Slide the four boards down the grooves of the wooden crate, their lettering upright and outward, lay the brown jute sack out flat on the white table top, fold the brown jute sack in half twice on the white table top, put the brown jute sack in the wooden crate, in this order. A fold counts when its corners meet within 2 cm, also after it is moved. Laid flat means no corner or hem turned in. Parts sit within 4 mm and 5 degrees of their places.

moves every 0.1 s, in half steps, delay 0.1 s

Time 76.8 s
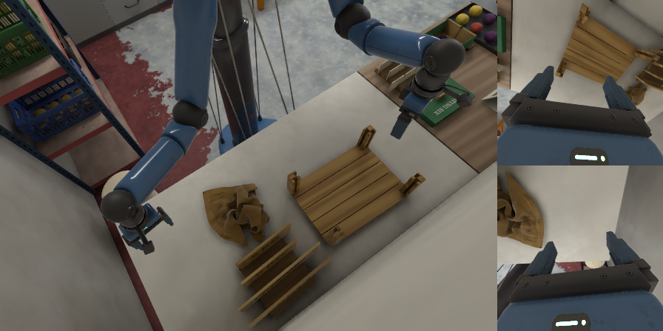C563 R411715307500600497426498432094e443670381 L594686375500600494433496426094e561655446

hold
B499498503
B497493510
B494486519
B491479528
L494498497 B488473537
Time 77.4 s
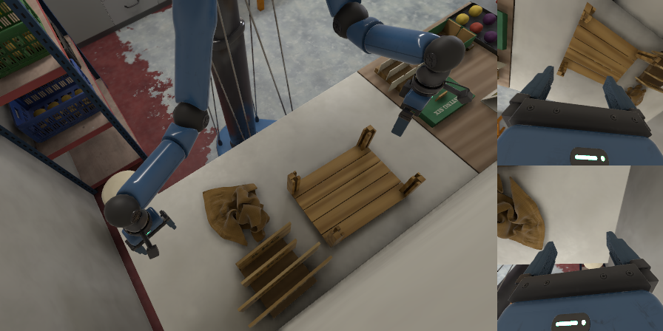C563 R415715303500600497429498429094e443670379 L595686378500600494436496424094e559655447

B486468544
B485464548
B485461551
B484461553
B484461554
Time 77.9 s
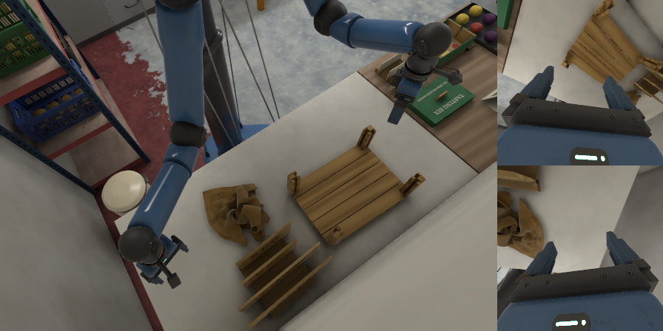C563 R428715283501600497443498418094e443670364 L592686389502600494450496413094e546655451

B485463552
B487466547
B488470541
B489475535
B491481527
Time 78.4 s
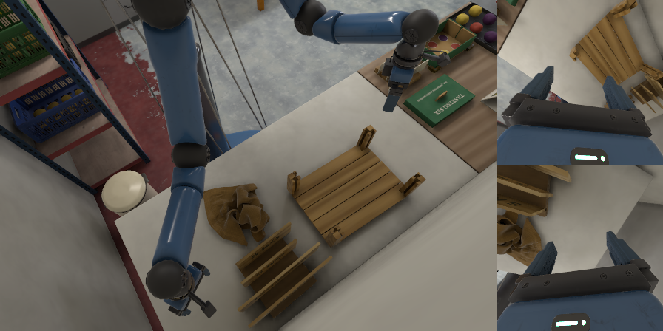C563 R446715267501600498459498409094e446670348 L588686400503600495467496406094e532655453

B495488518
B498494508
hold
hold
hold
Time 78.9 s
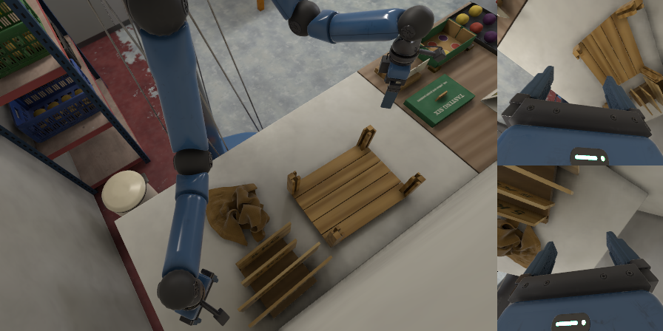C563 R452715263501600498463498407094e448670343 L587686403503600495471496404094e527655453

hold
hold
hold
R500508500e500508500 L500508500e500508500
R501522501e500524500 L501524501e500524500
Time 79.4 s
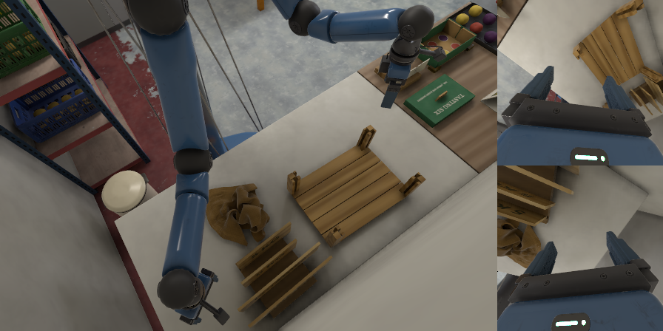C563 R451716263501600498463498407094e448670344 L587686403503600495471496404094e527655453

R501536501e500538500 L501538501e500538500
R500544500e500542500 L500544500e500544500
R500544500e500542500 L500544500e499542501
R499538499e500540500 L499536499e500540500
R499522499e500528500 L499520501e501528499
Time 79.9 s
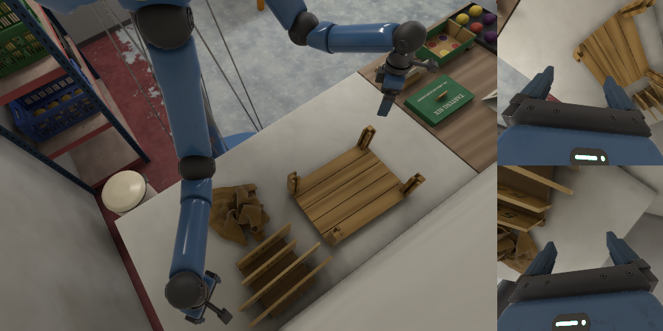C563 R452727263501600498463498407094e448679344 L588697403503600495471496404094e527665454

hold
hold
hold
R500500503 L500502500
hold
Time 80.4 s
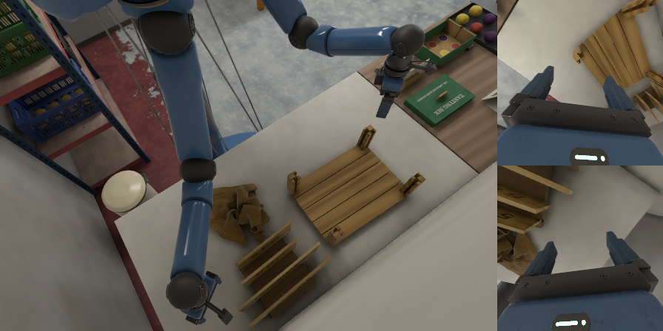C563 R452728263501600497463498407094e448683343 L587699403503600495471496404094e527668453

R507500501499496501460 L509510505501496496460
R518498504497490506460 L524530518503490489460
R534496508493482513460 L538548539505480480460
R548494513490474519500 L548560566509470473500
R558494520489468523500 L547558590512462467460
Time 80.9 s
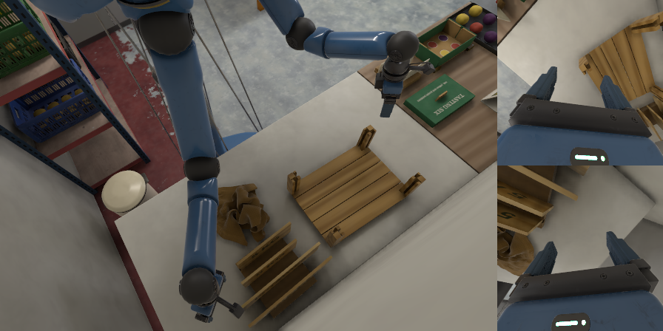C563 R457728264495600494473493404089e451684346 L593707409514599499482502402076e526671456

R563496521489466526460 L539548607512460464466
R564498520491466527467 L528534618513460463500
R563498519492466528500 L517522624513460463500
R565498516494464530500 L507512626512460464500
R570498511495464531500 L504504629512462464500
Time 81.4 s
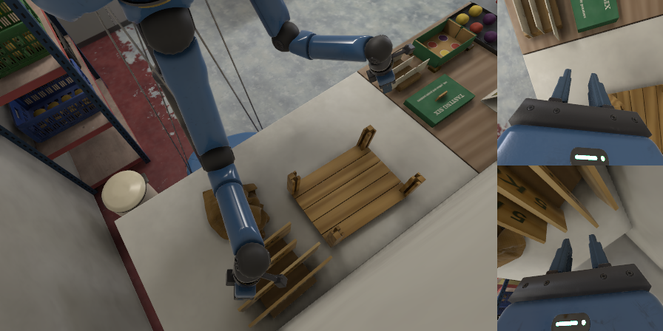C563 R474727270474594480508481402034e460687354 L602717440542588521522513403034e514684469

R572500506498464531500 L504500629511464463500
R578502500499464533500 L504500629509466462500
R585504493502462535500 L507502623509468462500
R589508485504462537500 L512506614509472462500
R577514483506468531500 L515516589506478467500
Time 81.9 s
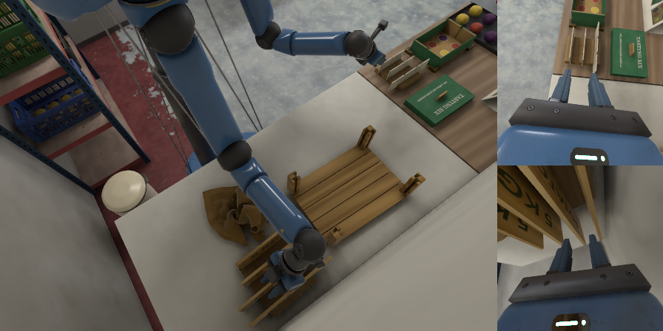C563 R496727270455582466547490412034e473684354 L603718474559568544555507417034e500693483

R555522486505478521500 L512526556502486477500
R530520492503486511500 L508522527501494487500
R511510497 L502510510
L499502501501500499500
hold
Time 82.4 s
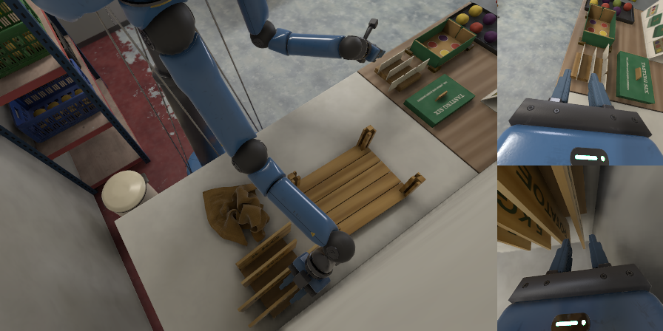C563 R507731267448576461561500420034e484677349 L605722485564558551563500422034e495694487

hold
R497520500
R499540499
R499546499
R499544499
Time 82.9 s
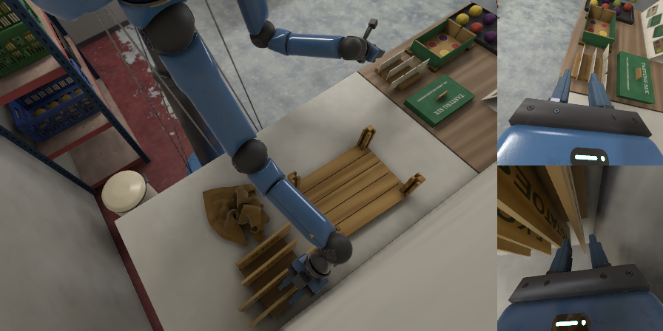C563 R506737267448576461560500420034e484677349 L605722485564557551563500422034e494694487

R499544499
R499538499
R500522500
hold
hold
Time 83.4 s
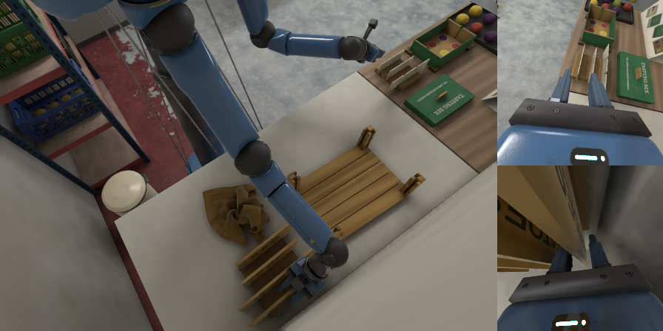C563 R506746267449576461560500420034e487674346 L605722485564557551563500422034e495694487

hold
R499498501500500500466
hold
R500500500
hold
hold
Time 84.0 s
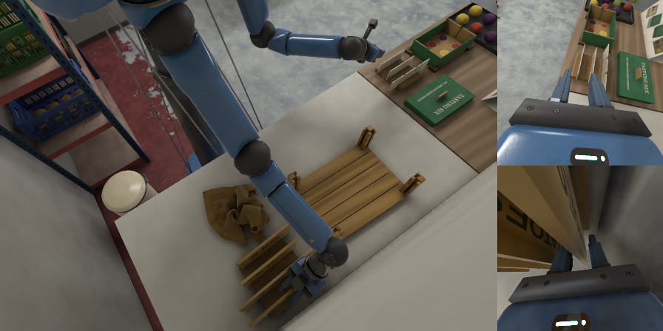C563 R506746267449576461560500420026e486674346 L605722485564557551563500422034e495694487

hold
R500496500
R500478500
R500456500
R499440501500500497500
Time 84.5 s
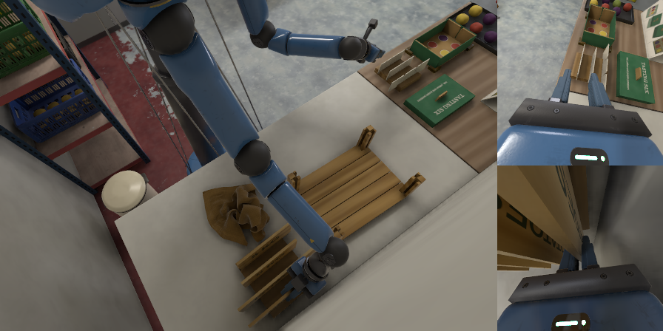C563 R506744267449576461561500420012e486675347 L605722485564557551563500422034e495694487

R499430504501500496500
R500420511498498490500
R502412518498496484500
R503410531500488480500
R507410542500480477500
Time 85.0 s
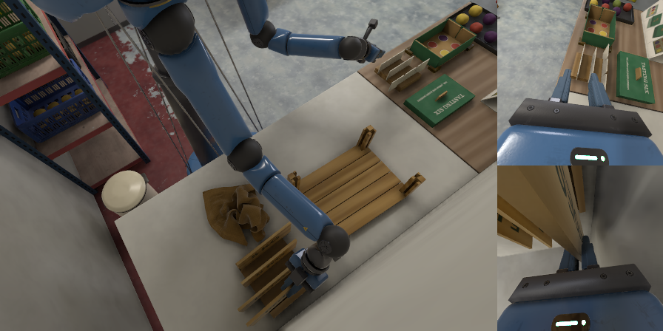C563 R507725269456580460562495422012e480681353 L605722485564557551563500422034e495694487

R512414556498468479500
R524420573501454482500
R533432590501440487500
R539448601501428493500
R543462605500420497500
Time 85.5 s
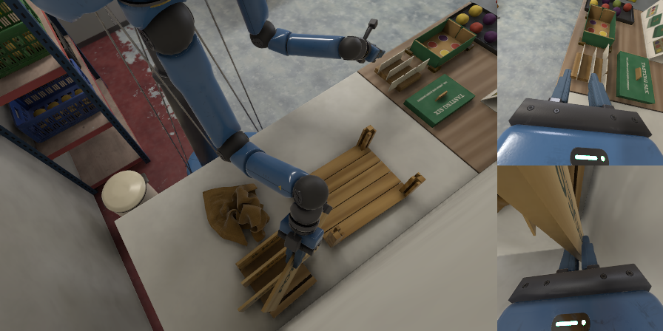C563 R512702287489586450584482449012e470690367 L605722485564557551563500422034e495694487

R547476607499414501500
R547488607496414504500
R550496606493414504500
R553502606492412506500
R553506606490412504500
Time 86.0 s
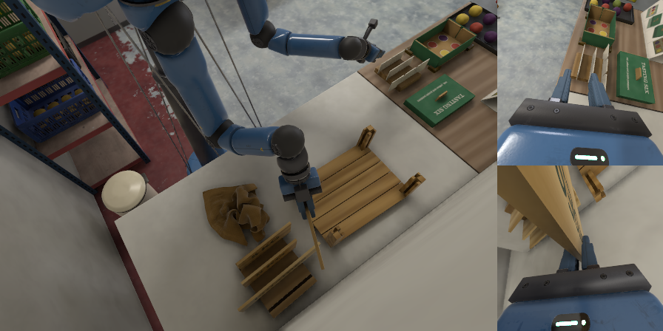C563 R524696316526585454595484525012e458695382 L605722485564557551563500422034e495694487

R553510606489414500500
R554514605487414499500
R554518605489414497500
R555520608490414496500
R555524608490416493500
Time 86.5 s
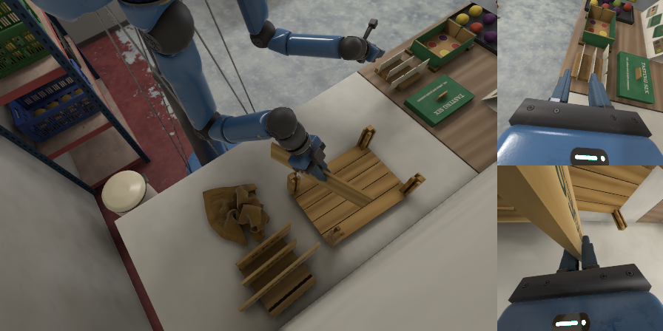C563 R538699345554581479547492588012e449697390 L605722485564557551563500422034e495694487

R553526609491416492500
R550528606494418492500
R549530602497422494500
R544532590498432496500
R531532566498450496500
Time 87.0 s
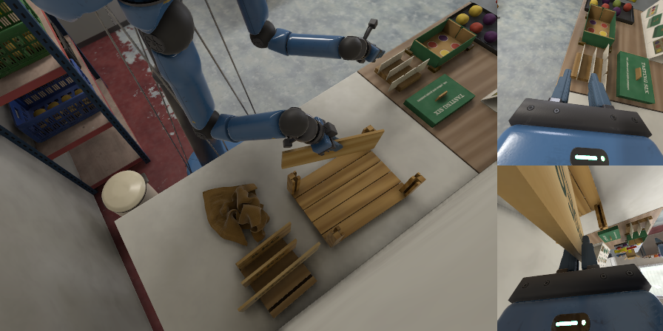C563 R551706374560577519472499596012e450697390 L605722485564557551563500422034e495694487

R519526541500468497500
R509514520500484500500 L499498501
R503502506500496500500
hold
hold
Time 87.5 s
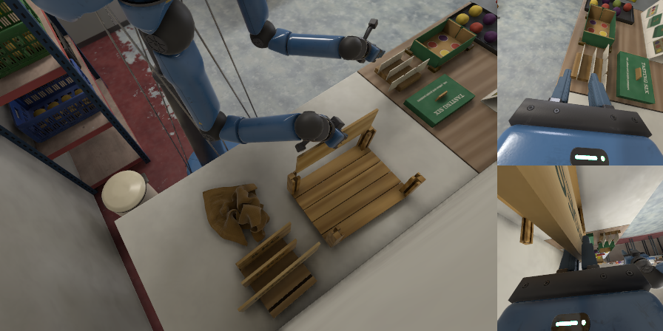C563 R556712384555577534447500585012e454696389 L605722485564557551563500422034e495694487

R499512499
R498524496
R499528499
R497530500
R497534500
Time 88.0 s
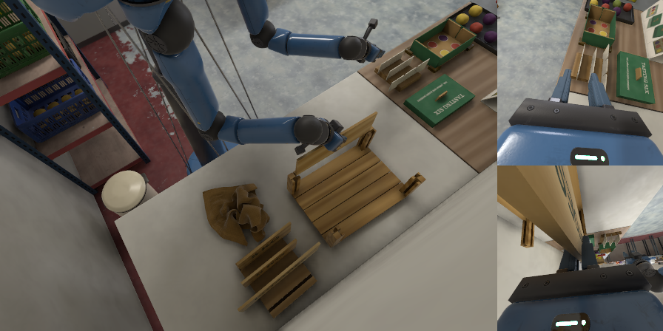C563 R556716383555576534447500585012e452696389 L605722485564557551563500422034e494694487

R500540500
R500548500
R500556500
R499560499
R497560500
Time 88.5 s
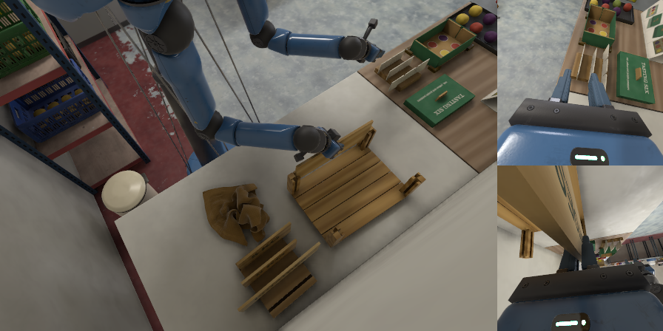C563 R556728383555576534447500585012e450697390 L605722485564557551563500422034e494694487

R497554500500502500500
R500548500
R500538500500500500500
R500524500
R500512500
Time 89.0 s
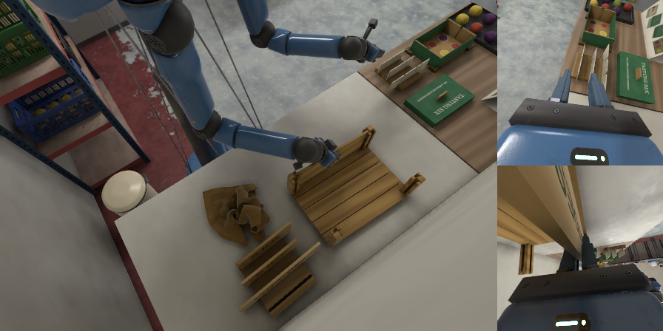C563 R556743383555576534448500585012e448697391 L605722485564557551563500422034e494694487

hold
hold
hold
R501500499
hold
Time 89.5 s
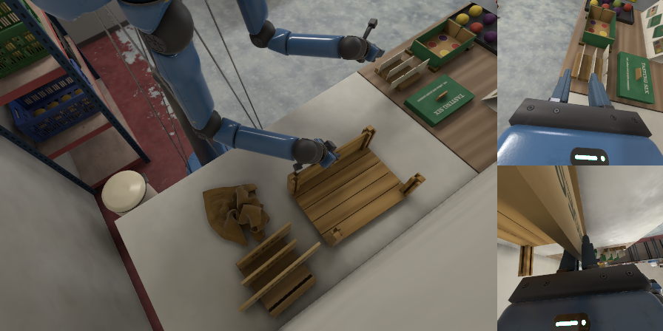C563 R556744383555576534448500585012e448697391 L605722485564557551563500422034e494694487

hold
R500500500
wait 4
R500498500500500500522
R500500500
hold
hold
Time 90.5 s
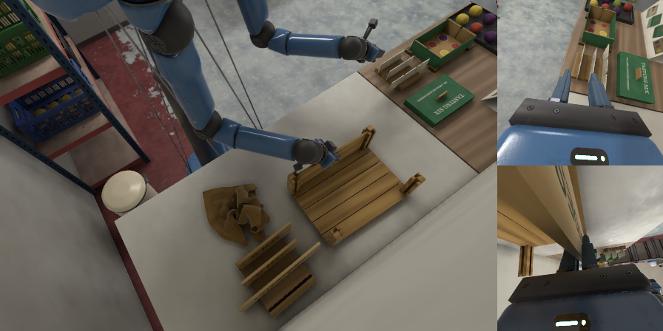C563 R556744383555576534448500585012e449697391 L605722485564557551563500422034e495694487

hold
hold
hold
R500484500
R499460501
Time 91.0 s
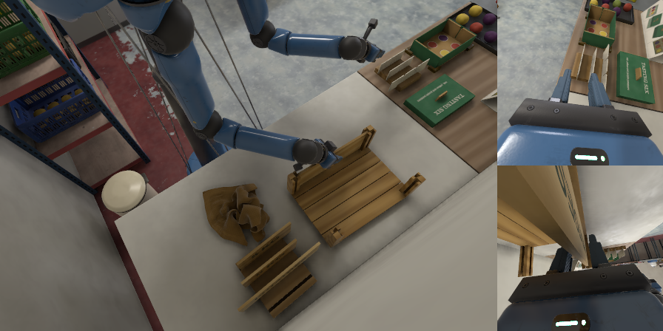C563 R556744383555576534448500585034e449697391 L605722485564557551563500422034e495694487

R497438500
R497422497499500501500
R481432471490502510500
R452456432476504522500
R430480402465504530500
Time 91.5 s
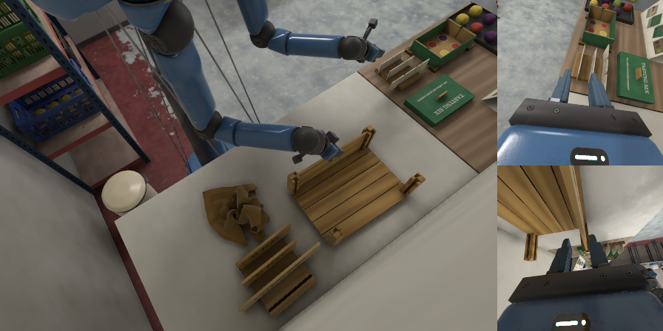C563 R553727379551581529448502586034e450697390 L605722485564557551563500422034e495694487

R420494390460504536500
R416500386456504541500
R413502386454504545500
R410506389454504548500
R407506389454504550500
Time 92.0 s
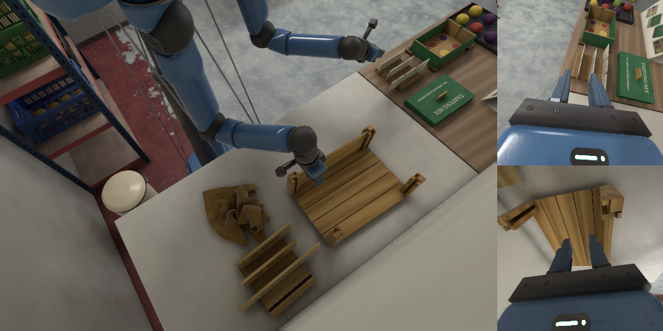C563 R531726349519598492448517584034e453696388 L605722485564557551563500422034e494694487

R406506390454504553500
R404506392457504556500
R402506395463504562500
R400504399469504564500
R405504406474504564500
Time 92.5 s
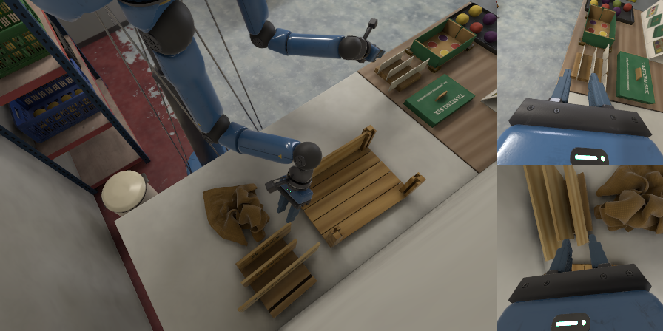C563 R505727320470585456441519578034e456696386 L605722485564557551563500422034e494694487

R412506413483506561500
R429512432491504550500
R452522454496504535500
R474520475499502521500
R489508492
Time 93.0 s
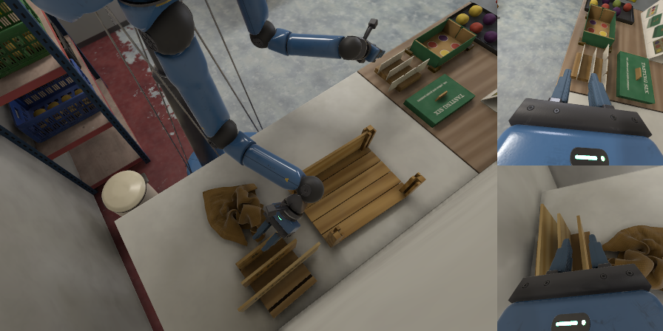C563 R487731301435558451440501580034e461695380 L605722485564557551563500422034e494694487

hold
hold
R500504500
R500520497
R500536497
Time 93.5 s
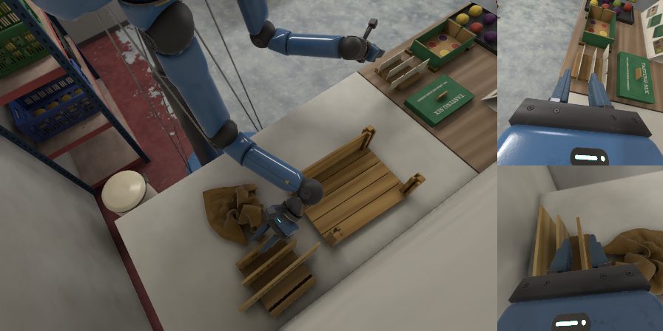C563 R486732301435557451440500580034e462695379 L605722485564557551563500422034e495694487

R499542499
R499538499
R500522500
hold
hold
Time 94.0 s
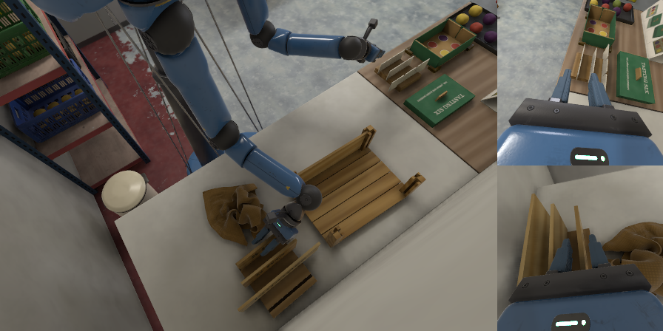C563 R486740300435557451440500580034e463694379 L605722485564557551563500422034e495694487

hold
R499500501500500500466
hold
hold
hold
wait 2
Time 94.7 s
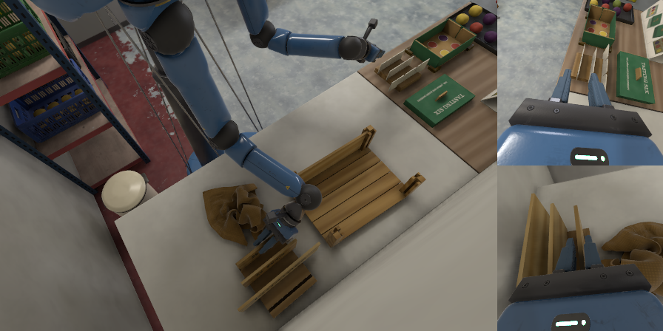C563 R486740301435557450440500580013e462694379 L605722485564557551563500422034e495694487

hold
hold
R500488500
R500468500
R500448500
R500436503500498500500
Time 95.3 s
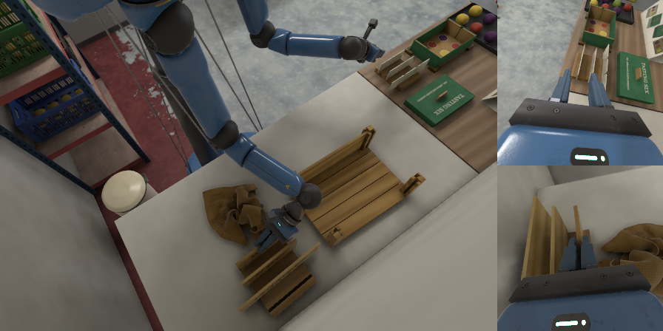C563 R486737300435557450439500580011e462694379 L605722485564557551563500422034e495694487

R506422511499490501500
R515406525497478503500
R531402540497466503500
R549406550497454503500
R568420557497448503500
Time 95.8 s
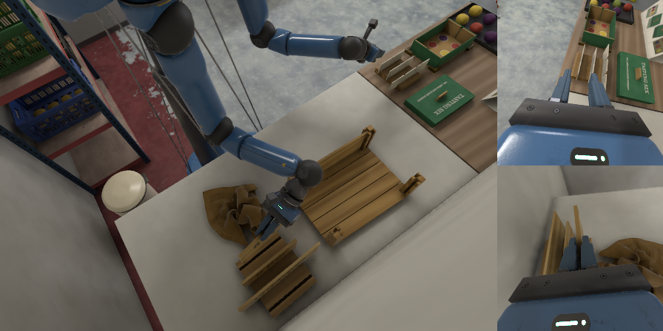C563 R490715306443557440427500569011e457696384 L605722485564557551563500422034e495694487

R586436558497444503500
R600448557499444501500
R609460557499448501500
R613472556500450500500
R616478556500452500500
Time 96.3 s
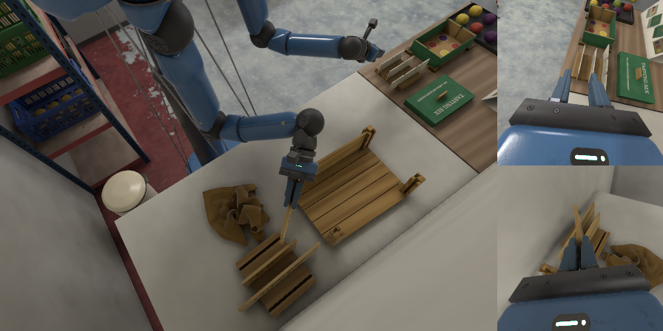C563 R513698322478554419403499526011e455696389 L605722485564557551563500422034e495694487

R616484558500456500500
R619490558501460499500
R619496558503462500500
R619500558503464500500
R617504560501468499500
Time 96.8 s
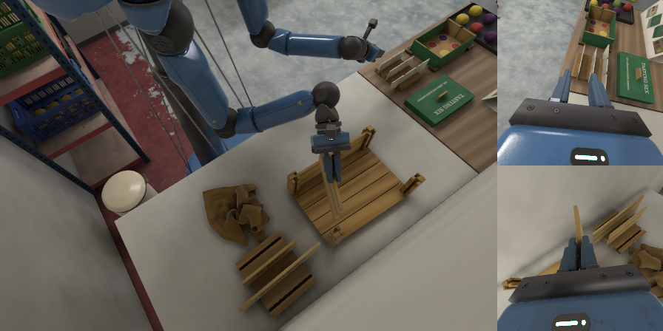C563 R544694337511555417401499486011e465695390 L605722485564557551563500422034e494694487

R616508561501470499500
R613510561503472500500
R612514563503476500500
R613518564503478500500
R610520564503480500500
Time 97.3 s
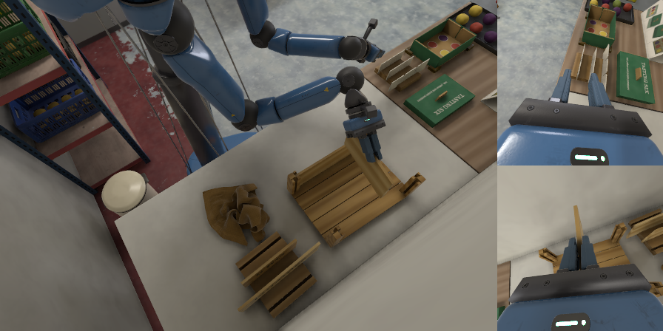C563 R575696354532556423408499461011e481690394 L605722485564557551563500422034e494694487

R605524564503482500500
R599528564503486500500
R580530555501490499500
R557528541501492499500
R532522525
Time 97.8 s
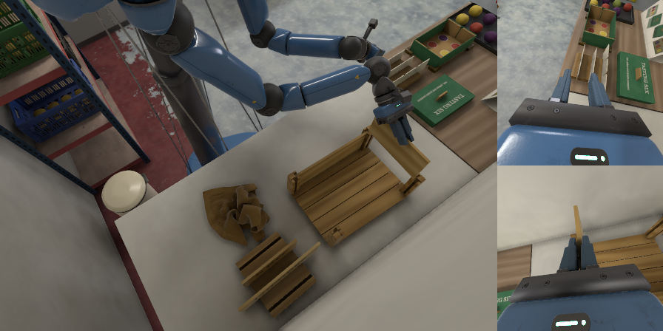C563 R602703370541557429414500449011e499680400 L605722485564557551563500422034e494694487

R513510510
hold
hold
hold
R499512501
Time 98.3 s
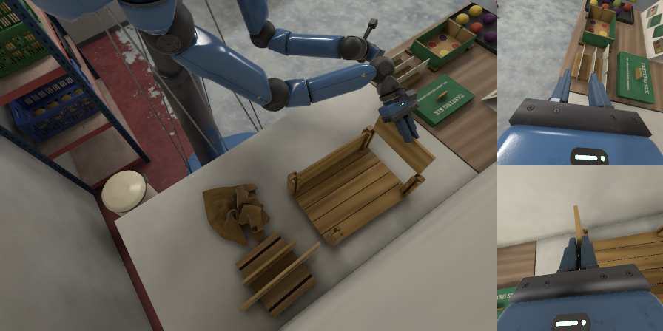C563 R606706373543557430415500447011e502677401 L605722485564557551563500422034e494694487

R497524500
R497530500
R497528500500498500500
R499534501
R500540500
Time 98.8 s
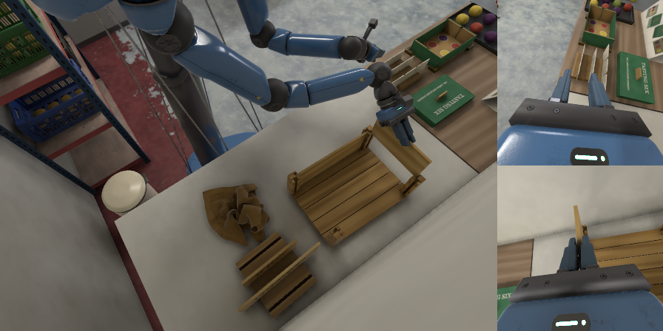C563 R605712373543557430415500447011e501678401 L605722485564557551563500422034e495694487

R500550500
R500556500
R500560500
R499558501
R499554501
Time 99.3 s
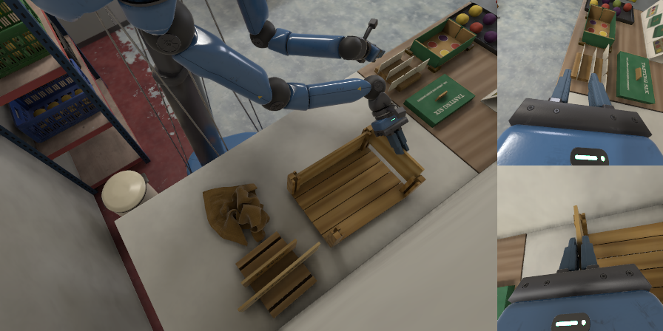C563 R606727373544557430415500447011e503676401 L605722485564557551563500422034e494694487

R500548500
R500538500
R499526501
R499512501
hold
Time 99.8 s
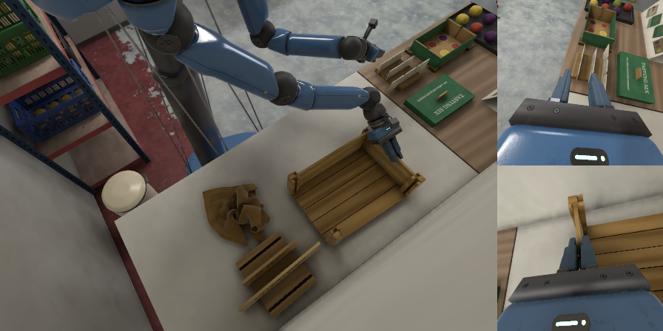C563 R606738373544557430415500447011e508672402 L605722485564557551563500422034e494694487

hold
hold
R500500500
hold
hold
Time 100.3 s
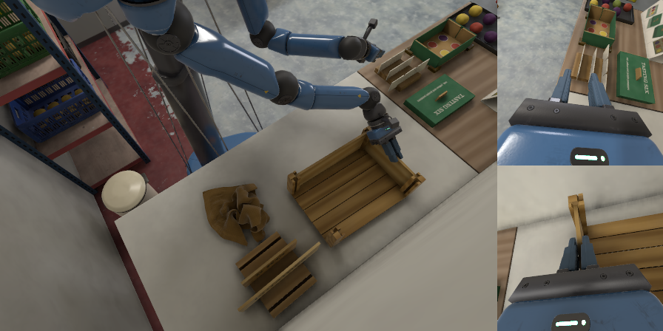C563 R606738373544557430415500447011e508672402 L605722485564557551563500422034e494694487

R500500500
hold
hold
hold
hold
R500500500500500500523
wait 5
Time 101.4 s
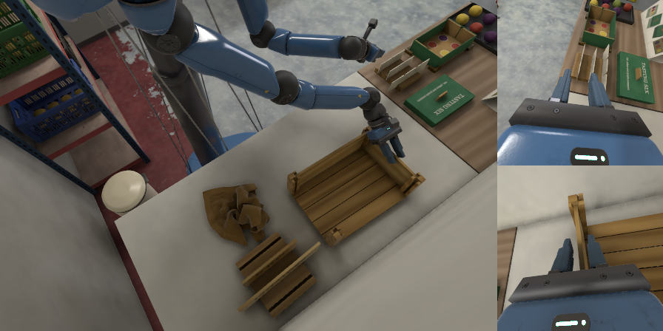C563 R606738373544557430415500447034e508671402 L605722485564557551563500422034e495694487

R497492500
R497470500
R494450497503502500500
R484442485507504496500
R470444474513504493500
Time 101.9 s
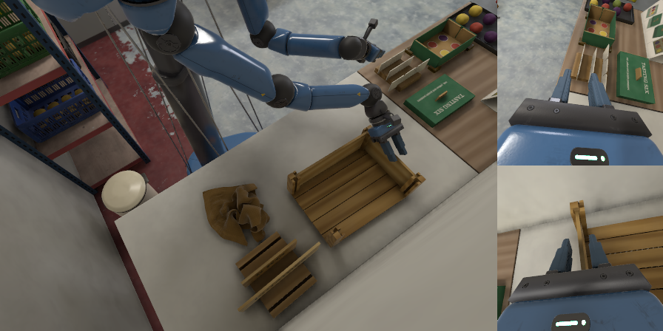C563 R605733373543558431415500447034e504675401 L605722485564557551563500422034e495694487

R451454456520508485500
R431468434528514477500
R419480420533518474500
R413488411536520471500
R410492408536522471500
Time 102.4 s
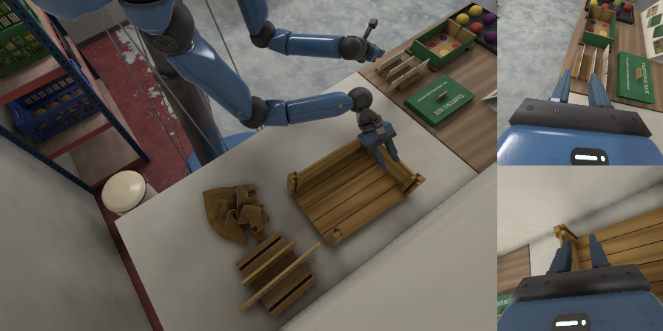C563 R590722359547565440412525459034e483689392 L605722485564557551563500422034e495694487

R409498410538524472500
R410502411540524472500
R411506414541524475500
R408508414543524478500
R405510417546524481500
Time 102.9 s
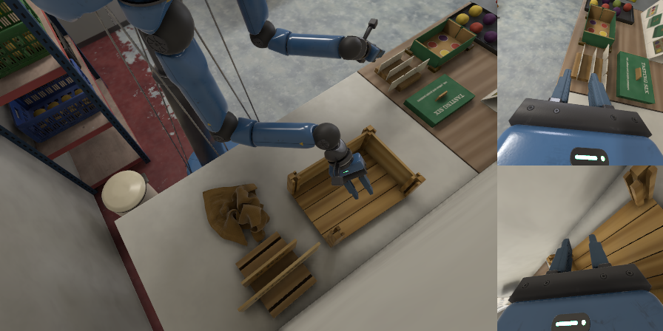C563 R566722334553572456418557493034e460695386 L605722485564557551563500422034e494694487

R404512421549524483500
R401514424552524486500
R400514428555522489500
R397512431559520493500
R393512436562520499500
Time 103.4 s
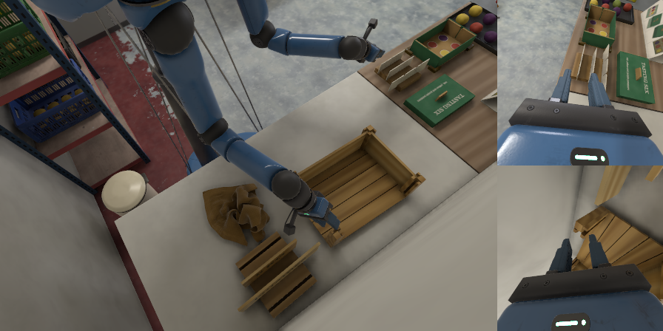C563 R539725313558579480431560540034e454696383 L605722485564557551563500422034e494694487

R390514441565518504500
R390514447567514509500
R392512454567510511500
R406514465558508512500
R432518479543504510500
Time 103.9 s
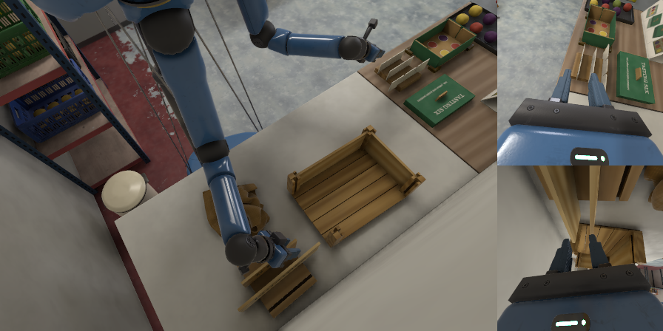C563 R509729297555581522439521576034e455691361 L605722485564557551563500422034e494694487

R459516488526502508500
R483508495511500505500
hold
hold
hold
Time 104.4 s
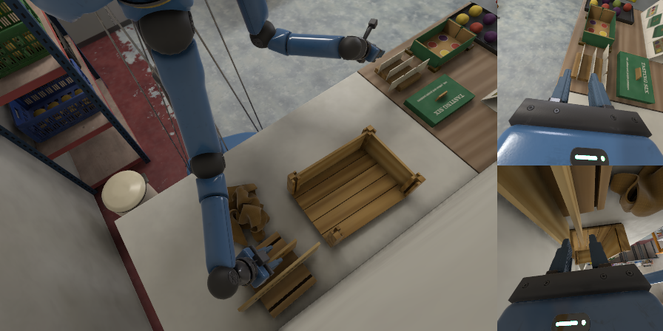C563 R498732294551576539440500580034e454686349 L605722485564557551563500422034e494694487

R500518500
R500538500
R500546500
R499544499
R499542499
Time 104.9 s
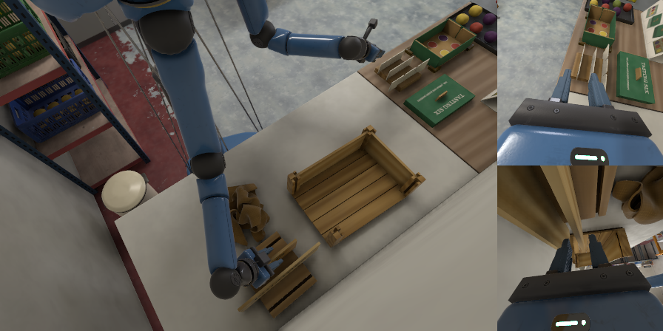C563 R499738294551576539439500580034e454686349 L605722485564557551563500422034e495694487

R499536499
R500520500
hold
hold
R500500500500500500466
hold
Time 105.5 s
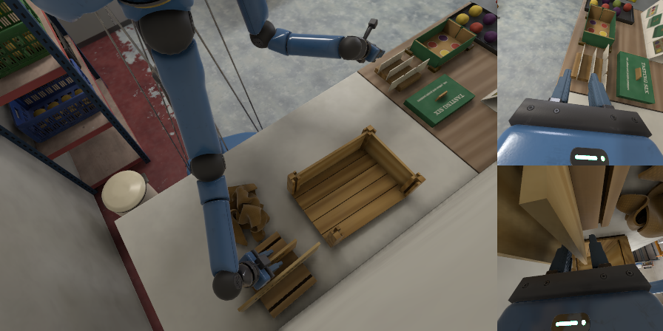C563 R499746294551577539439500580034e454685348 L605722485564557551563500422034e495694487

hold
hold
hold
hold
R499496501
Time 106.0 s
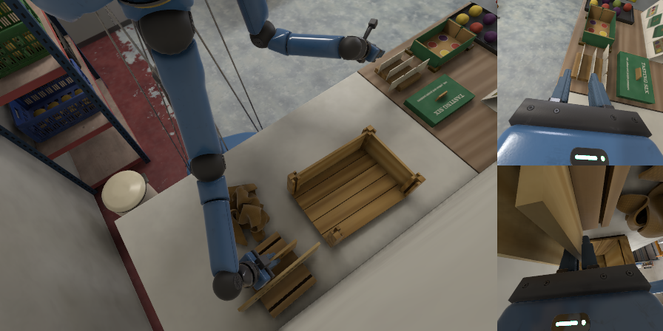C563 R499746293551577539439500580012e454685348 L605722485564557551563500422034e495694487

R499478501
R500458500500502500500
R502444504500504500500
R503436511500508500500
R509430525499524499500
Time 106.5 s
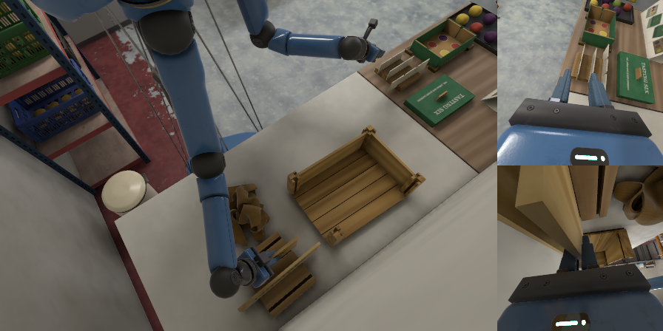C563 R499736294552577537442500581012e454686350 L605722485564557551563500422034e495694487

R514424541497540497500
R521424553494552497500
R528426560496560499500
R537428566496566499500
R545428563496570502500
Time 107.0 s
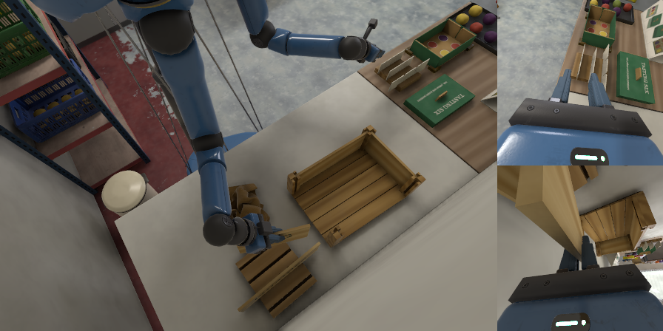C563 R504716307562578507483504598012e450695373 L605722485564557551563500422034e495694487

R556428557497570503500
R569432550500568506500
R581450542503566503500
R593474536507568498500
R586506535507570493500
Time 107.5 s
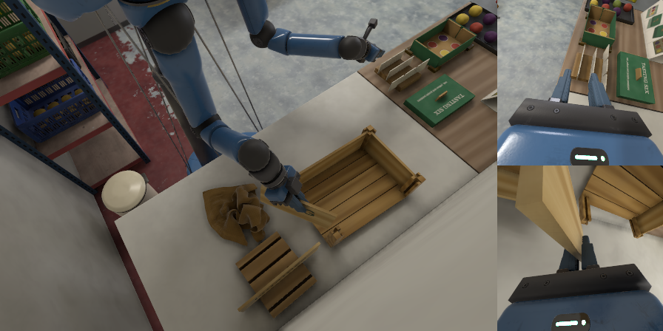C563 R522700321551580468546506589012e447697390 L605722485564557551563500422034e495694487

R564540540503570489500
R536556540497558489500
R513550532496540493500
R502534518498522496500
R497516506500508497500
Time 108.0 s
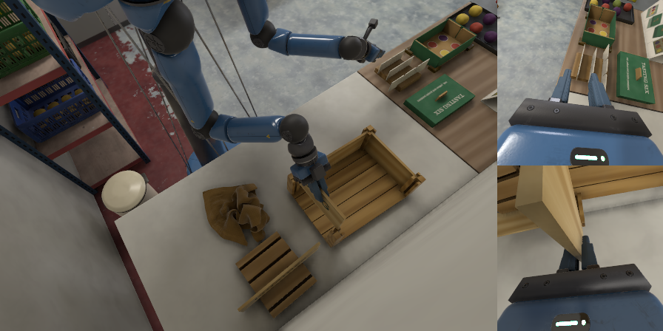C563 R535710330534577446584501554012e447697391 L605722485564557551563500422034e495694487

hold
hold
hold
R500510500
R499524499
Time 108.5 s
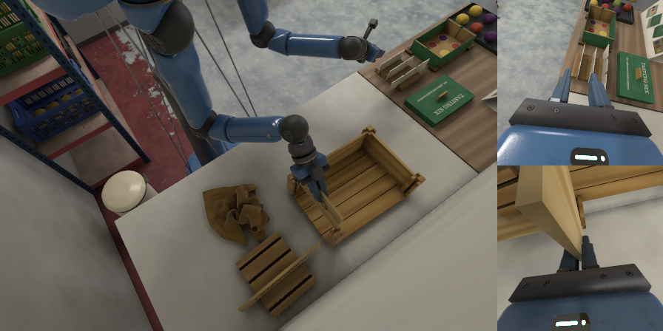C563 R535712330534576445585500553012e446697392 L605722485564557551563500422034e494694487

R499528499501500501500
R499528499
R500534500
R500542500
R499550501
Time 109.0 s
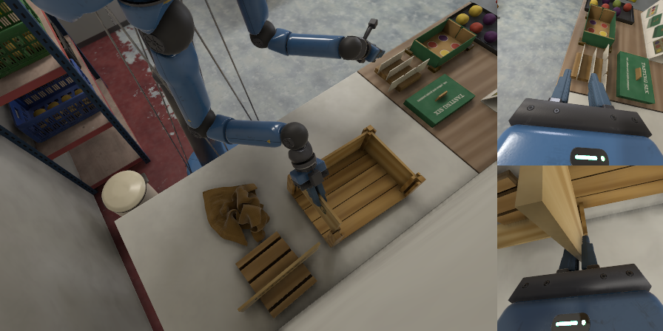C563 R535721330534577446585500553012e444697392 L605722485564557551563500422034e494694487

R499556501
R500560500
R500558500
R499554501
R499548501
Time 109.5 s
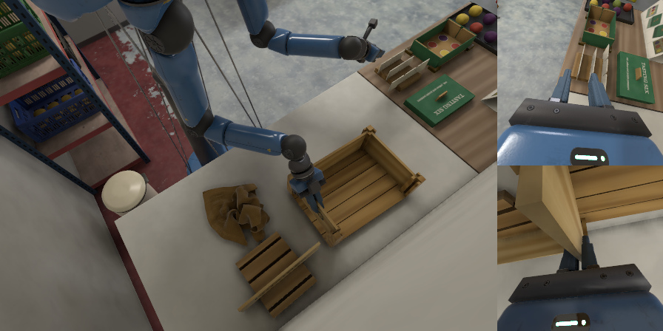C563 R535737330534577446585500553012e442697393 L605722485564557551563500422034e495694487

R499538501
R499526501
R499512501
R500504500
hold
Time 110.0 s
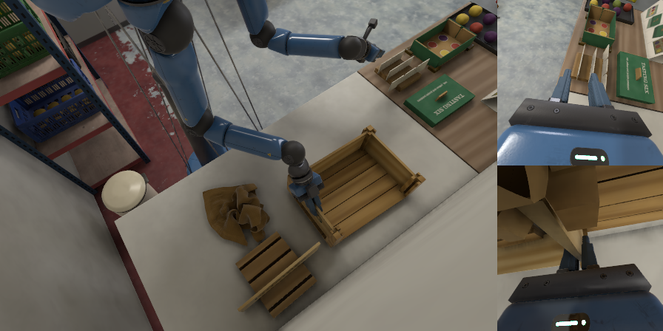C563 R535744330534577446585500553012e441696394 L605722485564557551563500422034e494694487

hold
R500500500
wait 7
R500500500500500500522
hold
hold
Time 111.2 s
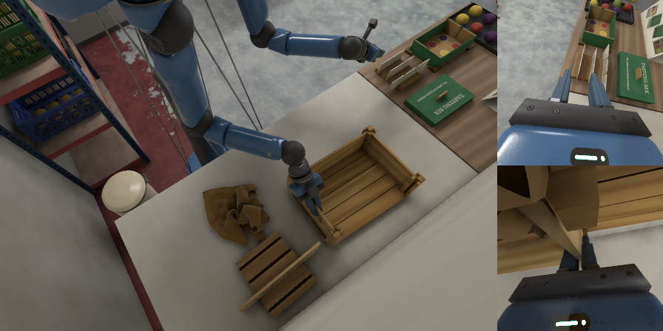C563 R535744330534577446585500553012e441696394 L605722485564557551563500422034e495694487

hold
hold
hold
R500492500
R500470500
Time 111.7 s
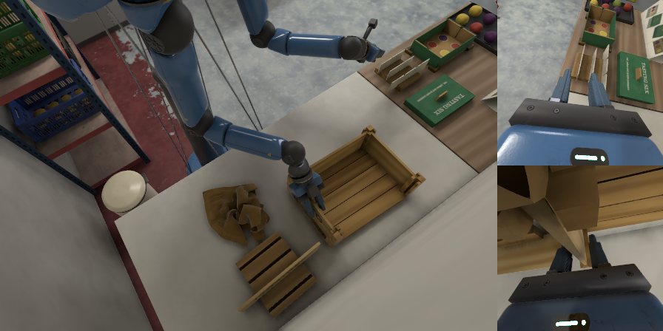C563 R535744330534577446585500553034e441696394 L605722485564557551563500422034e495694487

R500446500
R500428497501502499500
R498422487508506494500
R492444459531518482500
R486470431553532471500
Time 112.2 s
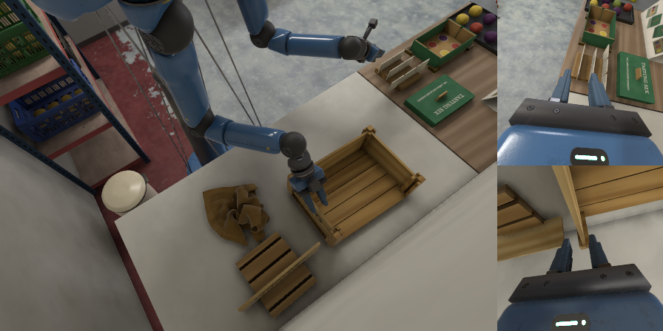C563 R534727328535579449587494550034e443697393 L605722485564557551563500422034e495694487

R477488420566538466500
R470498421569540469500
R465502427572540474500
R459504433573540479500
R455504437573542484500
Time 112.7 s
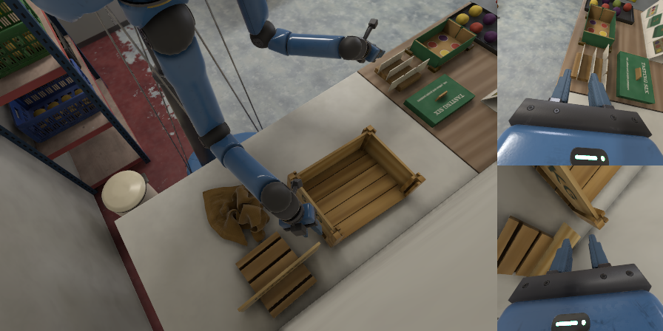C563 R527726307547588489588453497034e455696380 L605722485564557551563500422034e494694487

R452504440575542489500
R451506442575540494500
R451506442574538499500
R452506446569536503500
R457510456564532506500
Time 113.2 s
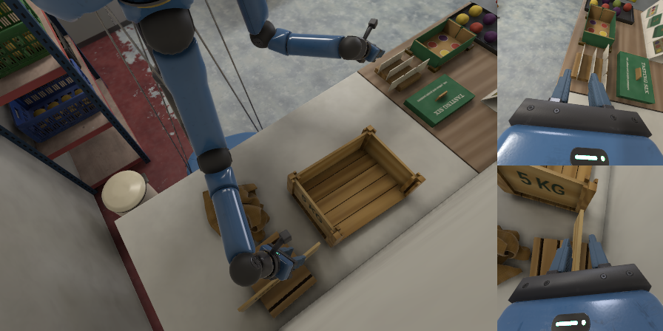C563 R513727291557577529571472436034e458687353 L605722485564557551563500422034e494694487

R468518467550522506500
R480524478533514506500
R490516490516508504500
R497506500
hold
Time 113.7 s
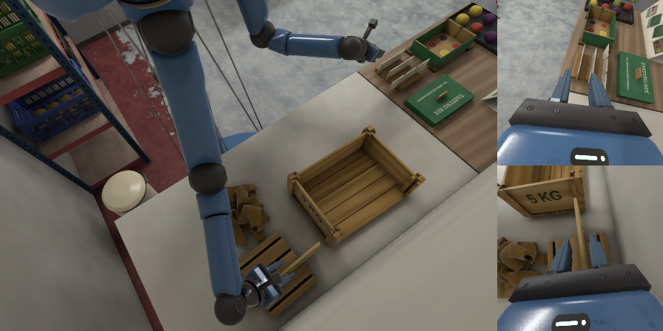C563 R507731284560566545560500420034e457676334 L605722485564557551563500422034e494694487

hold
hold
hold
R499516499
R499532499
R499540499
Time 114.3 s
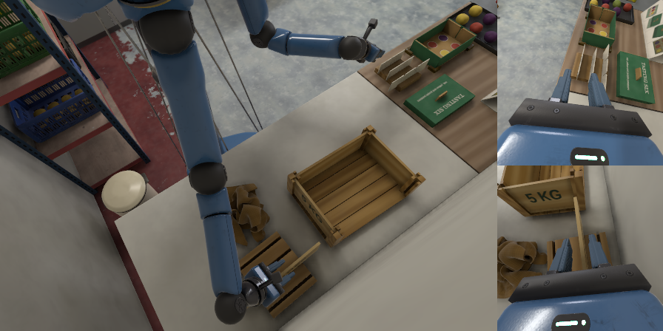C563 R507733284559567545560500420034e457676334 L605722485564557551563500422034e495694487

R499540499
R499536499
R499530499
R499518499
hold
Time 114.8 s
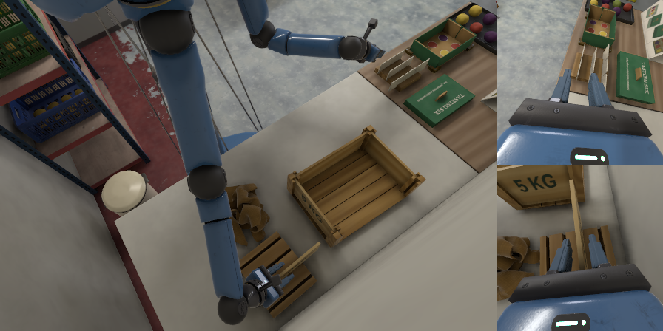C563 R507743284560567545560500420034e458671329 L605722485564557551563500422034e495694487

hold
hold
R500498500501500501466
hold
hold
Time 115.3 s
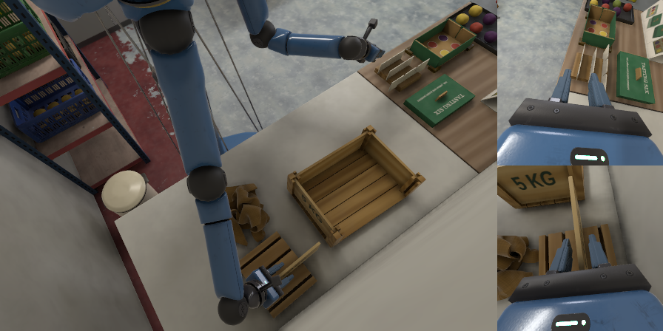C563 R507743283559567545560500420034e458670328 L605722485564557551563500422034e495694487

hold
hold
hold
R500496500
R500478500
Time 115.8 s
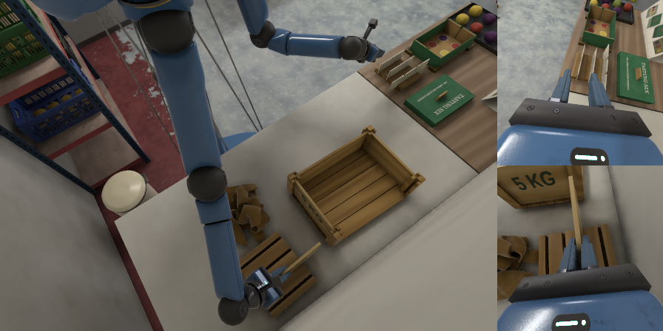C563 R507743283559567545560500420011e459670328 L605722485564557551563500422034e494694487

R500458500
R503442500499502499500
R507430498499506499500
R524416495500520500500
R545408493500534500500
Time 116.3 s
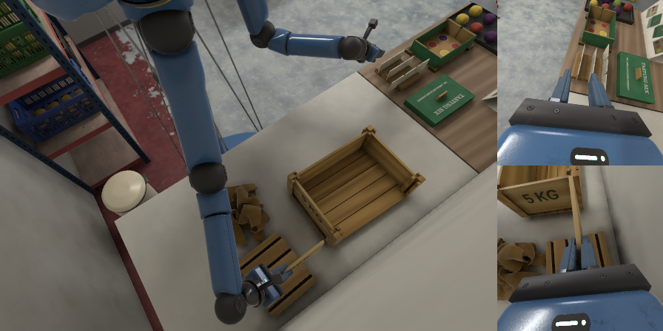C563 R508729283561567542557500418011e457676335 L605722485564557551563500422034e495694487

R571414507500538500500
R590428522500536500500
R598446539499526501500
R599458550499514501500
R596470559
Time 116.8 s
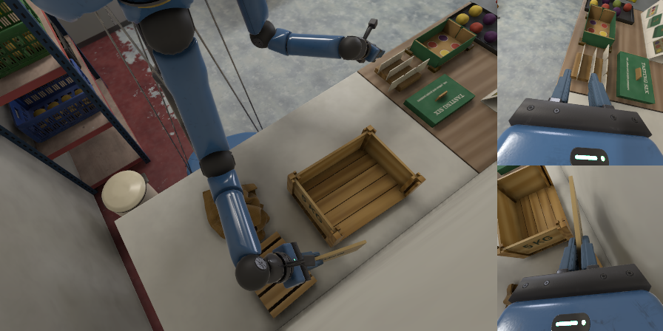C563 R530710289569569521530499405011e461685348 L605722485564557551563500422034e495694487

R596476565500500500500
R593480570499494501500
R591484573499490501500
R591488576500488500500
R592490577501486499500
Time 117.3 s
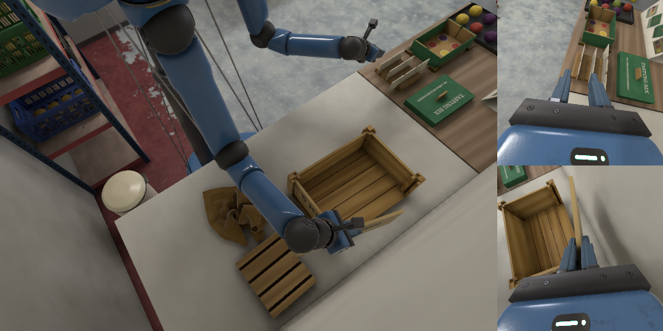C563 R556705307567570524534499406011e471686356 L605722485564557551563500422034e495694487

R589494580501482499500
R588500579501480499500
R585506576501482496500
R578512569501484496500
R558520550503488497500
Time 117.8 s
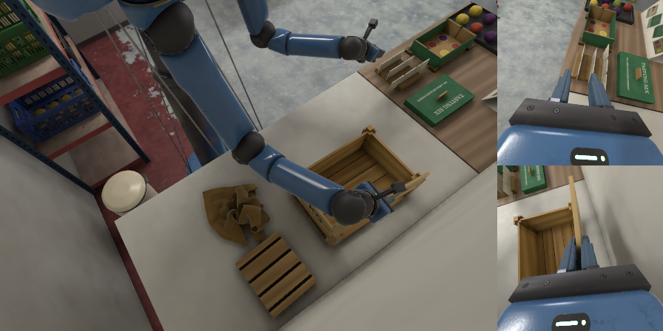C563 R581705329564569535549500413011e483683359 L605722485564557551563500422034e495694487

R535524530503494497500
R514516511
hold
R499498499
hold
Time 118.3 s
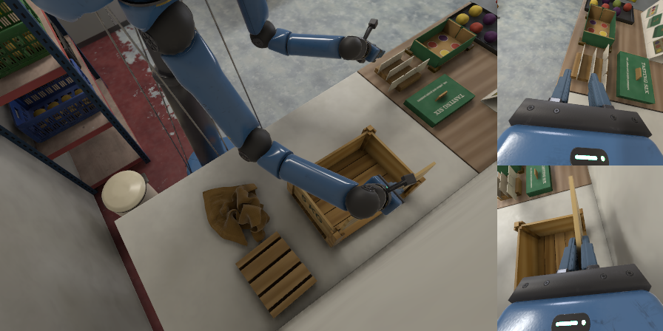C563 R588709335563567539552500415011e487681360 L605722485564557551563500422034e495694487

R499500501
R497510500499498499500
R496522499
R496526499
R497528497
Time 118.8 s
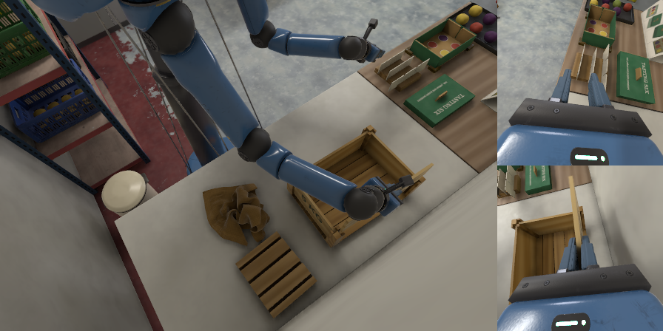C563 R587713335563567539553499415011e487681360 L605722485564557551563500422034e494694487

R499534499
R499542501
R500548500
R500554500
R500558500
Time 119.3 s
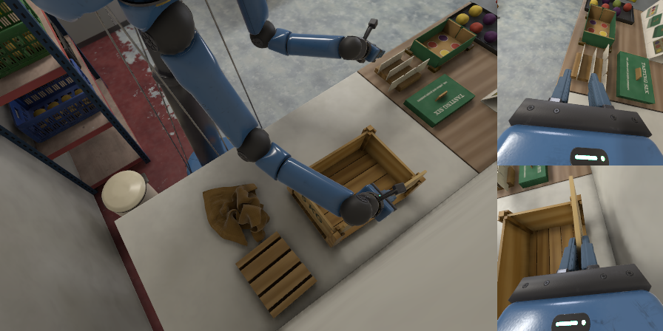C563 R587724335563567539553499415011e486681361 L605722485564557551563500422034e494694487

R499558501
R497554500
R497548500
R499536499
R500524500
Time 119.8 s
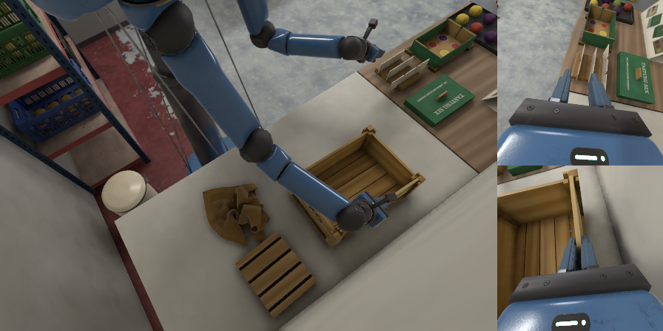C563 R587740335563567539553499415011e488680359 L605722485564557551563500422034e494694487

R500510500
R499502501
hold
hold
R500500500
hold
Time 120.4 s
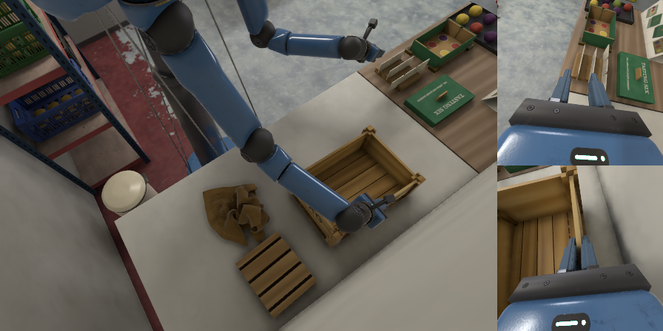C563 R587741335563567539553499415011e489679358 L605722485564557551563500422034e494694487

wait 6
R500498500500500500519 L500500500500500500496
R500500500
hold
hold
hold
hold
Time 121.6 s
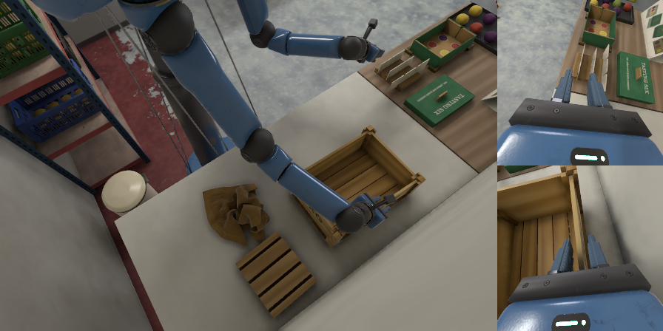C563 R587742335563567539553499415030e489679358 L605722485564557551563500422030e495694487

R500498500
R499482501
R499460501
R497440506 L499498501500498500500
R496426513 L497498503
R488438541501498499500 L493500510497492503500
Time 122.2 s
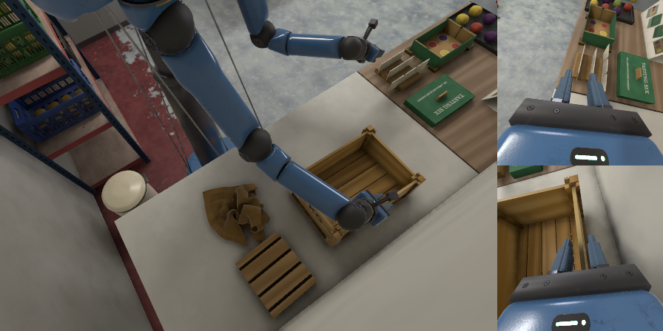C563 R587734335563567539553499415030e487681360 L605722485564557552563500422030e495694487

R476460580506498497500 L486504517496484504500
R467480607507498496500 L483504520496478504500
R463490614506498494500 L481502523494476506500
R460496617506498494500 L481502523497476506500
R459498615508498494500 L479502522497476506500
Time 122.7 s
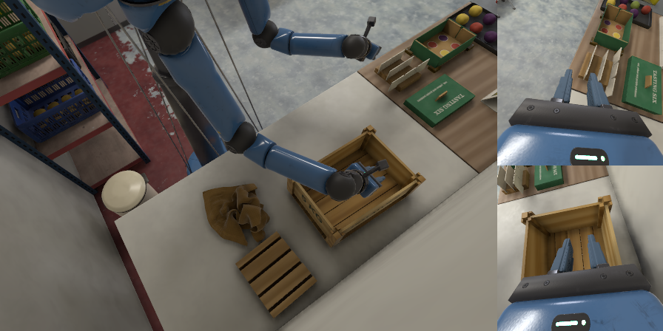C563 R580724356565564542554500416030e474691374 L602723490553561558574500433030e497694486

R460500614508496494500 L479502522499474504500
R461500613507496496500 L479502522500474503500
R464502612507498496500 L481502523500476503500
R466502614 L481502523500476503500
R467502615504498496500 L479502522501476501500
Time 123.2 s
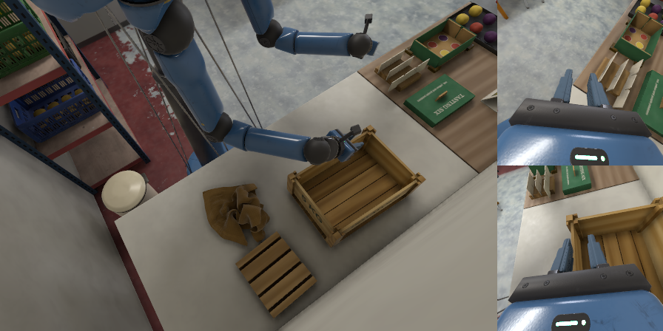C563 R569724388567558547555503417030e455696388 L596724496536564568588502452030e501693485

R470500615504498496500 L481502520504476501500
R474502617504498498500 L482500519504478501500
R480502616 L482500519504478501500
R484502615 L482500519504478501500
R488500616 L485500519506480500500
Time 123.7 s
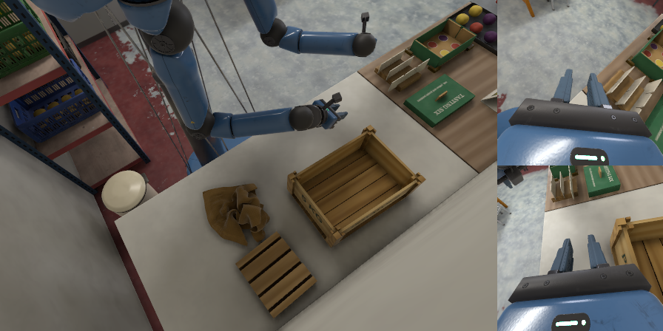C563 R561724420567556549556504417030e442697391 L591724502519562576596504473030e505691484

R494500613501498501500 L485500519506482500500
R499500608500498503500 L485500516506482500500
R503500589 L489500512504486498500
R504500568500500503500 L493500507504490498500
R504500540 L496500504
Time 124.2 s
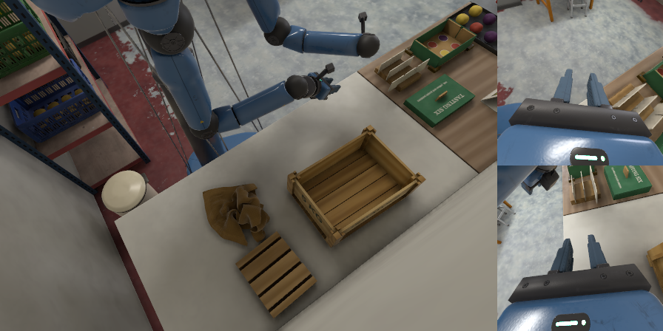C563 R560724449566556549557505418030e446697391 L587724506506558581599505489030e508690484

hold
hold
hold
hold
hold
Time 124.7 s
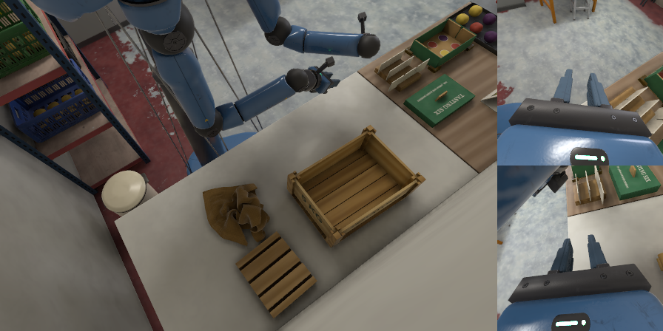C563 R560724454566557549557505418030e449697392 L586724507504557582600504492030e508690484

B500500497
B500501492
B500502486
B499503480
B499504474
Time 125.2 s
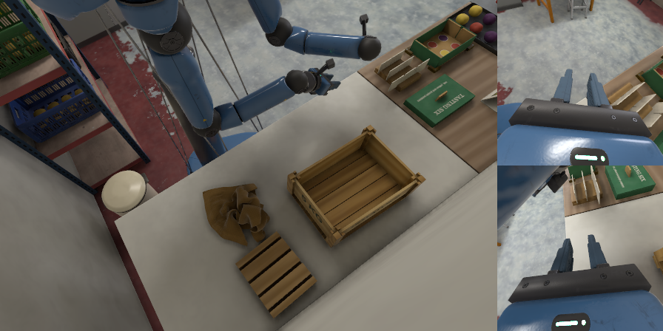C563 R560724451567557547554505416030e448697393 L588724503507557582599504489030e509690483

B499505469
B500506465
B500506460
L500500500 B499507455
B499507450
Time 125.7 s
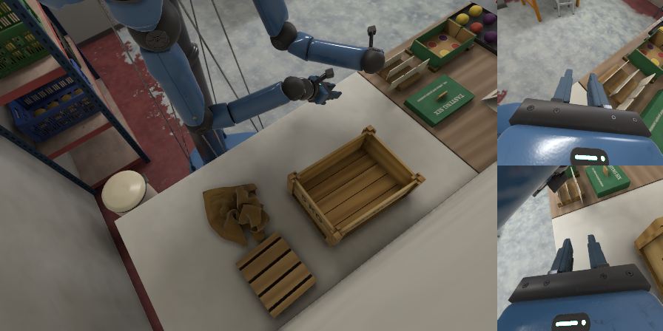C563 R560724438573557538542505410030e441697395 L595724486518557580597504475030e513690477

B499508445
B499509441
B499510437
B499510434
B499510431
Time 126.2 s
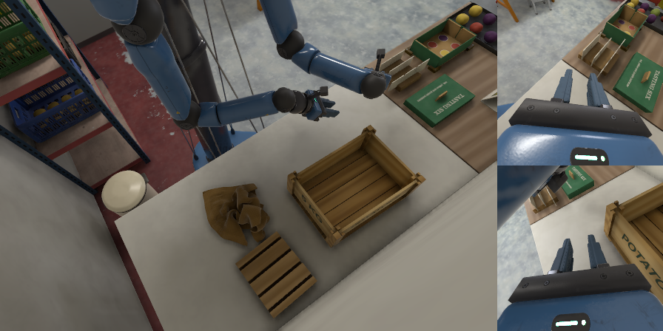C563 R556724417580557520521505402030e431697401 L600724455535557574589504454030e519690466

B499511427
B499511424
B499511422
B499512420
B499513418
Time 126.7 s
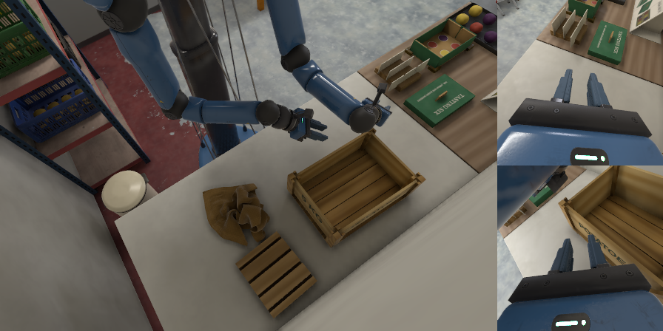C563 R544724392582557497493506400030e419697412 L597724416555557561572505431030e522690449

B499513417
B499512416
B499512416
B499513415
B499513415
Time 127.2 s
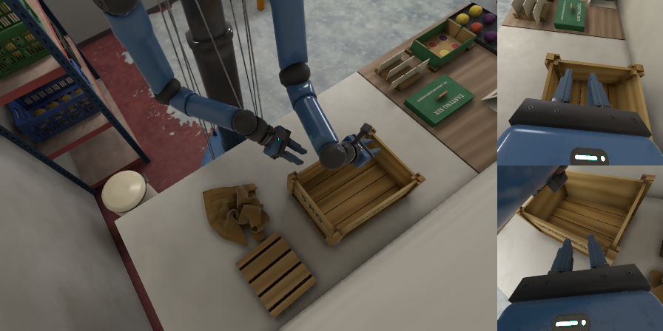C563 R522724369577557471461505408030e411697428 L581724375571557541547505412030e520690431

B499513416
B499512417
B499512418
B499512420
B499512422
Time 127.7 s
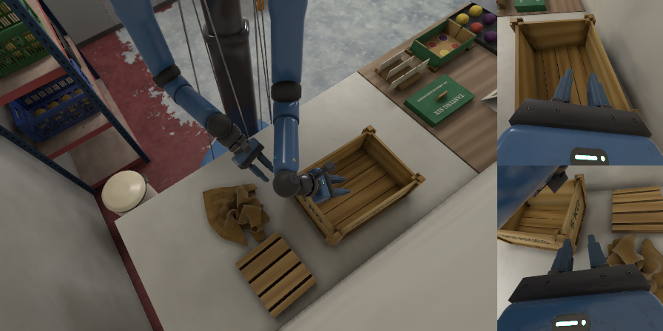C563 R495724354564557448434505425030e408697445 L552724342580557516516505401030e512690414

B499511424
B499511426
B499511429
B499510433
B499509437
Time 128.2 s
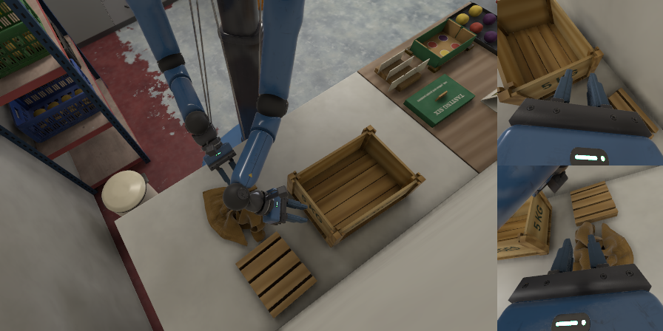C563 R468724349547557432416506446030e410697461 L519724321582557493488505401030e501690401

B499509440
B499509444
B499508449
B499507453
B499506458
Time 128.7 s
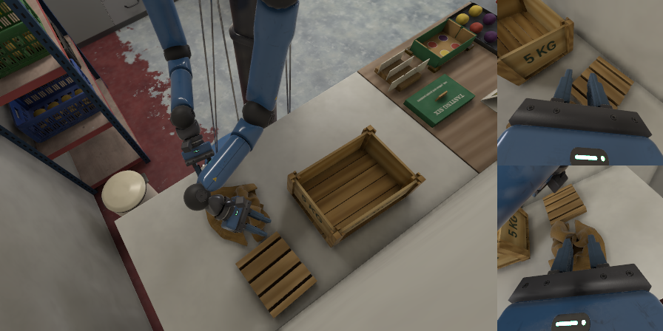C563 R447724350531557424406506466030e415697473 L491724312578557475467505406030e490690394

B499505463
B500504468
B500504473
B500503479
B499503485
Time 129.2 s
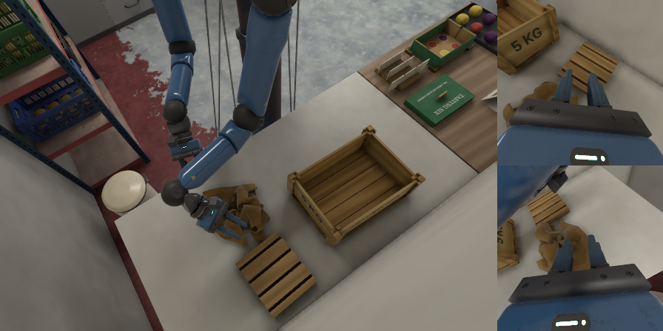C563 R435724353521557421403506478030e418697479 L474724310575557466455505411030e482690391

B499502490
hold
hold
hold
hold
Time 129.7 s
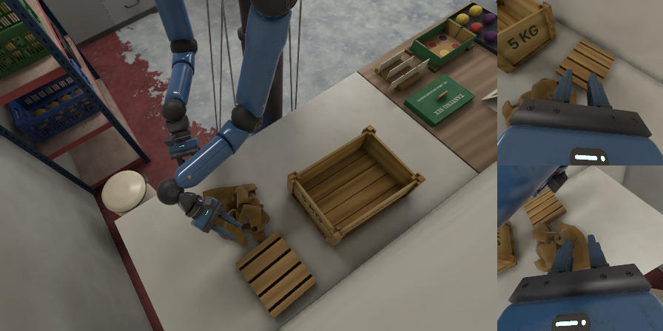C563 R433724354519557420402505480030e420697481 L471724309574557464453504412030e481690390

R500502500 L500502500
R500514500e500514500 L500514500e500514500
R501530501e500532500 L500530500e500532500
R500542500e500542500 L500542500e500542500
R500550500e500542500 L500550500e500542500
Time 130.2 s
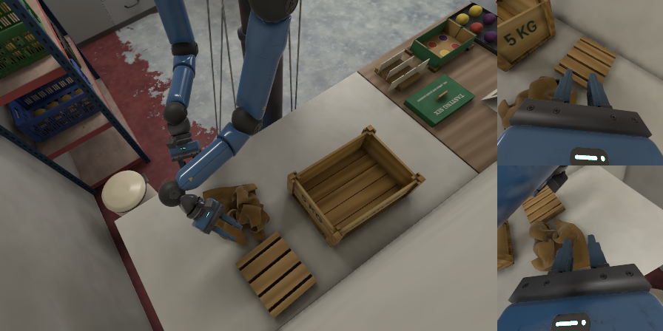C563 R433729354519557420402505480030e420700481 L471729309574557464453505412030e481693390

R500550500e500540500 L500550500e500540500
R500542500e500540500 L500540500e500540500
R500536500e500540500 L500536500e500540500
R500530500e500540500 L501530501e500540500
R500518500e500530500 L501518501e500530500
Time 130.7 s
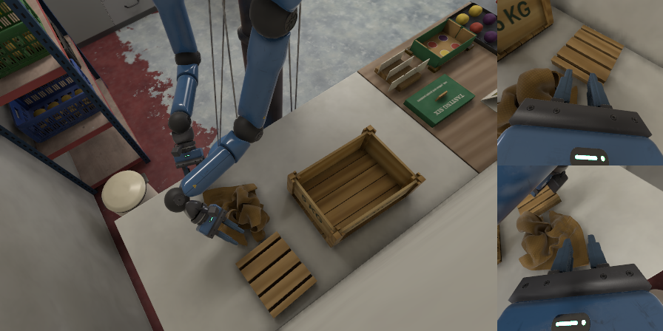C563 R433741354519557420402505480030e420711481 L471741309574557464453505412030e481705390

R500504500 L500504500
hold
hold
hold
R503530500 L504532501
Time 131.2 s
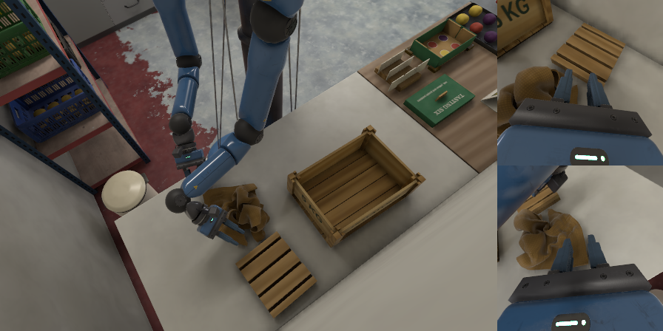C563 R433743354519557420402505480030e420715481 L471743309574557464453504412030e481708390

R506562500500498500500 L510564501500498500500
R507578498 L513578501
R506578497500498500500 L508578500501498501500
R503568500 L504568501501498501500
R500552503 L501550501
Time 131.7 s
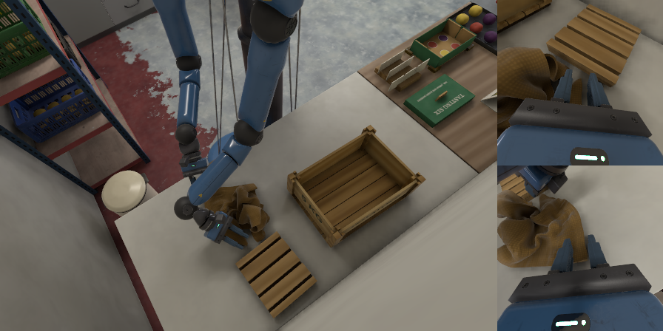C563 R434760353521557421402506479030e420715480 L473760310574557466455505411030e480708389

R499528501 L500526500
hold
L501506501
hold
R501506501501500501470 L501506501501500501470
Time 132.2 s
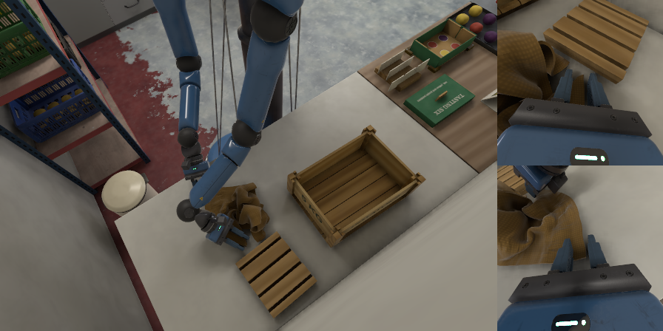C563 R434764354521556420402506479030e420715479 L473764310574557465455505411030e479707387

R506506503
R511506503 L503506503
R514506503 L501506501
R514506503
R509506503
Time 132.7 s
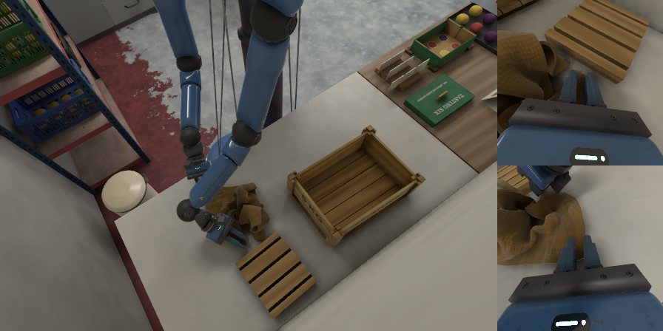C563 R436764354520556420402505479012e420715479 L473764310574557466455505411011e479707388

hold
R503510503 L503508500
hold
hold
R489486497504492501506 L489484492500504500506
R471460489504486501500 L473458485500510500500
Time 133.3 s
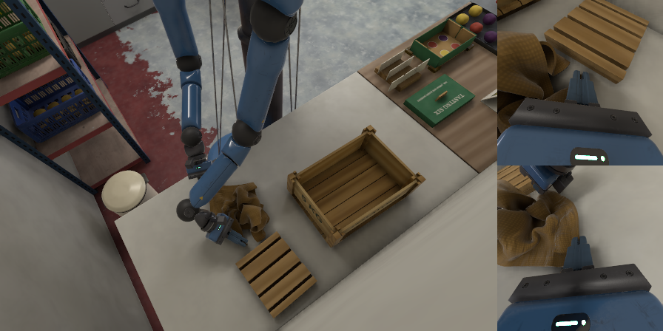C563 R437764354520556419402505479002e420715479 L473764310574557465455505411004e479707388

R457428478500480500500 L457430475499516501506
R449408476499474501500 L448408470499520501500
R443398476497472503500 L443398470497520500500
R440396476497470503500 L443396470497520500500
R440396473499470501500 L441396469497520500500
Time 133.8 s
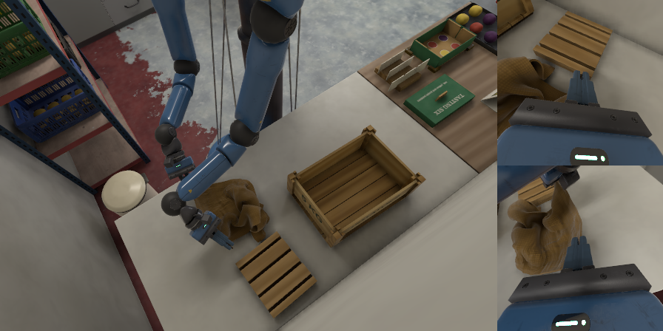C563 R425745349535557425408504460003e418714472 L461745303568557454442503418004e477706388

R440398473499470501500 L441398466497522500500
R439398474499472501500 L440398464499522501500
R439398474499472501500 L440398467499520501500
R439398474500476500500 L439398469497520500500
R436400474500480500500 L436398466497522500500
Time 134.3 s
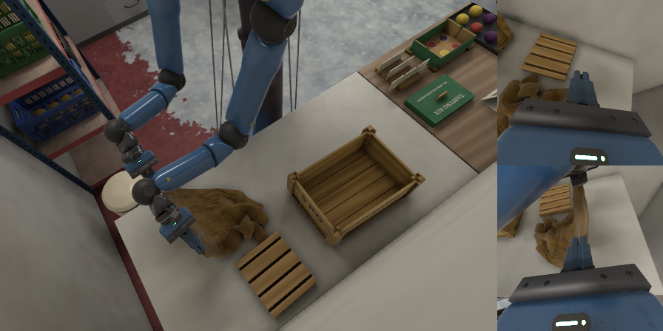C563 R408716342553556436423501436003e406707450 L445716294557557441427502431004e468701382

R433402472499486501500 L431400465499522501500
R431402470499490501500 L430402463499520501500
R430402469 L430404463499520501500
R427404466499502501500 L426404462500522500500
R427406466499508501500 L423406462500520500500
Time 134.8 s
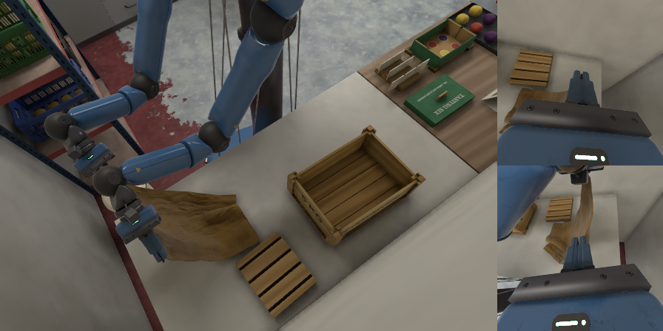C563 R390689334560556443431500427003e390691430 L426689284544557430415500447003e455688373

R427408466500512500500 L421408461499520501500
R426408465500514500500 L421408461499520501500
R424408463501516501500 L420408459500520500500
R424410463501518501500 L420408459500520500500
R426410465499516501500 L421410461499520501500
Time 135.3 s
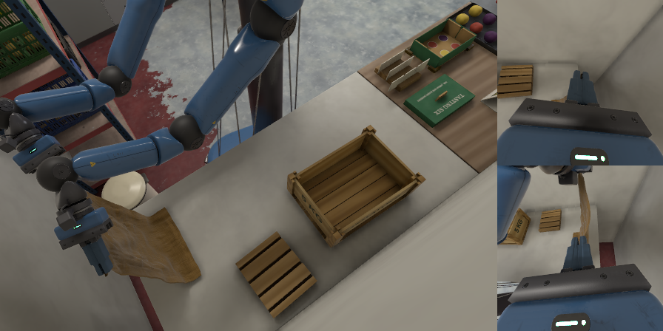C563 R369663324554556437424500435003e376670418 L404663273531557424407501463003e441666364

R427414466499516501500 L424414463499520501500
R431420470500516500500 L429420465499518501500
R449436476500512500500 L443436473499514501500
R464456485499508501500 L461456482500510500500
R483476492499506501500 L481478490500506500500
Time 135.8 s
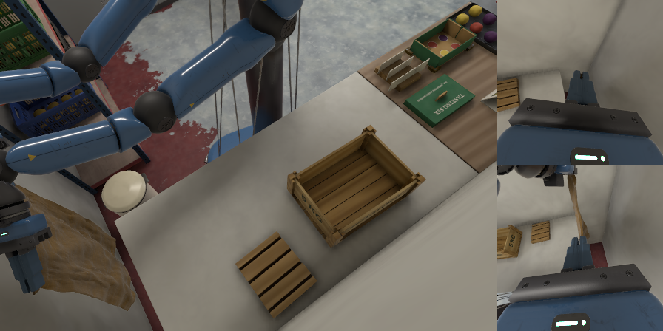C563 R350642315545556431416501446003e367645412 L385641263518556419402500478003e433634358

L494492497
hold
hold
hold
hold
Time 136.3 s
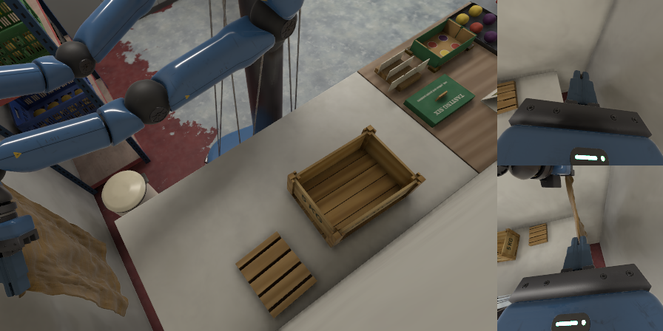C563 R348639314543556429415500448003e366642412 L382639262516556419402500480003e433627358

hold
hold
hold
hold
L500500500
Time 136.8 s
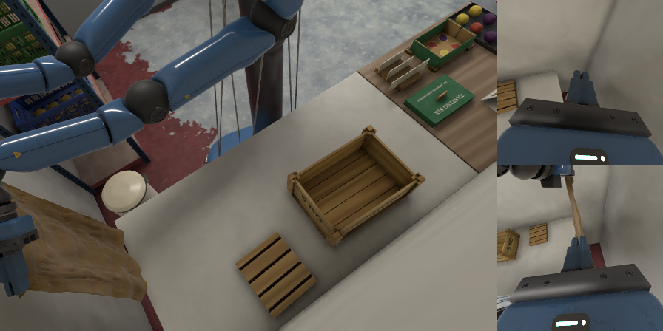C563 R348639314543556429415500448003e366642412 L382639262516556419402500480003e433627358

R502500504 L501500501
R516512512 L517512511501498501500
R536528523 L537528525501494501500
R556546537500498500500 L559546537500490500500
R570554548503496500500 L573554545501486499500
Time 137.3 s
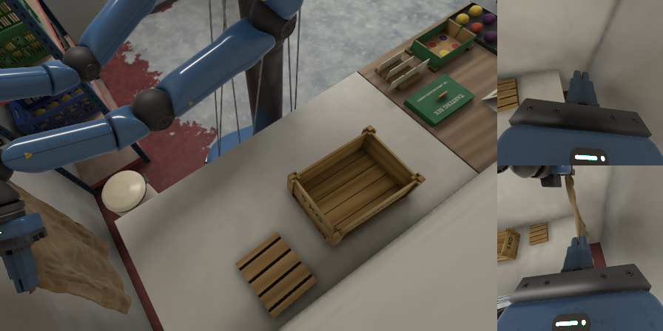C563 R352642316543556429415500448003e368650413 L386642265517557420402500479003e434638359

R580562555503496500500 L583562552501484499500
R586566558500496500500 L587566556500484500500
R585570556500496500500 L587570556500484500500
R583574555 L583574555503486500500
R577578552501496499500 L580578552501488499500
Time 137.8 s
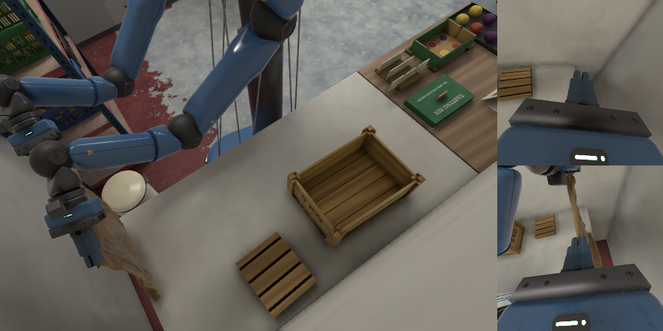C563 R373659331544557431416499446003e380678422 L407659278527557423406499467003e443670366

R575582549 L577584549501490499500
R573584548500496500500 L576586548501492499500
R573586551 L576586548500492500500
R573586551 L576584548499492499500
R573584551503498500500 L575584549499492499500
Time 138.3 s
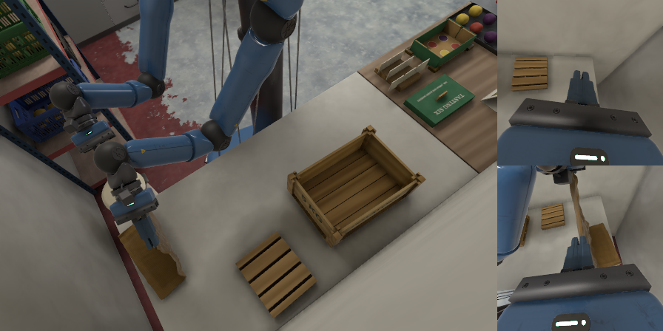C563 R393682345546557432417500444003e396700439 L428682292533558426409500459003e459694378

R572584549503496500500 L573584548500494500500
R572584549 L573584548500494500500
R573586548500498500500 L573586548501494499500
R572584549500498500500 L573584548501492499500
R572584549500496500500 L573584548500492500500
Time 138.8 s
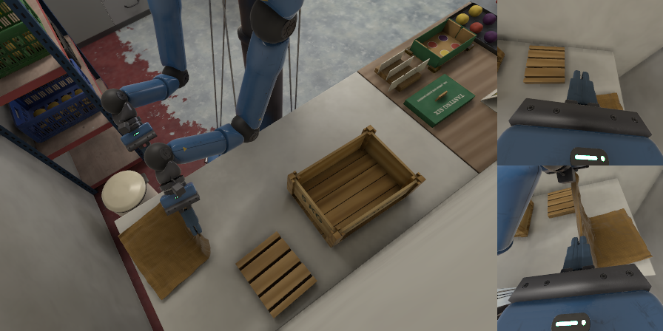C563 R413705358547558433418500442003e411712462 L448705306537558427411500454003e480709395

R572584549 L572584549500494500500
R570582548500498500500 L570582548500492500500
R570582548500496500500 L572582547500490500500
R567580548500494500500 L572580547500488500500
R566576547500492500500 L570576545500488500500
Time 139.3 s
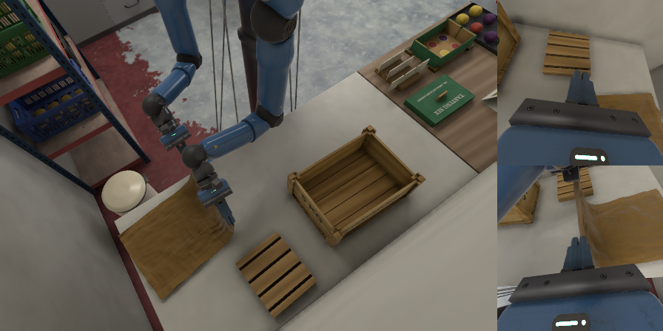C563 R433729372549558435420500440003e420715486 L468729319542558430415500448003e500715412

R566576547500490500500 L569576544501486499500
R566574547501490499500 L566574544501484499500
R562568543500490503500 L562568540499488501500
R556560540497488506500 L559560537496494504500
R549550536494488506500 L549548533495500509500
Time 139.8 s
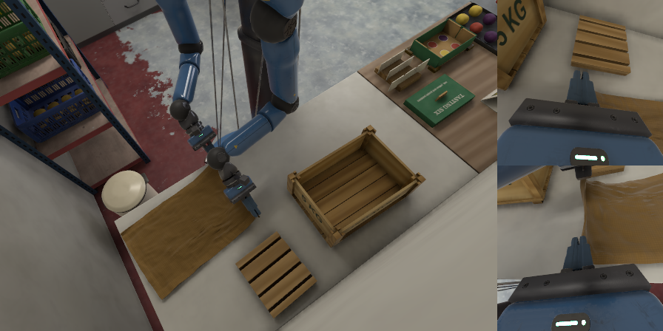C563 R451749384554558439425499433003e420713500 L486749331550557436422499438003e513714425

R542538529493490507500 L540538527493504510500
R536532526492490509500 L536532523493506510500
R533528523489490509500 L534530522493508510500
R530526521490490507500 L530526521492508509500
R529524519492490506500 L527524518492508509500
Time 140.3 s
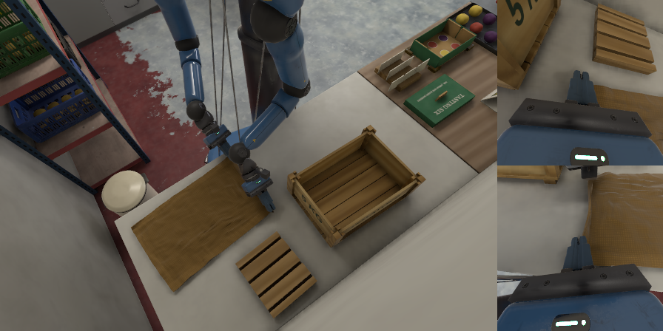C563 R462760392555557439433488427003e416712505 L498760339543558430420489441003e524709439

R519516512494494506500 L519516512494506506500
L507506504497502503500
hold
R500502500501500499500
hold
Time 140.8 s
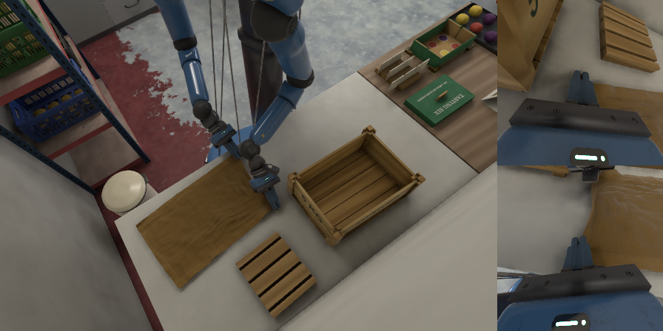C563 R466763395556556439437482425003e414712506 L502763342537556426418482445003e526707445

hold
R500500500500500500527 L503498500500500500527
R500498500
L500498500
R501498501503498500500 L503498500499498499500
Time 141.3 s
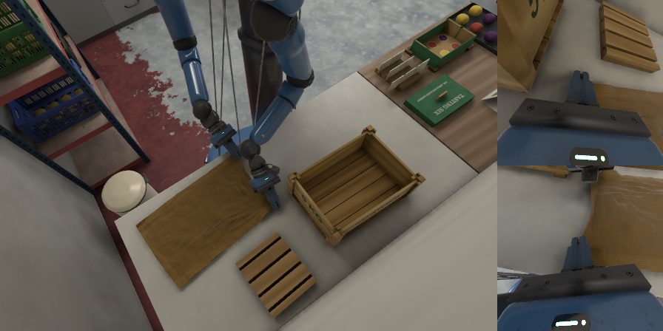C563 R466763395556556439436482425008e414712506 L502763342537557426418483445003e526707446

R507498518504490498500 L521498504496492490500
R515494534506482497500 L538496506493486482500
R515472534506482497500 L537472508495484487500
R510446524504488498500 L526446505501484499500
R505442513 L514440503504490501500
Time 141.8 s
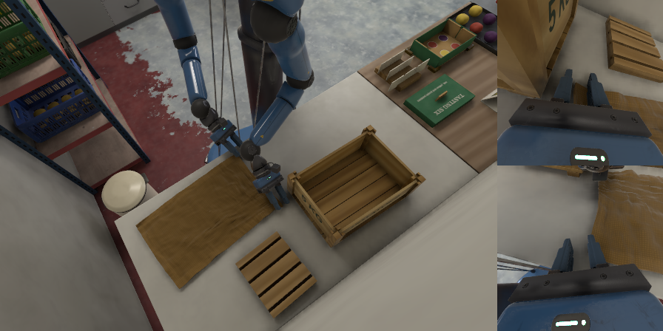C563 R469761400563557447444486418030e414711508 L508761343548550428422487439030e526707445

R502452504500498500500 L504450501
R501472501 L500472500
hold
hold
hold
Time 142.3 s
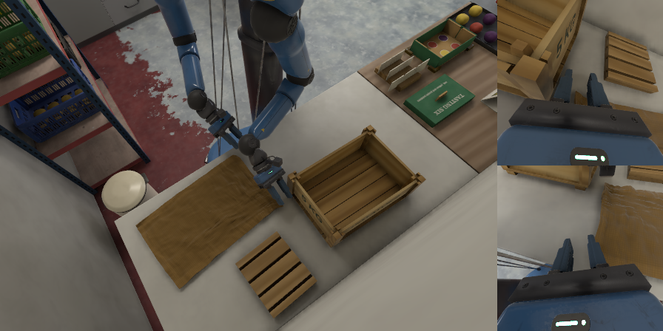C563 R470751402564558449446487417030e413711510 L510750343551552432425488435030e526706447

R494508489506490500477 L500500500
R488518478514478500500
R482526466521468498500
R478532462524462498500
R478536465523466500500
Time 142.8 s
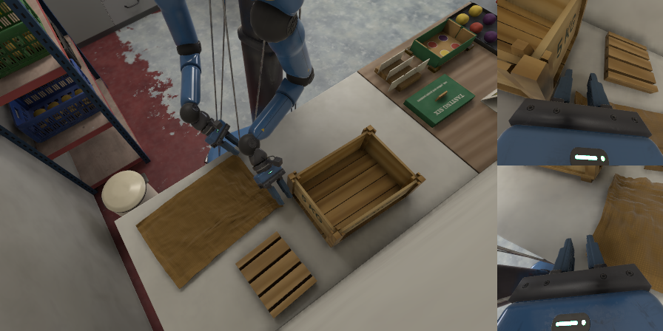C563 R467755397572562469463497407019e418714498 L510750343551552431425488435030e526706447

R483538475517476500500
R491536489510486501500
R497532500
R500520503
hold
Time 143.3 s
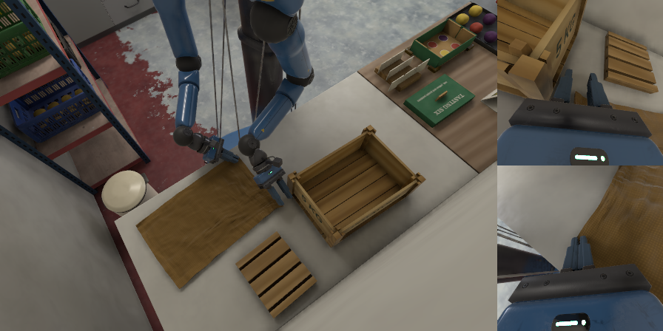C563 R464764392576564487478507403004e420715479 L510751343551552431425488435030e526706447

hold
hold
R502504507501500501528
R503504514
R505504518
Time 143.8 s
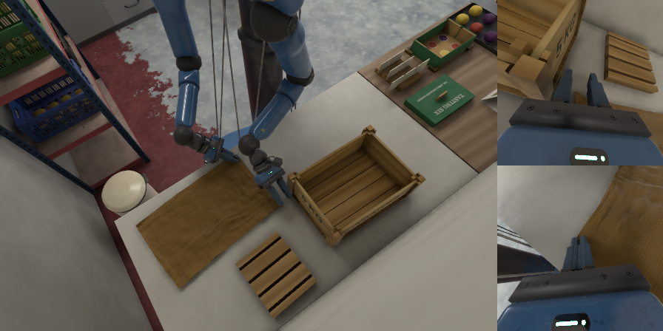C563 R464764393576564487478507403004e420715479 L510751343551552431425488435030e526706447

R503504517
R502506510
R502504504
R503494506
R503480506
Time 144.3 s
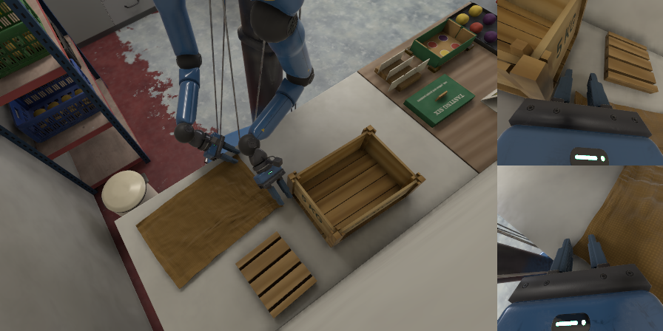C563 R464764396576564487478507403032e420715482 L510751343551552431425488435030e526706447

R502460504500502500500
R500446503
R500452500
R501466499
R500482500
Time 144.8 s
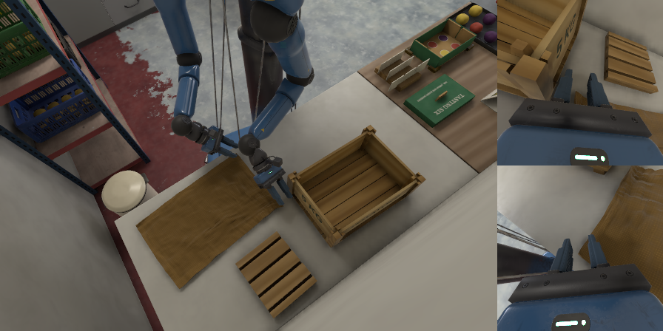C563 R465753396576564487477507403032e420715484 L510750343551552431425488435030e526706447

R500494500
hold
hold
R477500495499506504500 L473500499501502501500
R450500488497512509500 L442500494503506500500
R425502480497520511500 L415500485504510498500
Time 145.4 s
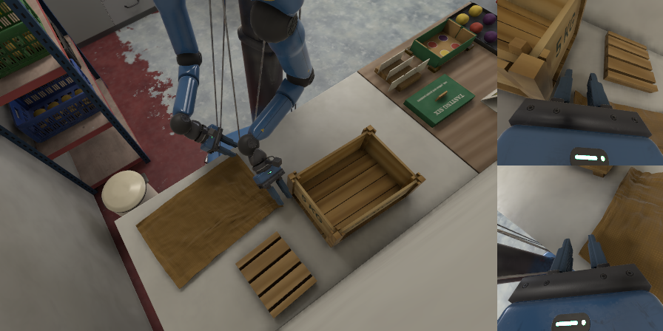C563 R463752396575565485475506403032e420715485 L508751343550552431424488436030e527707445

R406502471497526514500 L396500472506514500500
R396502458499530513500 L387502461507518498500
R394500446499532510500 L387504450507518498500
R394500434499532507500 L394502437507520498500
R395498427500532506500 L400502428507522498500
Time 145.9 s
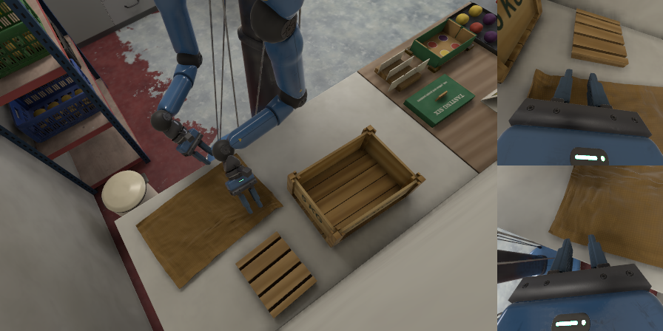C563 R438752386562572467452501412032e420715483 L480751334542555428416492446030e518713427

R399498423502530504500 L405502423506522497500
R404496419500530503500 L408502417504522496500
R408496414500530500500 L412502413504522496500
R410496411499528499500 L416500411504522496500
R413496408500528497500 L419498411504522496500
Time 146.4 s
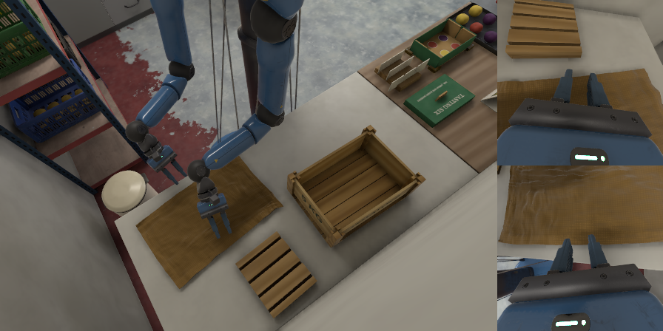C563 R411751365549573452430500429032e413713467 L454752312529558424407498464030e497715410

R417496407500526497500 L418498410501522496500
R419496405498526496500 L418498410501522496500
R419498405497526494500 L416498411501522496500
R423502410497524494500 L416500420500522497500
R430506419497522494500 L421504432499518499500
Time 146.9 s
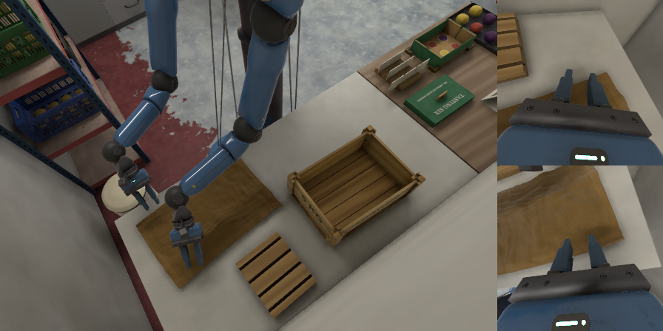C563 R388751339539571441414504448032e401704445 L431751287516558420402504483030e478708390

R449512443497518497500 L438512452499514499500
R467518465496512499500 L458516471499510499500
R486514483497506500500 L483512489
L496504499
hold
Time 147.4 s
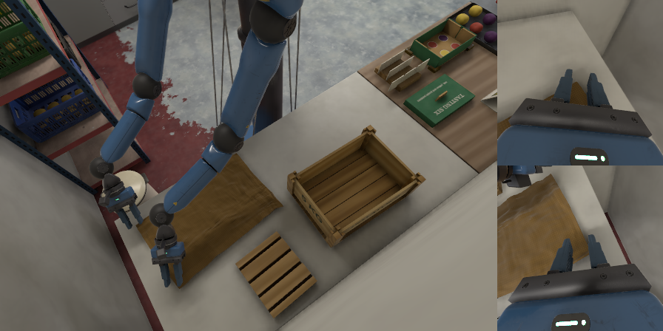C563 R375754325533568434408506460032e393694432 L416754275508557418400506494030e466698378

hold
hold
hold
R496506496493510496500 L501508499510498501500
R491514492484520493500 L501518499517494502500
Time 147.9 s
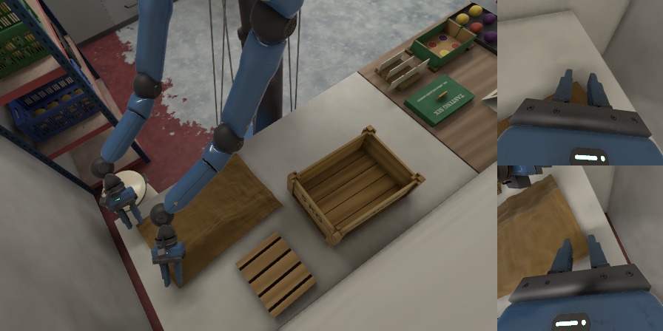C563 R375754325532568434408505460032e393694432 L416754275508557418400505494030e466698378

R490528490481524493500 L500532497518492501500
R490538493484520496500 L499542499516494501500
R493540496490512499500 L500540500510498501500
R497536500 L500536500
R500522500500502500500 L500520500
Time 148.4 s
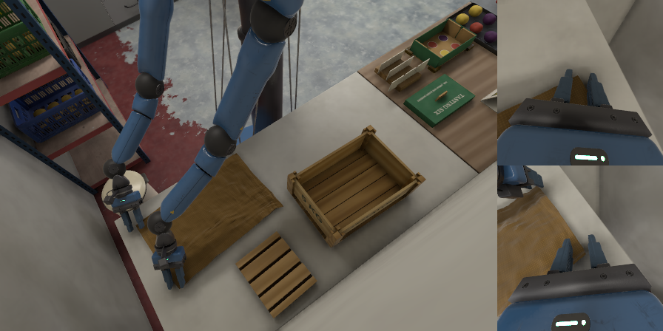C563 R373762323523557421403505475032e394696434 L416763275511568427401505490030e461691371

L501506501500500500497
L501506501500500500490
L500506500501500499490
L500506500503500500490
L501506501501500501509
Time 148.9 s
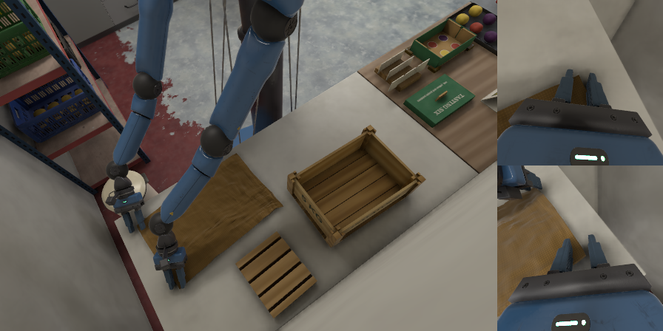C563 R373764323522557421403505477032e393694432 L417765275511568427401506490021e459688368

R501506501 L501506501
hold
hold
hold
R507506501501498501468 L507506501501500499470
R513506504 L513506501
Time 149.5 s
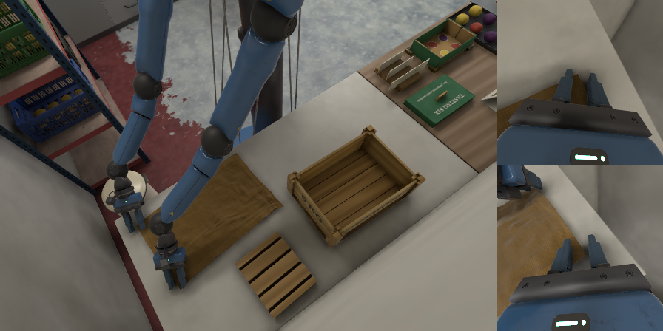C563 R373764323522556421403505477032e393694432 L416765275511568427401505490030e459688369

R516506504 L516506501
R516506504503500500500 L516506501
R510508504 L513506501
R503508503
hold
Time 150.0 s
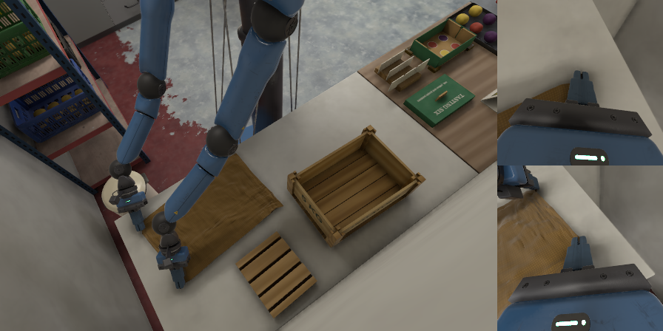C563 R376764324522557421403505476002e395697435 L419765275511568427401505490002e462692371

hold
R516486512501494501506 L519488510496490502506
R532464522502488504500 L533464521493480502500
R544438532500482506500 L544438532487474502500
R556420540499478504500 L552422541484470502500
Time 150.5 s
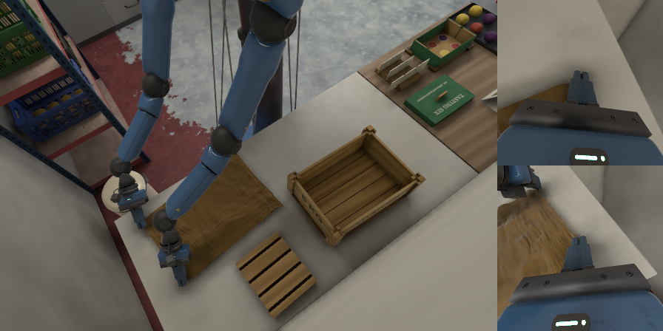C563 R379761326525557422404504472003e398701440 L422762277515567427401504483002e466697376

R563416547499478504500 L559418548486470500500
R566416547497478503500 L563418550489470500500
R569418550499478501500 L568420551493472499500
R575420555500478500500 L570424554496474499500
R580424561500478500500 L576426556497476497500
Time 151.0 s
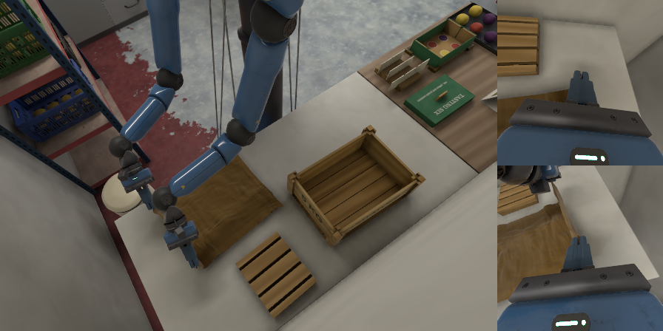C563 R396739338538557427411500454003e406709453 L438740290533559427409500458003e476706389

R586430563500478500500 L582430562497476497500
R590440567500478500500 L588442568499474499500
R593454573501476499500 L592456569499474499500
R598480574501476499500 L595480572501474499500
R599504576500476500500 L596502573501474499500
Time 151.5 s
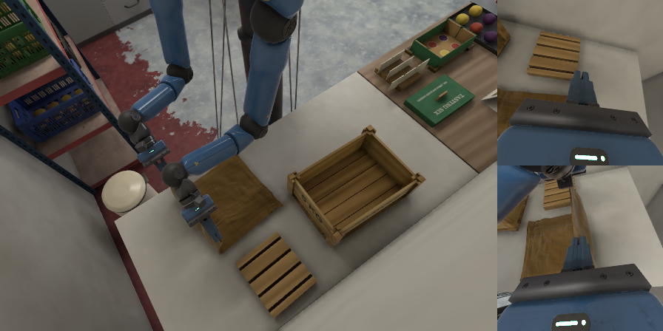C563 R419722355551557436422500438003e413713465 L459724307549557434420499440003e486712399

R598526574499480501500 L593524570499476501500
R592542572499482501500 L590538567497478503500
R586552569496486504500 L588546565496482504500
R579556565493488504500 L582552562493484504500
R573558562492490506500 L578556558492488506500
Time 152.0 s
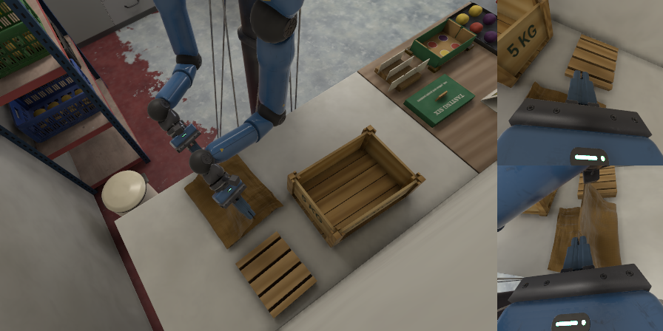C563 R445730375560557444434497425003e420715484 L484731325560558445434497425003e502715414

R569562558490492507500 L573558554490490507500
R559568548490492507500 L562562545490490507500
R546572539490490507500 L549568536490490507500
R533572529492490506500 L536570526492490506500
R523570522492490506500 L524566518492492506500
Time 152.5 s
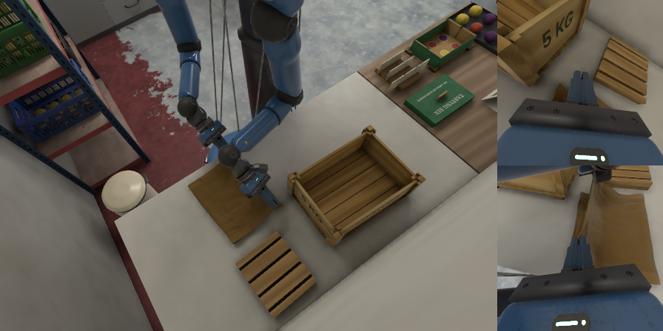C563 R462747389561556444441486421003e418713501 L502748339562557446443486419003e517712432

R514562514494490506500 L517558511493494504500
R510550510496492504500 L513546507494494503500
R504528504 L507524504
hold
L500500500
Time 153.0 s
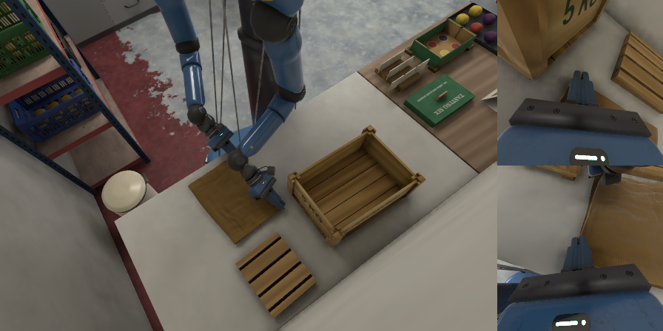C563 R466762393563556446448479417003e417713502 L506762342563556446448479417003e519712434

hold
R500500500500500500527 L501500499500500500527
R500498500
L500498500
hold
L500498500
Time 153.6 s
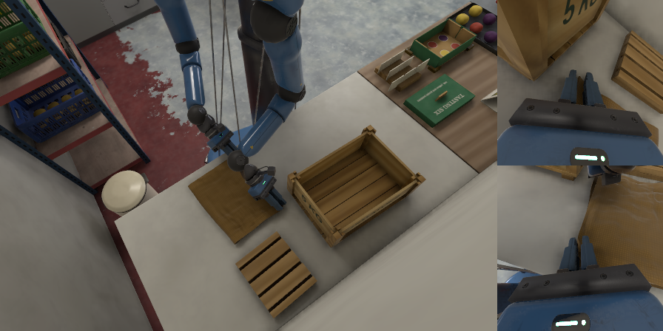C563 R466762393563556446448479417018e417713502 L506762342563556446448479417024e519712434

R500498500
hold
hold
hold
R502502507500500500540 L506502503503488491540
R502502516500500500540 L511502508504476482540
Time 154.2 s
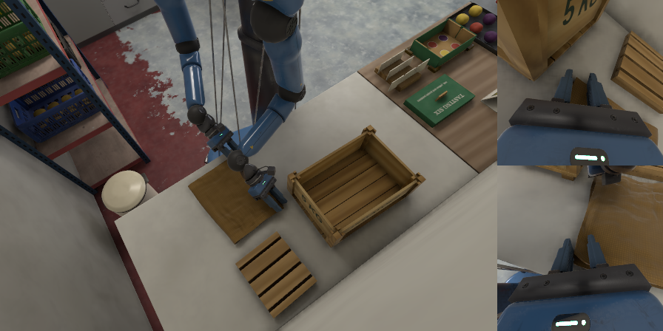C563 R466762393563556446448479417030e417713502 L507762342564556447449480416030e519712434

R502500521500500500540 L516498512504464473540
R503496525500500500540 L519494515505456469540
R502482527500500500540 L517480517505454472540
R498468523501500501540 L509466514504458482540
R475460506503498506529 L473460499499478504500
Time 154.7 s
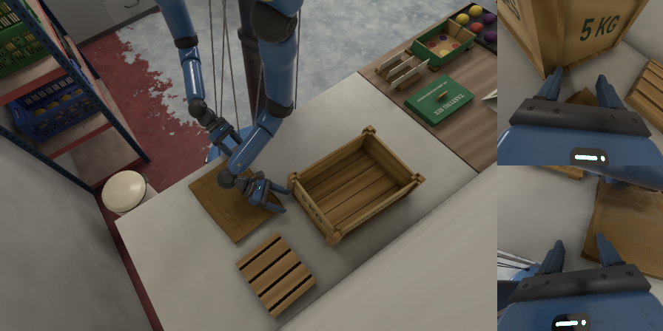C563 R467759399563556446447479418068e415712508 L511759346590538478479493402071e507715420

R445460488507498510500 L433462483493502527500
R417472473510498515500 L400474474490516543500
R399486464513498518500 L382486470488520550500
R389496457515498522500 L375494471491518553500
R384502453517498525500 L378498477494518552500
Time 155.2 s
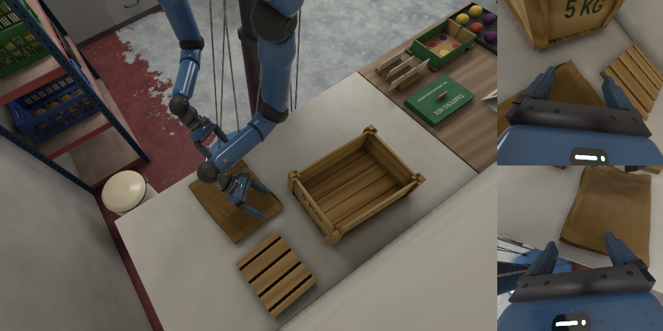C563 R447752394556568452452480415090e421713503 L488752340572563470479480404089e503715415

R384504450519496526500 L384500483497516550500
R386504449519494529500 L391500489501514548500
R387506447520494531500 L397500495505514544500
R389506443520494531500 L401502499508512541500
R390504439520492531500 L407502502514510538500
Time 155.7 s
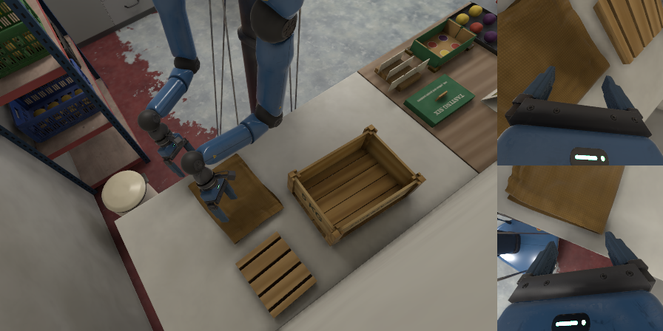C563 R416753380538587468460484410090e418715477 L458752337535587464477470407089e498715410

R391502434520492531500 L411502506520508534500
R393502433520492531500 L414504512525508529500
R397500434520490531500 L417504514527506523500
R404498435522490529500 L421504513532504519500
R412496438520492528500 L425502511531504516500
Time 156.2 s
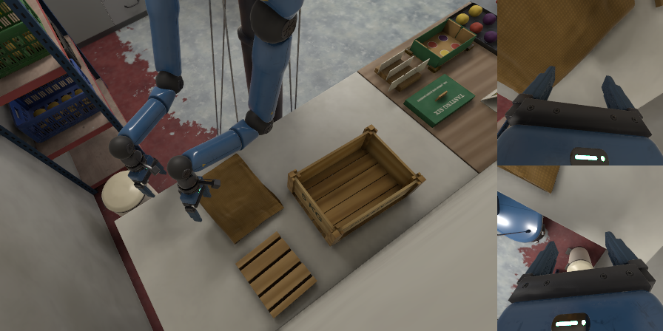C563 R387754362514598489472493404090e407706447 L434752340507598482478484404089e489713403

R433494452516494521500 L441502510526502511500
R455494466510494513500 L458502507519500507500
R476496482504496507500 L477500503510500504500
hold
R501500501
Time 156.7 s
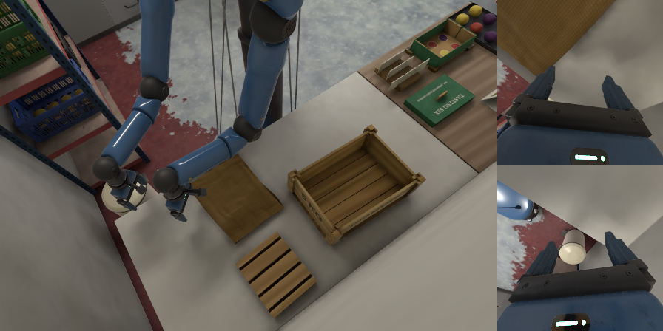C563 R373753353501600500477500403090e400694428 L421753341500600500477500403089e480709394

hold
hold
hold
B499499502
B497494509
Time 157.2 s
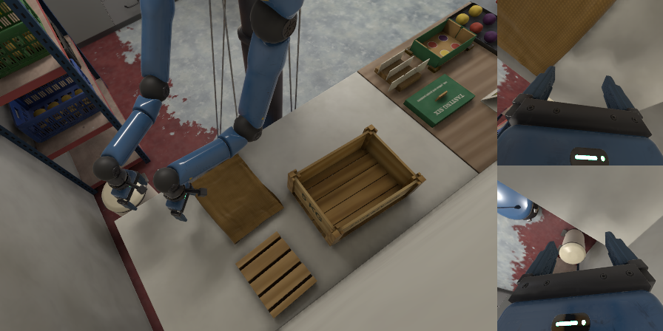C563 R374753353501600500477500403090e400694428 L422753341500600500477500403089e480709394

B495486519
B493479529
B490472538
B487466546
B486461554
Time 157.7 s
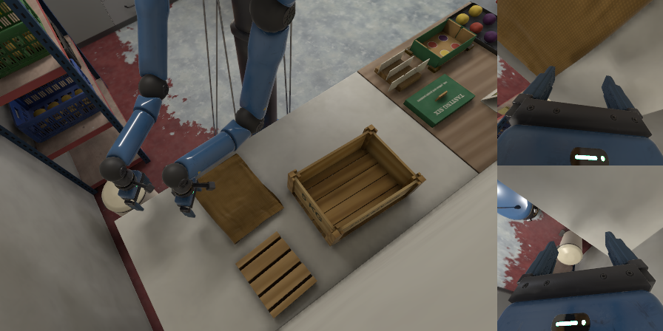C563 R380753352501600500487500401090e399694430 L429753346500600500487500401089e481709403

B485457560
B484453565
B483450570
B483448573
B483446574
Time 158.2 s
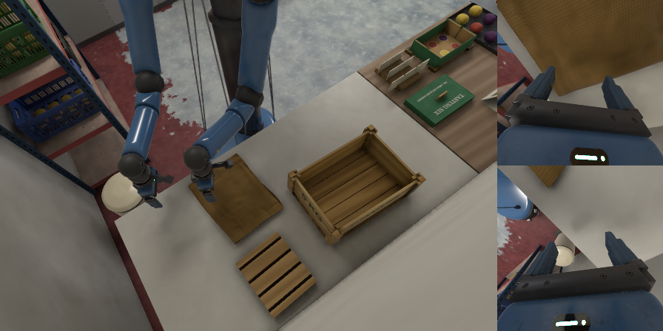C563 R395753355501600500512500401090e394694434 L444753360500600500512500401089e481709427

B483446574
B483447573
B483450570
B484453566
B485456562
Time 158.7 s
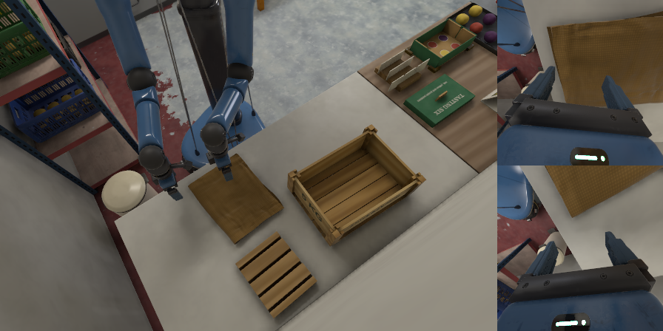C563 R410753361501600500539500408090e387694438 L455753380500600500539500408089e472709455

B487460556
B488466548
B490473539
B492479530
B494485521
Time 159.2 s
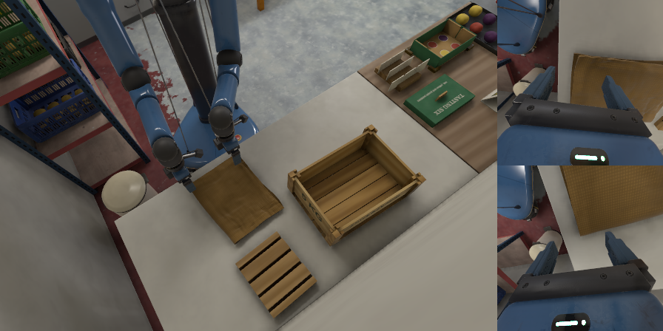C563 R418753368501600500555500417090e382694439 L460753395500600500555499417089e462709473

B497492511
hold
hold
hold
hold
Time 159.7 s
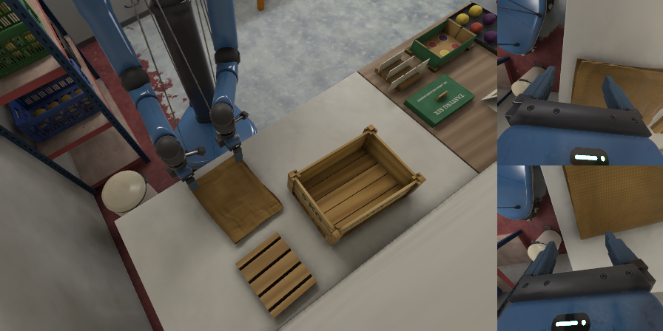C563 R420753369501600500558500418090e381694439 L461753397500600500557500418089e460709476

hold
hold
R499528499500496500500 L496528504500496500500
R500556494499494501500 L496556507500494500500
R500562494 L497562506500496500500
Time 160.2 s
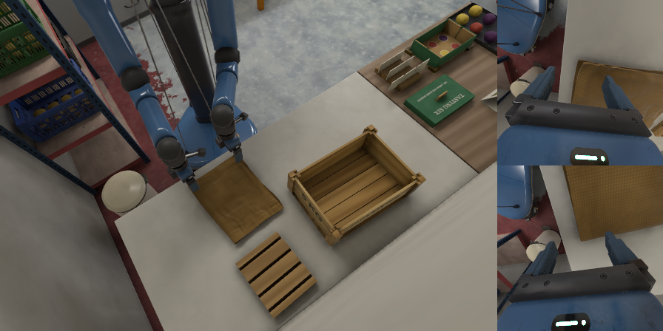C563 R420757369500600500559500419090e381693439 L460757398500600500559500419089e460709476

R500550500 L497552503499498499500
R495530511 L495534511491500495500
R489512523497500497500 L492518520483502489500
R486510531484502488500 L489516529473502479500
R485518533470502477500 L489520529464502474500
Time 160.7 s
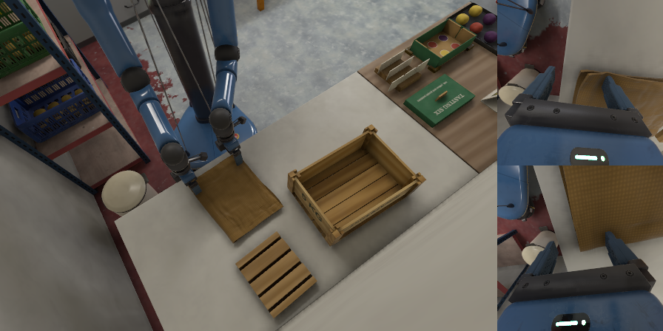C563 R419766371502600497560496420090e380695440 L459767400507599490559488420089e459712484

R485524533457502470500 L491522527460502470500
R486526531448504464500 L493522527454502467500
R488526530447504463500 L493522524453504466500
R491524527447502463500 L495520523454504467500
R493520521451502467500 L496518518458502471500
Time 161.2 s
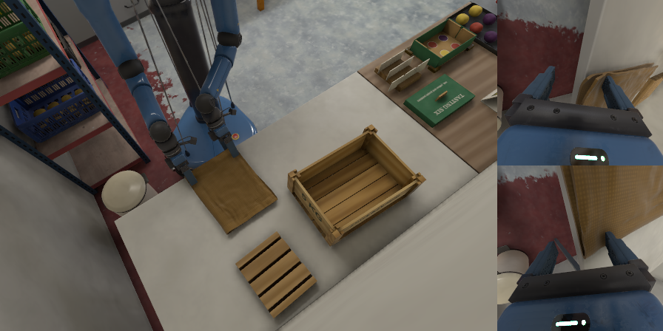C563 R416772379531584455548445431090e362713472 L456773407534581452546441434090e460715509

R493516519458502471500 L496514513464502477500
R493512513468502478500 L497510509473504482500
R496506507478502485500 L497504506481502488500
R499486501489500492500 L501486501491500495500
R504466493496500499500 L506468494
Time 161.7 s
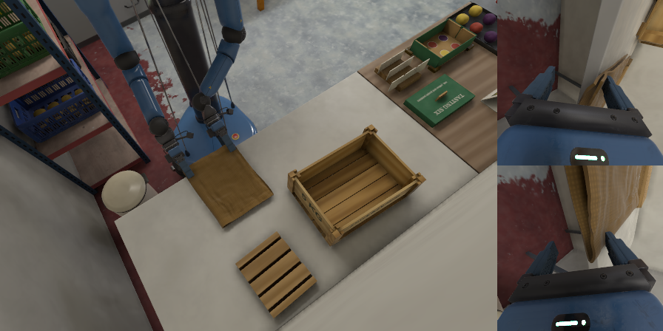C563 R414775382546558433532419452090e354715489 L456775410546558432532418452089e464714516

R512464481503500503500 L514464480503500503500
R521472473509500505500 L521472470506500506500
R521474470514500508500 L521472470513500510500
R516470474519500512500 L515470476519500512500
R512464481523500517500 L512466481524500515500
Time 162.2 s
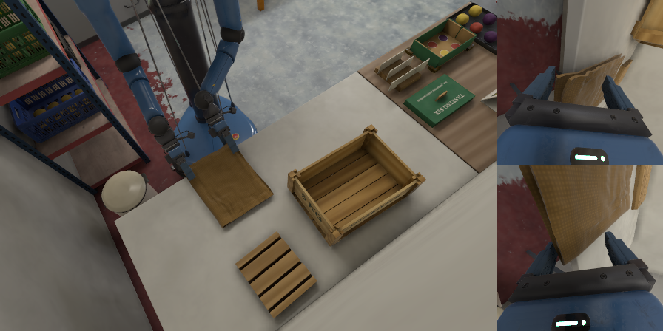C563 R418766376543565437536424446090e356715484 L460766404542565437536424446089e462715516

R510464484527500518500 L510466487527500518500
R508472486526500516500 L508470486526500516500
R510482487522500515500 L508482486523500514500
R505492491513500510500 L505492491
L503496497503500503500
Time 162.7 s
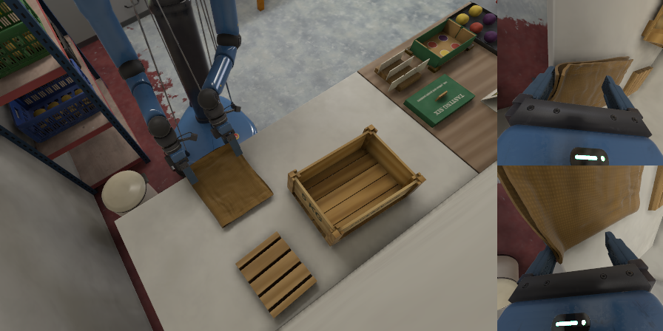C563 R421759372532582453546443432090e363712471 L462759400532582453546443432089e459715507

hold
R500498503 L499498501
hold
hold
hold
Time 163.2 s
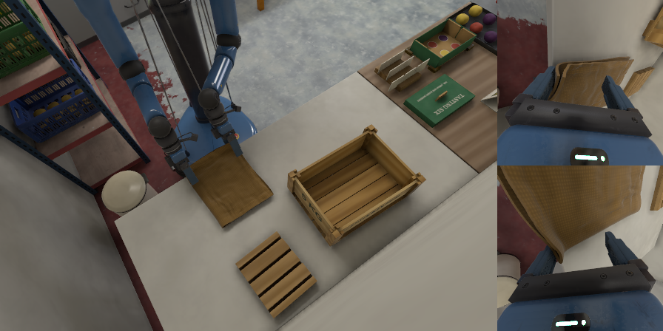C563 R421759372532583453546444431090e364712470 L462759400531583453546444431089e459715506

R501500499 L501502499
hold
hold
hold
R499504504503500503460 L499502504501500501460
R495508509506500503460 L495506509506500503460
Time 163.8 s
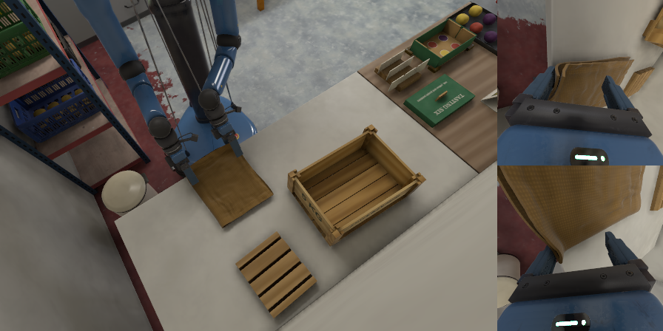C563 R421759372532583453546444431090e364712470 L462759400531583453546444431089e459715506

R492510511507500504460 L492510511507500504460
R490510513507500504500 L490512513507500504500
R492510514509500505460 L492512514509500505460
R492512514509500505460 L492512514509500505460
R493510513506500506460 L492510511506500506460
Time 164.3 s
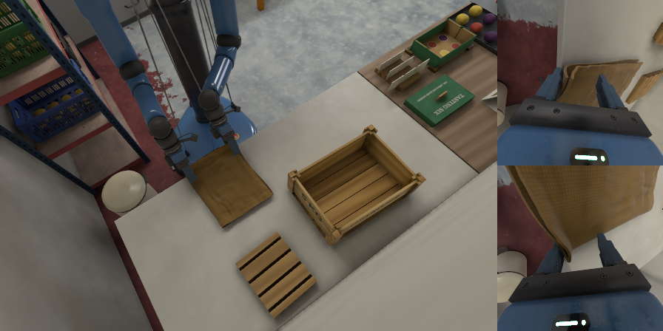C563 R419762375528587459548450428056e364712469 L460762403528587459548450428058e459715506

R493508510504500504460 L495508509504500504460
L497504506503500503471
R499502501
hold
hold
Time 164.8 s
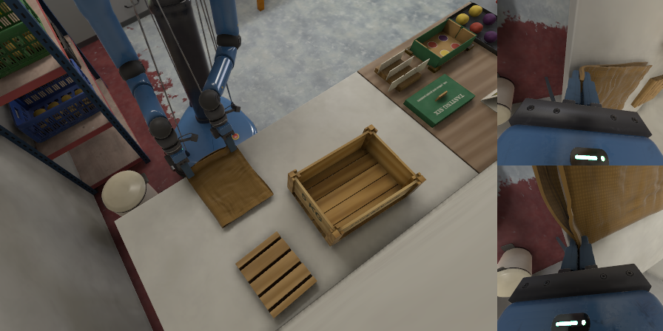C563 R418764377526589462550454426008e364712469 L459764405525589462550454426008e459715506

hold
hold
hold
L500498500
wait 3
R497470503491500495506 L499470504493500493506
R496438507483500489500 L496438507484500488500
R492412511476500485500 L492412511474500484500
R490396516470500479500 L490396516470500479500
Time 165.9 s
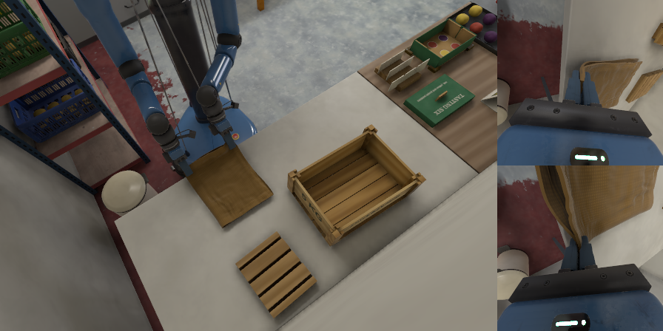C563 R418757378529585457548448429008e362713473 L459757405529586457547448429009e460715509

R486388520468500478500 L488388521468500478500
R483386523468500478500 L484386526468500478500
R479384530468500478500 L478384532467500479500
R474384539470500479500 L474384539468498481500
R468384547468500481500 L470386546471498481500
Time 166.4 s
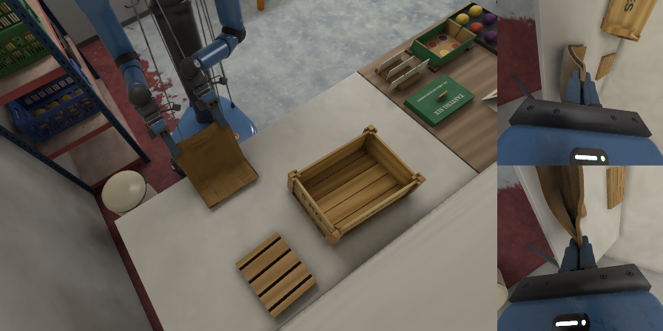C563 R413727384544563436535422448008e353715490 L455727412543562435535422448008e465714518

R467390549471500481500 L467392549474500481500
R471424542480500486500 L473424543480500486500
R484470526490500493500 L482470527490500493500
R505532491504500504500 L504530493506500503500
R527574457517500511500 L527574457517500511500
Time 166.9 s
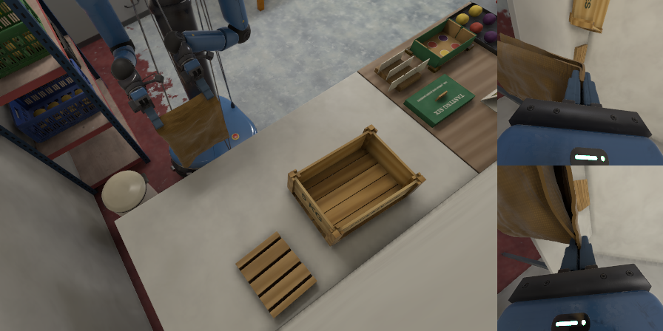C563 R406705395551542425524409465008e346713505 L447705423550542425524409465008e470714518

R544576431520500514500 L545576430520500514500
R555560417520500514500 L553560415520500514500
R559548413519500512500 L556550413519500512500
R558544414517500511500 L558544414516500510500
R558544414516500510500 L559544413514500511500
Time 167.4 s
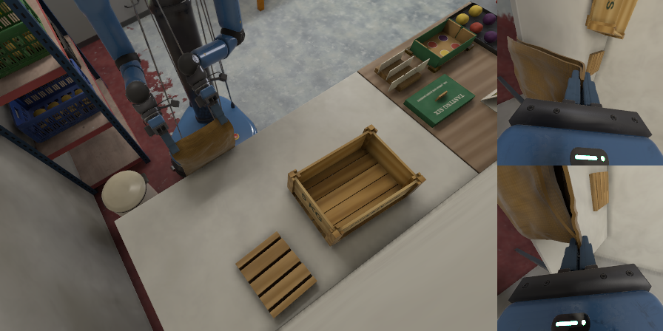C563 R418722377545559433533420451008e357715483 L459722405545560434533420450008e462715513

R558542414516500510500 L559542413514500511500
R558542414513500510500 L559542413513502510500
R556540415511500508500 L558540411510502507500
R555536420509500505500 L555536417509500505500
R551532424504500504500 L551532421
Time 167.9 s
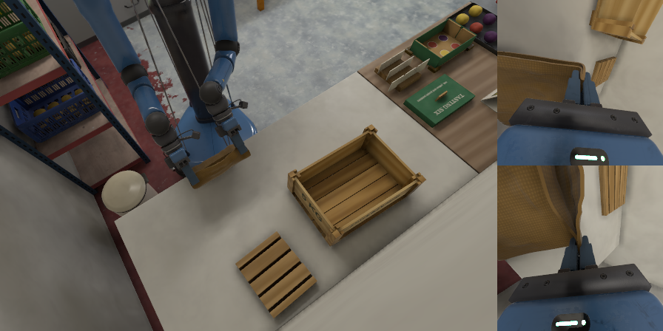C563 R434734353539571442540430441008e372706456 L475734381539571442540430441008e458714492

R548528427503500503500 L549528425503500503500
R545524433 L545524430
R538520443 L538518440501502501500
R529516456 L530514454
R517508477 L517506477
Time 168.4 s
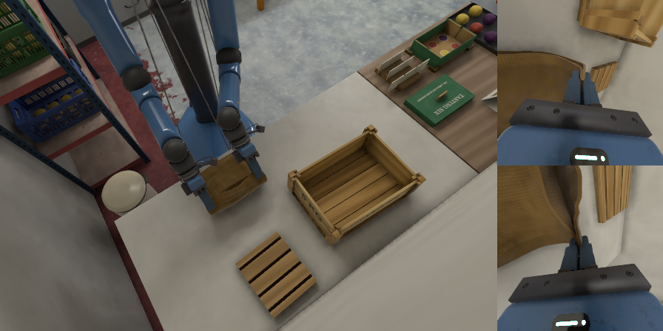C563 R447742334538574444542433439008e385689435 L488742362538574444541433439008e461708474

L503500494
L499498501
hold
hold
R499500499501500501500
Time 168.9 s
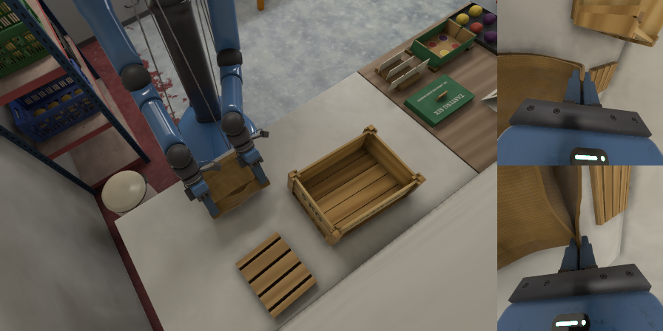C563 R449743331538574444541432439008e387685432 L490743359537574444541433439008e462707471

hold
L499500499
hold
L499500501
hold
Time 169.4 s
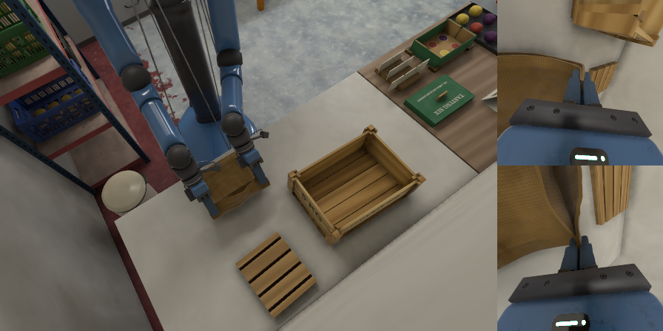C563 R449743331537574444542433439008e387684431 L490743359537574444541433439008e462707471

hold
hold
R488498521 L486498520
R471496544 L471496544501500501500
R457496565501500501500 L459492563
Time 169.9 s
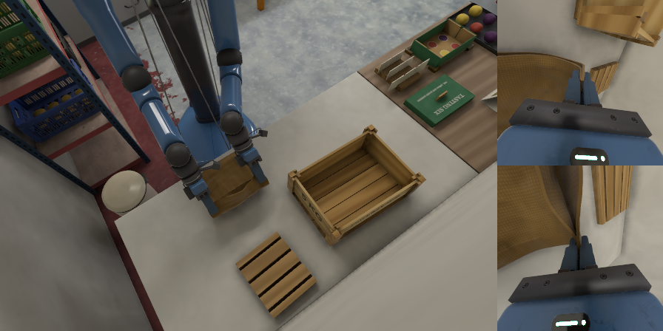C563 R447743334537574445542433438008e386687433 L488744361537574444541433438008e462708473

R452492570 L453490572501500501500
R457494562503500500500 L460494562
R471498544 L473498543503500500500
R486502520501500501500 L486500520
R496502504 L496502504
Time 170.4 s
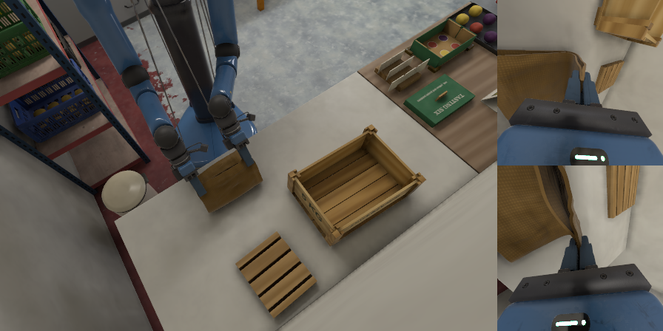C563 R437741349537575445542434438008e376702450 L478742377537575445542434438008e459713487

hold
R500500500
hold
hold
L499498501
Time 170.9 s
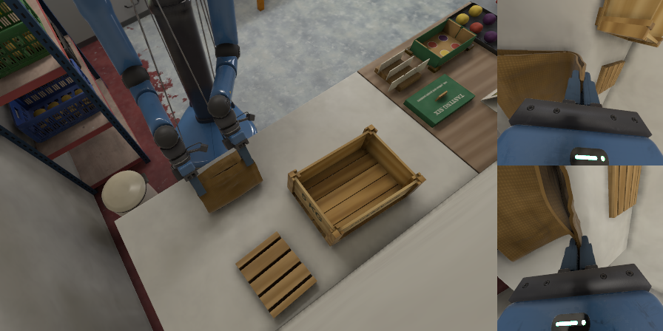C563 R437742349537575446542434438008e376703450 L478742377537575445542434437008e459713487

R500498500 L499498501
hold
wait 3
R496500502 L499498501 B501500501
R492500503500502500500 L493498502 B502500503
R487500505 L487500502500502500500 B503500505
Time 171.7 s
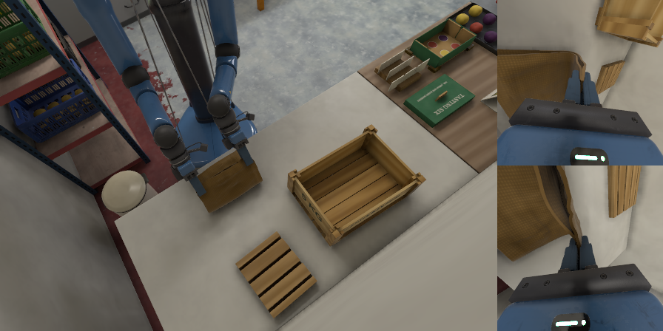C563 R437742349537575446542434438008e375703450 L478742377537575445542434437008e459713487

R480500506501504501500 L484500502 B505500508
R473500508501504501500 L479500502500504500500 B506500511
R468500511500506500500 L472500501500506500500 B508500513
R463500512500506500500 L468500502501506501500 B509500515
R458500512500506500500 L465498502501506501500 B511500517
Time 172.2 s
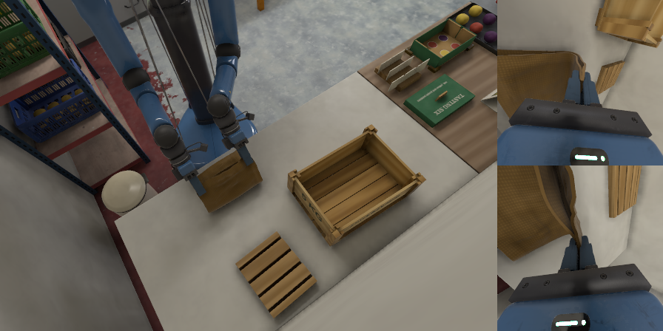C563 R437742349537575445542434438008e375705450 L478742377537575445542434438008e459713488

R452500512500508500500 L460500504500508500500 B511500519
R449502515501508501500 L459500505500508500500 B512499521
R448500517501508501500 L456500505500508500500 B513499522
R448498517500510500500 L453500505500510500500 B513500522
R445500517500510500500 L455500504501510501500 B513500522
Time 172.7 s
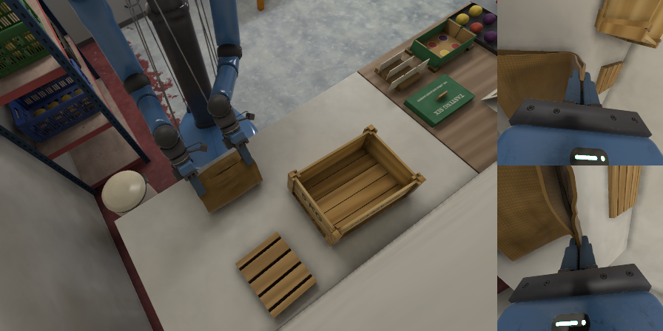C563 R437742349537575446542434438008e374709449 L478742377537575446542434438008e461713487

R445500517500508500500 L455500504500510503500 B513500523
R448500517500508500500 L455500504500508500500 B513500523
R448502517500508500500 L456500505500508500500 B513500522
R451500517501508501500 L458500504500508500500 B513499520
R454500514501508501500 L460500504500508500500 B512499519
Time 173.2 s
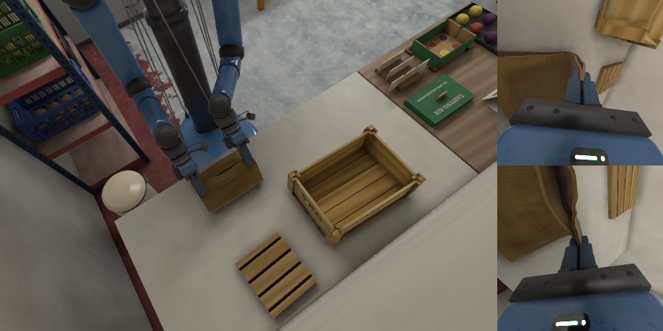C563 R438742349538575446542434438008e374713448 L479742377537575446542434438008e463714487

R458500512500508500500 L463500504500506500500 B510500518
R463500512500506500500 L466498504500506500500 B509500516
R468498511500506500500 L473498505500506500500 B508500514
R473498510 L479498502501504501500 B507500511
R479500508500504500500 L483500500501504501500 B505500509
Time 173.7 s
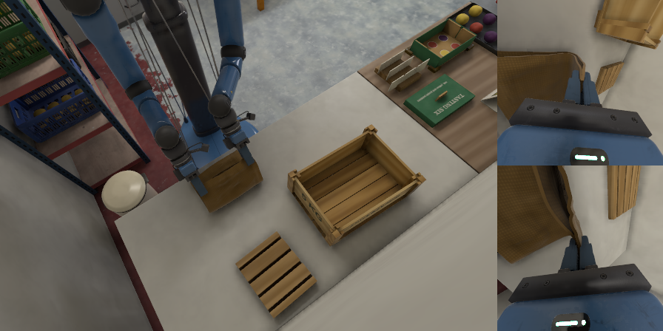C563 R438742349538575446542434438008e374714446 L479742377538575446542434438008e464714487

R486500503 L487500502 B503499506
R492498500 L493500502 B502499504
R494498503
L499498501
R501500501
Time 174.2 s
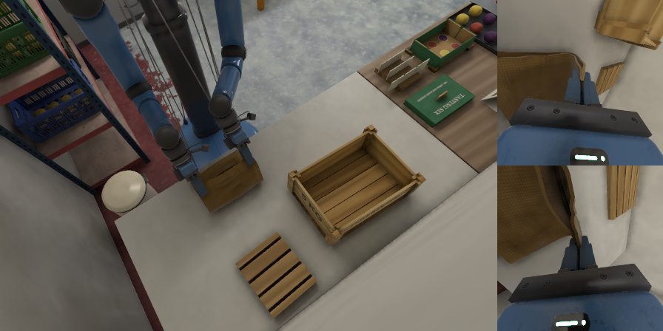C563 R438742349538575446542434438008e374714446 L480742377537576446543435438008e465714487

hold
hold
hold
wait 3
R500498500 L500498500
R500492500e500494500 L500492500e500492500
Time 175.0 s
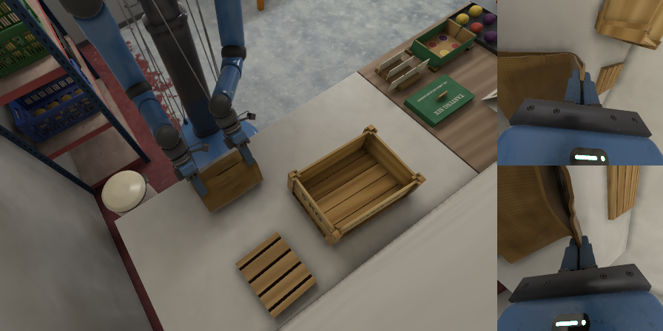C563 R439742349538575446543434438008e374714446 L479742377537576446543435438008e465714487

R500480500e500480500 L500480500e500480500
R499468501e500468500 L500468500e500468500
R499456501e500462500 L499456501e500462500
R500448500e501460499 L499448501e500460497
R500452500e501460499 L500452500e500460497
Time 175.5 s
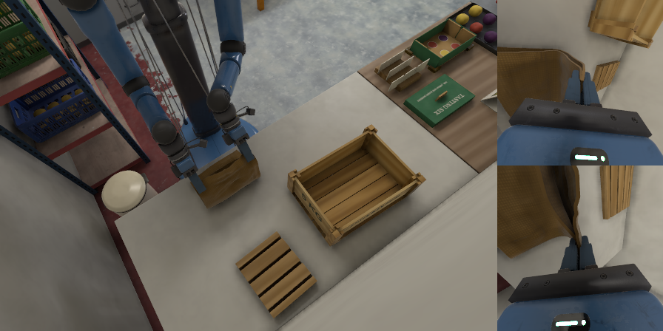C563 R438733349538575446543434438008e374708446 L479733377537576446543435438008e465708487

R500458500e500460500 L500458500e500460500
R500462500e500460500 L500462500e500460500
R500460500e500460500 L500460500e500460500
R500460500e500460500 L500460500e500460500
R500460500e500460500 L500460500e500460500
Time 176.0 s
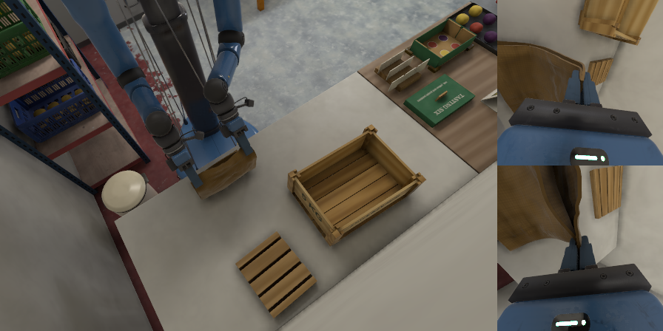C563 R438722349538575446543434438008e374697446 L479722377537576446543435438008e465697486

R500460500e500460500 L500460500e500460500
R501460501e500460500 L501460501e500460500
R501460501e499460501 L501460501e500460503
R500460500e499460501 L499460501e500460500
R499462501e499460501 L499462501e500460500
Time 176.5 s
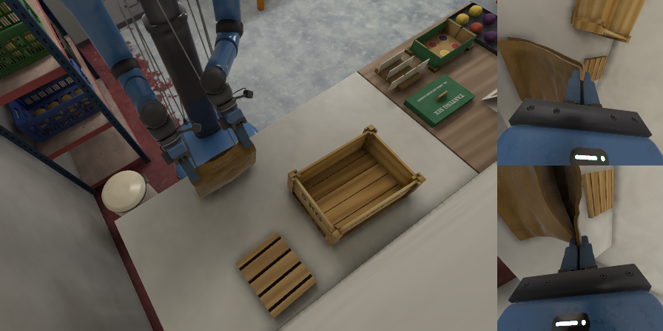C563 R439711349538575446542434438008e374686446 L480711377537576446543435438008e465686486

R499470501e499460501 L500470500e500460503
R500482500e499472501 L500484500e500472503
L500494500
hold
hold
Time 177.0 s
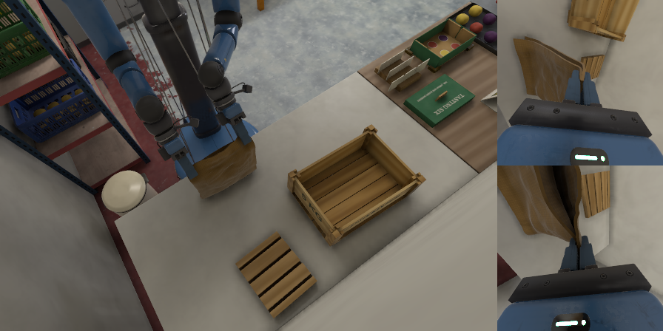C563 R439705349538575446543434438008e374678446 L479706377537576446543435438008e465677487

hold
hold
hold
hold
hold
hold
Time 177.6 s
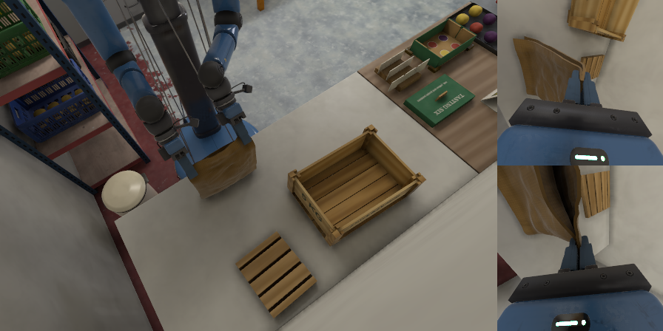C563 R439705349538575446542434438008e374678446 L479705377537576446543435438008e465678487

hold
R483494523501500501500 L485492522501500501500
R467486546 L467486546
R449476568503502503500 L450478569503502503500
R437472586504502504500 L439472583506502503500
R433474596506500506500 L433472593506500503500
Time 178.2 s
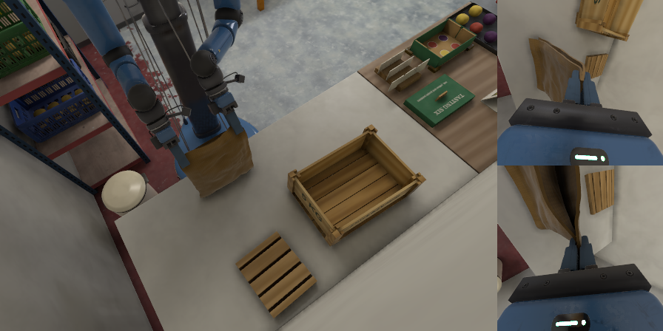C563 R430702360536577447543436436008e369679454 L472702388536577447543436436008e465678493

R431478598507500504500 L431478598507500504500
R431484598509502505500 L431484598509500505500
R434496595511502508500 L435494596510500507500
R446524579520500514500 L448524580520500514500
R462554557532500522500 L463556556533500523500
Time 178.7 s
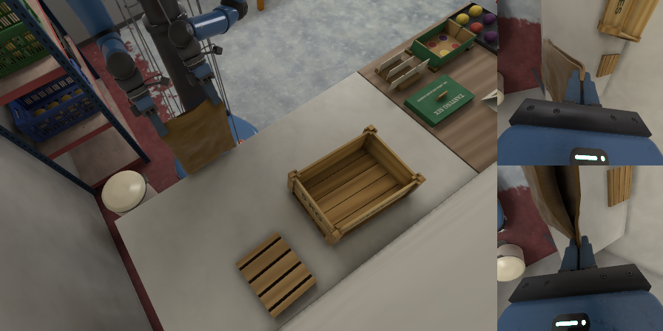C563 R412698386531583453546444431008e355675477 L453698414532582453546443432008e469678507

R490580516542500529500 L489580514542500529500
R516592474547500532500 L514590474547500532500
R534578444544500529500 L533576446544500529500
R545554430537500525500 L544554431537500525500
R548538427533500521500 L549540428532500522500
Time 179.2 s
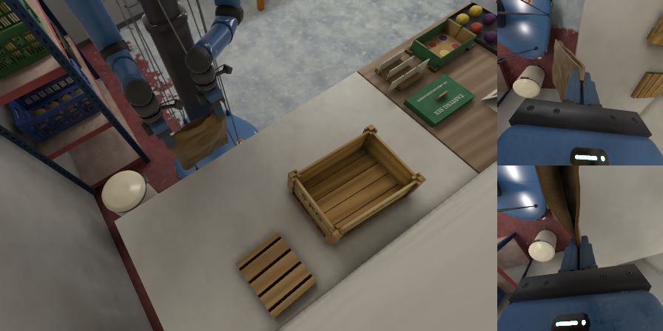C563 R414719383508599488555486418008e365678460 L455718411508599489556486418008e465679497

R548530430529500519500 L548532430529500519500
R548526433526500516500 L547526431527500518500
R547524434523500517500 L547524431526500516500
R544520434520500514500 L544520434524500515500
R541518437517500511500 L541516440522500515500
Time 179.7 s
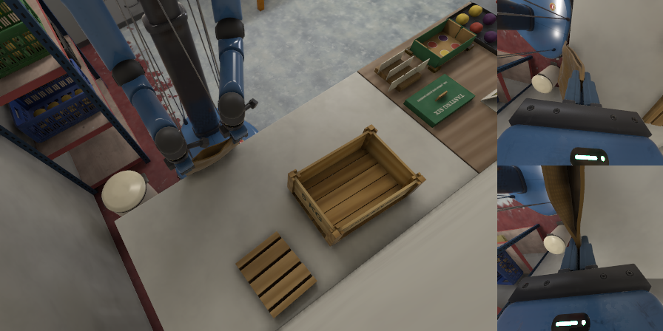C563 R427727364490599514555517418008e387672426 L468727392490598516555519419008e468672465

R538516440513500507500 L541516440514500511500
R540516438503500503500 L543516438
R543516435491500495500 L544516437494500494500
R545514435480500486500 L543516435483500486500
R541514440477500483500 L541514440477500483500
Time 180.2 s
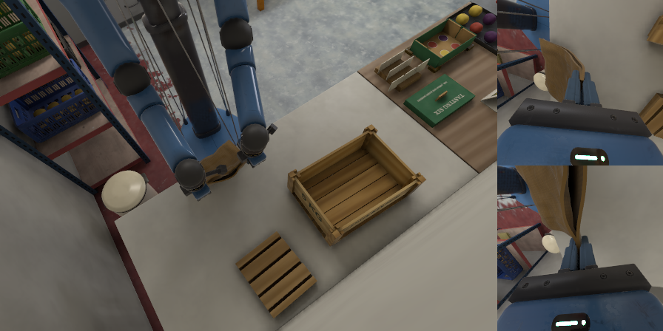C563 R439732346489598517555520419008e403654402 L480732374486597521554526420008e476654439

R536512448478500485500 L536510448476500485500
R523508464483500489500 L523508464483500489500
R510504484 L511504486
R503502497
L499500501
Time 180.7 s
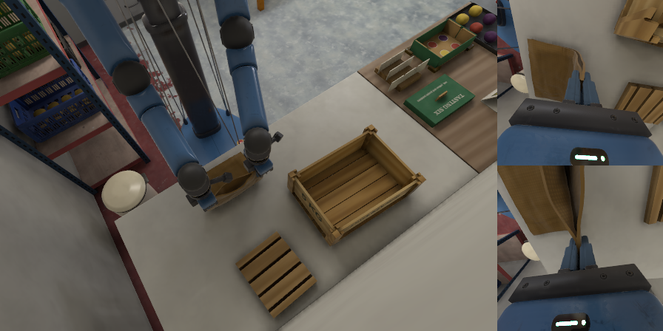C563 R446734336498600503556504417008e406649398 L487734364495600507556509417008e477649434

hold
hold
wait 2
R499502501
hold
hold
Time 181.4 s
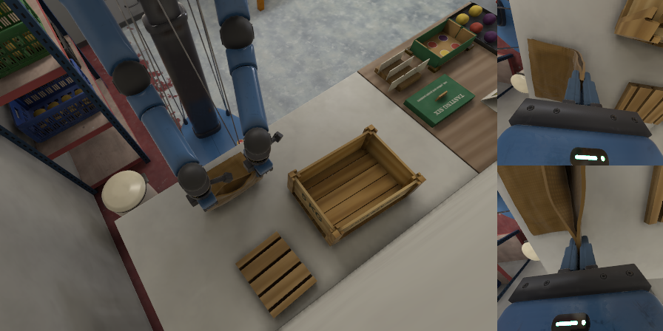C563 R445734336498600503556504417008e406649398 L487734364495600508556509417008e477649434

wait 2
R492506511491500495500 L493508513490500493500
R485512524483500489500 L486514526480500486500
R477518541476500485500 L477518541471500481500
R473518549470500479500 L473518549466500478500
R474518547473500482500 L475518546470500479500
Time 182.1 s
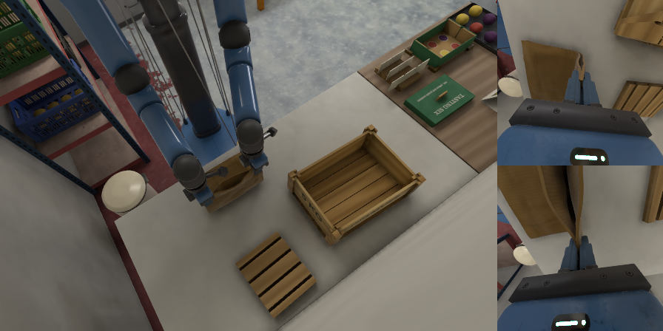C563 R443737340505600492556491417008e397663411 L484737368504600495556494417008e472663450

R481512534480500486500 L481512534477500483500
R490510516489500492500 L490508516486500492500
L499506501494500497500
hold
hold
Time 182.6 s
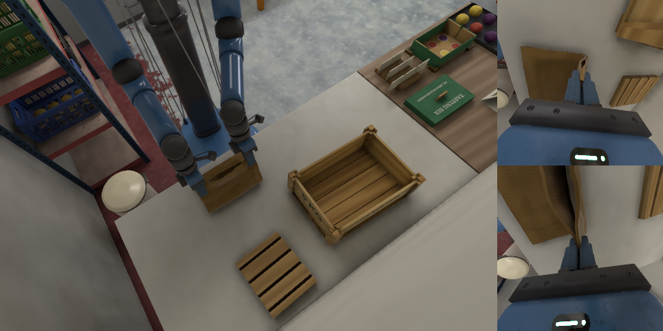C563 R438740348516596477554472420008e386673428 L480739376516596477554472420008e468673469

hold
L499498504
hold
hold
hold
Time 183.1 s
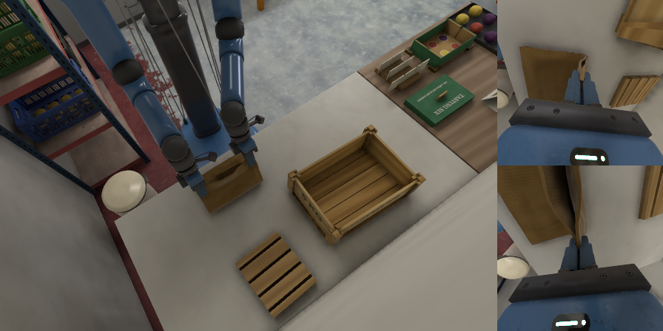C563 R438740348516596477554472420008e386673428 L480739376516596477554472420008e468673469

hold
hold
hold
R492510514490500493500 L490512513490500493500
R482524530481500488500 L481524529481500488500
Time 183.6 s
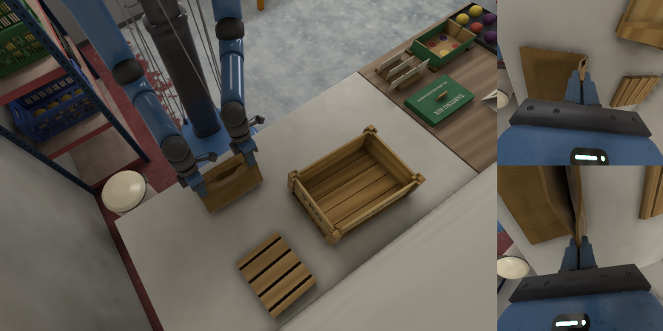C563 R439740348515596477554472420008e386673428 L480740376515596477554472420008e468673469

R473536543473500482500 L473534543473500482500
R470540546467500479500 L468540547468500478500
R470544543468500478500 L470546546468500478500
R475546537471500481500 L474546539471500481500
R479546530476500485500 L479546530476500485500
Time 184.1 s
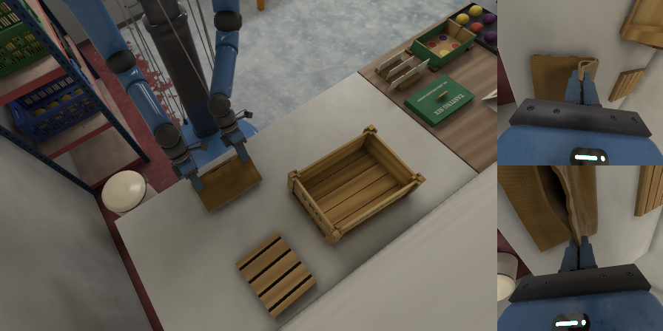C563 R432750358530584455547446430008e372679449 L473750386531584455547446430008e465678488

R485542524480500486500 L483544523480502489500
R486536520481500488500 L488538519484502490500
R488530516484500490500 L490530516486500492500
R493516510 L495516511
R499504504
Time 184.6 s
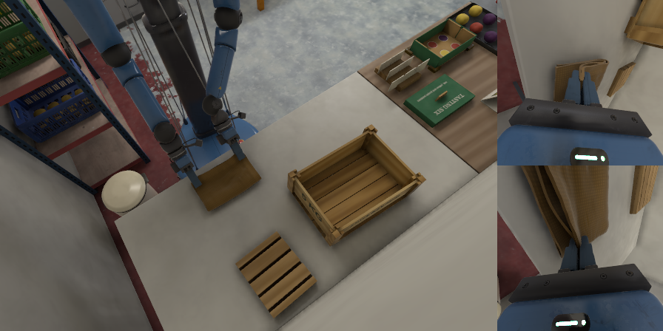C563 R427761365540570441539429442008e367679458 L469761393539570441539429442008e464678494

hold
L500500500
hold
L500498500499500499500
hold
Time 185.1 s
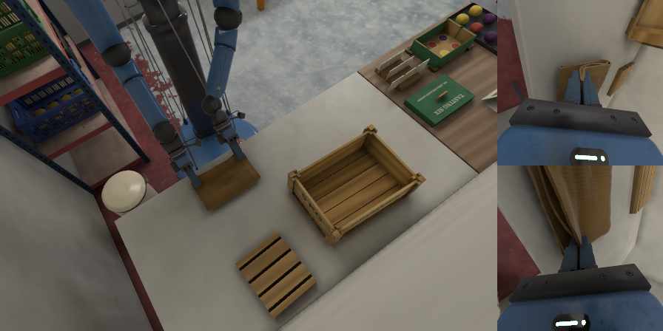C563 R427761365540570440539428442008e367679458 L468761393540570440539428442008e464678494

R501498499499500499500
hold
hold
hold
R500500500500500500516 L500500500500500500516
hold
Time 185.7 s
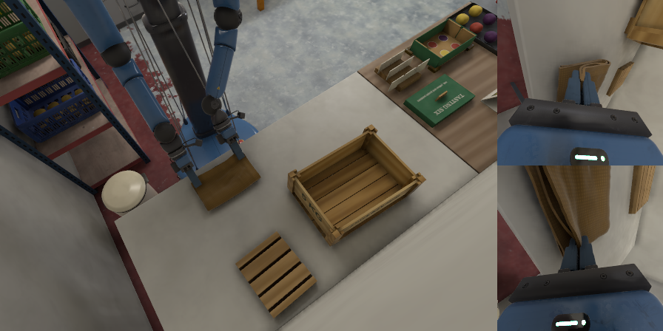C563 R427761365540569440539428443008e367679458 L468761393540569440539428443008e464678494

hold
hold
hold
hold
R490500493 L511500508
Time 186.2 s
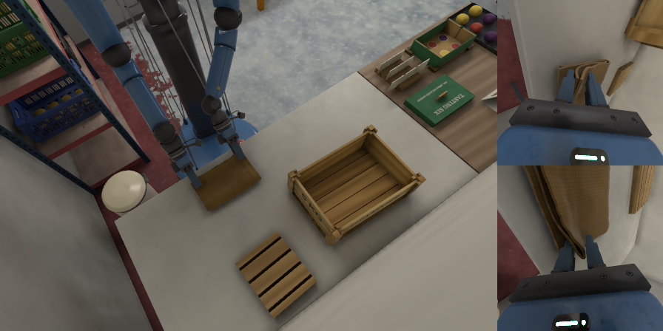C563 R427761365540569440539428443024e367679458 L468761393540569440539428443024e464678494

R470498479 L530498521
R458496474 L542496529
R458494474 L542496526
R470496479 L530496521
R486498489 L513498510
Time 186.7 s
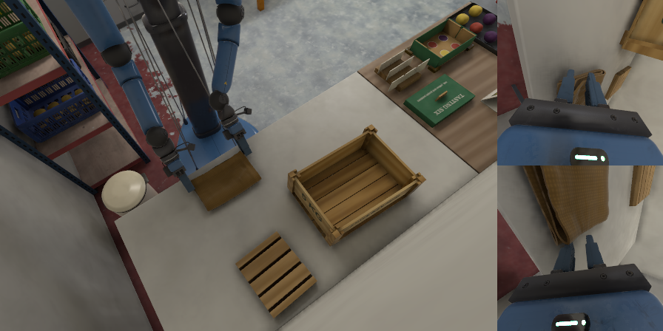C563 R420761360540569440539428443024e367679458 L476761398540569440539428442024e466679501

hold
hold
L500500500
hold
hold
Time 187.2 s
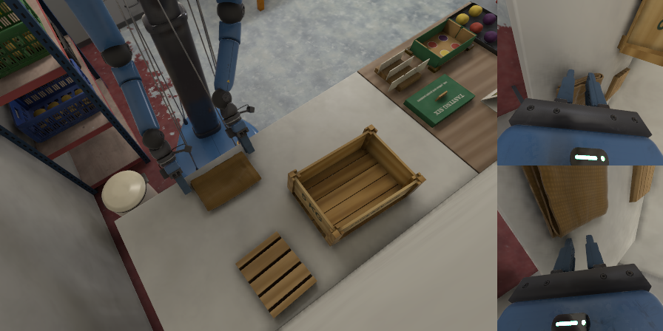C563 R418761359540569440539428443024e368679457 L478760399540569440539428443024e467679502

hold
R499500501
hold
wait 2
R495480487499494510540 L517480511506496503540
R494460475500486523540 L536458523513494507540
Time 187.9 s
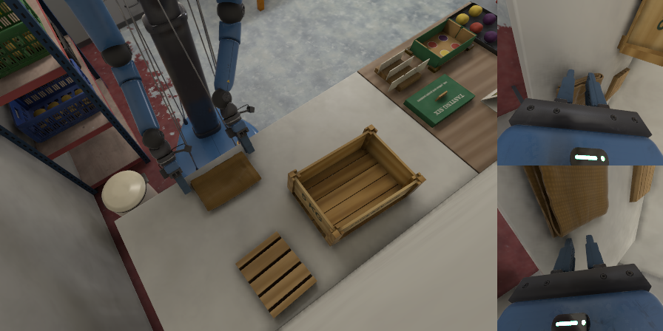C563 R418760359540570440540428443024e368679457 L478760400540570441539428442024e466679502

R508438474505482532540 L550436529520490511540
R526422481511480538540 L557422527526488516540
R552420498519482535540 L551418519529488522540
R577424515525488529537 L541422509527490523530
R593432528529494522500 L531430499526490522500
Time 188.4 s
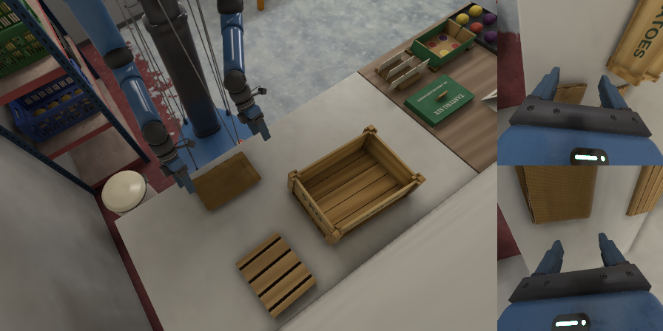C563 R425741355526585454568450446074e370679452 L491741406533586461554449433081e466678509

R600440535530498515500 L525440494524490521500
R603446540530502512500 L522446491523492519500
R606448543531504511500 L521448492522494521500
R601448539531506508500 L521448495520494519500
R591450535528506508500 L523450500520494517500
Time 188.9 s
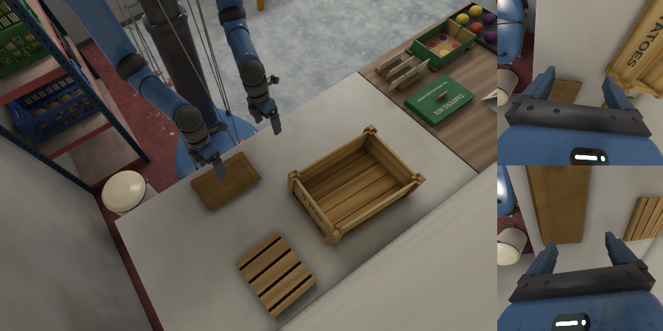C563 R452725365513597478572476435090e386675436 L497725405516597482567476429090e468678494

R573458525523506508500 L521460501516496512500
R550466515517504505500 L518470504510496510500
R524482507 L510484504506498506500
R506494503503500500500
hold
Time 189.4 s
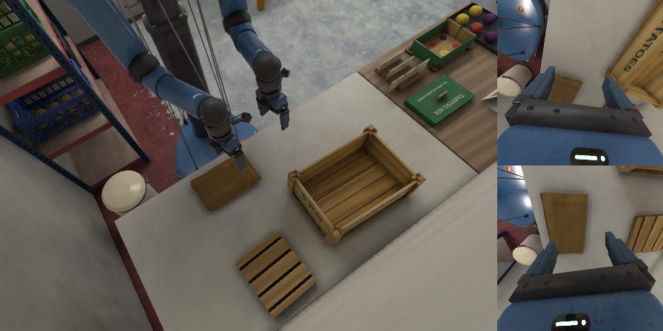C563 R466717369507600493570490430090e402668426 L502717405506600493570490430090e472677483

hold
hold
L500500500
hold
R501500499 L500500500
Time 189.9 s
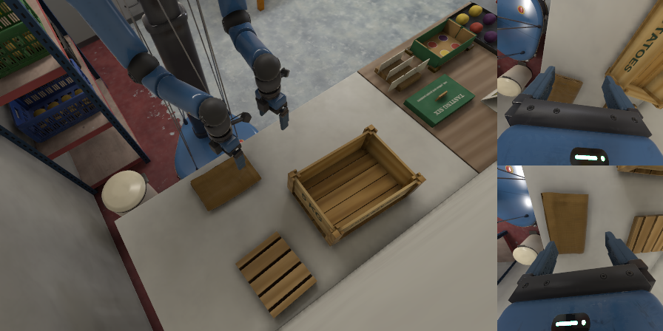C563 R466717369507600493570490430090e402668426 L502717405507600493570490430090e472677483

hold
R500500500
hold
hold
B497498495
B490493481
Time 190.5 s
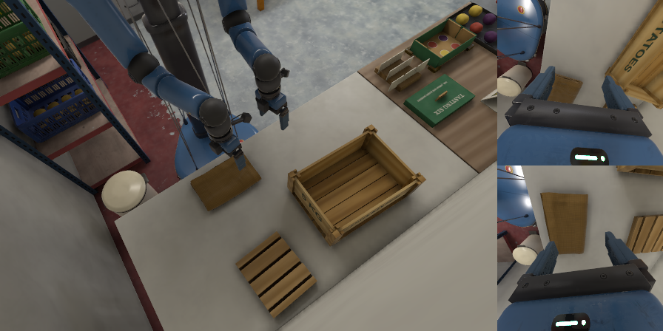C563 R466717369507600493570490430090e402668425 L502717405507600493570490430090e472677483

L497498500 B481486464
B474481451
B471480446
B473482450
B481486463
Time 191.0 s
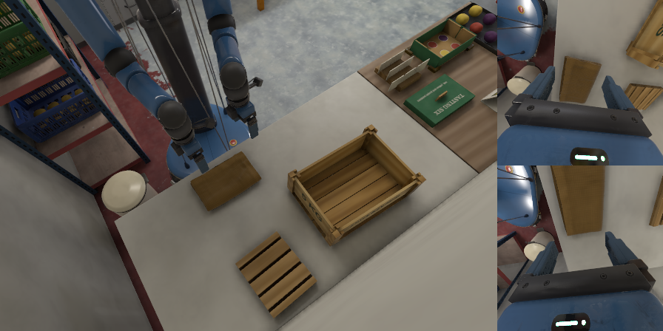C563 R432717369506600492558490419090e381667434 L473717399506600492558490419090e459677481

B491494483
hold
hold
hold
hold
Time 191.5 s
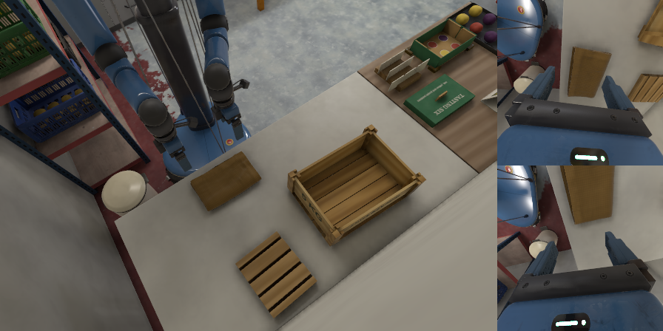C563 R424717370505600492555490417090e372668439 L467717398505600492554490417090e452677481

hold
hold
L497498503
hold
hold
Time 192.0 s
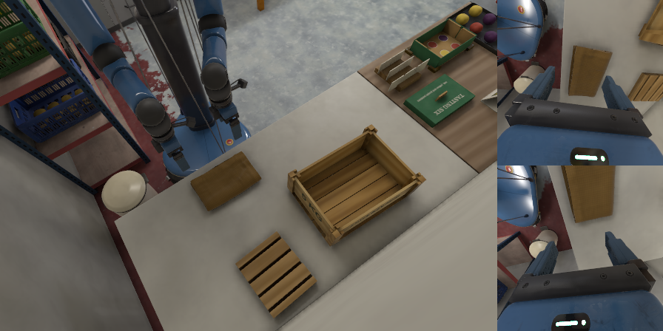C563 R422717371506599492554490417090e372668439 L464717399506599491554490417090e452677481

hold
R500504500 L500504500
R496514502e500516500 L496514502e500516500
R496528502e500532500 L496526502e500532500
R499540501e500542500 L499538501e500542500
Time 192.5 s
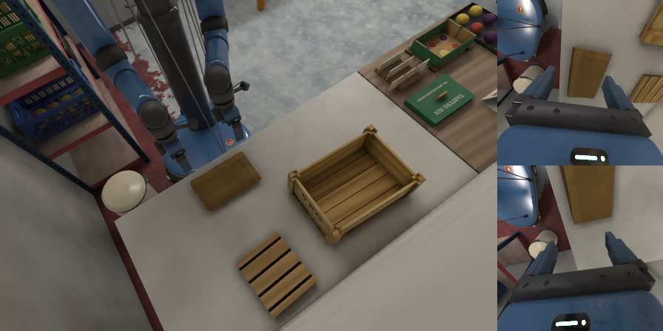C563 R423720371505600492555490417090e372669439 L465720399505600492554490417090e453678481

R501548499e499542501 L501550499e500542503
R501550499e499542501 L503552500e500542503
R500546500e500542500 L500546500e499540501
R499542501e500540500 L499540501e500540500
R499536501e500540500 L499536501e500540500
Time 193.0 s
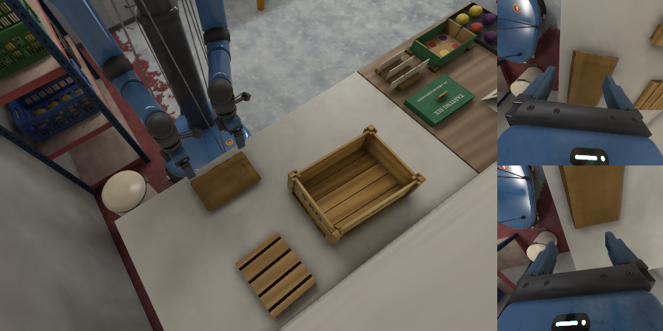C563 R423733370505600492555490417090e372680439 L465733398505600492554490417090e452689481

R499536501e500540500 L499536501e500540500
R501538501e500540500 L500538500e500540500
R503538500e500540500 L501538499e500540500
R501538499e500540500 L501538499e500540500
R500538500e500540500 L500538500e500540500
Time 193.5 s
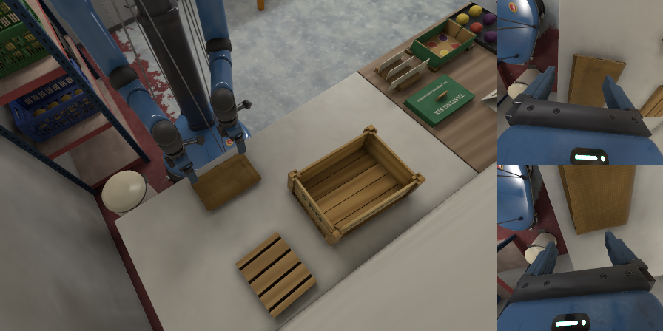C563 R423744371505600492555490417090e372691439 L465743398505600492554490417090e452700481

R499540501e500540500 L499540501e500540500
R499538501e500540500 L499538501e500540500
R500532500e500540500 L499532501e500540500
R500520500e501532499 L500520500e500532497
hold
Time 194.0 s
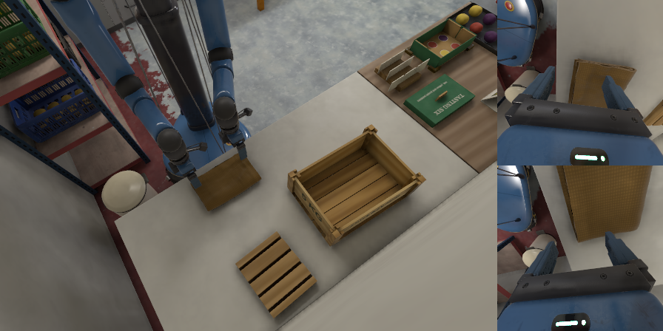C563 R423754371505600492555490417090e372702439 L465753399505600492554490417090e452712481

hold
hold
hold
hold
R500524500 L501524499
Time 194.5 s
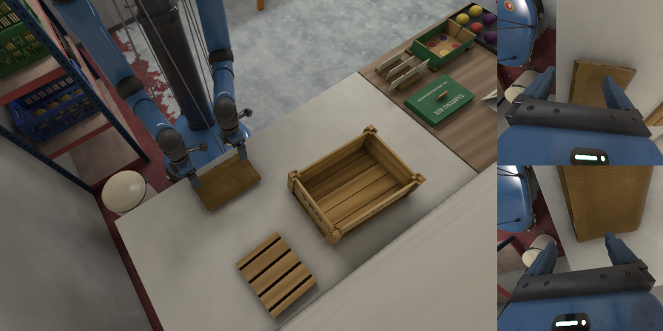C563 R423754371505600492555490417090e372704439 L465754399505600492554490417090e452713481

R500546500 L501548499
R500552500 L501552499
R499544501 L499544501
R490526513497500497500 L490526513
R482512524491500495500 L481510526497500497500
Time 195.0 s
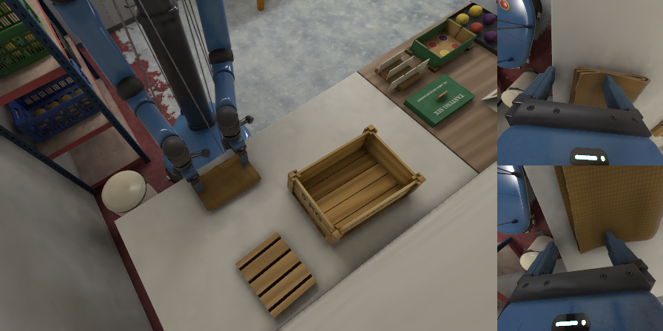C563 R423765371505600492555490417090e371704439 L465765399505600492554490417090e452714482

R481512526479500488500 L478508529483500489500
R482516524467500479500 L482516527470498479500
R482520524458498471500 L484520526458498471500
R482520522454498470500 L482522524450498468500
R483520520451500470500 L483520523450500468500
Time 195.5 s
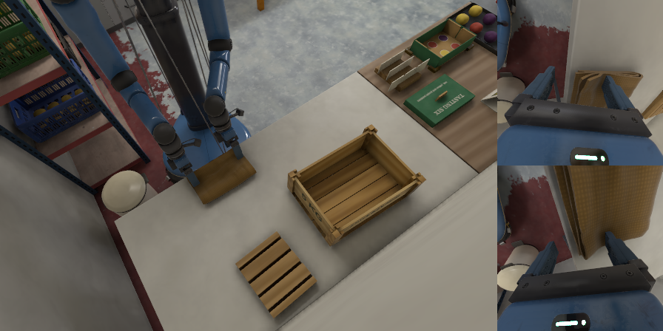C563 R418769377523591465550458424090e358713458 L460768405523592467551460424090e450715501

R485518519454500470500 L486518520453500468500
R488516516460500473500 L488516516457500473500
R492512511464500477500 L489514512464502477500
R493508510473498482500 L492510509473502482500
R497504506481498488500 L494504503480500489500
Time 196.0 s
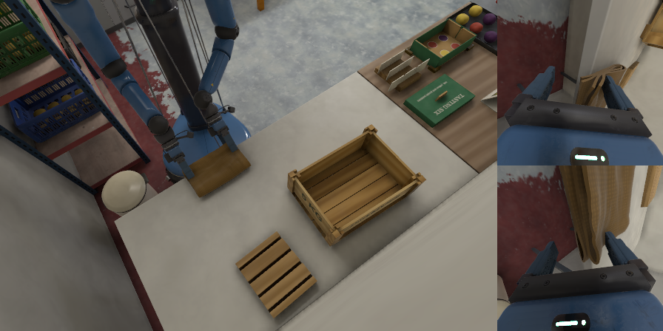C563 R415772381543563436535423447090e342715478 L457772410543563436535423447090e457713519

R505490491 L505488491
R514476477501500501500 L517474477503500503500
R521468467510500507500 L521468470510500507500
R521468467517500511500 L522468468516500510500
R516464474524500515500 L516464474524500515500
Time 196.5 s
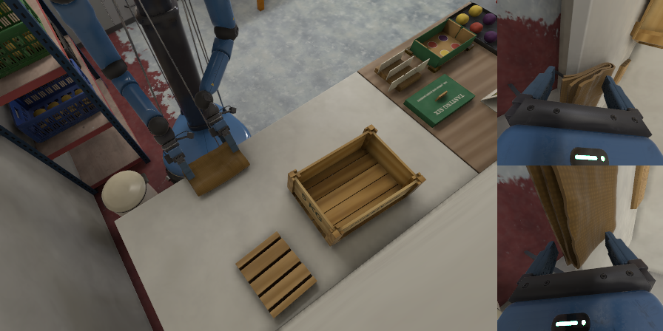C563 R418768377544563435535422448090e343715477 L460767405543563435535422448090e456713519

R512460484529500519500 L511460483529500519500
R511466486530500521500 L510468484529500519500
R510478484526500516500 L510480484526500516500
R505490489516500510500 L507488490516500510500
R503498497
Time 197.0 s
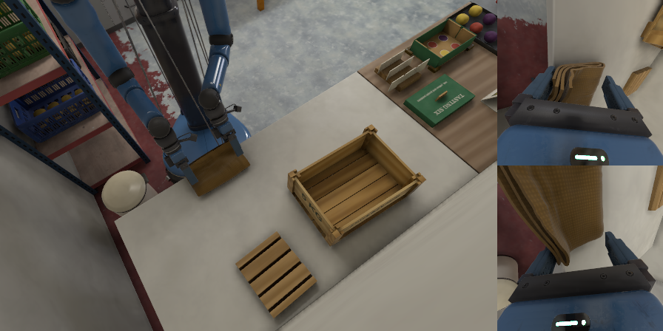C563 R421759372532582453546443432090e353714464 L463759400532582453546443432090e451715509

hold
L499500501
hold
hold
R499500499
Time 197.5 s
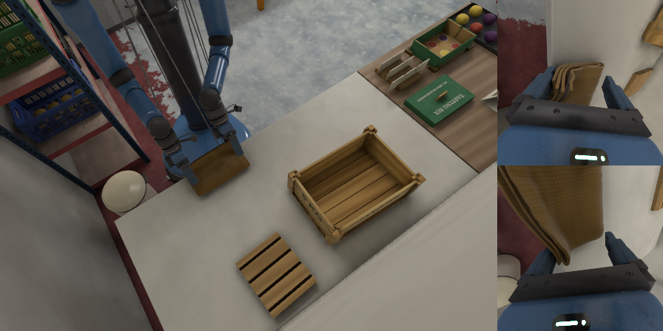C563 R421759372532583454546444431090e354714462 L463759400531583453546444431090e451715507

L497500500
R499498501
hold
hold
hold
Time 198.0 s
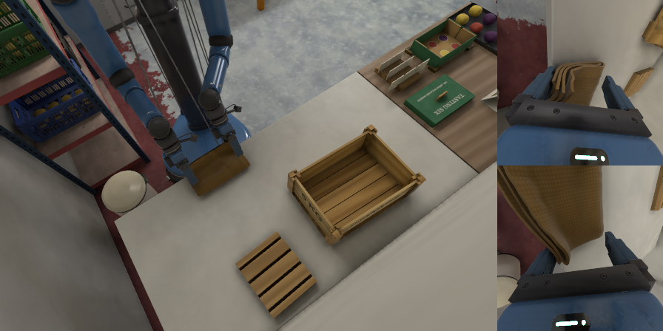C563 R421759372532583454546444431090e354714463 L463759400531583453546444431090e451715507

hold
R497504503503500503460 L499504504503500503460
R495508509504500504460 L496506507504500504460
R492510511506500506460 L493508510507500504460
R490510513507500504500 L490510513507500504500
R492510514507500504460 L490512516509500505500
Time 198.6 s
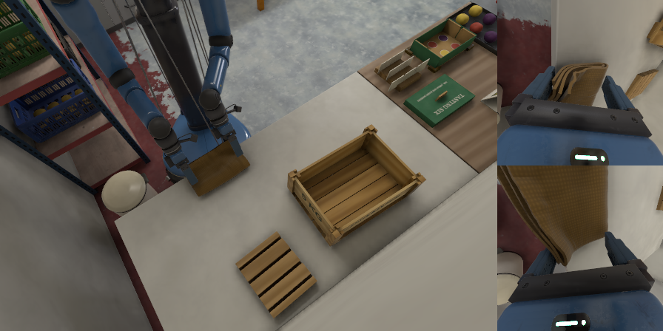C563 R420761373530585456548447430082e354714463 L462761401529585456548447430090e451715507

R492512514509500505460 L492514514509500505460
R492510511509500505460 L493510510507500504460
R495508509504500504462 L495508509504500504460
R497504506503500503500 L497504506503500503465
R497502503
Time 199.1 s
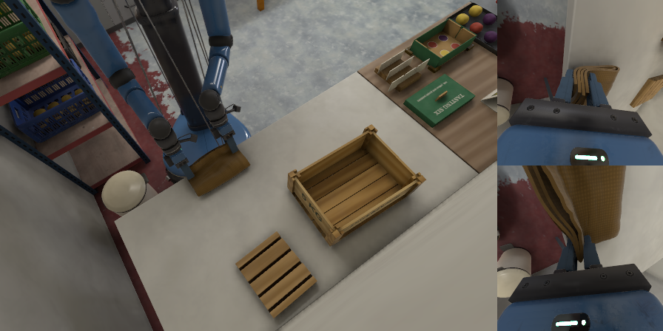C563 R418763376526589462550454427013e354714463 L460764405526589462550454426021e451715507

hold
R500504500500500500500
hold
R500498500499500499504 L500498497499500499504
R504476490493500496500 L507476490493500496500
R512450479486500492500 L514448480487500490500
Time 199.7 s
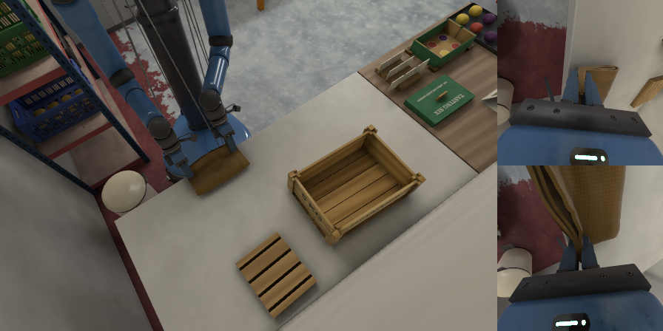C563 R418763377526588462549453426012e354714463 L460763405526589461550453427013e451715507

R519426471479500488500 L519426471480500486504
R523412467474500484504 L522412466476500482500
R522406463474502484500 L522406463476502482500
R516406460476504485500 L519404454474504484500
R505410455480510486500 L513410437477510486500
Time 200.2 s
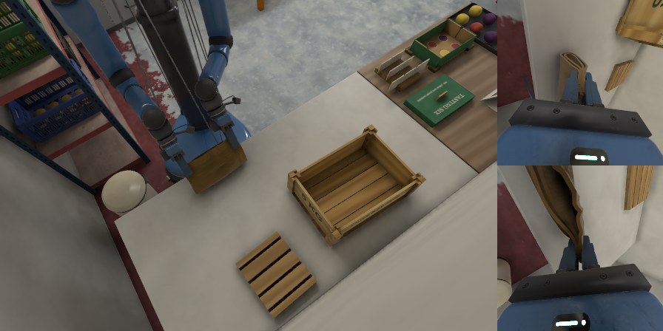C563 R423741368536575445541434437013e354714463 L465741396536575445542434437013e451715506

R490418449483516489500 L505416422484518490500
R473428444489524495500 L495428407491524495500
R463438443496532499500 L485438394497530497500
R459444444500534500500 L479444392499534499500
R459446444500534500500 L477444392499534499500
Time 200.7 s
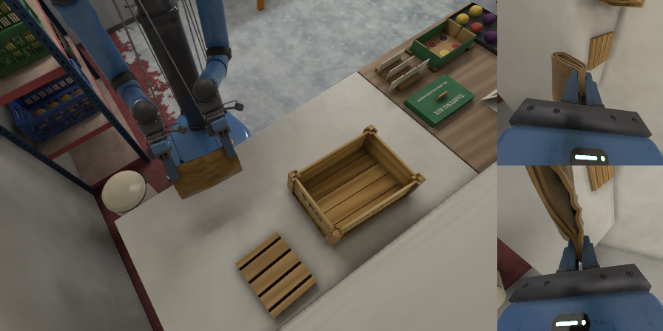C563 R417721354527567431525426438013e358713456 L464721371527567431525426437013e450715488

R462444447500534500500 L477444394500534500500
R465444450500532500500 L475446396500532500500
R467448454500530500500 L474448400499530501500
R469454457499528499500 L474452409499530501500
R477464467499524499500 L479462430500524500500
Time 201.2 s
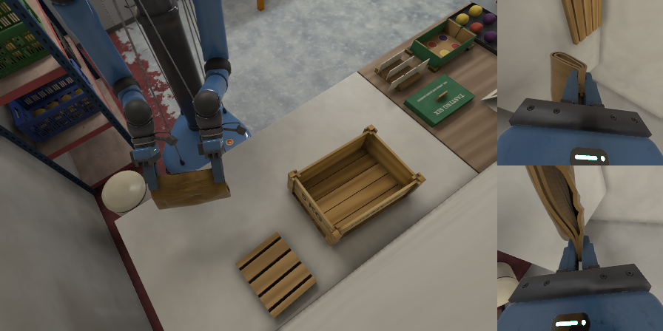C563 R408706339506567426505426433013e366707442 L458706343505567426506426433013e452706459

R485472478500516500500 L485474452499516499500
R493484490500508500500 L492488476499508499500
L498496496
R499498501499502499500
hold
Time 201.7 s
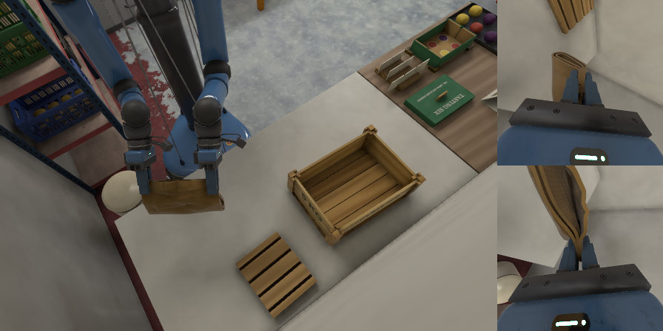C563 R405701335498567426499426433013e369704436 L456701334498567426499426433013e453699448

hold
hold
hold
hold
B502501504
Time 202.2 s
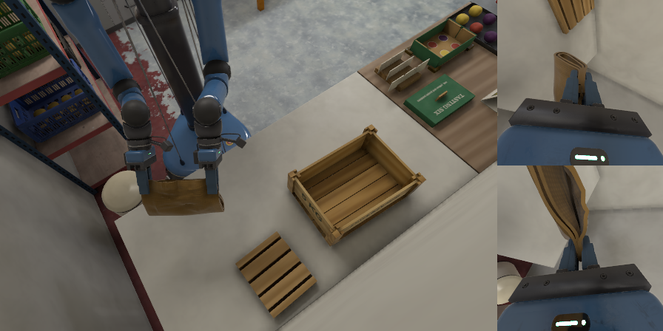C563 R405701335498567425498425433013e369704436 L456702334498567426499426433013e453700448

B506504510
L501500499500502500500 B512507518
R504502498 B516511524
B520514530
L504502498 B523516535
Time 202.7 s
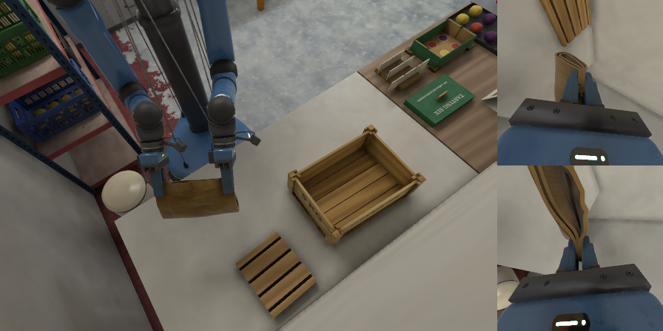C563 R420701332503567425502425433013e376704432 L470701333503567426502426433013e460699447

B526518540
B528520545
B530521548
B531522549
B532523550
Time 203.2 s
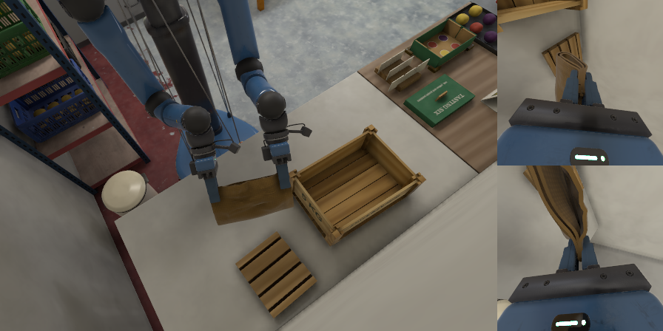C563 R463701327515567427513425435013e402704419 L512701337515567427513426434013e482699447

B532524551
B532523551
B531522549
B529520546
R497498500500498503500 B526519542
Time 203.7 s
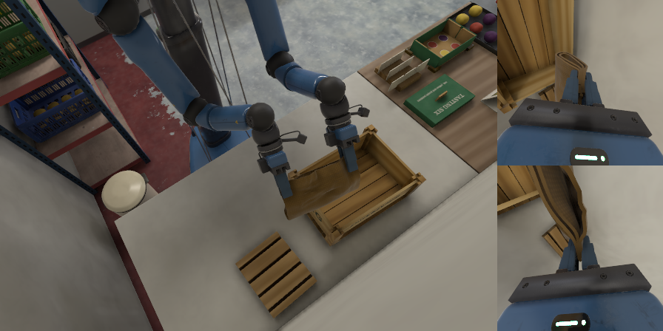C563 R513702330529567431525425438012e436704409 L560702350528567431525426438013e509699452

L496498502500498500500 B524517538
B521514532
R497498503 B517511526
L497496500 B513509521
B509506514
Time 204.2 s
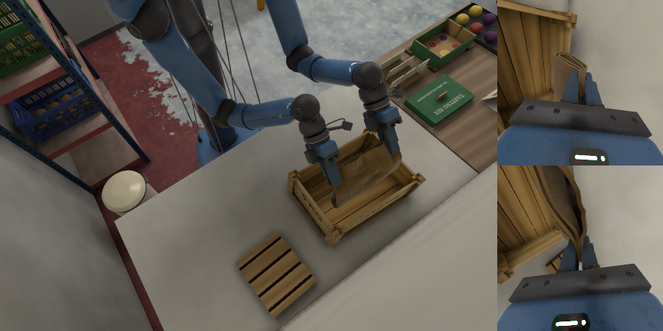C563 R546702338537567436534426442012e461704406 L589702363537567436533426442013e526699459

B505503507
hold
hold
hold
hold
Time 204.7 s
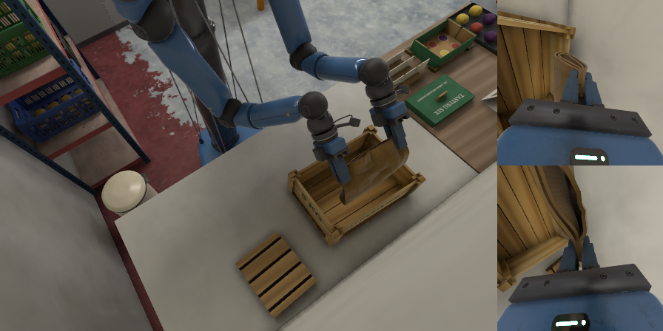C563 R550701339538567436535426443012e466704406 L593701365538567436534426442013e530699460

hold
R501504501 L501504501
R499528499 L499528499
R498556496501500501500 L498556496501500501500
R501580490506500503500 L501580490504500504500
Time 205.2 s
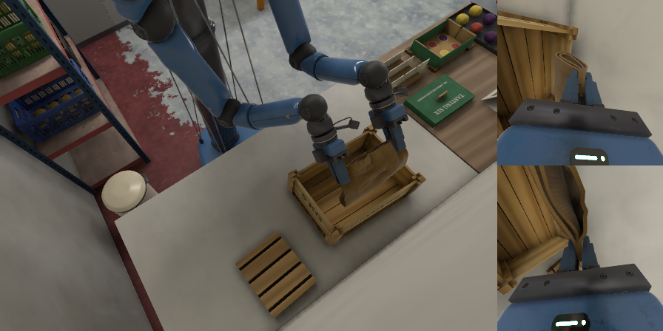C563 R550706339538567436535426442012e465704406 L593706365538567437534426442013e529700461

R505594486510500507500 L505594486510500507500
R510600481516500510500 L508602483516500510500
R511598483520498511500 L511600483519498512500
R504596493521500512500 L507594493521498512500
R496588507523500514500 L496588507523500514500
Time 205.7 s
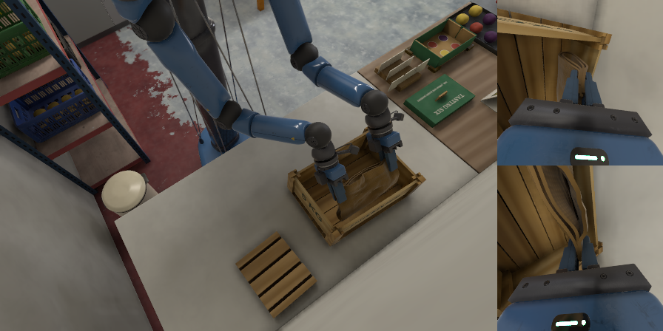C563 R552732335532578446540437433012e464704404 L595732361532578446540437434013e531698459

R484572526524500515500 L484572526524500515500
R475556540524500515500 L475554540524500515500
R477544541523500514500 L475544543523500514500
R478538537521500512500 L478540537521500512500
R481534532520500511500 L481536532520500511500
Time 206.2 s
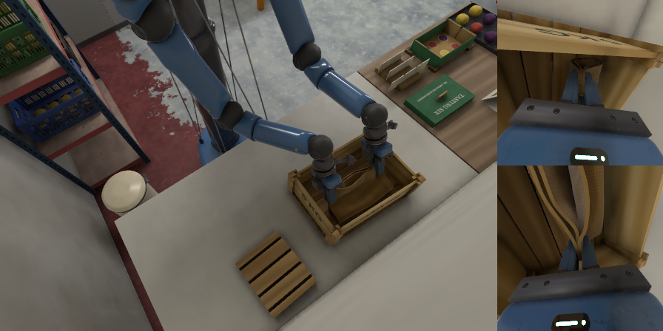C563 R547750343521591464547458422012e465703403 L591749369521591464547458422013e532696456

R484530526519500510500 L484530526517500511500
R490518516 L490518516511500508500
R497504506503500503500
R499498501501500501500 L500498503
hold
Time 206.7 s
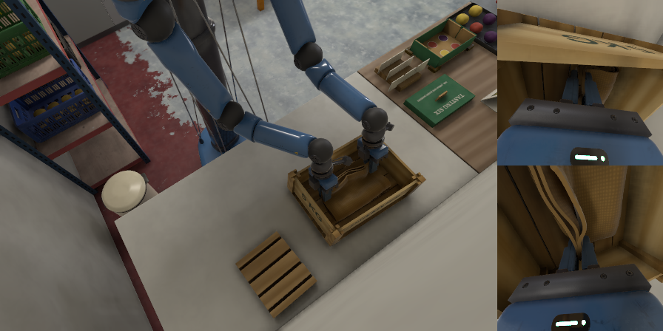C563 R544755348516595473549469419012e465703403 L588755373515595473549469418013e533694455

hold
L500498500501500499500
hold
hold
hold
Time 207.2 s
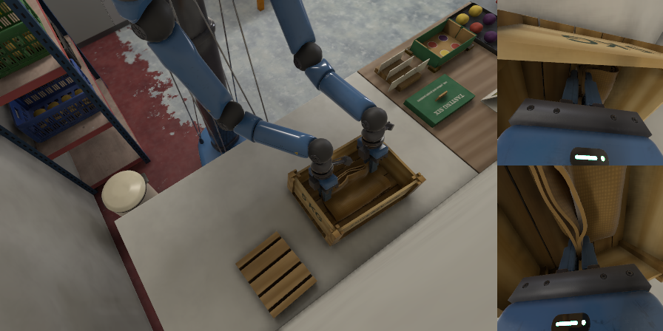C563 R544755347516595473549469419012e465703402 L588755374516595473549469418013e533695455

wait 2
R499498501503500500515 L500498500501500501514
R497494503506500503500 L499494501504500504500
R496486507510500507500 L496484507510500507500
R495476511514500508500 L492476511514500508500
R492464514514500508497 L490464516514500508500
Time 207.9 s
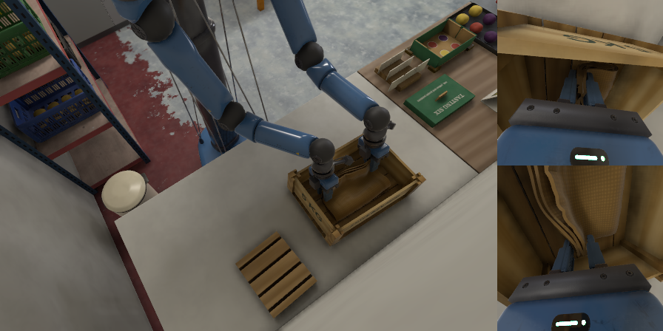C563 R544753348513597478550475417027e466702401 L587753374513597478550474417025e534693454

R490448516510500507500 L489448517511500505500
R490430519496500499500 L490430519497500497500
R489418520481500488500 L488418519481500490500
R484416526468500481500 L485416524470500482500
R481418532460500478500 L482418530461500477500
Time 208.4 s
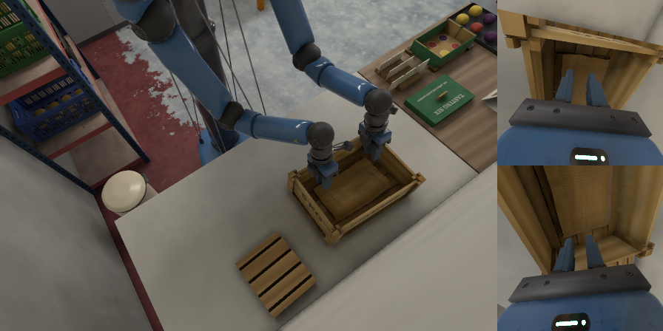C563 R541735353516595474549470418024e466703403 L585735379515595474549470418027e532696456

R481422534457500475500 L481422534457500475500
R481426532457500475500 L481426534456500474500
R484438526463500478500 L482440527463500478500
R486454520471500484503 L486456520471500484500
R492474511483500489500 L493474510484500490500
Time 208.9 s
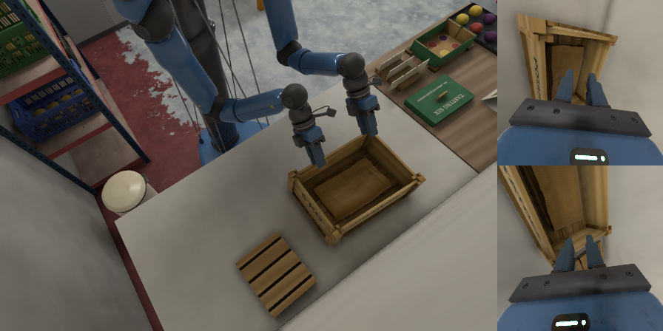C563 R536716362534575443539434436024e451711416 L579716388534575443538433436027e519709477

L497490503
L500498500499500499500
hold
hold
hold
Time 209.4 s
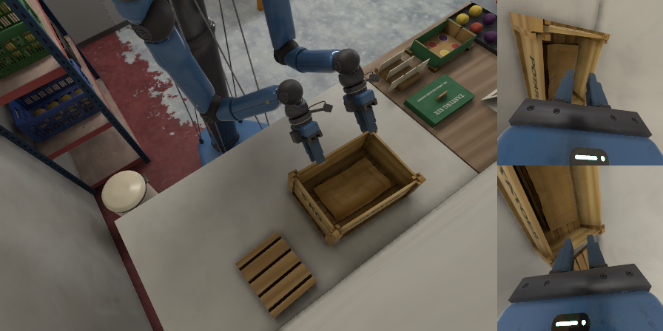C563 R535714362537571440536429439027e447712418 L579714388536571439536429439027e516711481

hold
hold
hold
hold
hold
hold
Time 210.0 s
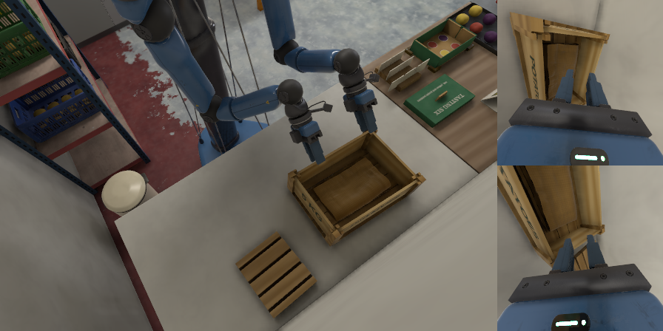C563 R535714362537571440536429439027e447712418 L579714389536571439536429439027e516711481

hold
hold
hold
hold
hold
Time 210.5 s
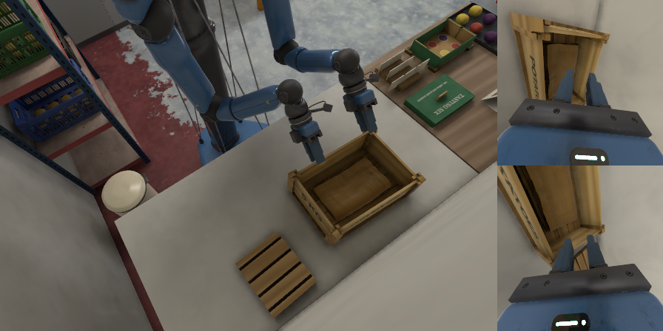C563 R535714362537571440536429439027e447712418 L579714389536571439536429439027e516711480

done
